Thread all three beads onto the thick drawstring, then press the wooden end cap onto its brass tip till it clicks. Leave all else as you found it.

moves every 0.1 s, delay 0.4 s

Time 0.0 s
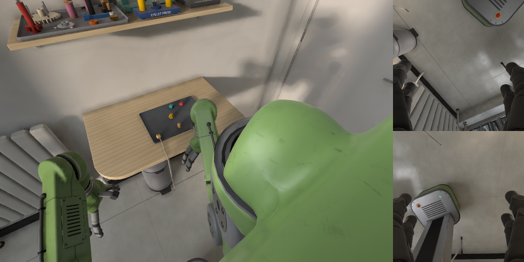C549 R504660352500600500586500552126t518426647i518574647m482574647r482426647e520624281 L422660298500600500495500400126t518574647i518426647m482426647r482574647e449612228 E449548

R500499499 L500499499
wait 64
L501508498501505500500t500495500i500505500m500505500r500495500
L503518498501511499500t500489500i500511500m500511500r500489500
L505534499502520499500t500488500i500512500m500512500r500488500
L505547500503527499500t500491500i500511500m500511500r500489500
L506559500505531499500t500494500i500511500m500511500r500489500
L505563501507531500500t500495500i500511500m500511500r500489500
L504565500510530502500t500495500i500511500m500511500r500489500e505525484
L500565499512528504500t500493500i500511498m500511498r500489498
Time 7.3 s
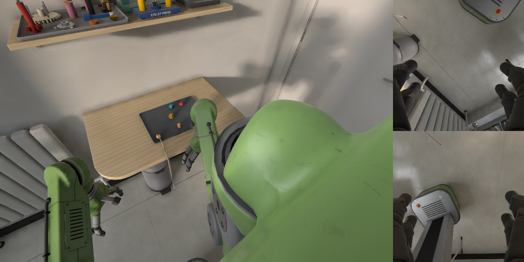C549 R504660352499600500586500552126t518426647i518574647m482574647r482426647e520624281 L423668298501600501480501402111t518564647i518436647m482436647r482564647e450616226 E449548

L495565498514524509500t500492500i500511494m500511494r500489494
L488562497516520513500t500492500i500512488m500512488r500488488
L479555496517516518500t500492498i500512486m500512486r500488486
L472545496519512522500t500491494i500511490m500511490r500489490
L468530497521509525500t500491491i500510495m500510495r500490495
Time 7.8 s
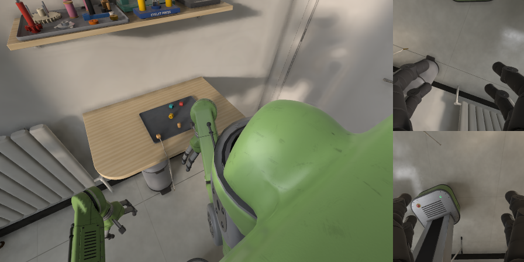C549 R504660352500600500586500552126t518426647i518574647m482574647r482426647e520624281 L425700299502599512433510426085t518554647i518453646m482453646r482547646e452629220 E449548

L468516498522508527500t500490488i500503498m500503498r500497498
L474499503524508526500t500489489i500504499m500504499r500496499
L483488507524509523500t500491493i500503500m500503500r500497500e508507479
L492482507521509517500t500492497
L499481506516508512500t500503502i500504499m500504499r500496499
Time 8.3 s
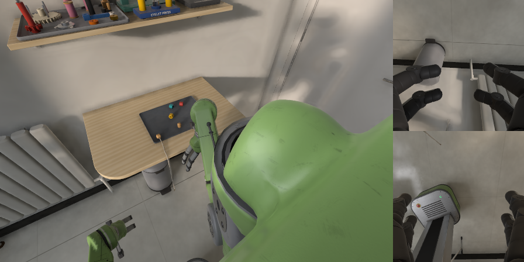C549 R504660352499600500586500552126t518426647i518574647m482574647r482426647e520624281 L413725299478589541414502449052t518539641i518472631m482472631r482528631e456641208 E449548

L501482505514507509500t500496498i500511496m500511496r500489496
L502480505514508508500t500499499i500502500m500502500r500498500
L505472502518513509500t500496499i500497501m500497501r500503501
L510463499522519510500i500494502m500494502r500506502
L514463490522522509500
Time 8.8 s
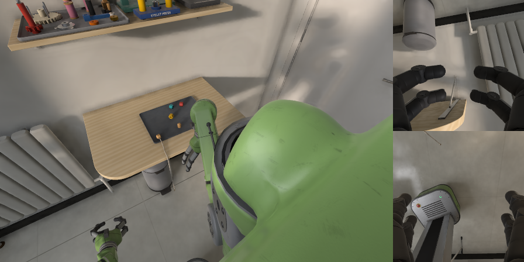C549 R504661352500600500586500552126t518426647i518574647m482574647r482426647e520625281 L405720303460558571409486460034t518527631i518476630m482476630r482524630e460645199 E449548

L517467481519524506500
L521476471512526502500
L523486466506526500500
L520495470502521498500
L515500478499515498500
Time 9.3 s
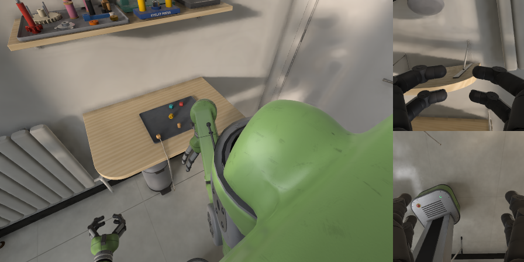C549 R504661352500600500586500552126t518426647i518574647m482574647r482426647e520625281 L409704304474526593404480478031t518524631i518477630m482477630r482523630e457635201 E449548

L508501488499509499500
hold
hold
hold
hold
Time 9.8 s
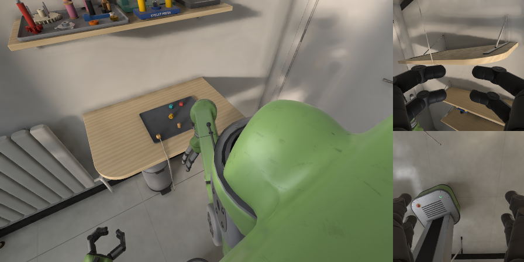C549 R504661352500600500586500552126t518426647i518574647m482574647r482426647e520625281 L420698291510516598403482513032t518524631i518476630m482476630r482524630e457632198 E449548

hold
L500499499
hold
L500499499
L500499499
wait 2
R501501499 L500501499
R501506499e500507499 L500506499e499505501
R500512499e500513500 L500512499e499511501
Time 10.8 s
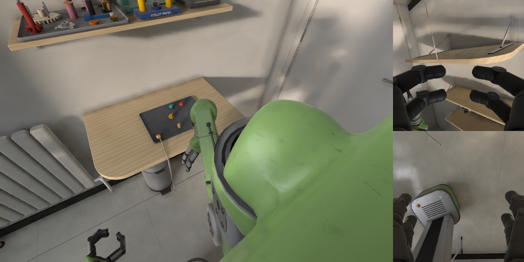C549 R504661352500600500586500552126t518426647i518574647m482574647r482426647e520625281 L421698290514516598403482517032t518524631i518476630m482476630r482524630e456632198 E449548

R500519499e500519500 L501519499e499517501
R500523499e500523499 L501523499e498521501
R501525499e500525499 L501526499e499524501
R501524499e500524500 L500524500e500524500
R500522499e500523500 L500522500e501523500
R500521499e500522500 L500521499e501522499
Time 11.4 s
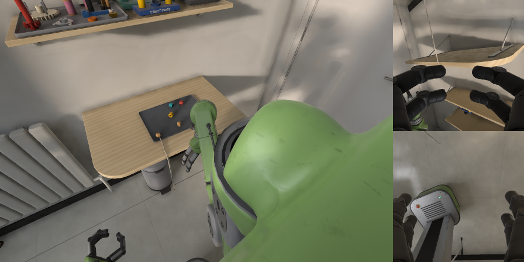C549 R504662352499600500586500552126t518426647i518574647m482574647r482426647e520626281 L421699290514516598403482516032t518524631i518476630m482476630r482524630e455632199 E449548

R500521499e500522500 L500521499e501522499
R501522499e500523500 L500522499e500522500
R501522499e500522500 L501522500e500522500
R500521500e500522500 L501522499e500522500
R500520500e500521500 L500521499e501521500
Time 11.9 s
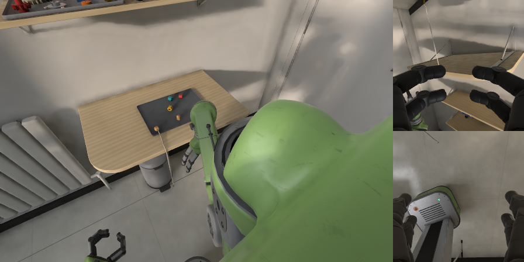C549 R504662352500600500586500552126t518426647i518574647m482574647r482426647e520626281 L421699290514516598403482517032t518524631i518476630m482476630r482524630e455632199 E449548

R500521499e500522500 L500520499e500521500
R501521499e500521499 L500520500e501521500
R501518499e500519500 L500518500e502520499
R500512499e499515501 L500513499e504516497
Le502507498
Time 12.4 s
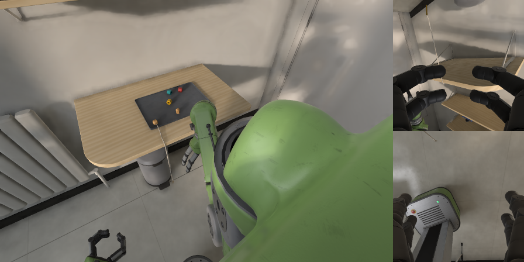C549 R504662352500600500586500552126t518426647i518574647m482574647r482426647e520626281 L421699290514516598403482517032t518524631i518476630m482476630r482524630e455632199 E449548

Re499502501 Le501502499
hold
hold
hold
B501499497
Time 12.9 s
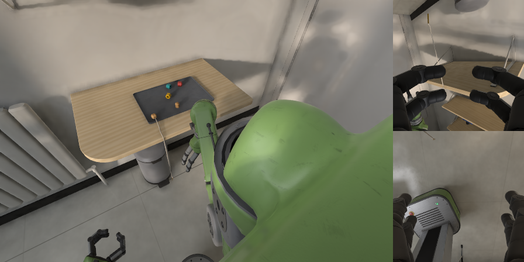C549 R504661352500600500586500552126t518426647i518574647m482574647r482426647e520625281 L421698290514516598403482517032t518524631i518476630m482476630r482524630e456632199 E449548

B506498487
B513495471
B519492456
B524489444
L500501502 B528487434
B532485427
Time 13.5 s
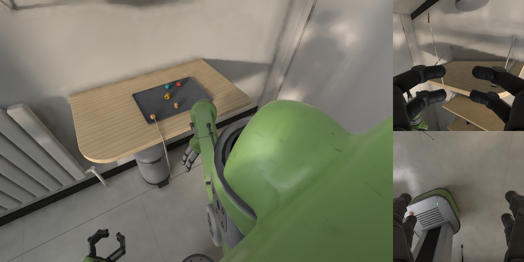C549 R504661352499600500586500552126t518426647i518574647m482574647r482426647e520625282 L420698290514516598403482516032t518524631i518476630m482476630r482524630e456632199 E449548

B533485424
B532485424
B530485427
B528487435
B524489444
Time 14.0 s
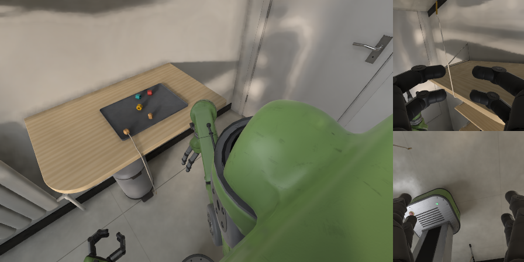C549 R504661352500600500586500552126t518426647i518574647m482574647r482426647e520625282 L421698290514516598403482517032t518524631i518476630m482476630r482524630e456632199 E449548

R501499499 B518492457
B512495472
B506498487
hold
hold
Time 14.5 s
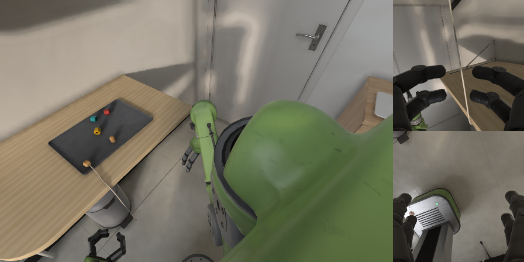C549 R504661351499600500586501552126t518426647i518574647m482574647r482426647e520625281 L421698289514516598403482517032t518524631i518476630m482476630r482524630e456632198 E449548

hold
hold
hold
E506501
E528502
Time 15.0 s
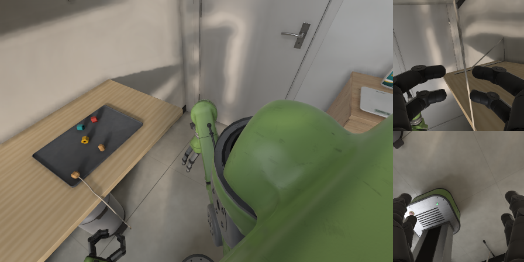C549 R504661352499600500586500552126t518426647i518574647m482574647r482426647e520625281 L421698290514516598403482517032t518524631i518476630m482476630r482524630e456632199 E449548

E560505
E595508
E622510
E636511
E633511
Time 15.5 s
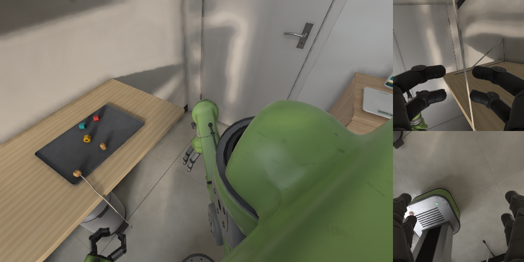C549 R507661352500600500587500549126t518426647i518574647m482574647r482426647e522625281 L422698292516516597404482519032t518524631i518476630m482476630r482524630e455632200 E451548

E613509
E580506
hold
hold
hold
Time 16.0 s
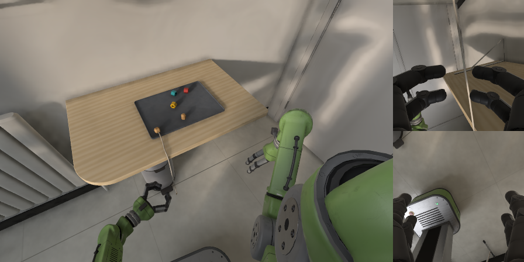C552 R575660328500600500600500493126t518426647i518574647m482574647r482426647e548624261 L472697325567516572430482569032t518524631i518476630m482476630r482524630e448631230 E484551

hold
hold
hold
hold
R500501499 L500502499
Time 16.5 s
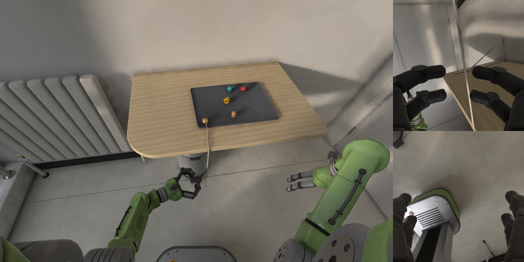C553 R600659304500600500594500466126t518426647i518574647m482574647r482426647e556624248 L499697330584516551452482586032t518524631i518476630m482476630r482524630e451631245 E500552

R500507499e500508500 L500507499e500508500
R500513499e500514500 L500513499e500514499
R499514499e500514500 L499513500e500515499
R499507499 L499507500
hold
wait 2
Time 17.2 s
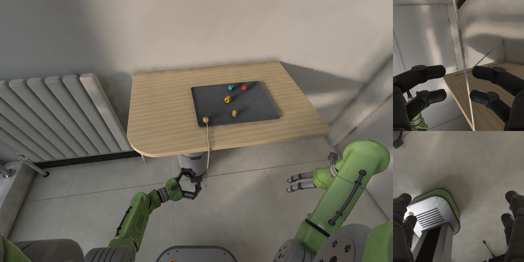C553 R601660304500600500594500466126t518426647i518574647m482574647r482426647e556624248 L500697330585516551452482586032t518524631i518476630m482476630r482524630e451631245 E500552

R508499507 L500500499
R516499515
R525500523
R530500527
R529499524
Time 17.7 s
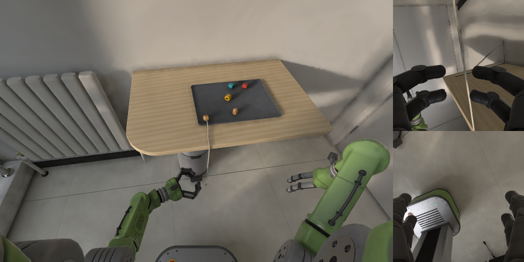C553 R600660304500600500594500466126t518426647i518574647m482574647r482426647e556624247 L500697330585516551452482586032t518524631i518476630m482476630r482524630e451631245 E500552

R522499518
R511499509
R503498503
hold
hold
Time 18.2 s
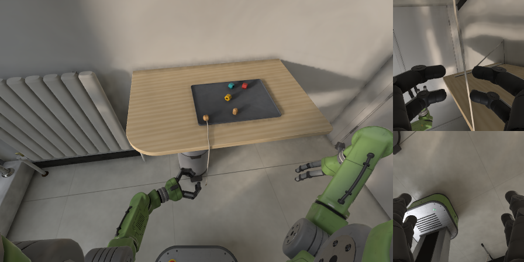C553 R612660315499600500594501466126t518426647i518574647m482574647r482426647e566623259 L500697330584516551452482586032t518524631i518476630m482476630r482524630e451631245 E500552

hold
hold
R499500499
R499500498
hold
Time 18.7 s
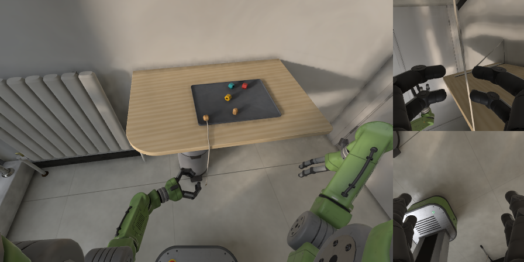C553 R615660318500600500594500466126t518426647i518574647m482574647r482426647e569622262 L500697330584516551452482586032t518524631i518476630m482476630r482524630e451631245 E500552

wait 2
R499501499 L500501499
R499506499e500506500 L500506499e500507500
R499513499e500514500 L500513499e500514500
R500519499e500520500 L499520500e500520501
R500524500e500524500 L499525500e500524503
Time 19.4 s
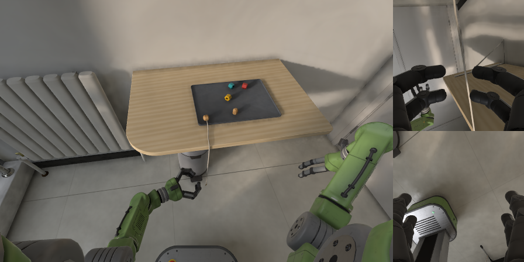C553 R615660318500600500594500466126t518426647i518574647m482574647r482426647e568623262 L500697330584516551452482586032t518524631i518476630m482476630r482524630e451631245 E500552

R500526499e500526500 L499527500e500525502
R499526499e500526500 L500525500e500525501
R499524499e500524500 L500524499e500524500
R499522499e500523500 L500522499e500523499
R500521499e500523500 L499522499e500523500
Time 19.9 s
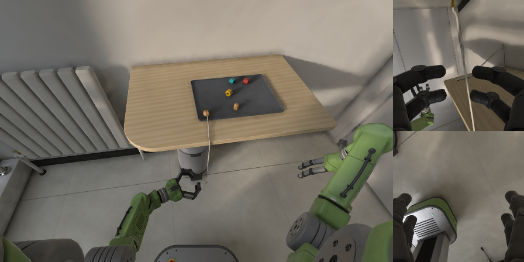C553 R615661318500600500594500466126t518426647i518574647m482574647r482426647e568622262 L500699330585516551452482586032t518524631i518476630m482476630r482524630e451630246 E500552

R500522500e500523500 L499522499e500523500
R500522500e500522500 L500522499e500523500
R499521500e500522500 L500521500e500522500
R499520499e500522500 L500521499e500522500
R499517499e500520500 L499518499e500520498
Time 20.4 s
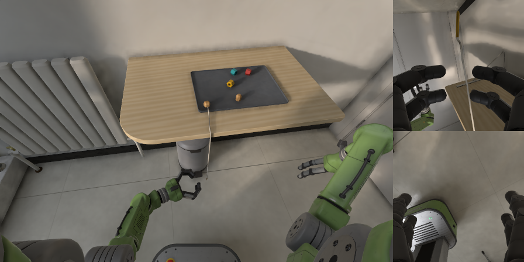C553 R615662318500600500594500466126t518426647i518574647m482574647r482426647e568622262 L500699330585516551452482586032t518524631i518476630m482476630r482524630e451631246 E500552

R500511499e501515501 L500512499e501516496
R500504499e501508502
Re500502500
hold
L499500500
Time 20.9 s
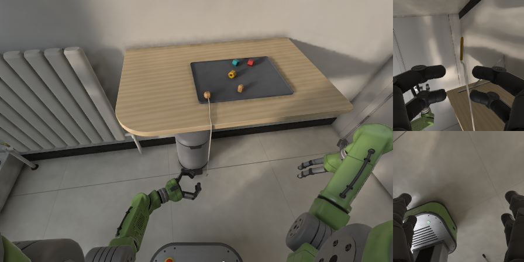C553 R615661318500600501594500466126t518426647i518574647m482574647r482426647e568623262 L500698330584516551452482586032t518524631i518476630m482476630r482524630e451631246 E500552

hold
L500500500
L504500502501500498500
L509499506503500495500
L514500509505500492500
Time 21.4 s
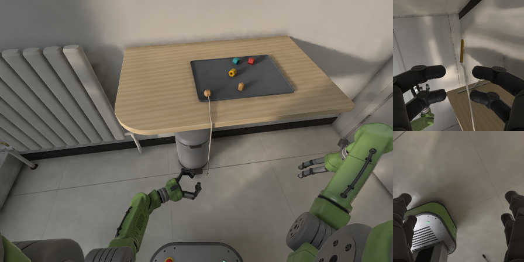C553 R615660318500600500594500466126t518426647i518574647m482574647r482426647e568623262 L500698330584516551452482586032t518524631i518476630m482476630r482524630e451632245 E500552

L518500511506500491500e503515520
L517499511505500492500
L515499510503500495500
L513498507502500497500
L511500505
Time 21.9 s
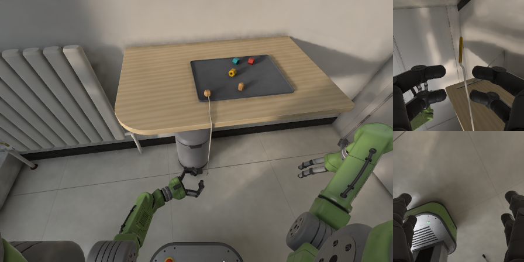C553 R615660318500600500594500466126t518426647i518574647m482574647r482426647e568623262 L504698333585507552450482585032t518524631i518476630m482476630r482524630e451634249 E500552

L510500505
L509500505
Re500499500 L507499504e502502501
L505500502
hold
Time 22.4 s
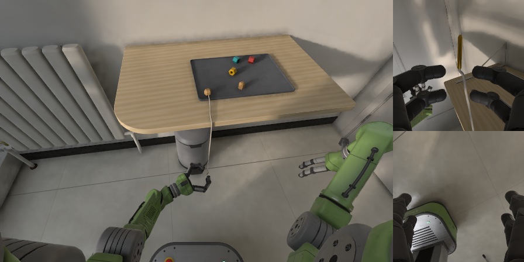C553 R615659318500600501594500466126t518426647i518574647m482574647r482426647e568622262 L511696338586498552449481584032t518524631i518476630m482476630r482524630e453637256 E500552

L500499500
hold
hold
L500499500t500495500i500503500m500503500r500497500
L500498500t500493500i500505500m500505500r500495500
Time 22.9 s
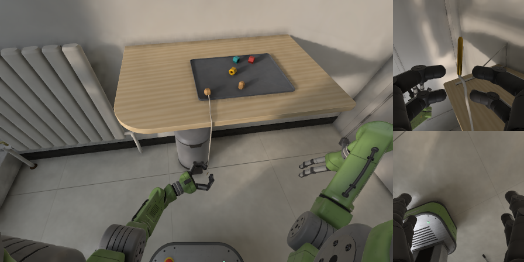C553 R615659318500600500594500466126t518426647i518574647m482574647r482426647e568622262 L514696339586499552449481584032t518524631i518476630m482476630r482524630e454638257 E500552

hold
L500499499i500505500m500505500r500495500
Lt500498500i500505500m500505500r500495500
Li500505500m500505500r500495500
Lt500497500i500505500m500505500r500495500
Lt500497500i500505500m500505500r500495500
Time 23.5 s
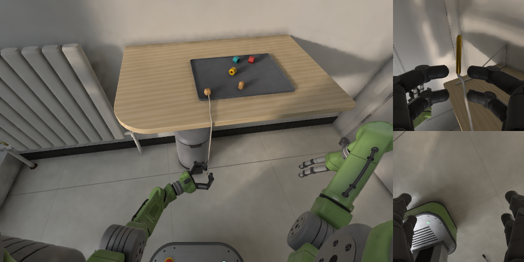C553 R615659318500600500594500466126t518426647i518574647m482574647r482426647e568622262 L514695339586499552449481584021t518518631i518481630m482481630r482519630e454637257 E500552

Lt500496500i500505500m500505500r500495500
Lt500496500i500505500m500505500r500495500
Lt500496500i500505500m500505500r500495500
Lt500496500i500505500m500505500r500495500
Lt500501500i500500499m500505500r500495500
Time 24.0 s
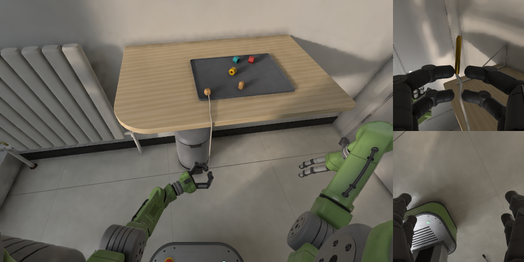C553 R615659318500600500594500466126t518426647i518574647m482574647r482426647e568622262 L514695339586499552449481584010t518514631i518488630m482488630r482512630e454637257 E500552

Lt500501499i500499499m500506499r500494499
Lm500507499r500493499
Lt500497499i500503499m500504497r500496497
Lt500495498i500506498m500507495r500493495
Li500507497m500507494r500493494
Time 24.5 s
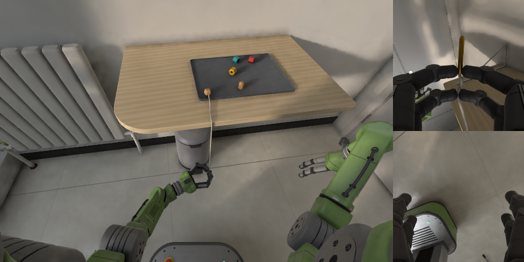C553 R615659318500600500594500466126t518426647i518574647m482574647r482426647e568622262 L514695339586499552449481584004t518511631i518491631m482492632r482508632e454637257 E500552

hold
hold
hold
hold
hold
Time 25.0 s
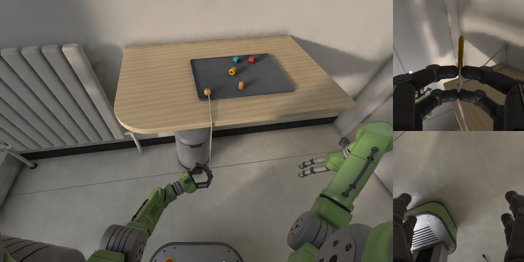C553 R615659318500600500594500466126t518426647i518574647m482574647r482426647e568622262 L514695339586499552449481584001t518510630i518492630m482493631r482507631e454637257 E500552

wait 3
L498498497
L496495494501501501500
L494492490502501502500
L492489487503502502500
L489487483503502502500
L487484481504503503500
L486483478505503504500
L485482477506504504500
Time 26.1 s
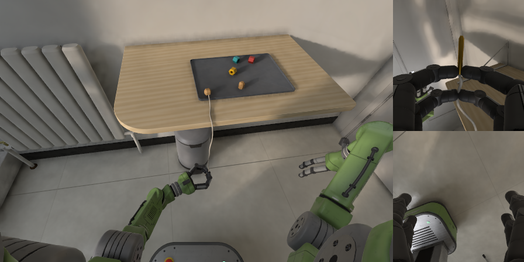C553 R615659318500600500594500466126t518426647i518574647m482574647r482426647e568622262 L513693336586500551450479584001t518510630i518492630m482493631r482507631e453637254 E500552

L485482476507504503500
L500499500500500500500
L506507509
hold
hold
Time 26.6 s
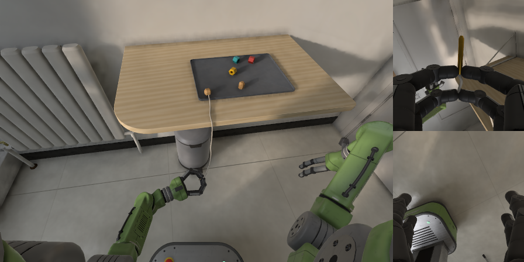C553 R615659318500600500594500466126t518426647i518574647m482574647r482426647e568622262 L506685326589502546457469585001t518510630i518492630m482493631r482507631e452632241 E500552

hold
hold
hold
hold
hold
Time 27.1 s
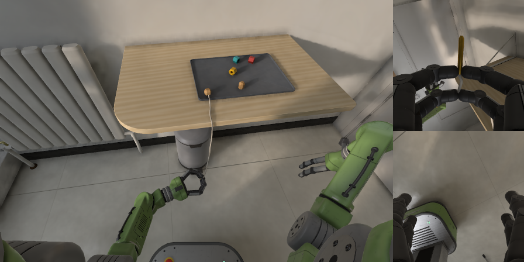C553 R615659318500600500594500466126t518426647i518574647m482574647r482426647e568622262 L507686327588502547456470585001t518510630i518492630m482493631r482507631e452632241 E500552

hold
hold
hold
hold
hold
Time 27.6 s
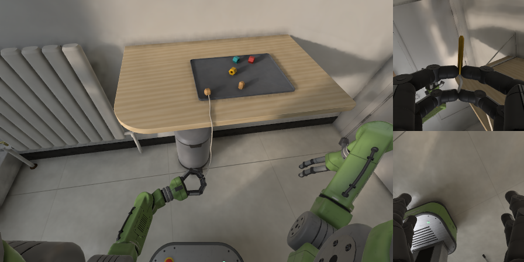C553 R615659318500600500594500466126t518426647i518574647m482574647r482426647e568622262 L507686327588502547456470585001t518510630i518492630m482493631r482507631e452632241 E500552

hold
hold
hold
hold
hold
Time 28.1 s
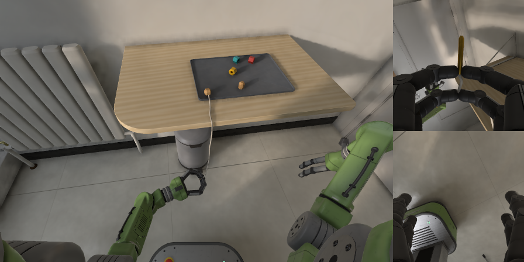C553 R615659318500600500594500466126t518426647i518574647m482574647r482426647e568622262 L507686327588502547456470585001t518510630i518492630m482493631r482507631e452632241 E500552

hold
hold
hold
hold
hold
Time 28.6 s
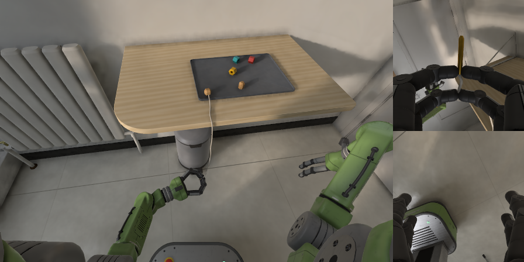C553 R615659318500600500594500466126t518426647i518574647m482574647r482426647e568622262 L507686327588502547456470585001t518510630i518492630m482493631r482507631e452632241 E500552

hold
hold
hold
hold
hold
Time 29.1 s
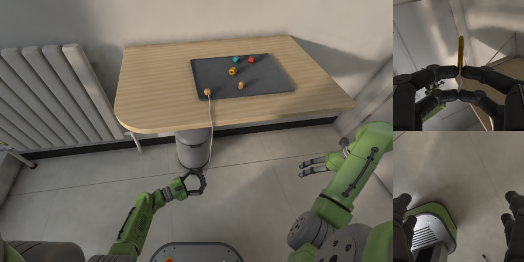C553 R615659318500600500594500466126t518426647i518574647m482574647r482426647e568622262 L507686327588502547456470585001t518510630i518492630m482493631r482507631e452632241 E500552

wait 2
L500498495501502499500
L499496489501505498500
L499493483501509497500
L499490479501511496500
L499489477502512495500
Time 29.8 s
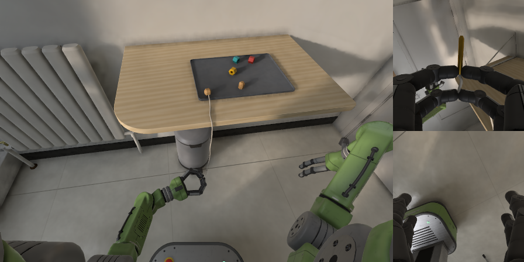C553 R615659318500600500594500466126t518426647i518574647m482574647r482426647e568622262 L507686327588502547456470585001t518510630i518492630m482493631r482507631e452632241 E500552

L499490477502512495500
L500499499500500500500
L500503509
hold
hold
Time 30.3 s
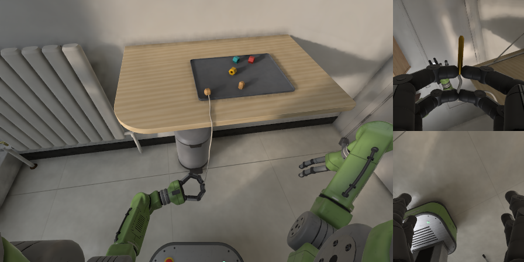C553 R615659318500600500594500466126t518426647i518574647m482574647r482426647e568622262 L507682318594497533467470590001t518510630i518492630m482493631r482507631e451632241 E500552

hold
hold
hold
hold
hold
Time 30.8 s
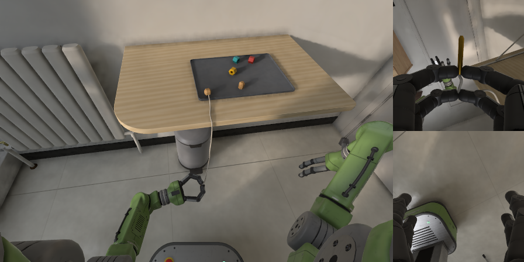C553 R615659318500600500594500466126t518426647i518574647m482574647r482426647e568622262 L507682318594497533467471590001t518510630i518492630m482493631r482507631e451632241 E500552

hold
hold
hold
hold
hold
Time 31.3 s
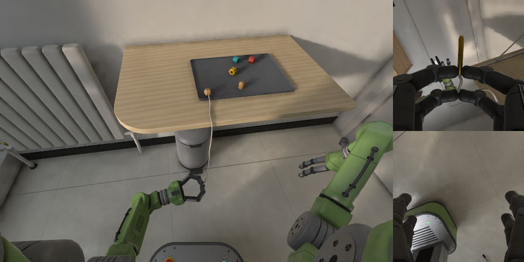C553 R615659318500600500594500466126t518426647i518574647m482574647r482426647e568622262 L507682318594497533467471590001t518510630i518492630m482493631r482507631e451632241 E500552

hold
hold
hold
hold
hold
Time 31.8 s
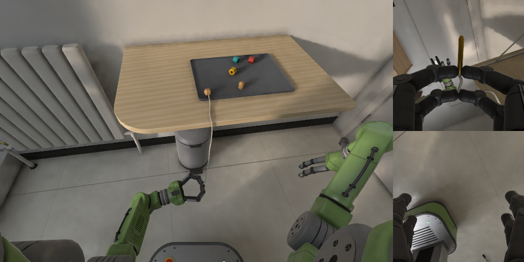C553 R615659318500600500594500466126t518426647i518574647m482574647r482426647e568622262 L507682318594497533467471590001t518510630i518492630m482493631r482507631e451632241 E500552

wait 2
R500498499 L499498499
R500495499e500496500 L499496499e500496500
R499491499e500492500 L500492499e500492501
R499487499e500488500 L500487499e500487501
R499483499e500484500 L500483500e500483501
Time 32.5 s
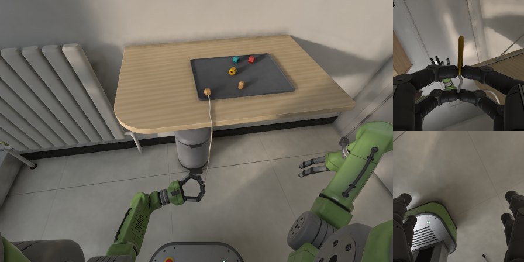C553 R615659318500600500594500466126t518426647i518574647m482574647r482426647e568622262 L507682318594497533467471590001t518510630i518492630m482493631r482507631e451632241 E500552

R500479500e500479500 L499479500e500480500
R500475500e500476500 L499475499e500478499
R499472499e500474500 L499472499e500475498
R499471499e500474500 L500472499e500475498
R500473499e500475500 L500474499e500476499
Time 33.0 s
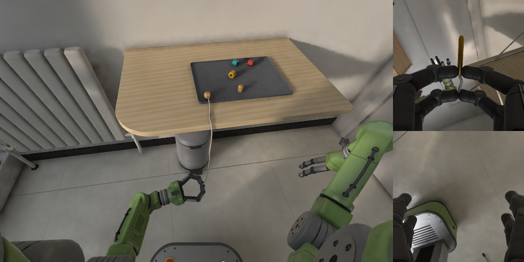C553 R615659318500600500594500466126t518426647i518574647m482574647r482426647e568622262 L507682318594497533467471590001t518510630i518492630m482493631r482507631e451632241 E500552

R500475500e500475500 L500475499e500476500
R500476499e500476500 L499476500e500476501
R499476499e500477500 L499477499e500477501
R499476499e500477500 L500477499e500477500
R499476499e500477500 L500476499e500477500
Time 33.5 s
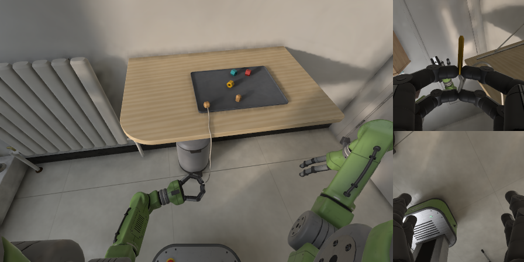C553 R615657318500600500594500466126t518426647i518574647m482574647r482426647e569621262 L507681318594497533467471590001t518510630i518492630m482493631r482507631e452632240 E500552

R500478499e500478500 L500477499e500478501
R500477499e500478500 L499477499e500478500
R499477499e500478500 L499478500e500478501
R499478499e500479500 L499479500e500479501
R499480499e500480500 L500479499e500480501
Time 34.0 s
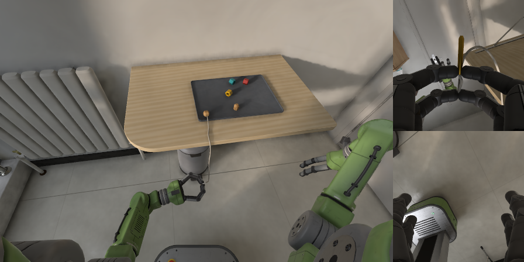C553 R615657318500600500594500466126t518426647i518574647m482574647r482426647e568621262 L507681318594497533467471590001t518510630i518492630m482493631r482507631e452632240 E500552

R500478499e500478500 L500478499e500479499
R500477499e500478500 L500478499e500478500
R500477499e500478500 L499477499e500478500
R499477499e500478500 L499477499e500478500
R499477499e500478500 L499477499e500478500
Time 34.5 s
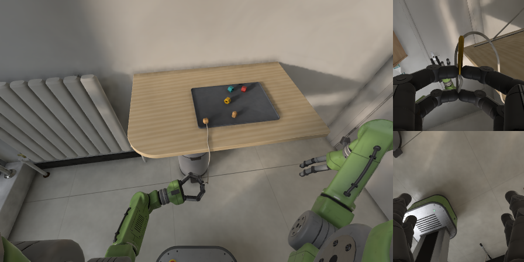C553 R615657318500600500594500466126t518426647i518574647m482574647r482426647e568621262 L507681318594497533467471590001t518510630i518492630m482493631r482507631e452631240 E500552

R499477499e500478500 L500478499e500478500
R499478499e500479500 L500479499e500479501
R499479499e500479500 L500479499e500479501
R500479499e500479500 L499478499e500479501
R500478499e500479500 L499478499e500479500
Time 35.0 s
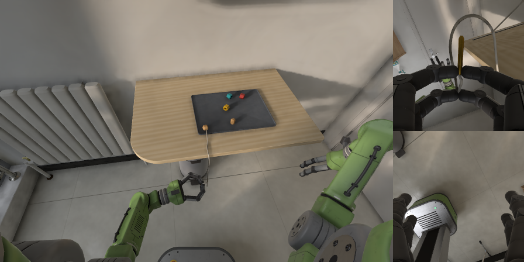C553 R615657318500600500594500466126t518426647i518574647m482574647r482426647e568620262 L507681318594497533467471590001t518510630i518492630m482493631r482507631e451631240 E500552

R500477499e500479500 L499478499e500479500
R499477499e500479500 L500478499e500479500
R499479499e500480500 L500479499e500480501
R499482499e500482500 L499482499e500481502
R499486499e500485500 L499486499e499483504
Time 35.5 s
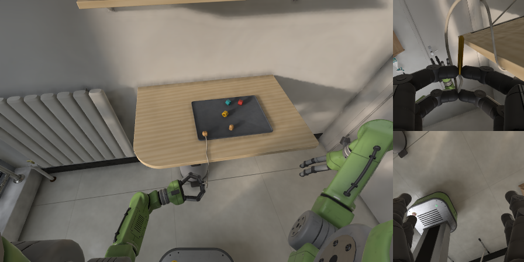C553 R615657318500600500594500466126t518426647i518574647m482574647r482426647e568621262 L507681318594497533467471590001t518510630i518492630m482493631r482507631e451631240 E500552

R499490499e499489499 L499490500e499488503
R499494499e499494499 L500495499e499494501
Re500498500 Le500498500
hold
R500499499
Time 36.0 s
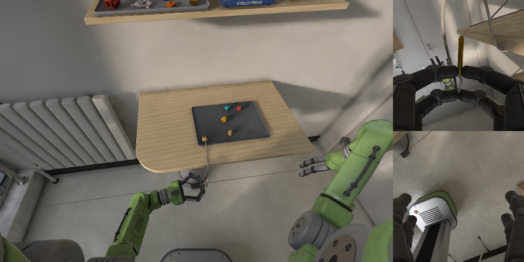C553 R615658318500600500594500466126t518426647i518574647m482574647r482426647e568621262 L507681318594497533467471590001t518510630i518492630m482493631r482507631e451631241 E500552

hold
hold
hold
hold
hold
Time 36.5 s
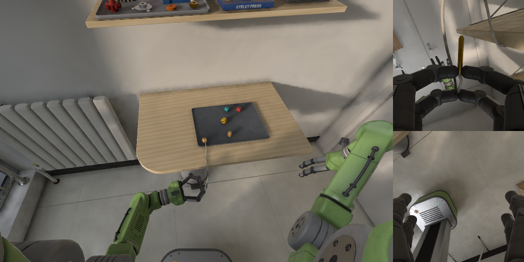C553 R615658318500600500594500466126t518426647i518574647m482574647r482426647e568621262 L507682318594497533467471590001t518510630i518492630m482493631r482507631e451631241 E500552

hold
R499498499501496500500t500505500i500495500m500495500r500505500 L499493500
R498496500502490500500t500511500i500489500m500489500r500511500 L498486500500501500500
R497494501503480501500t500511500i500489500m500489500r500511500e498492497 L497476502500502501500e501500487
R496492502504471501500t500509499i500489499m500489499r500511499e498489496 L496470503501503501500e501499486
R494491503505465500500t500507500i500489500m500489500r500511500e497489496 L495468506506503502500e500500493
R492490506506462500500t500505500i500489500m500489500r500511500e498496497 L494471507513503504500e500493500
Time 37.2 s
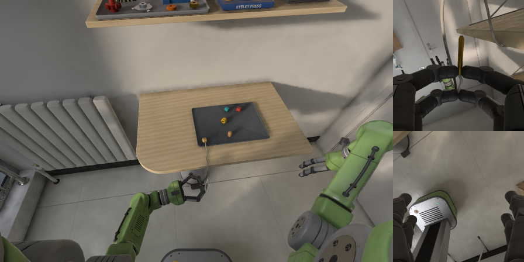C553 R615658318500600501595501468126t518427647i518572647m482572647r482428647e568621262 L507681318594497533467471590001t518510630i518492630m482493631r482507631e451631241 E500552

R489490509506462500500t500506500i500488500m500488500r500512500e499495500 L493477509521502507500e500496503
R487488512507462499500t500507500i500489500m500489500r500511500e498494501 L492482509528502508500e500498505
R484488513507462499500t500508500i500489500m500489500r500511500e497496501 L491486510532502508500e499504507
R483488515507462498500t500508500i500488500m500488500r500512500e498497503 L491488510533502508500e499507506
R480489516508462497500t500509500i500488500m500488500r500512500e499497502 L490490509533502508500e499509507
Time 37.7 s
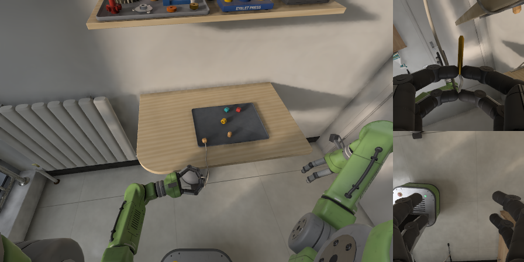C553 R612656320497600507598502518095t518443647i518554647m482554647r482446647e567619261 L505669321596498529473462588001t518510630i518492630m482493631r482507631e452631237 E500552

R477489518508461497500t500509500i500488500m500488500r500512500 L490491510533502509500
R475491519508462497500t500509500i500495500m500495500r500505500 L489493511533502508500
R473492521509462496500t500511500i500495500m500495500r500505500 L488494511533502508500
R470495521510463495500t500512500 L488496511533502508500
R467496521510463495500t500505499i500489498m500489498r500511498 L487497511533502508500
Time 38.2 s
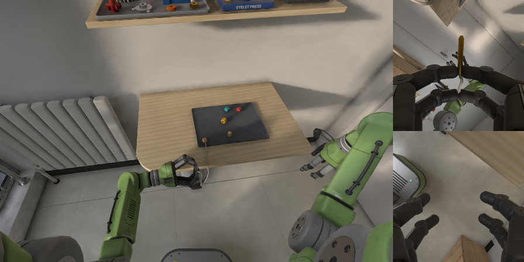C553 R604649328492598516565494576066t518455647i518536647m482536647r482464647e566616261 L501661326597499525485418556001t518510630i518492630m482493631r482507631e451631240 E500552

R464499522510463495500t500501500i500499500m500499500r500501500 L486498511534503507500
R463501523510463494500t500502500 L486499511533503507500
R461503523511464493500 L486501511533503507500
R459505523512464493500 L485502511534503507500
R458508523512464493500 L485502510534503506500
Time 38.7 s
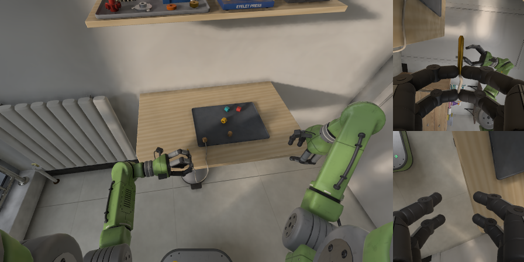C553 R589646339486596523502477597041t518470647i518527647m482527647r482473647e564619263 L495658331598502522501400501001t518510630i518492630m482493631r482507631e450633246 E500552

R458510523512464492500 L484503509533503506500
R457512522513464491500 L484504508533503506500
R457513521514465491500 L483504507534503506500
R458514520514465491500 L484504506534503505500
R460515519514465490500 L483505506533503505500
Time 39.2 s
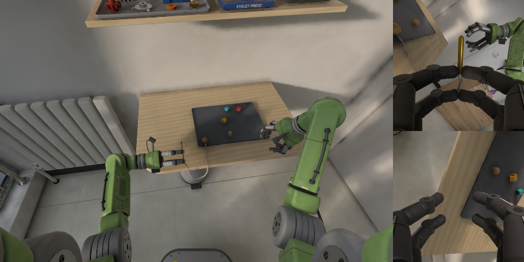C553 R569648351479593530441463572040t518472647i518528647m482528647r482472647e560626267 L487659337598503518512418444001t518510630i518492630m482493631r482507631e447635255 E500552

R462516518515465489500 L484505505532503505500
R464517517516466489500 L485504503530503505500
R468517515516467489500 L489503501522503503500
R472516513516467489500 L493501500514502502500
R478514511516469489500 L497501500
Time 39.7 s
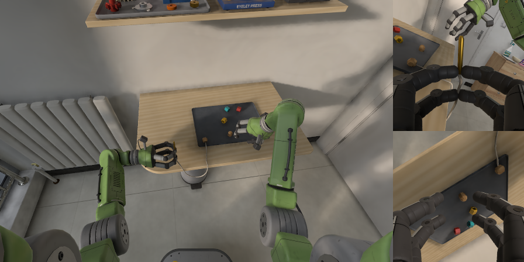C553 R546655362473589537407466513040t518472647i518528647m482528647r482472647e555634270 L479661341599504515515466407001t518510630i518492630m482493631r482507631e443636262 E500552

R483513509515471489500 L499499499502500501500
R488511506514475490500 L501499499
R492509504512478491500
R495506502509484494500
R497503501506490496500
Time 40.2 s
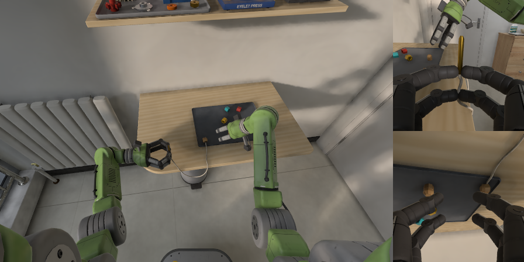C553 R530664370466584543413490451040t518472647i518528647m482528647r482472647e551639271 L473663342599505512512500401001t518510630i518492630m482493631r482507631e440636266 E500552

R499501500503495498500
hold
hold
hold
hold
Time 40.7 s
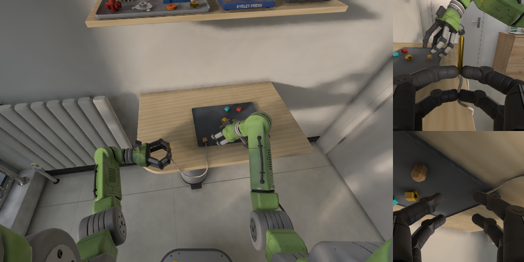C553 R525668372462580546435512425040t518472647i518528647m482528647r482472647e550641270 L474663342599506513513500401001t518510630i518492630m482493631r482507631e440636266 E500552

R501499499
R502499499 L501500498
hold
hold
hold
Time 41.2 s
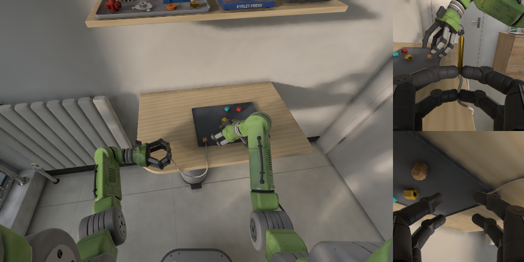C553 R525668372462580546436513424040t518472647i518528647m482528647r482472647e550641270 L474663342599506513513500401001t518510630i518492630m482493631r482507631e440636266 E500552

R500499499
B502499500
B510497500
B521494500
B532491500
B541488501
B548486501
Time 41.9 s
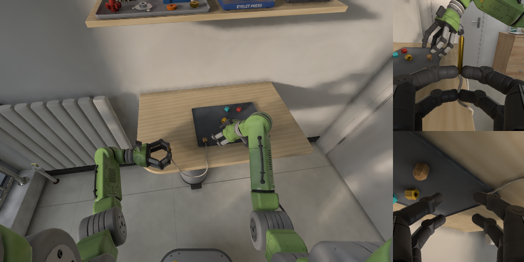C553 R526668373462580546436513424040t518472647i518528647m482528647r482472647e551641270 L474663342599506513513500401001t518510630i518492630m482493631r482507631e440636266 E500552

B552484501
L501499499 B554484500
B553484500
B550485500
B544487500
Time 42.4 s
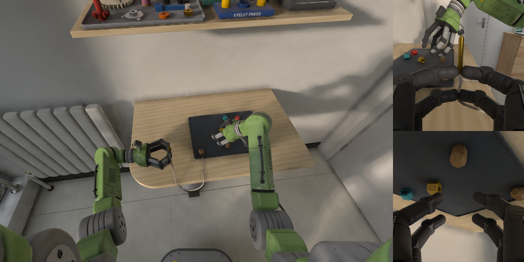C553 R526668373462580546436513424040t518472647i518528647m482528647r482472647e550640268 L474663342599506513513500401001t518510630i518492630m482493631r482507631e439636264 E500552

B537489500
B528492500
B517495501
hold
hold
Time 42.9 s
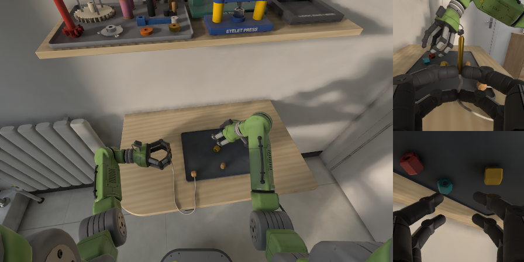C553 R525668372461580545436512424040t518472647i518528647m482528647r482472647e550640267 L474663341599506513513500401001t518510630i518492630m482493631r482507631e439636262 E500552

hold
hold
hold
hold
hold
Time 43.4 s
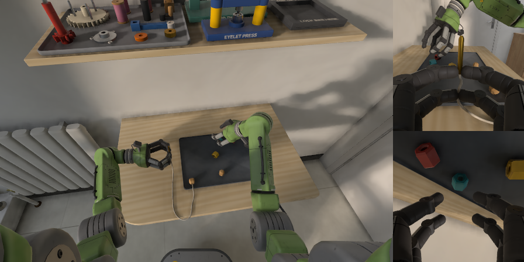C553 R526668372461580546436513424040t518472647i518528647m482528647r482472647e550641269 L474663341599506512512500401001t518510630i518492630m482493631r482507631e440636265 E500552

hold
hold
hold
hold
R500503500500503500500
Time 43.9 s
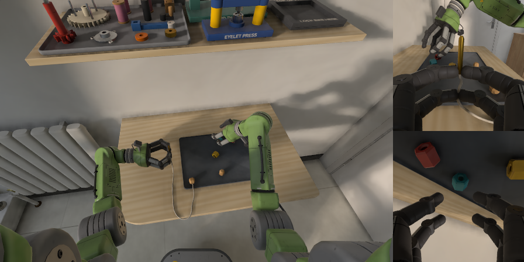C553 R526668372461580545436512424040t518472647i518528647m482528647r482472647e550640269 L474663341599506512513500401001t518510630i518492630m482493631r482507631e440636265 E500552

R499507501500506500500
R497512502500509500500
R497514502501510500500
R497515502501508500500
R497513503
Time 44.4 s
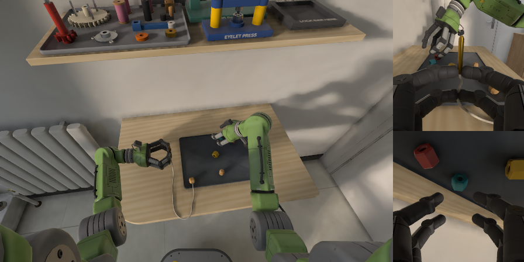C553 R526669373463580546434513426040t518472647i518528647m482528647r482472647e550641270 L474663342599506513513500401001t518510630i518492630m482493631r482507631e440636266 E500552

R498510503
R499507502
hold
hold
hold
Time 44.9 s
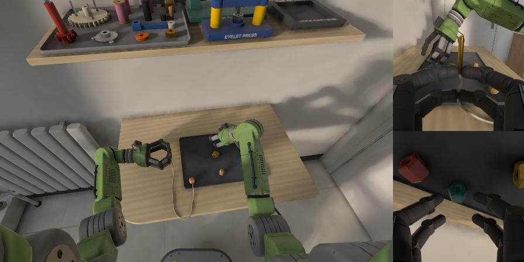C553 R524676375468580551426513434040t518472647i518528647m482528647r482472647e549642267 L474663342599506513513500401001t518510630i518492630m482493631r482507631e440636266 E500552

Rt500505500i500494500m500494500r500506500
Rt500511500i500488500m500488500r500512500
Rt500502500i500496499m500496499r500504499
Rt500506498i500490497m500490497r500510497
Rt500504500i500496500m500496500r500504500
Rt500503500i500497500m500497500r500503500
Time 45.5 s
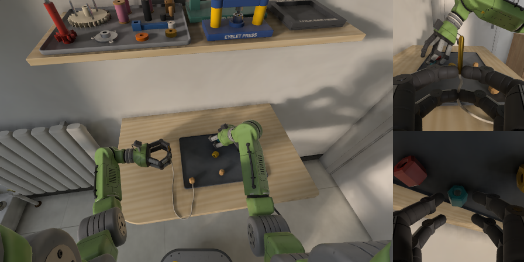C553 R524677375468580551426513434034t518475647i518525647m482525647r482475647e549642267 L474663342599506513513500401001t518510630i518492630m482493631r482507631e440636266 E500552

Rt500505499i500493498m500495499r500505499
Ri500492497m500495498r500505498
Rt500506498i500490497m500494498r500506498
hold
Rt500506498
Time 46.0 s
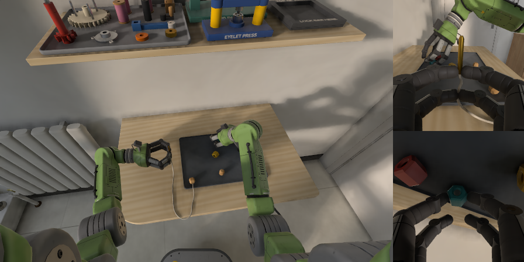C553 R524677375468580551426513434023t518480647i518519647m482516646r482484646e549642267 L474663342599506513513500401001t518510630i518492630m482493631r482507631e440636266 E500552

hold
hold
R501496499499501500500 L500498499
R500492499499502501500 L500496499
R500484499496506507500 L501493499
R500477497491511513500 L501491499
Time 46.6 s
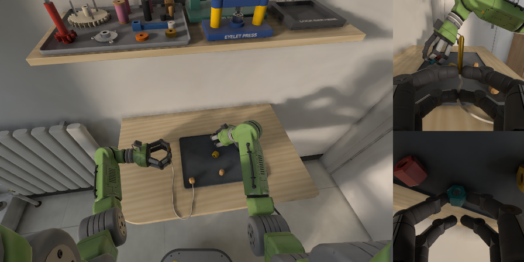C553 R524677375468580551426513434021t518481647i518518646m482510644r482490644e549642267 L474663342599506513513500401001t518510630i518492630m482493631r482507631e440636266 E500552

R500470495486516518500 L501490499
R498469492483520522500 L500491498
R497469488480522523500 L500492499
R495470485478522523500 L500494499
R491472483477522522500
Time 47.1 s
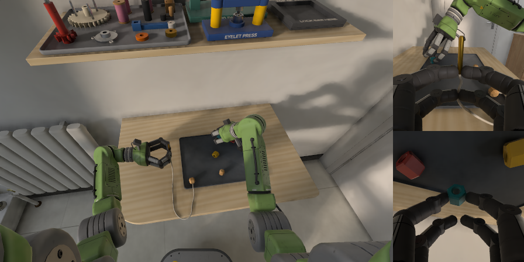C553 R524670374465581547418498442020t518481646i518517646m482510644r482490644e549641269 L474660342599506513513500401001t518510630i518492630m482493631r482507631e441636265 E500552

R487474480476522521500 L500498499
R482475478475521520500
R478477477474521519500
R472479477472520518500
R467481476471520517500
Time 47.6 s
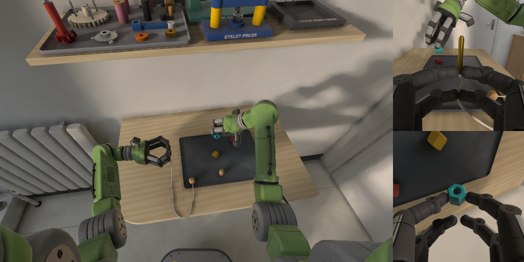C553 R520655367450579534414451487020t518481646i518517646m482510644r482490644e551635274 L474658342599506513513500401001t518510630i518492630m482493631r482507631e441636264 E500552

R463484476471520515500
R460486477470519514500
R459488479470518513500
R459491481469518512500
R461495483468517510500
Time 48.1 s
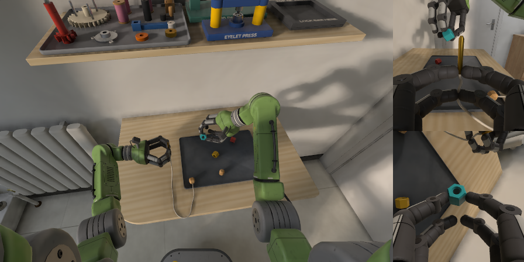C553 R507644355436575519438436544020t518481646i518517646m482510644r482490644e550629273 L474658342599506512513500401001t518510630i518492630m482493631r482507631e441636265 E500552

R464496485469516509500
R470498489470515508500
R476501492473514507500e495497505
R485501495480510504500e497499505
R492501497487506502500e498500503
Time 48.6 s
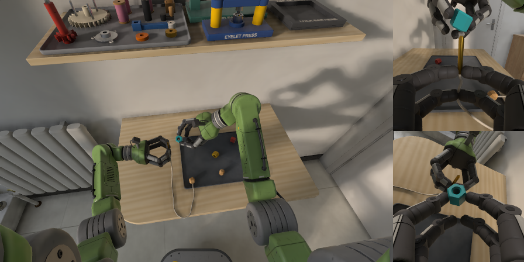C553 R486640345426567501470465589020t518481646i518517646m482510644r482490644e546624272 L474658342599506513513500401001t518510630i518492630m482493631r482507631e441636265 E500552

R498500498494503502500
R500500499498501501500
hold
hold
R501502499500500501500
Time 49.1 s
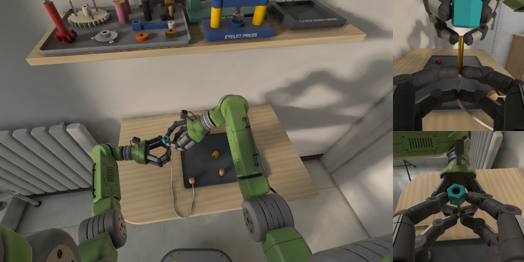C553 R476640341421561492489499599020t518481646i518517646m482510644r482490644e543622274 L474657342599506513513500401001t518510630i518492630m482493631r482507631e441636265 E500552

R502505500500500502500
R502509500500500502500
R501510500500499502500
R501512499
R501512499
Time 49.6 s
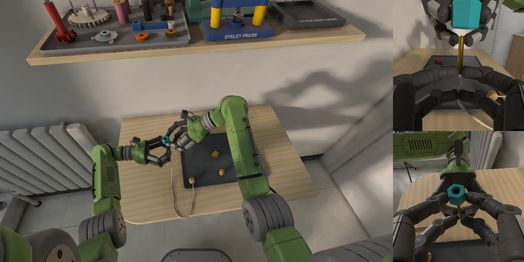C553 R476641342420559491489500599020t518481646i518517646m482510644r482490644e543622274 L474658342599506513513500401001t518510630i518492630m482493631r482507631e441636265 E500552

R501511499
R500508499t500505499i500494498
Rt500502500i500498500
Rt500499500i500501500m500501500r500499500
Rt500499500i500501500m500502500r500498500
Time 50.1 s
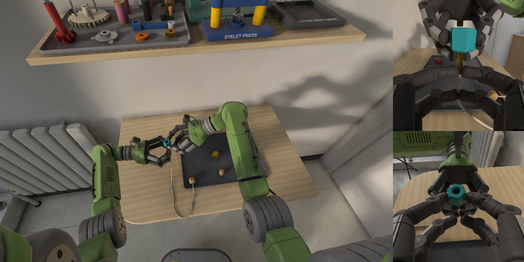C553 R477646342419558490488500599020t518481646i518517646m482510644r482490644e544624274 L474658342599506513513500401001t518510630i518492630m482493631r482507631e441636265 E500552

Rt500498499i500502499m500503500r500497500
Rt500497499i500502499m500503500r500497500
Rt500496500i500504500m500504500r500496500
Rt500498500m500508501r500492501
Rm500509502r500491502
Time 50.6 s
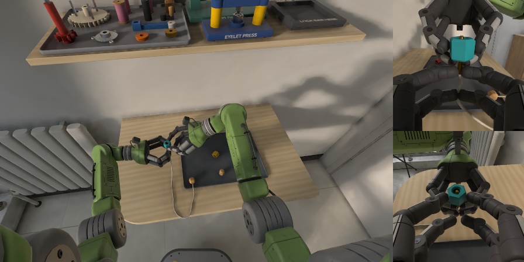C553 R477648342419558490488500599023t518479647i518519646m482511644r482489644e544625273 L474658342599506513513500401001t518510630i518492630m482493631r482507631e441636265 E500552

Ri500502500
Rm500505502r500495502
R501497499500500503500
R501494498500500507500
R501491498499500512500
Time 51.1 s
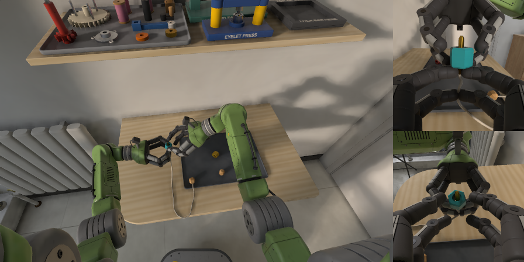C553 R477648342419558490488500599030t518476646i518523646m482520645r482480645e544625273 L474658342599506513513500401001t518510630i518492630m482493631r482507631e441636265 E500552

R501489498499500516500
R501487499499500517500
R500487498499499517500t500502500i500498500m500497500r500503500
R499489498499499518500t500504500i500496500m500496500r500504500
R498492498499499518500
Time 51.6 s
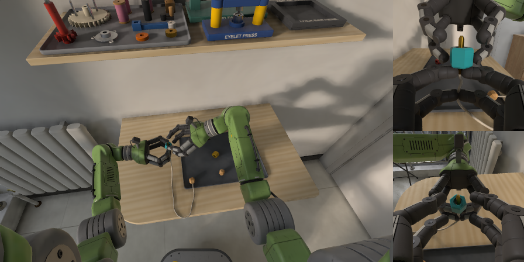C553 R476645342413548490488500599031t518476646i518524646m482523647r482477647e545626273 L474657342599506513513500401001t518510630i518492630m482493631r482507631e441636265 E500552

R497497498499500518500t500501500i500498500m500497499r500503499
R496498499499500517500t500504499i500493499m500492498r500508498
R496500499499500514500t500500501i500499500m500499500r500501500
R497499499499500510500t500503499i500495499m500495499r500505499
R498500498499500506500t500499501i500502501m500503501r500497501
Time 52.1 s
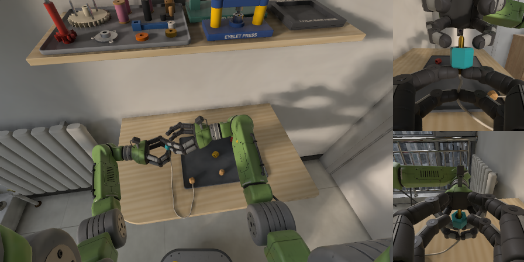C553 R475639341402518488487498599024t518480646i518520646m482520647r482480647e547629272 L474657342599506513513500401001t518510630i518492630m482493631r482507631e441636265 E500552

Rr500497501
hold
hold
Rt500502500i500499500m500499500r500501500
Rt500504498i500494498m500495498r500506498
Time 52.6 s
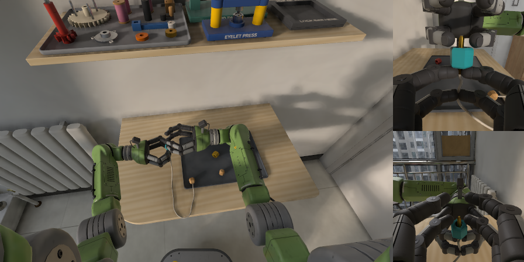C553 R474639341401499488488498599020t518481646i518517646m482516646r482484646e546631272 L474658342599506513513500401001t518510630i518492630m482493631r482507631e441636264 E500552

R501499499t500503500i500498500m500498500r500502500
Rt500503499i500497499m500497499r500503499
Ri500497499m500497499r500503499
Rt500501500i500499500m500500501r500501500
Rt500502500i500497500m500498500r500503500
Rt500503501i500498501m500499501r500502501
Rt500503501i500497501m500497501r500503501
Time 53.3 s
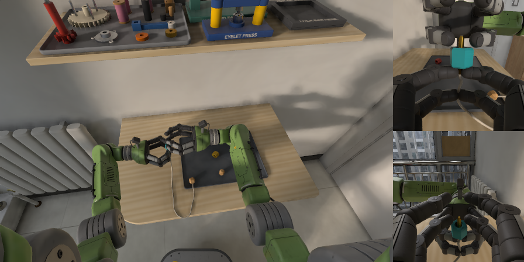C553 R474639341401499488488498599014t518485646i518515645m482514645r482486645e546631272 L474658342599506513513500401001t518510630i518492630m482493631r482507631e441636265 E500552

Rt500504501i500497501m500497501r500503501
Rt500505500i500496500m500496500r500504500
Rt500506500i500495500m500495500r500505500
Rt500505500i500495500m500495500r500505500
Ri500495500m500500499r500500499
Rt500503498i500496498m500495497r500505497
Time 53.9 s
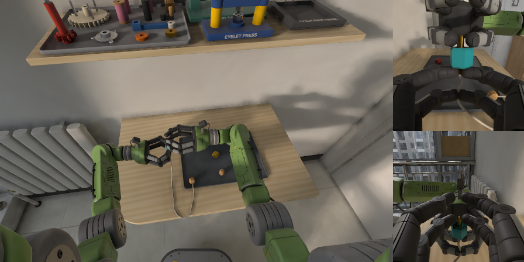C553 R474639341401499488488498599005t518490647i518511647m482512647r482489647e546631272 L474658342599506513513500401001t518510630i518492630m482493631r482507631e441636265 E500552

Ri500496497m500494497r500506497
Rt500504498i500495497m500492498r500507498
Rm500493498
hold
Lt500498499i500504498m500505497r500495497
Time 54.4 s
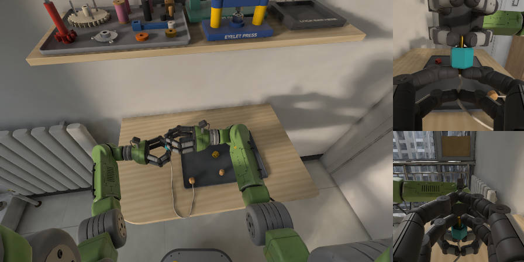C553 R474639341401499488488498599000t518494647i518507647m482510646r482491646e546631272 L474657342599506513513500401001t518510630i518492630m482493631r482507631e441636265 E500552

Lt500504501i500496500m500497499r500503499
Lt500512502i500487501m500486500r500514500
Lt500514501i500483501m500483500r500517500
Lt500511500i500486500m500485500r500515500
Lm500492500r500508500
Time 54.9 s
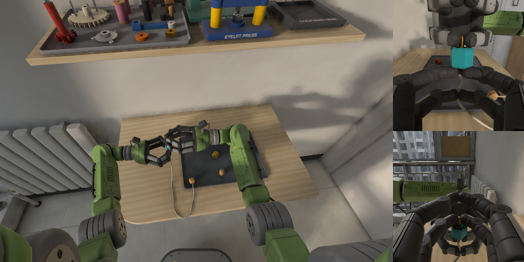C553 R474639341401499488488498599000t518495647i518507646m482509647r482491647e546631272 L474657342599506513513500401002t518510631i518492630m482493631r482507631e441636265 E500552

Lm500497500r500503500
Ri500496498 Lt500500499i500499500
Rt500503498
hold
hold
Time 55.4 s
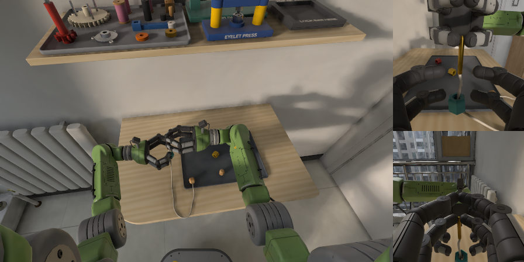C553 R474639341401499488488498599000t518495647i518507646m482509647r482491647e546631272 L474657342599506513513500401034t518525631i518475631m482475631r482525631e441636265 E500552

hold
hold
L501501498t500497500i500503500m500503500r500497500
Rt500502499 L501502498t500495500i500505500m500505500r500495500
Lt500495500i500505500m500505500r500495500
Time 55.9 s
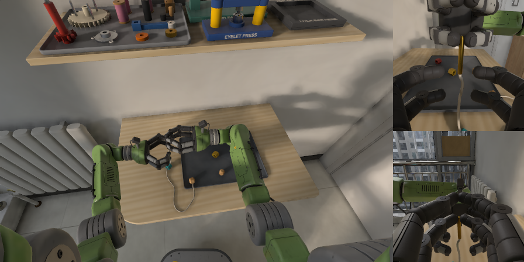C553 R474639341401499488488498599000t518495646i518507646m482509647r482491647e546631272 L474657342599506513513500401034t518525631i518475631m482475631r482525631e441636265 E500552

Li500505500m500505500r500495500
Lt500498500i500505500m500505500r500495500
Lt500498500i500505500m500505500r500495500
Lt500497500i500505500m500505500r500495500
Lt500497500i500505500m500505500r500495500
Lt500496500i500505500m500505500r500495500
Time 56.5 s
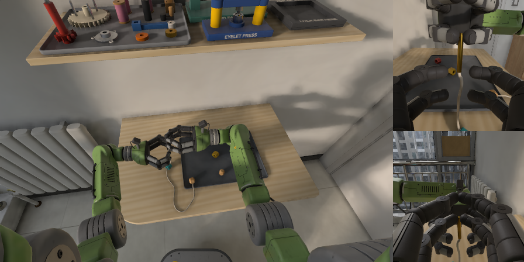C553 R474639341401499488488498599000t518494646i518507646m482509647r482491647e546631272 L474658341599506513513500401024t518520631i518480630m482480631r482520631e441636264 E500552

Lt500496500i500505500m500505500r500495500
Lt500496500i500505500m500505500r500495500
Ri500497499 Lt500496500i500505500m500505500r500495500
Lt500496500i500505500m500505500r500495500
Lt500496500i500505500m500506499r500494499
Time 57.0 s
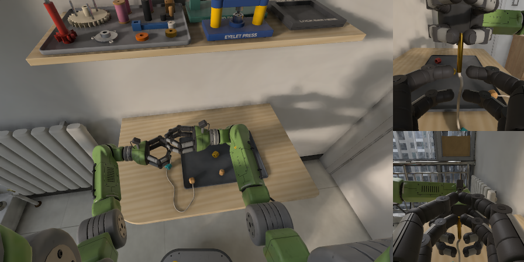C553 R474639341401499488488498599000t518494646i518507646m482509647r482491647e546631272 L474658341599506513513500401012t518516631i518487631m482487631r482513631e441636264 E500552

Lt500501500i500500499m500507499r500493499
Lt500499499i500502499m500503498r500497498
Lt500496498i500506497m500506496r500494496
Lt500495498i500507497m500507495r500493495
hold
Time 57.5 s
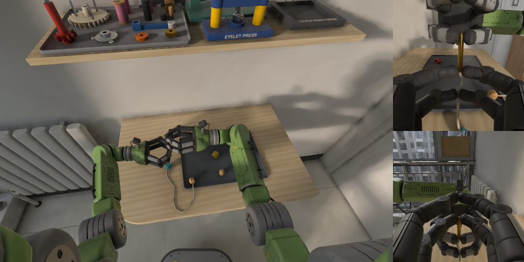C553 R474639341401499488488498599000t518494646i518507646m482509647r482491647e546631272 L474658341599506513513500401002t518511632i518492632m482492632r482508632e441636264 E500552

hold
Rt500501499i500498499m500494498r500506498
Rt500496500i500502500m500499499r500501499
Rt500491500i500508500m500504499r500496499
Rt500491501i500509501m500506500r500494500
Rr500494500
hold
R503499500t500495500i500505500m500506500r500494500
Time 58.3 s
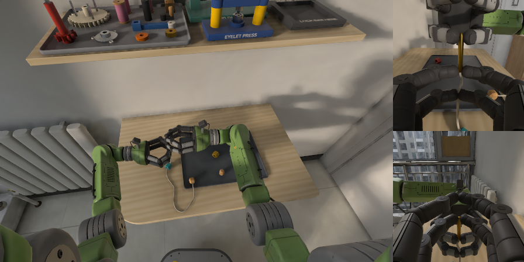C553 R474639341401499488488498599000t518493646i518508646m482509647r482491647e546631272 L474658341599506513513500401001t518510631i518493631m482493631r482507632e441636264 E500552

R508499500t500492500i500508500m500508500r500492500
R515498500502499498500t500496500i500504500m500505500r500495500
R523497501504499494500t500494500i500507500m500508500r500492500
R526496502508498487500t500494500i500507500m500507500r500493500
R527499501513496479500m500506500
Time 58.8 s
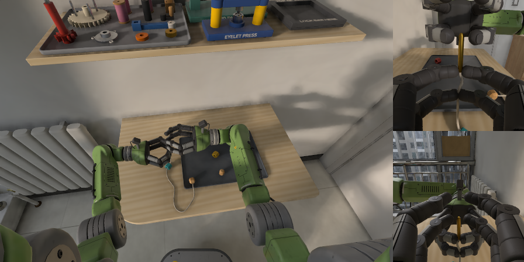C553 R474639341401499488488498599018t518483647i518517647m482516647r482484647e547631273 L474658341599506513513500401001t518510631i518493631m482493631r482507632e441636264 E500552

R526501501517495474500 L500499498
R526504501518494470500
R526507501519494469500
R526509501519494468500
R526513501519495468500
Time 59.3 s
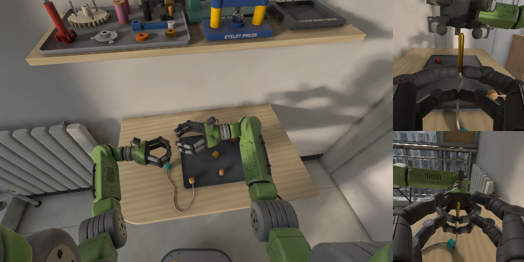C553 R485638342403518486484489598038t518473647i518527647m482527647r482473647e549629274 L474658341599506513513500401001t518510631i518493631m482493631r482507632e441636264 E500552

R526515501519495468500
R525517501519494469500
R524518502519494469500
R523520502519494468500
R521521502519495468500
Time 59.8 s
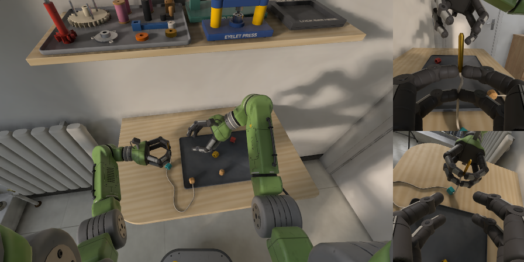C553 R499644344428569493463470588040t518472647i518528647m482528647r482472647e549624275 L474658341599506513513500401001t518510631i518493631m482493631r482507632e441636264 E500552

R519522503519495469500
R516524503520494469500
R513524503519494470500
R509522504518495472500
R506517504515496477500
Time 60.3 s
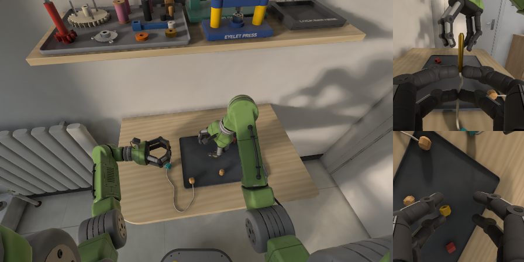C553 R513655347474595518438469572040t518472647i518528647m482528647r482472647e544630268 L474658341599506512513500401001t518510631i518493631m482493631r482507632e441636264 E500552

R503512502510497484500
R501508501506498491500
R500504500503499496500
hold
hold
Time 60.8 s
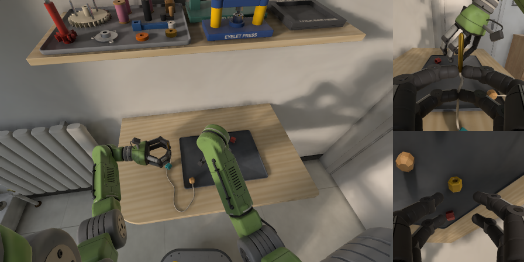C553 R520665350516586548420483558040t518472647i518528647m482528647r482472647e542641257 L474658341599506513513500401001t518510631i518493631m482493631r482507632e441636265 E500552

hold
hold
R501503501
R503508503
R504514505
R504518506
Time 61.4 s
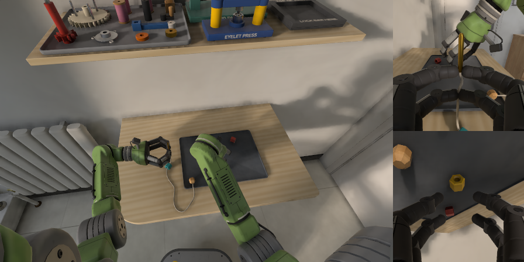C553 R521667351523582553418487555040t518472647i518528647m482528647r482472647e542642255 L474658341599506513513500401001t518510631i518493631m482493631r482507632e441636264 E500552

R504517506
R503514505
R502509503
R501506501
R501503500
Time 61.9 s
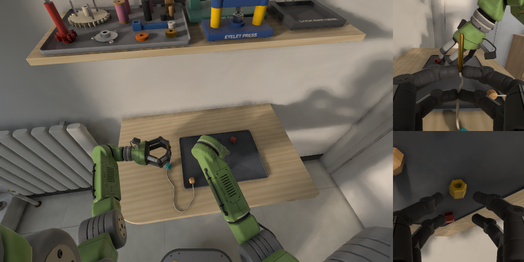C553 R522674354523582552418487555040t518472647i518528647m482528647r482472647e543643255 L474658341599506513513500401001t518510631i518493631m482493631r482507632e441636264 E500552

hold
hold
Rt500503500i500497500m500497500r500503500
Rt500509500i500491500m500491500r500509500
Rt500504500i500497500m500497500r500503500
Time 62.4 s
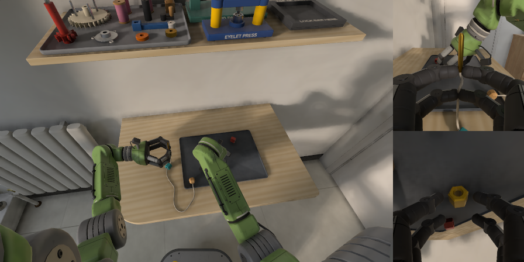C553 R522678355523582553418487555040t518472647i518528647m482528647r482472647e543643255 L474658341599506513513500401001t518510631i518493631m482493631r482507632e441636264 E500552

Rt500505498i500492498m500492498r500507498
R501499499t500506498i500490497m500490497r500510497
Rt500504500i500495500m500495500r500504500
Rt500498501i500502501m500498501r500502501
Rt500501500i500498500m500501501r500499501
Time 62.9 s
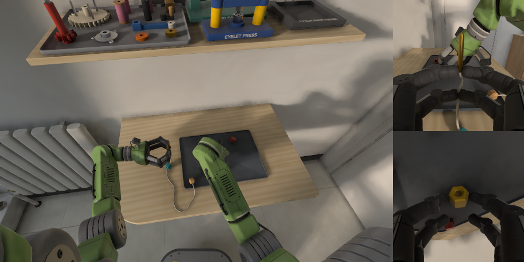C553 R522678355523582553418487555029t518478647i518523647m482522647r482478647e543643255 L474658341599506513513500401001t518510631i518493631m482493631r482507632e441636264 E500552

Rt500504498i500492497m500495498r500505498
hold
Rt500506498i500491497m500494498r500506498
Rt500505499i500493498
Rr500502500
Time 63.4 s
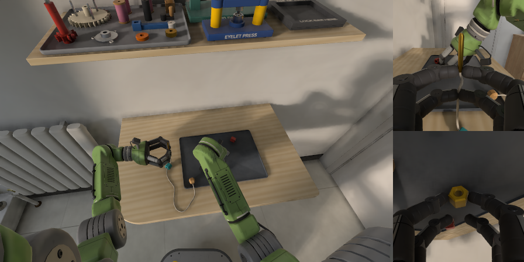C553 R522678355522582553418487555024t518480646i518520646m482516646r482483646e543643255 L474658341599506513513500401001t518510631i518493631m482493631r482507632e441636265 E500552

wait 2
R500496499
R500492499499501501500
R499483499498502506500
R498475499495503512500e498495512
R494467497492506518500e497491521
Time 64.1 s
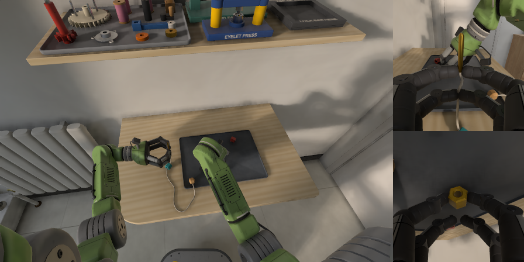C553 R522678355523582553418487555021t518481646i518518646m482510644r482490644e543643255 L474658341599506513513500401001t518510631i518493631m482493631r482507632e441636264 E500552

R489462496489508523500
R482461495487509526500
R477463493485509527500
R472465491484510527500
R468467490484510526500
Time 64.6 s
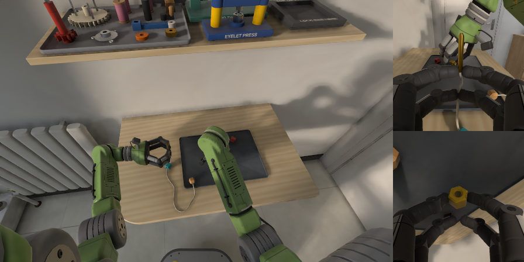C553 R521668354512588546423479560021t518481646i518518646m482510644r482490644e542641260 L474658341599506513513500401001t518510631i518493631m482493631r482507632e441636264 E500552

R465471489483510526500t500506498i500492498m500499500r500501500
R463475488483510526500
R462480488482510526500
R462484489481509525500
R464488490480509525500
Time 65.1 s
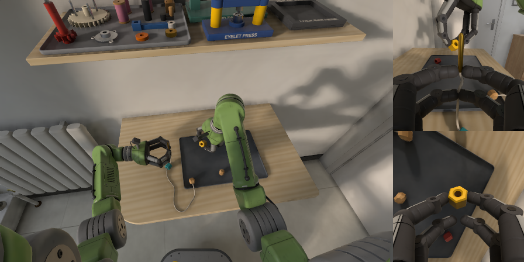C553 R507651350476594523448468579021t518481646i518518646m482510644r482490644e542629271 L474658341599506513513500401001t518510631i518493631m482493631r482507632e441636264 E500552

R467492491481509525500
R471497493482508523500
R476500494483506521500
R484502496487505516500e502510501 Le500499501
R492502497492503510500
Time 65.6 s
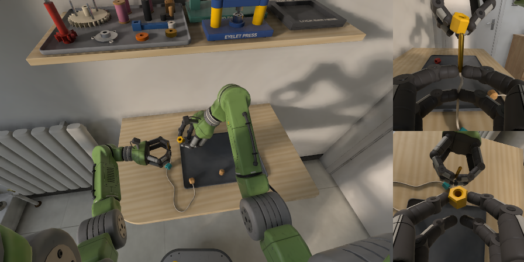C553 R487641344440580501474480595020t518482646i518518646m482509644r482490644e542622275 L474658341599506513513500401001t518510631i518493631m482493631r482507632e441636264 E500552

R497501498496502505500
hold
R500499499500500501500
hold
hold
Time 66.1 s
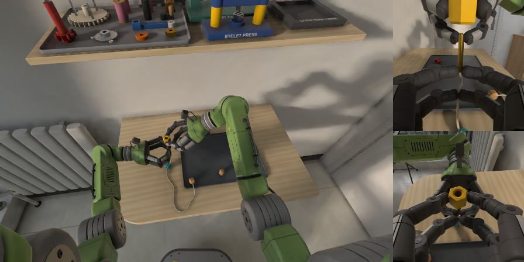C553 R476640341419557490488500599020t518482646i518518646m482509644r482490644e543625275 L474658341599506513513500401001t518510631i518493631m482493631r482507632e441635264 E500552

R501503499501500499500
R501506499502499498500
R500509498
R500510499
R501512499
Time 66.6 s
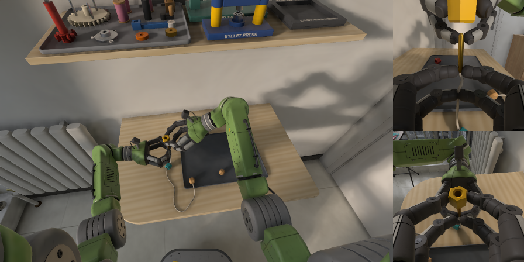C553 R475640341417555490488501599020t518482646i518518646m482509644r482490644e543626275 L474658341599506513513500401001t518510631i518493631m482493631r482507632e441635264 E500552

R501513499
R501512499
R501509499t500504499i500494498
R501504499t500501500i500498500
Rt500499500i500501500m500501500r500499500
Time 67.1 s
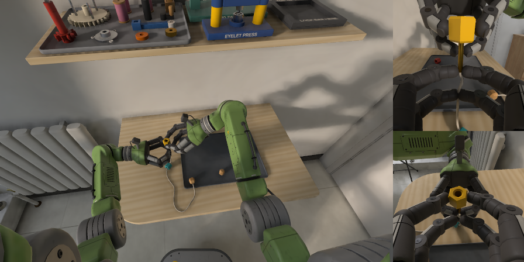C553 R475644341418557490487500599020t518482646i518518646m482509644r482490644e543627274 L474658341599506513513500401001t518510631i518493631m482493631r482507632e441635264 E500552

Rt500499500i500501500m500502500r500498500
Rt500498500i500502500m500503500r500497500
Rt500498500i500502500m500503500r500497500
Rt500496500i500504500m500505501r500495501
Rt500498500i500503500m500509502r500491502
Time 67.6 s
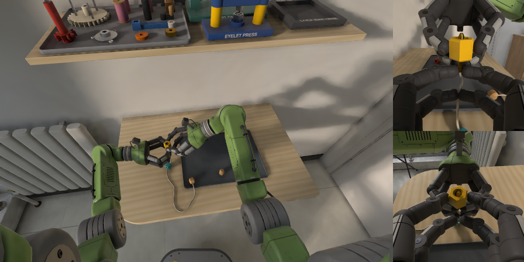C553 R476648341418557490487500599022t518481646i518519647m482509644r482490644e543628273 L474658341599506513513500401001t518510631i518493631m482493631r482507632e441635264 E500552

Rt500498500m500510502r500491502
Rm500508502r500493502
Rm500505501r500495501
R501496499500500504500
R501492499499500509500
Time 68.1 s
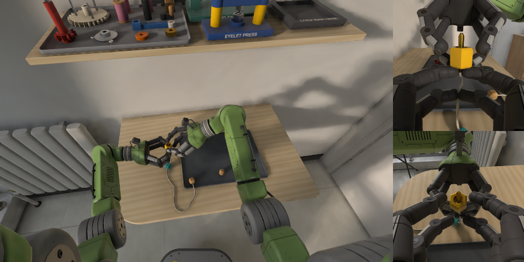C553 R476648341419557490487500599030t518477646i518523647m482515645r482484645e543628273 L474658341599506513513500401001t518510631i518493631m482493631r482507632e441635264 E500552

R502488499498500515500
R502486499498500519500t500502500i500497500m500498500r500503500
R502486499498500520500t500504500i500495500m500496500r500505500
R501487499498500521500t500504500i500496500
R498491499498500521500i500495499m500495499r500505499
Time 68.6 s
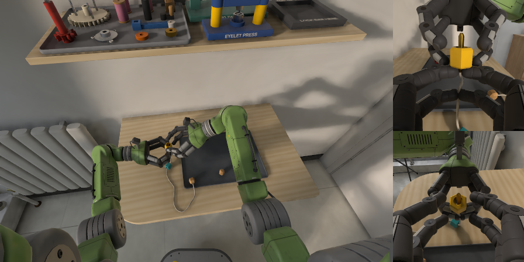C553 R476647341415552489487500599031t518476646i518524647m482523646r482476647e544629273 L474658341599506513513500401001t518510631i518493631m482493631r482507632e441635264 E500552

R496496499498500520500i500499500m500499500r500501500
R495499499498500517500t500502499i500496499m500497499r500504499
R496500498499500513500t500501500i500501500m500501500r500499500
hold
R500499498500500502500m500501501
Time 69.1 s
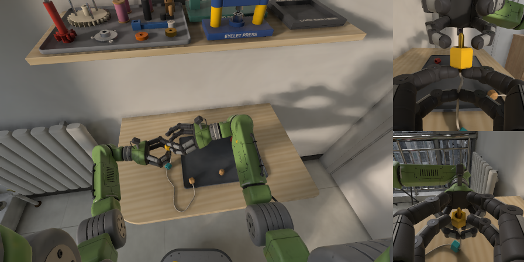C553 R475640341403520488487500599023t518480646i518519646m482519646r482481646e546632272 L474658341599506513513500401001t518510631i518493631m482493631r482507632e441635264 E500552

hold
hold
Rt500502500i500498500m500498500r500502500
R500500500i500497499m500497499r500503499
Rt500503499i500495499m500495498r500505499
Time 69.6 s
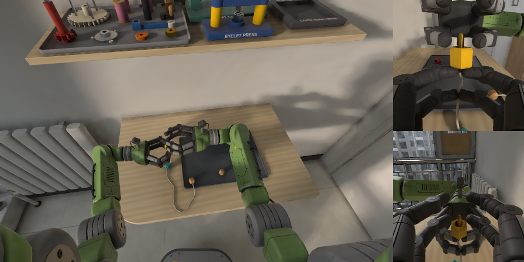C553 R473639341401501487487500599021t518481646i518519646m482519646r482481646e546634272 L474658341599506513513500401001t518510631i518493631m482493631r482507632e441635264 E500552

Rt500499500i500500501m500499500r500500501
Rt500502499i500497499m500496499r500503499
Rt500500501i500500501m500501501r500500501
Rt500502500i500497499m500498500r500503499
Rt500500501i500500501m500500501r500500501
Rt500504501i500496501m500497501r500504501
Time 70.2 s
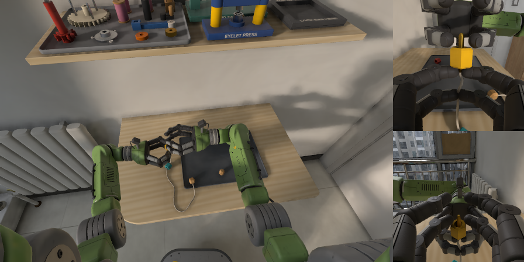C553 R473639341401501487487500599016t518484646i518516646m482515645r482484646e546634272 L474658341599506513513500401001t518510631i518493631m482493631r482507632e441635264 E500552

Rm500497501
Rt500505500i500495500m500495500r500505500
Rt500506500i500494500m500494500r500506500
Rt500506500i500494500m500494500r500506500
Rt500506500i500494500m500494500r500506500
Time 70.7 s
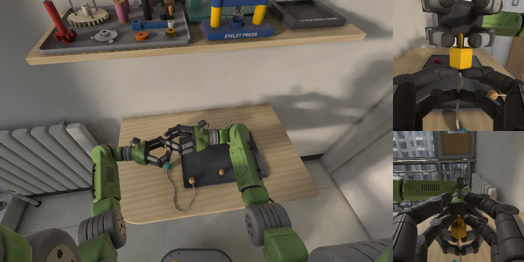C553 R473639341401501487487500599013t518485647i518514647m482514646r482486647e546634272 L474658341599506513513500401001t518510631i518493631m482493631r482507632e441635264 E500552

Rt500502498i500496498m500495497r500505497
Rt500502497i500496497m500494496r500506496
Rt500502498
Rt500502499m500495498
Rm500495498
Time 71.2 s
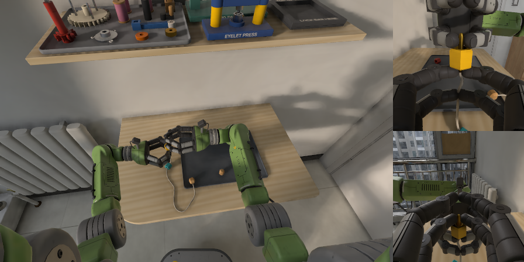C553 R473639341401501487487500599000t518493647i518507647m482509648r482491648e546634272 L474658341599506513513500401001t518510631i518493631m482493631r482507632e441635264 E500552

Lm500506497r500494497
Lt500501499i500500498m500500498r500500498
Lt500508500i500490499m500490499r500510499
Lt500514500i500483499m500483499r500517499
Lt500513501i500484500m500483500r500517500
Lm500489500r500510500
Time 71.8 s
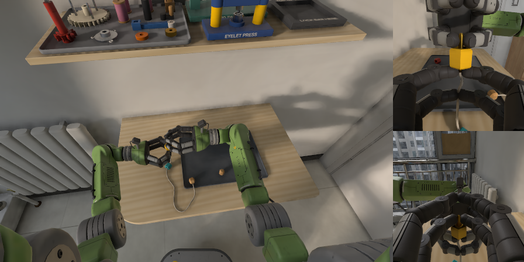C553 R473639341401501487487500599000t518493646i518506646m482509647r482491647e546634272 L474658341599506513513500401001t518510631i518493631m482493631r482507632e441635264 E500552

Lm500496500
Lm500499500
Lt500499499
Lt500499499
hold
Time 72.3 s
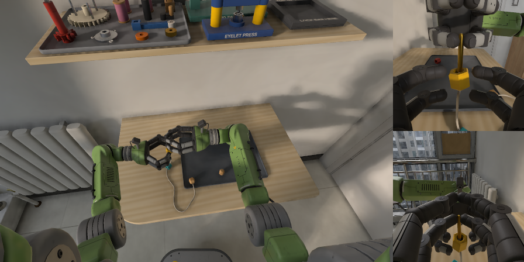C553 R473639341401501487487500599000t518493646i518506646m482509647r482491646e546634272 L474658341599506513513500401032t518525632i518476630m482476631r482524631e441635264 E500552

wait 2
L502500499t500495500i500505500m500505500r500495500
L502500498
Li500505500m500505500r500495500
Lt500497500i500505500m500505500r500495500
Li500505500m500505500r500495500
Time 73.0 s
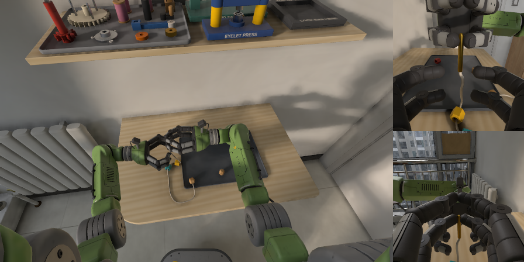C553 R473639341401501487487500599000t518493646i518506646m482509647r482491646e546634272 L474658341599506513513500401034t518525631i518475630m482475631r482525631e441635264 E500552

L501499499t500498500i500505500m500505500r500495500
Lt500497500i500505500m500505500r500495500
Lt500496500i500505500m500505500r500495500
Lt500496500i500505500m500505500r500495500
Lt500496500i500505500m500505500r500495500
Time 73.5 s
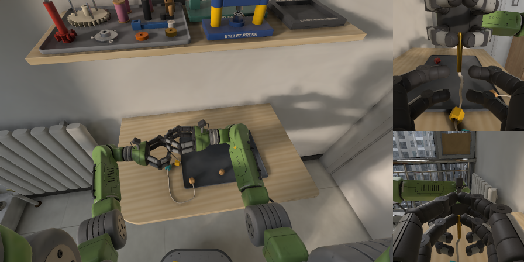C553 R473639341401501487487500599000t518493646i518506646m482509647r482491646e546634272 L474658341599506513513500401020t518519631i518482630m482482631r482517631e441635264 E500552

Lt500496500i500505500m500505500r500495500
Lt500496500i500505500m500505500r500495500
Lt500495500i500505500m500505500r500495500
Lt500499499i500502499m500501499r500499499
Lt500496497i500506497m500505497r500495497
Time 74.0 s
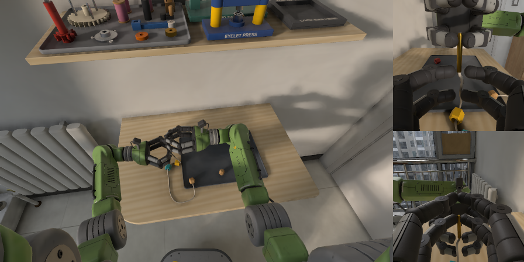C553 R473639341401501487487500599000t518493646i518506646m482509647r482491646e546634272 L474658341599506513513500401008t518514631i518489631m482490631r482510631e441635264 E500552

Lr500494497
Lm500505498
Lr500495498
hold
hold
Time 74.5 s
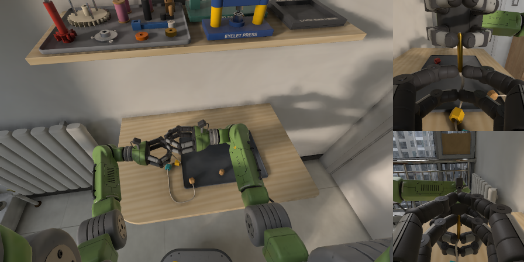C553 R473639341401501487487500599000t518493646i518506646m482509647r482491646e546634272 L474658341599506513513500401002t518511631i518492631m482493631r482506631e441635264 E500552

Rt500501499i500498499m500496498r500504498
Rt500497500i500502500m500500499r500500499
Rt500494501i500507501m500504500r500496500
Rt500493501i500508501m500505500r500494500
Rm500505500
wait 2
Ri500501500
R503498499t500495500i500506500m500505501r500495501
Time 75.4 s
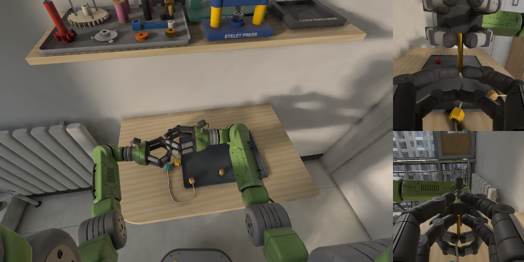C553 R473639341401501487487500599008t518488647i518511647m482512646r482488646e546634272 L474658341599506513513500401001t518511631i518493631m482494631r482506631e441635264 E500552

R508498500t500492500i500508500m500508500r500492500
R515497500503500500500t500496500i500505500m500504500r500496500
R522497501507501499500t500493500i500507500m500507500r500493500
R525496501515501497500t500493500i500507500m500507500r500493500
R526496500526501494500
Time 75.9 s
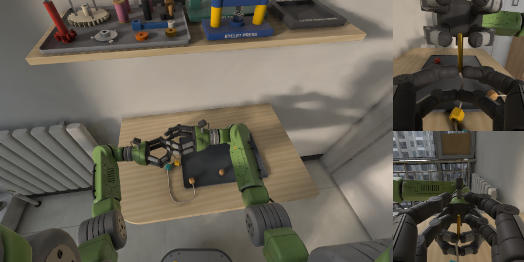C553 R474639341401501487487500599019t518483647i518517647m482517647r482483647e546634272 L474658341599506513513500401001t518511631i518493631m482494631r482506631e441635264 E500552

R526496499534501491500r500496500
R527496499537500490500
R529496500538499489500
R532497501538497488500
R535499501537496487500
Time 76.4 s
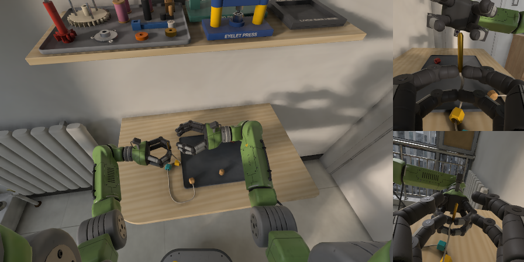C553 R485638342401510490488473596038t518473647i518527647m482527647r482473647e549634271 L474658341599506513513500401001t518511631i518493631m482494631r482506631e441635264 E500552

R536500503537494487500
R537502505536493486500
R537504508536492485500
R537508510535491484500
R537511513534489483500
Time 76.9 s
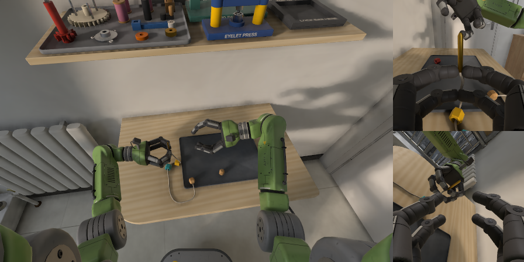C553 R502637344405532501475422558039t518472647i518528647m482528646r482472647e553634268 L474658341599506513513500401001t518511631i518493631m482494631r482506631e441635264 E500552

R536514516532488482500
R535518518531487481500
R532520520531486481500
R530522522530486480500
R526524522529485479500
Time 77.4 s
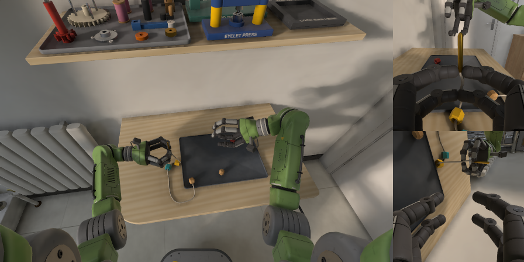C553 R521642350415551513448414497039t518472647i518528647m482528646r482472647e557634270 L474658341599506513513500401001t518511631i518493631m482494631r482506631e441635264 E500552

R523525521528484478500
R519524520526483477500
R514523518524482477500
R509521515522482477500
R504518511519484479500
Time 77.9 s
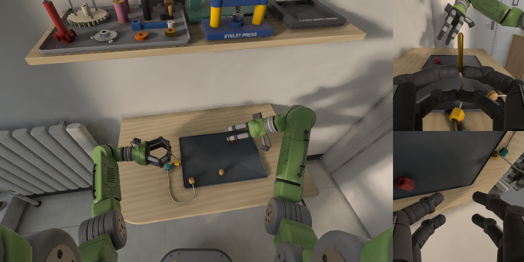C553 R537654362430567524434452443039t518472647i518528647m482528646r482472647e561635276 L474658341599506513513500401001t518511631i518493631m482494631r482506631e441635264 E500552

R500513507514487483500
R499508504510491488500
R499504501506495493500
hold
hold
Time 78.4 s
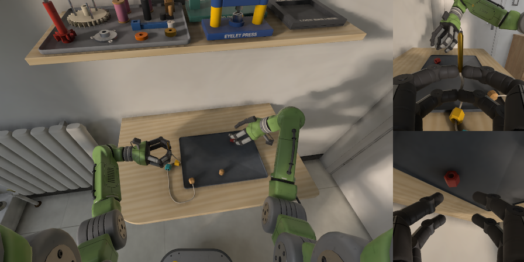C553 R543665371448578534448503414039t518472647i518528647m482528646r482472647e559638277 L474658341599506513513500401001t518511631i518493631m482494631r482506631e441635264 E500552

hold
R498503501
R496508503
R494514505
R494517505
R495516505
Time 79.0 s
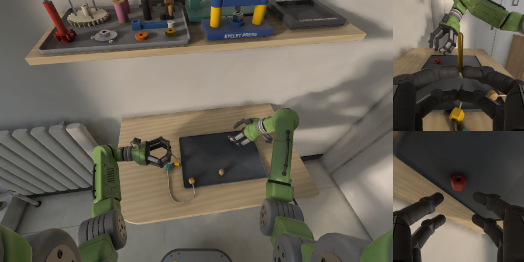C553 R543667372453580536455513412039t518472647i518528647m482528646r482472647e558639276 L474658341599506513513500401001t518511631i518493631m482494631r482506631e441635264 E500552

R495514503
R496509502
R497506500
R499502500
hold
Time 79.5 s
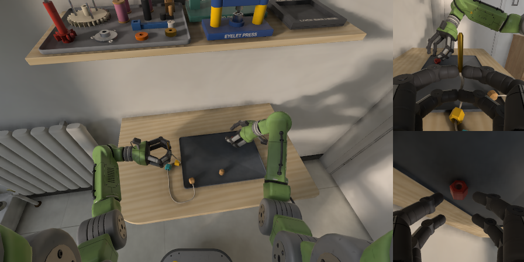C553 R540674374452580536455513412039t518472647i518528647m482528646r482472647e557640277 L474658341599506513513500401001t518511631i518493631m482494631r482506631e441635264 E500552

hold
Rt500504500i500497500m500497500r500503500
Rt500509500i500491500m500492500r500509500
Rt500506500i500495500m500494500r500506500
Rt500505498i500493498m500493498r500507498
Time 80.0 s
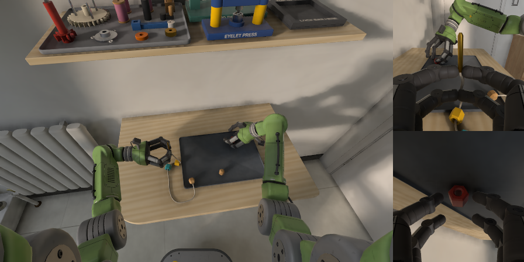C553 R539677375452580536455513412039t518472647i518527647m482528646r482472647e557640277 L474658341599506513513500401001t518511631i518493631m482494631r482506631e441635264 E500552

Rt500503500i500497500m500498500r500502500
Rt500505500i500495500m500496500r500504500
Rt500499501i500501501r500503501
Rt500501499i500499499m500499500r500501500
Rt500505499i500493498m500497499r500504499
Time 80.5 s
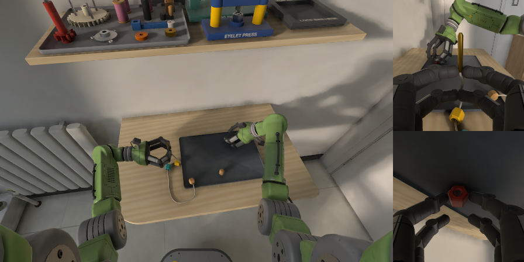C553 R539677375452580536455513412026t518480646i518521646m482521646r482479646e557640277 L474658341599506513513500401001t518511631i518493631m482494631r482506631e441635264 E500552

Rt500508498i500490497m500494498r500507497
hold
Rt500507497i500491497m500495498r500505498
Rm500497499
Rt500507498r500501500
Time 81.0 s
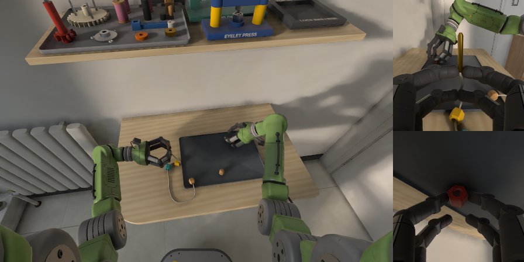C553 R539677375452580536455513412023t518481647i518520646m482517646r482483646e557640277 L474658341599506513513500401001t518511631i518493631m482494631r482506631e441635264 E500552

hold
hold
R500496499
R500492499499501501500
R499486498495506504500
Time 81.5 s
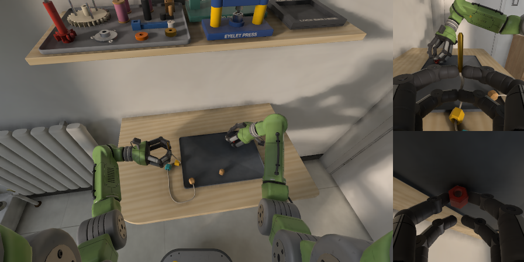C553 R539677375452580536455513412020t518482646i518519646m482511644r482490644e557640277 L474658341599506513513500401001t518511631i518493631m482494631r482506631e441635264 E500552

R499480497491511508500
R497474495485517513500
R495471493481521516500
R492471491478524517500
R489472488476525517500
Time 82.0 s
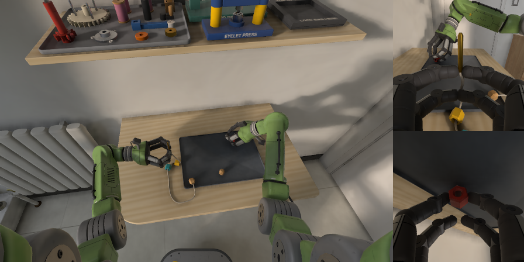C553 R539675375452580536452510413020t518482647i518519646m482510644r482490644e557639278 L474658341599506513513500401001t518511631i518493631m482494631r482506631e441635264 E500552

R485473484474524516500
R481474482474524515500
R477476481473524515500
R472477479473523514500
R467479478472523513500
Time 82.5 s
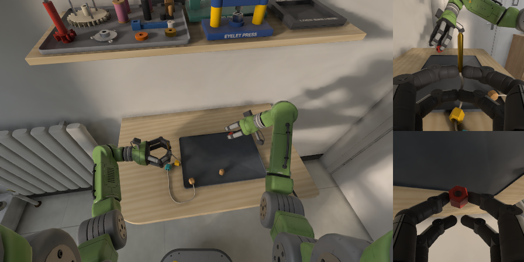C553 R536661371444578529426468441020t518482647i518519646m482510644r482490644e558635280 L474658341599506513513500401001t518511631i518493631m482494631r482506631e441635264 E500552

R463481478471523512500e490494495
R458483478470522511500e489496498
R455484478469522510500e487494496 Le500499501
R453487479469522509500
R452488480469522508500
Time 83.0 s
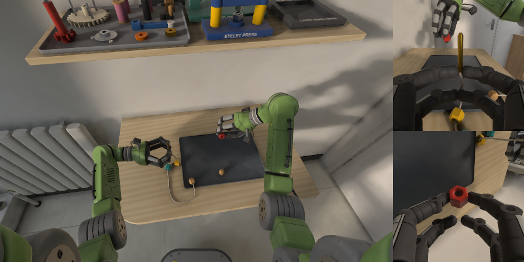C553 R523648361436574518424435498020t518482647i518519646m482510644r482490644e555631278 L474658341599506512512500401001t518511631i518493631m482494631r482506631e441635264 E500552

R452491481468521507500
R454493482468521507500
R458496485468520505500
R464498488468519504500
R472499492471517503500
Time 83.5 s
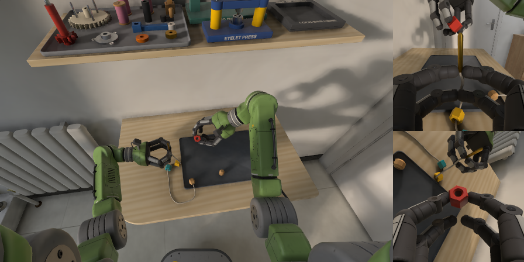C553 R500642350430571506446441560020t518482647i518519646m482510644r482490644e549629275 L474659341599506512512500401001t518511631i518493631m482494631r482506631e441636264 E500552

R480501494475515502500
R487501496482511501500
R493500497489507500500
R498500498495503500500
hold
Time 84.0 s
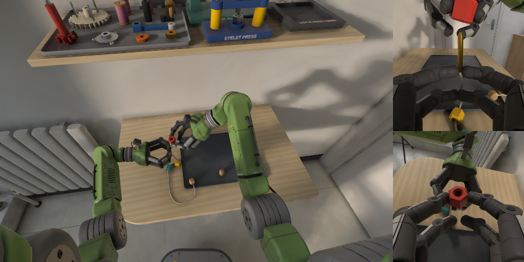C553 R480640342425566492476484596020t518482647i518519646m482510644r482490644e543625276 L474659341599506513513500401001t518511631i518493631m482494631r482506631e441636264 E500552

hold
hold
R500502499500500500500
R500505499499501499500
R500508498
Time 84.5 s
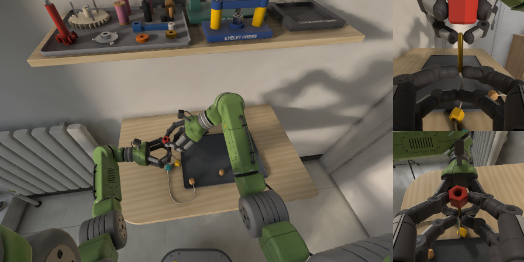C553 R476641341424564489487503599020t518482647i518519646m482510644r482490644e542624276 L474659341599506513513500401001t518511631i518493631m482494631r482506631e441636264 E500552

R500510498500501499500
R501512499
R502512499
R502511499
R502509499t500505498i500494498
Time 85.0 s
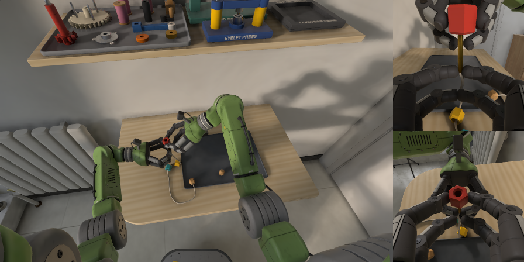C553 R475644341424564489488504599020t518482647i518519646m482510644r482490644e542624276 L474659341599506513513500401001t518511631i518493631m482494631r482506631e441636264 E500552

R501505499t500502499i500498499
Rt500499500i500501500m500501500r500499500
Rt500499500i500501500m500502500r500498500
Rt500498500i500501500m500503500r500497500
Rt500497500i500502500m500503500r500497500
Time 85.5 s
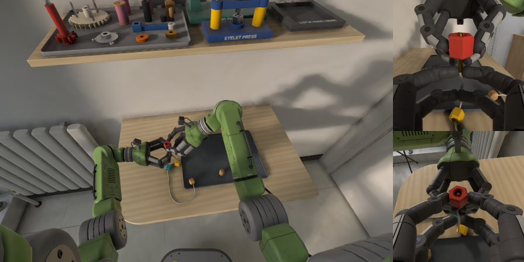C553 R476649341425565489489504599020t518482647i518519646m482510644r482490644e542626275 L474659341599506513513500401001t518511631i518493631m482494631r482506631e441636264 E500552

Rt500495500i500505500m500507501r500493501
Ri500504500m500508502r500491502
Ri500502500m500508502r500492502
Rm500506502r500494502
hold
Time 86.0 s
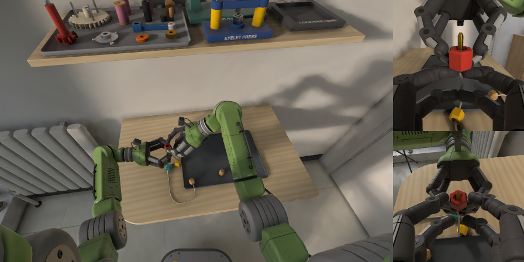C553 R476649341425565489489503599026t518479647i518521646m482513644r482487644e542627275 L474659341599506513513500401001t518511631i518493631m482494631r482506631e441636264 E500552

R501497499500500503500
R501493499499500507500r500499500
R501490499499500512500m500501500r500499500
R501488499499500516500
R501486500499500518500
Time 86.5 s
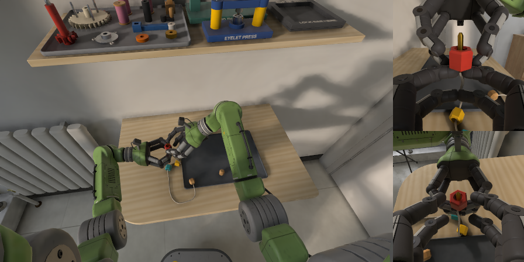C553 R476649341424565489489503599033t518476647i518524647m482523646r482477647e542627275 L474659341599506513513500401001t518511631i518493631m482494631r482506631e441636264 E500552

R501486500499500519500t500504500i500497500m500498500r500503500
R500489499499500518500t500505500i500495500m500495500r500505500
R498493499498500518500
R496496499498500518500t500504499i500495499m500495499r500505499
R496499499499500517500t500501500i500498500m500499500r500501500e501510499
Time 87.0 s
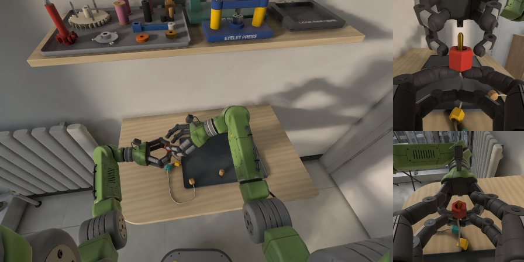C553 R476643341411544488488503599032t518476647i518524647m482524646r482476647e544628274 L474659341599506513513500401001t518511631i518493631m482494631r482506631e441636264 E500552

R496500498500500514500e500509499
R497500498499501510500e500506499
R498499498499501506500
R500500498500500502500
hold
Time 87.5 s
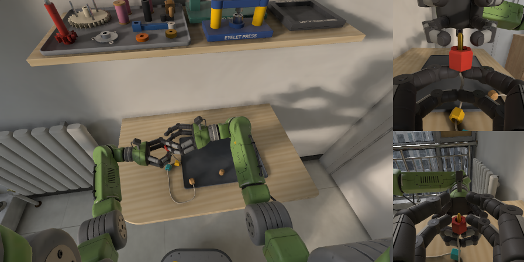C553 R474639341402515487487502599021t518482647i518518646m482518646r482482646e546631273 L474658341599506513513500401001t518511631i518493631m482494631r482506631e441636264 E500552

hold
R501500499t500503500i500498500m500498500r500503500
R502500499t500503499i500497499m500497499r500503499
R502500499t500504499i500495499m500495499r500505499
Rt500505500i500496500m500497500r500504500
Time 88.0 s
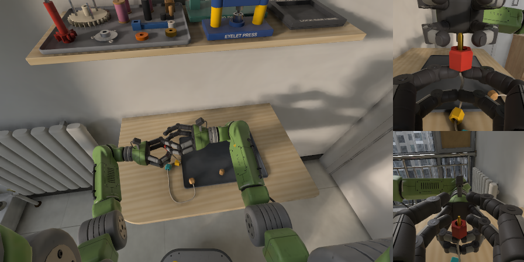C553 R473639341401508487487502599021t518481647i518519646m482519646r482482647e546633272 L474658341599506513513500401001t518511631i518493631m482494631r482506631e441636264 E500552

Ri500497501m500497501
Rt500504501i500497501m500497501r500503501
Rt500505500i500496500m500496500r500504500
Rt500505500i500495500m500495500r500505500
Rt500506500i500495500m500495500r500505500
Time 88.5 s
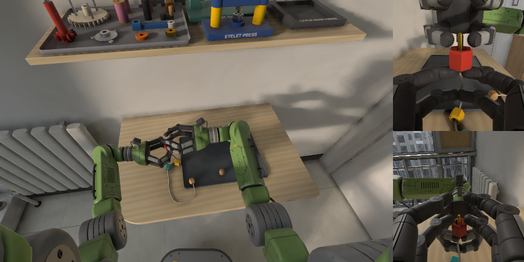C553 R473639341401508487487502599011t518487646i518514646m482515646r482486646e546633272 L474658341599506513513500401001t518511631i518493631m482494631r482506631e441636264 E500552

Ri500495500m500495500r500505500
Rt500501500i500497500m500499500r500501500
Rt500503498i500495497m500494497r500506497
Ri500495497
hold
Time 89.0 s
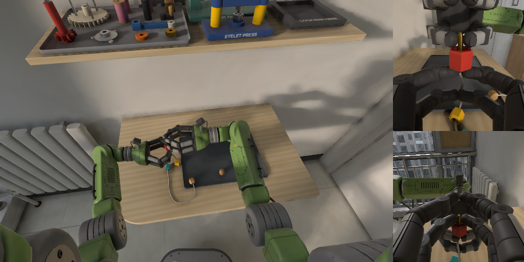C553 R473639341401508487487502599000t518494647i518509647m482510647r482491647e546633272 L474658341599506513513500401001t518511631i518493631m482494631r482506631e441636264 E500552

Rm500495498r500505498
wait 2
Lt500501499i500500499m500499499r500501499
Lt500508500i500490500m500489500r500512500
Lt500513500i500483500m500483500r500518500
Lt500512501i500484500m500484500r500517500
hold
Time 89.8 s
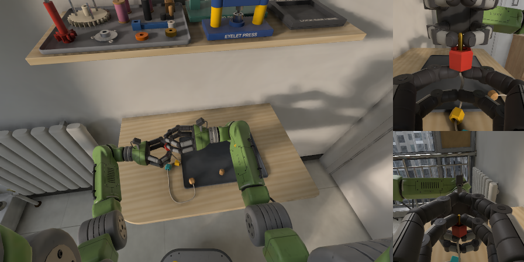C553 R473639341401508487487502599000t518495646i518507646m482509647r482492647e546633272 L474658341599506513513500401001t518511631i518493631m482494631r482506631e441636264 E500552

Ri500497499
Rt500502499
Lt500500499
hold
hold
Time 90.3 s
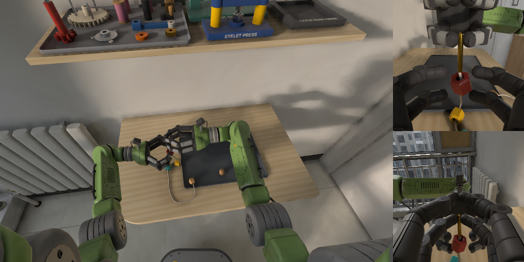C553 R473639341401508487487502599000t518495646i518507646m482509647r482492647e546633272 L474658341599506513513500401031t518524631i518477631m482477631r482524631e441636264 E500552

R502500499501500503500
R503500499501500506500i500496498
R504501499501500507500
R504500499501501507500
R503500498
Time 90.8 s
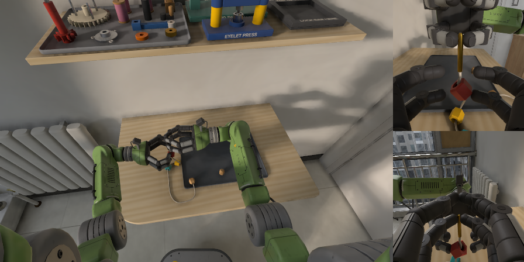C553 R473639341401508487487502599000t518495646i518508646m482509647r482492647e546633272 L474658341599506513513500401034t518525631i518475631m482475630r482525630e441636264 E500552

R502499498501500502500
hold
hold
hold
L501500499t500496500i500503500m500503500r500497500
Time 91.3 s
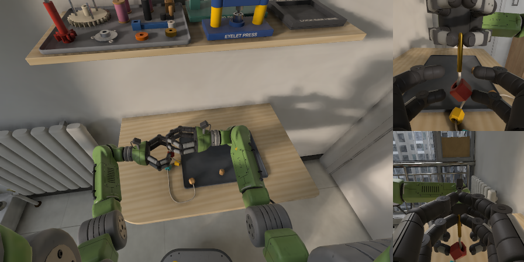C553 R475639341401498488488500599000t518494646i518507646m482509647r482492647e547634272 L474658341599506513513500401034t518525631i518475631m482475630r482525630e441636264 E500552

L501500498t500495500i500505500m500505500r500495500
L501500498t500495500i500505500
Ri500497499 Li500505500m500505500r500495500
Lt500498500i500505500m500505500r500495500
Lt500498500i500505500m500505500r500495500
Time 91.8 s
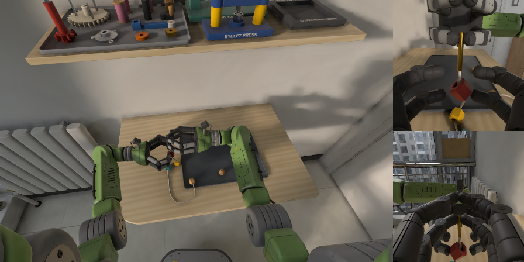C553 R475639341401498487487499599000t518494646i518507646m482509647r482492647e547634272 L474658341599506513513500401032t518524631i518476631m482476630r482525630e441636264 E500552

Lt500497500i500505500m500505500r500495500
Lt500497500i500505500m500505500r500495500
Lt500496500i500505500m500505500r500495500
Lt500496500i500505500m500505500r500495500
Lt500496500i500505500m500505500r500495500
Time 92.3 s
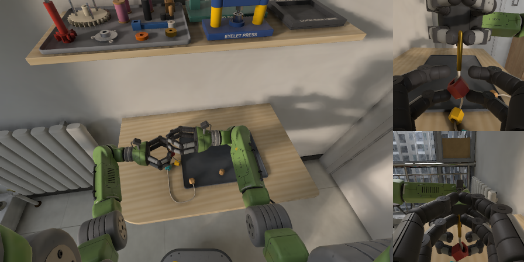C553 R475639341401498487487499599000t518494646i518508646m482509647r482492647e547634272 L475658341599506513513500401019t518519631i518483631m482483631r482517631e441636264 E500552

Lt500496500i500505500m500505500r500495500
Lt500496500i500505500m500505500r500495500
Lt500496500i500505500m500505500r500495500
Lt500501500i500500499m500500499r500495500
Lt500501499m500499499r500494499
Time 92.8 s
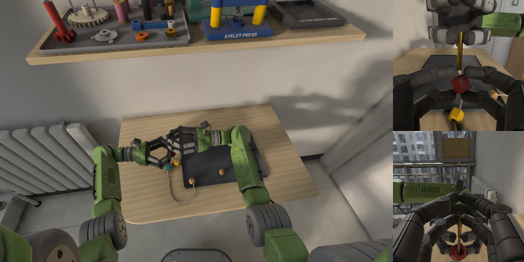C553 R475639341401498487487499599000t518494646i518508646m482509647r482492647e547634272 L475658341599506513513500401006t518513631i518490631m482490631r482510631e441636264 E500552

Lt500499499i500502499m500502499r500496499
Lt500496498i500505498m500506497r500497497
hold
hold
Rt500503499i500496498 Lm500505498
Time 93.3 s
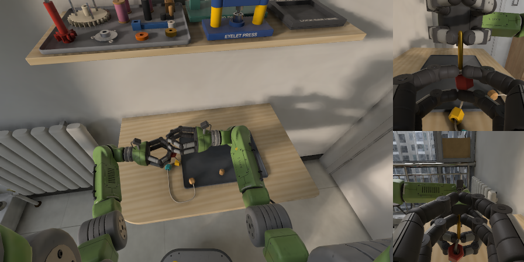C553 R475639341401498487487499599000t518494646i518508646m482509647r482492647e547634272 L475658341599506513513500401003t518511631i518493631m482492631r482505632e441636264 E500552

hold
hold
Rt500501499i500498499m500496498r500504498
Rt500496500i500502500m500500499r500500499
Rt500492500i500506500m500504500r500495500
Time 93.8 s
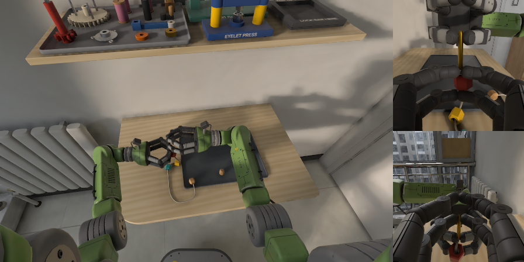C553 R475639341401498487487499599000t518495646i518508646m482509647r482492647e547634272 L475658341599506513513500401001t518510631i518493631m482493631r482506631e441636264 E500552

Rt500491500i500507500m500505500r500494500
Rt500494500m500505500r500494500
Rm500503500r500497500 Li500504498
R503499499t500496500i500505500m500505500r500495500
R507499500t500492500i500508500m500508500r500492500
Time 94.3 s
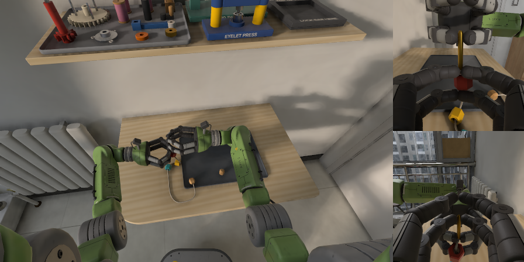C553 R475639341401498487487499599002t518491646i518509646m482511646r482490646e547634272 L475658341599506513513500401001t518510631i518494631m482494631r482506631e441636264 E500552

R514498500502500499500t500495500i500506500m500505500r500495500
R521497501507500498500t500492500i500508500m500508500r500492500
R524498500516499497500t500495500
R524499499526499495500
R523500498533498493500
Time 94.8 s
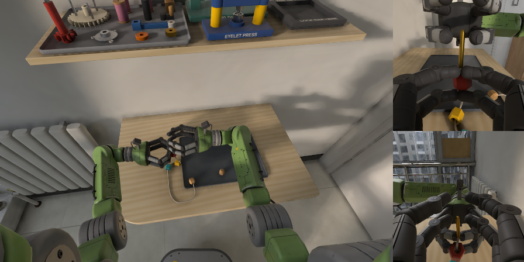C553 R476639341401498487487499599020t518481646i518518646m482518646r482482646e547634272 L475658341599506513513500401000t518510631i518494631m482494631r482506631e441636264 E500552

R523501497537497491500
R524504495538495491500
R526505494539494491500
R527507493538492490500
R527507492537491490500
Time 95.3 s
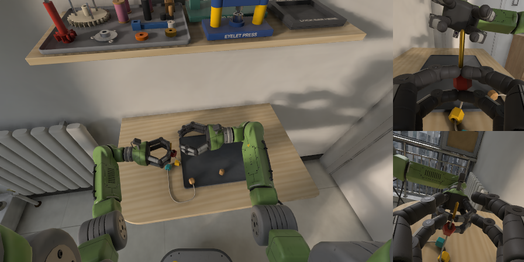C553 R487639341401508488485467593035t518474646i518526646m482526646r482474646e550634272 L474658341599506513513500401000t518510631i518494631m482494631r482506631e441636264 E500552

R527509491536490490500
R528510491536489489500
R527511491535487488500
R527511490534486488500
R525512490533485488500
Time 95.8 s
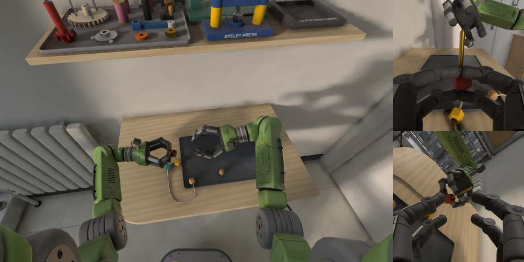C553 R501643339405531490468419550036t518474646i518526646m482526646r482474646e553635269 L474658341599506513513500401000t518510631i518494631m482494631r482506631e441636264 E500552

R524513490532483488500
R522514491531482487500
R521514492530482486500
R518515492529481486500
R515515492527480486500
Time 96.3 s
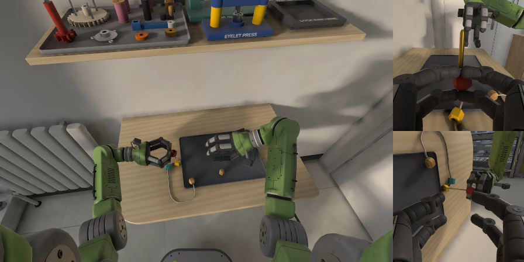C553 R515649335415552497448416485036t518474646i518526646m482526646r482474646e555637264 L474658341599506513513500401000t518510631i518494631m482494631r482506631e441636264 E500552

R511515493526479485500
R508515495525478484500
R505514496523478484500
R501513497519479485500
R499510498515483488500
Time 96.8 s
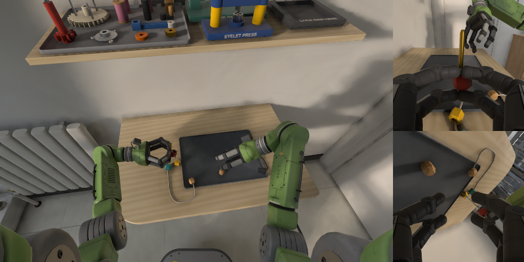C553 R526658332429570504448451430036t518474646i518526646m482526646r482474646e555640259 L474658341599506513513500401000t518510631i518494631m482494631r482506631e441636264 E500552

R498507499511488492500
R499504499506493495500
hold
hold
R498503501500499500500
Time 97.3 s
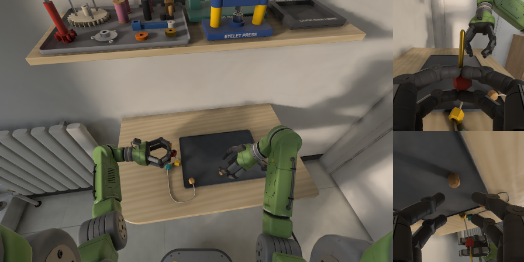C553 R528665331446583510472494404036t518474646i518526646m482526646r482474646e553645255 L474658341599506513513500401000t518510631i518494631m482494631r482506631e441636264 E500552

R496508502500498500500
R493514503500497501500
R491517504500496501500
R491517503
R493514501
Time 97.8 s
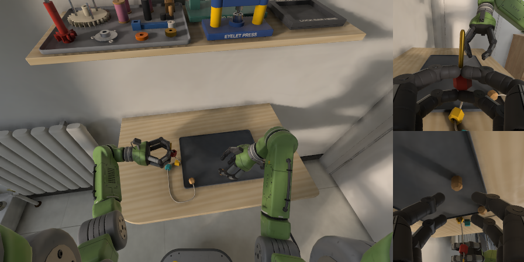C553 R528667331449585511479500402036t518474646i518526646m482526646r482474646e552646254 L474658341599506513513500401000t518510631i518494631m482494631r482506631e441636264 E500552

R496510500501500500500
R497506500
R499503499
R500501499
hold
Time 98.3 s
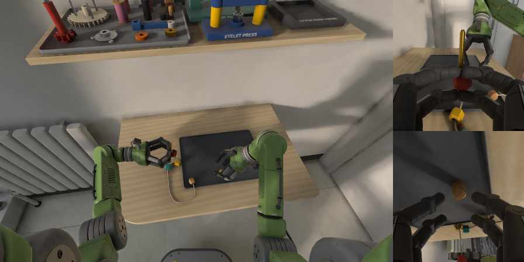C553 R524675333447585508483499401036t518474646i518526646m482526646r482474646e552647255 L474658341599506513513500401000t518510631i518494631m482494631r482506631e441636264 E500552

Rt500502500i500498500m500498500r500502500
Rt500508500i500493500m500492500r500508500
Rt500512500i500489500m500489500r500512500
Rt500501500i500499500m500498500r500502500
Rt500504498i500493498m500493498r500507498
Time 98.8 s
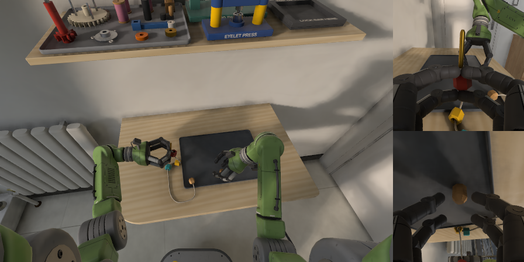C553 R523677333447585509483500401036t518474646i518526646m482526646r482474646e552647254 L474658341599506513513500401000t518510631i518494631m482494631r482506631e441636264 E500552

Rt500508497i500488496m500489496r500511496
Rt500511497i500486496m500486496r500514496
hold
hold
Ri500487496m500498499r500502499
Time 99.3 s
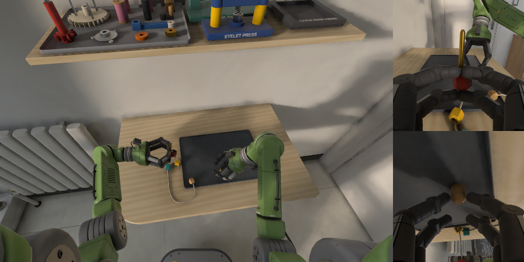C553 R523677333447585509483500401019t518482646i518518645m482517645r482484646e552647254 L474658341599506513513500401000t518510631i518494631m482494631r482506631e441636264 E500552

hold
R500499499
R500496499
R500490499
R500476499
R499462500500502500500
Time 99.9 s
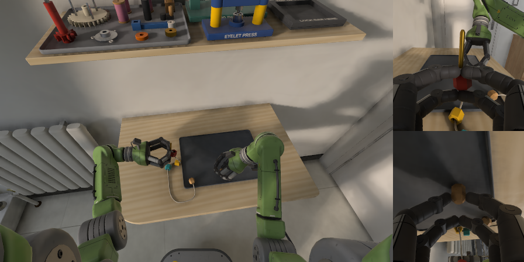C553 R523677333447585509483500401017t518484646i518517646m482507643r482493643e552647254 L474658341599506513513500401000t518510631i518494631m482494631r482506631e441636264 E500552

R496449500500506501500
R493442500499511501500
R487439501499516502500e498477509 Le500501501
R480441502498520503500
R471447503498522504500
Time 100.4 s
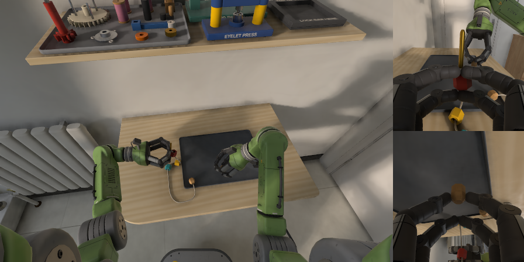C553 R523668333448585510482500402017t518484646i518517646m482507643r482493643e552646256 L474658341599506513513500401000t518510631i518494631m482494631r482506631e441636264 E500552

R463456504499523504500
R454468506499523504500
R447479507499522504500
R442491508499522504500
R442499509499522503500
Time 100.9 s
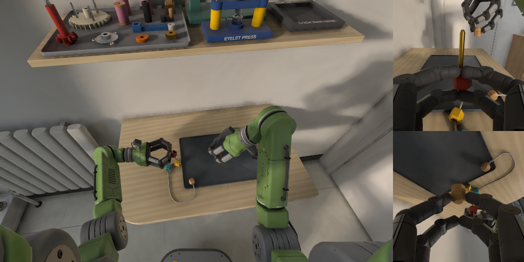C553 R515640334450583523454497411017t518484646i518517646m482507643r482493643e550637261 L474660341599506512512500401000t518510631i518494631m482494631r482506631e441638264 E500552

R448505510499521503500
R458508510500518503500
R473507508500512502500
R486505506500507502500
R496503503
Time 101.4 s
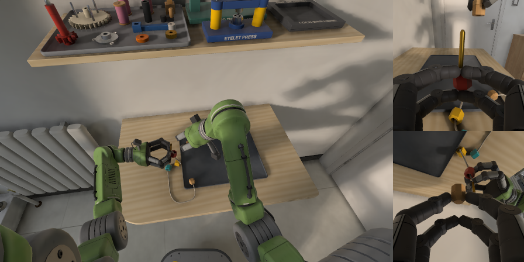C553 R488630338458582540424492436017t518484646i518517646m482507643r482493643e538635266 L475660341599506513513500401000t518510631i518494631m482494631r482506631e441638264 E500552

hold
hold
hold
hold
hold
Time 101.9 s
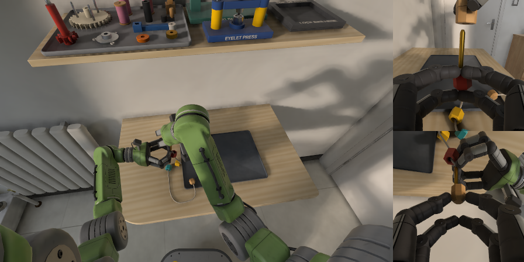C553 R475633342464581547413489452017t518484646i518517646m482507643r482493643e531635267 L475660341599506513513500401000t518510631i518494631m482494631r482506631e442638264 E500552

R502502499
R503503500
R503504500
R501504499
R500505499
R500506499
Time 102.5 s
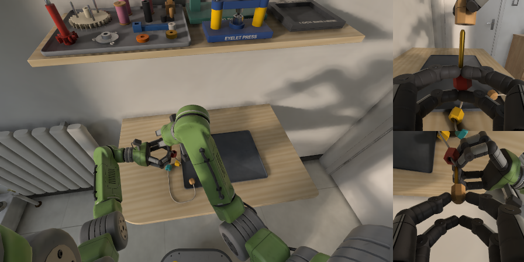C553 R475634342464580547413489452017t518484646i518517646m482507643r482493643e531635267 L475660341599506513513500401000t518510631i518494631m482494631r482506631e441638264 E500552

R500506499
R500505499
hold
R501501499
hold
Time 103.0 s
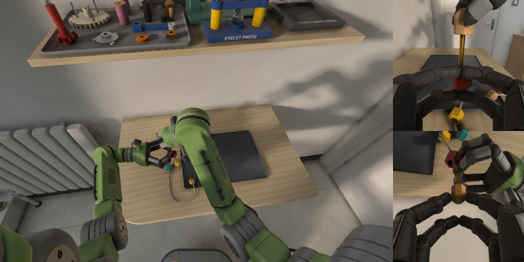C553 R475636343464580547413489452017t518484646i518517646m482507643r482493643e532636266 L475660341599506513513500401000t518510631i518494631m482494631r482506631e441638264 E500552

hold
Rt500511496i500484494m500495498r500505498 Lt500497498i500505497m500506497r500495497
Rt500518492i500473487m500485492r500515492 Lt500495497i500508495m500509495r500492495
Rt500523488i500467482m500478487r500522487 Lt500493496i500511493m500511493r500489493
R501501499
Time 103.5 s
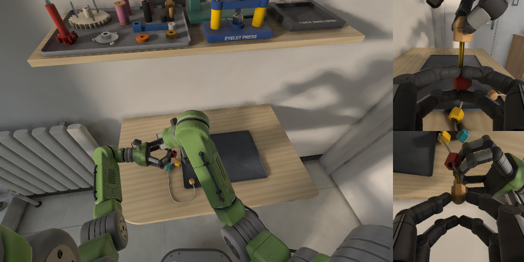C553 R475638343464580547413489452017t518484646i518517646m482507643r482493643e532637266 L475660341599506513513500401000t518510631i518494631m482494631r482506631e441638264 E500552

R500503499t500525488i500466481m500478487r500522487
R500504499
R500506499t500524489 Lt500493496
R501507499
R501508498
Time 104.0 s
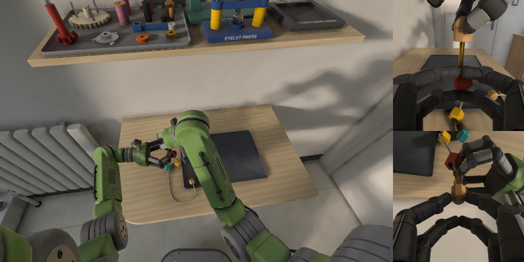C553 R475638343464580547413489452015t518485646i518516646m482505642r482495642e532637266 L475660341599506513513500401000t518510631i518494631m482494631r482506631e441638264 E500552

R500509499 Lt500492495i500513492m500513492r500487492
R500509499 Lt500490494i500515490m500515490r500485490
Lt500489493i500517488m500517488r500483488
Lt500487491i500519486m500519486r500481486
R501499499500500500500 L501499499t500485489i500522483m500522483r500478483
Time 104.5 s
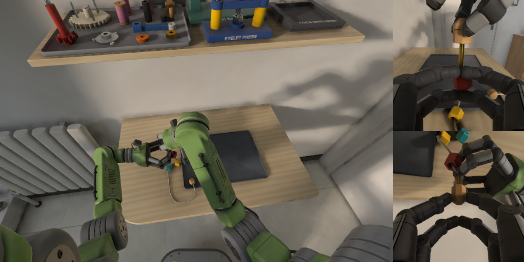C553 R474639343464580547413489452015t518485646i518516646m482505642r482495642e533638265 L475660341599506512512500401000t518509630i518494631m482494631r482506631e441638264 E500552

hold
Rt500525487i500468483 Lt501486490
hold
hold
hold
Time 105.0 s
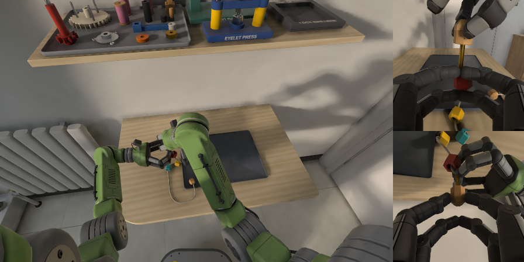C553 R474640343464580547413489452015t518484646i518515645m482505642r482495642e533638265 L475660341599505513513500401000t518508631i518494631m482494631r482506630e441638264 E500552

Lt500487491i500521485m500521485r500479485
Lt500488491i500519486m500520486r500480486
Lt500490493i500516489m500516489r500483489
R502499498 Lt500493496i500511493m500512493r500488493
R502498498
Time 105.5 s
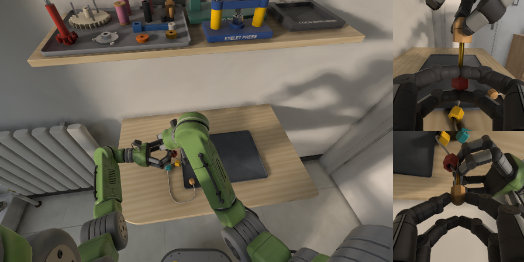C553 R474639343464580547413489452015t518484646i518515645m482505642r482495642e533638265 L475660341599506513513500401000t519508630i518494631m482494631r482506630e441638264 E500552

R502497499
R501497499500500500500
hold
hold
hold
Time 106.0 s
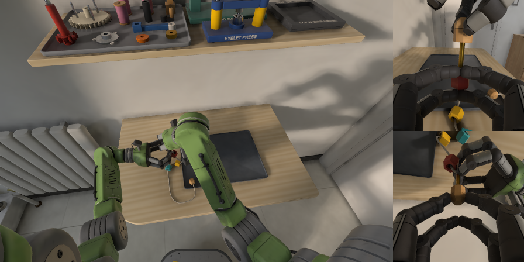C553 R475639343464580547413489452015t518485646i518515645m482505642r482495642e533638265 L475660341599506513513500401000t518509631i518495631m482494631r482506631e441638264 E500552

hold
hold
hold
hold
Lt500492495i500513492m500513492r500487492
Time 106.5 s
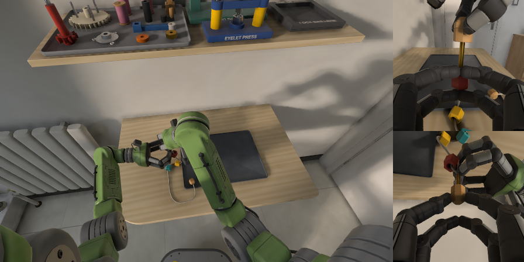C553 R475639343464580547413489452014t518485646i518515645m482505642r482495642e533637265 L475660341599506513513500401000t518509631i518495631m482494631r482506631e441638264 E500552

Lt500491493i500515490m500515490r500485490
Ri499467483 Lt500489493i500517489m500517489r500483489
Lt500488492i500519487m500519487r500481487
Lt500486490i500520485m500521485r500479485
Lt500490493i500515489m500516490r500484490
Rt501524488i499467482 Li500515490m500515490
Ri499467482 Lt500492495i500512493m500512493r500488493
Ri499467482
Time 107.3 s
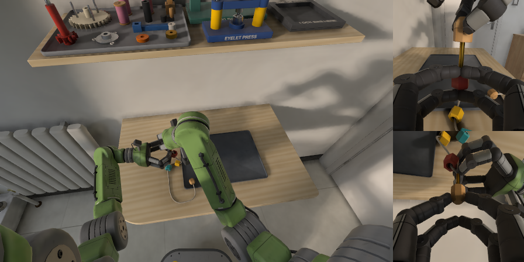C553 R475639343464580547413489452014t518485646i518515646m482505642r482495642e533637265 L475660341599506513513500401000t518509631i518495631m482494631r482505631e441638264 E500552

Ri499467482
Ri499467482 Li500512492
hold
hold
hold
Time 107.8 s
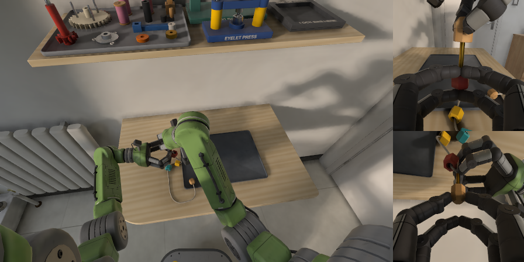C553 R475639343464580547413489452014t519486646i518516646m482505642r482495642e533637265 L475660341599506513513500401000t518509631i518495632m482494631r482505631e441638264 E500552

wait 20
Lm500513492r500487492
Li500513491
Lt500491494r500486491
Lt500493495i500510493m500510493r500490493
Lt500500498i500500497m500501497r500499497
Lt500506499i500491499m500492499r500508499
Lt500507500i500489500m500490500r500510500
R501499499 Lt500507501i500489501
Lt500503500i500495500
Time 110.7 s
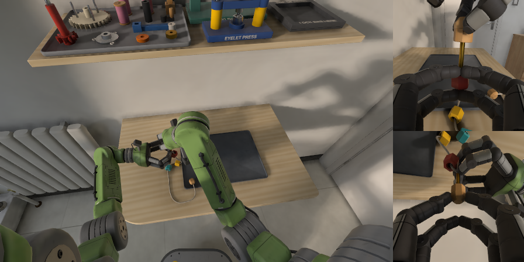C553 R475639343464580547413489452014t519486646i518516646m482505642r482495642e533637265 L475660341599506513513500401000t518509631i518495632m482494631r482505631e441638264 E500552

Lr500502500
Rt499524488i501466482 Lt500499500i500501500
Ri501466482 L498499499t500505500i500495500m500494500r500506500
Ri501466482 L494499498t500510500i500489500m500489500r500511500
R501499499499500500500i501466481 L488499498500500502500t500515500i500484500m500484500r500516500
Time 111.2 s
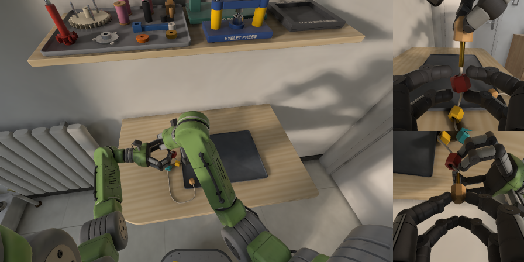C553 R475639343464580547413489452014t519486646i518516646m482505642r482495642e533637265 L475660341599506513513500401017t518516631i518484631m482485631r482515631e441638264 E500552

R502499499499501500500i501466481 L483498497499500504500t500512502i500487501m500487501r500513501
R505500500496505502500i501466481 L481496497499500508500t500507501
R509502500491510504500i501466481 L482493497499500514500i500497501m500497501
R514504502486515506500i501466481 L484491497498500518500
R519507502483519507500 L486491497498500520500
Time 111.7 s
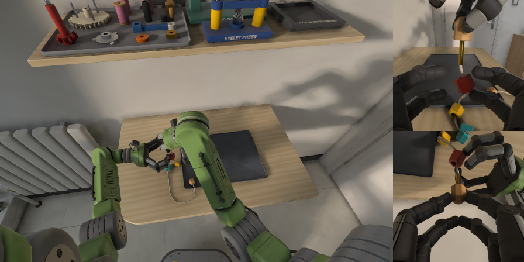C553 R475639343464581547413489452014t518486646i518516646m482505642r482495642e532637265 L472660340599506513513500401035t518526631i518475631m482475631r482525631e440637264 E500552

R525512503481522508500 L486491498498501520500
R528515503480523508500 L486490498498501521500
R529518504480523508500 L486490498498500521500
R530520504481524507500 L486491498498500521500
R531521503482524507500 L486491498498500520500
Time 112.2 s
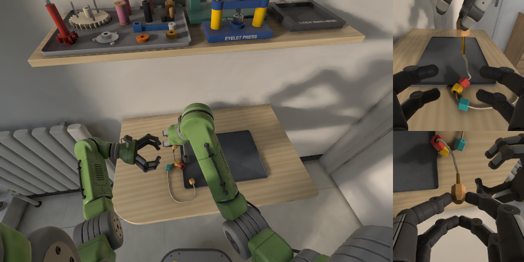C553 R480641344466586538407475474014t518485646i518516646m482505642r482495642e533634268 L463658339594531512513500401050t518533632i518467632m482467632r482533632e439634263 E500552

R530522503482523507500 L487491497498500520500
R529522503482522506500 L489493497498501517500
R527522503483522506500e506498504 L492494498498501513500e502485503
R525522503483522506500e510500506 L496497499499500507500
R524522503483522506500 L498498499500500503500
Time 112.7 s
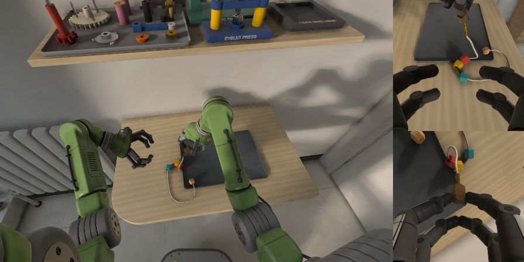C553 R494651346467592521410463524014t518485646i518516646m482505642r482495642e539632270 L454655338577563510513500401050t518533632i518467632m482467632r482533632e439629264 E500552

R523522502483523505500
R520520502483523505500
R517518501483523505500
R514517501483522505500 L501499499
R511514500485520505500
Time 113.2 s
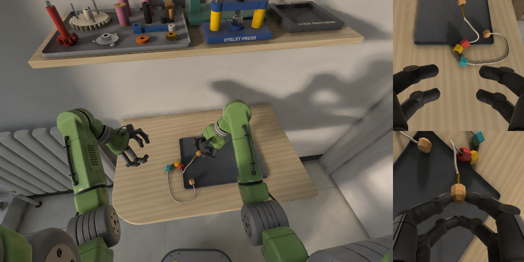C553 R507663348462593505433469567015t518485646i518516646m482505642r482495642e544631273 L450654338564577508513500401050t518533632i518467632m482467632r482533632e440625264 E500552

R507512500487518504500
R505511500490513503500
R504511500494508502500
R504511499497504501500
R503511499
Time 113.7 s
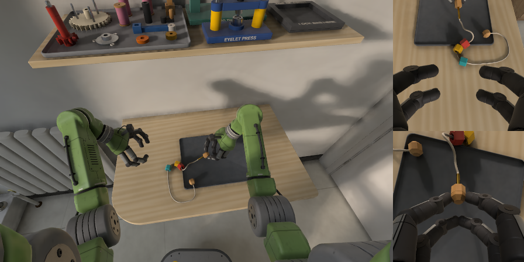C553 R515673349454589493467490594015t518485646i518516646m482505642r482495642e549630277 L450654338564577508513500401050t518533632i518467632m482467632r482533632e440624264 E500552

R503509499
R502505500
R501503499
hold
hold
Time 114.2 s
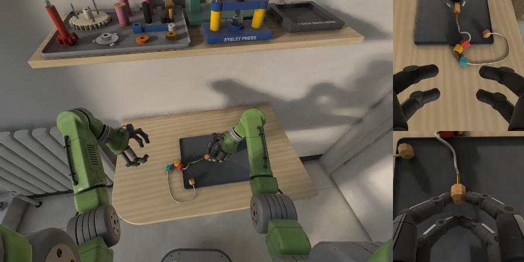C553 R517679349450586490481501598015t518485646i518516646m482505642r482495642e550630278 L450654338564577508513500401050t518533632i518467632m482467632r482533632e440624264 E500552

hold
hold
hold
hold
hold
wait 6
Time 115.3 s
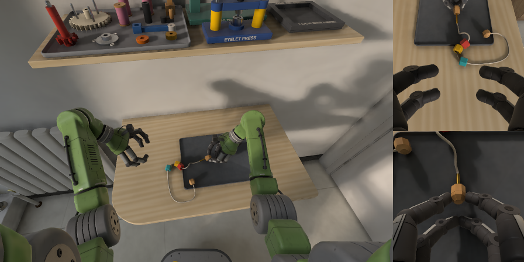C553 R518681349450586490481500598014t518485646i518516646m482505642r482495642e550631278 L450654338564577508513500401050t518533632i518467632m482467632r482533632e440624264 E500552

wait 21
Rt500517492i500475488m500484491r500516491
Rt500505498i500492498m500495498r500505498
Rt500499500i500501500m500501500r500499500
Rt500499500i500501500m500501500r500499500
Rt500499500i500501500m500501500r500499500
Rt500498500i500501500m500502500r500498500
Rt500494500i500505500m500509501r500491501
Rt500488500i500512500m500516503r500484503
Rt500492500i500509500m500516503r500484503
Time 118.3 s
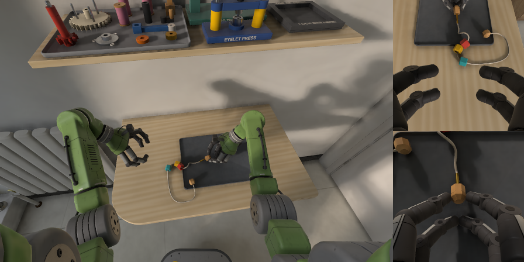C553 R518681349450586490481500598019t518483646i518518647m482507643r482493643e550631278 L450654338564577508513500401050t518533632i518467632m482467632r482533632e440624264 E500552

Ri500505500m500512502r500488502
Rm500507501r500493501
R501499499m500504501r500495501
Rr500496501
R500499499
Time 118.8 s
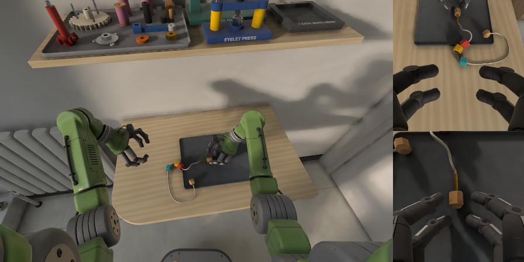C553 R518681349450586490481500598039t518473647i518527647m482521645r482479645e550631278 L450654338564577508513500401050t518533632i518467632m482467632r482533632e440624264 E500552

R500499499
Rr500499500
R500498499r500501500e500501501 Le500496500
Rr500501500e500503501
R501497499t500496500i500503500m500504500r500497500
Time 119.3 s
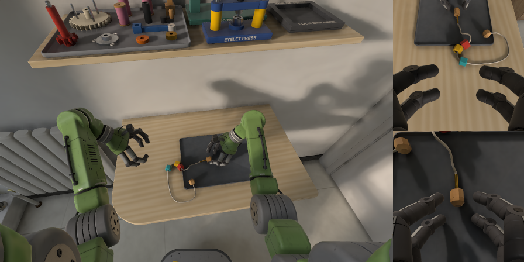C553 R518680349450586490481500598040t518472647i518528647m482527646r482472647e550631278 L450654338564577508513500401050t518533632i518467632m482467632r482533632e440624264 E500552

R501497499t500495500i500505500m500506500r500495500
R503494500m500505500
R506489500
R512480500500502500500
R518470499500505501500
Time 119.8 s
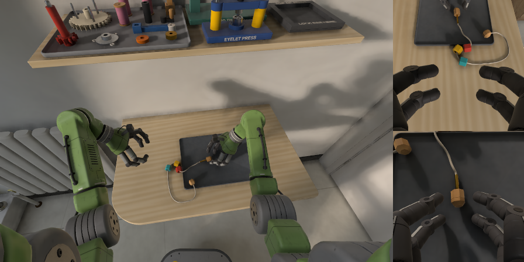C553 R518680349450586490481500598041t518471647i518529647m482528646r482472647e550631278 L450653338564577508513500401050t518533632i518467632m482467632r482533632e440623264 E500552

R524463496500509503500
R529457494500513505500
R530457492499515505500
R524466493499513505500
R516477495499509503500
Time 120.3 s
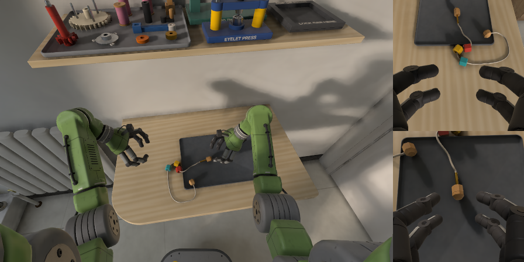C553 R522672349450586492484500599049t518467647i518533647m482533646r482467647e552628278 L450653337564577508513500401050t518533632i518467632m482467632r482533632e440623264 E500552

R507489497499505502500
R502496499
R500500499500500500500
hold
hold
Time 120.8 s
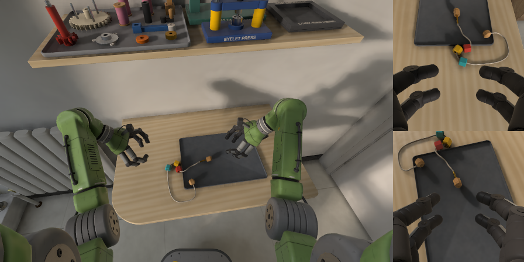C553 R534654348443582503506500600049t518467647i518533647m482533646r482467647e556623272 L450653338564577508513500401050t518533632i518467632m482467632r482533632e440623264 E500552

hold
hold
hold
hold
hold
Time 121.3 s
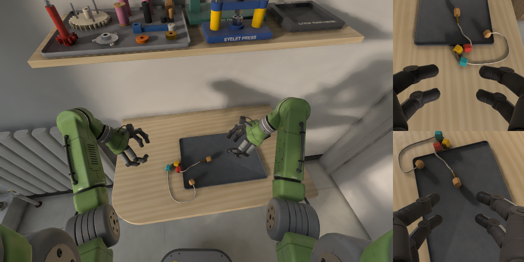C553 R535653347443582504507500600049t518467647i518533647m482533646r482467647e557622271 L450653338564577508513500401050t518533632i518467632m482467632r482533632e440623264 E500552

hold
hold
hold
hold
hold
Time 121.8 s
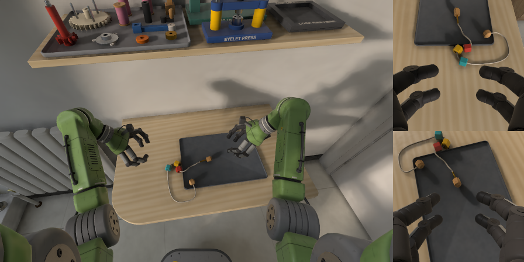C553 R535653347443582504507500600049t518467647i518533647m482533646r482467647e557622271 L450653338564577508513500401050t518533632i518467632m482467632r482533632e440623264 E500552

hold
hold
hold
hold
hold
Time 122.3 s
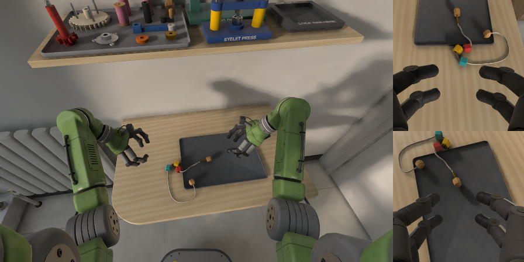C553 R535653347443582504507500600049t518467647i518533647m482533646r482467647e557622272 L450653338564577508513500401050t518533632i518467632m482467632r482533632e440623264 E500552

done
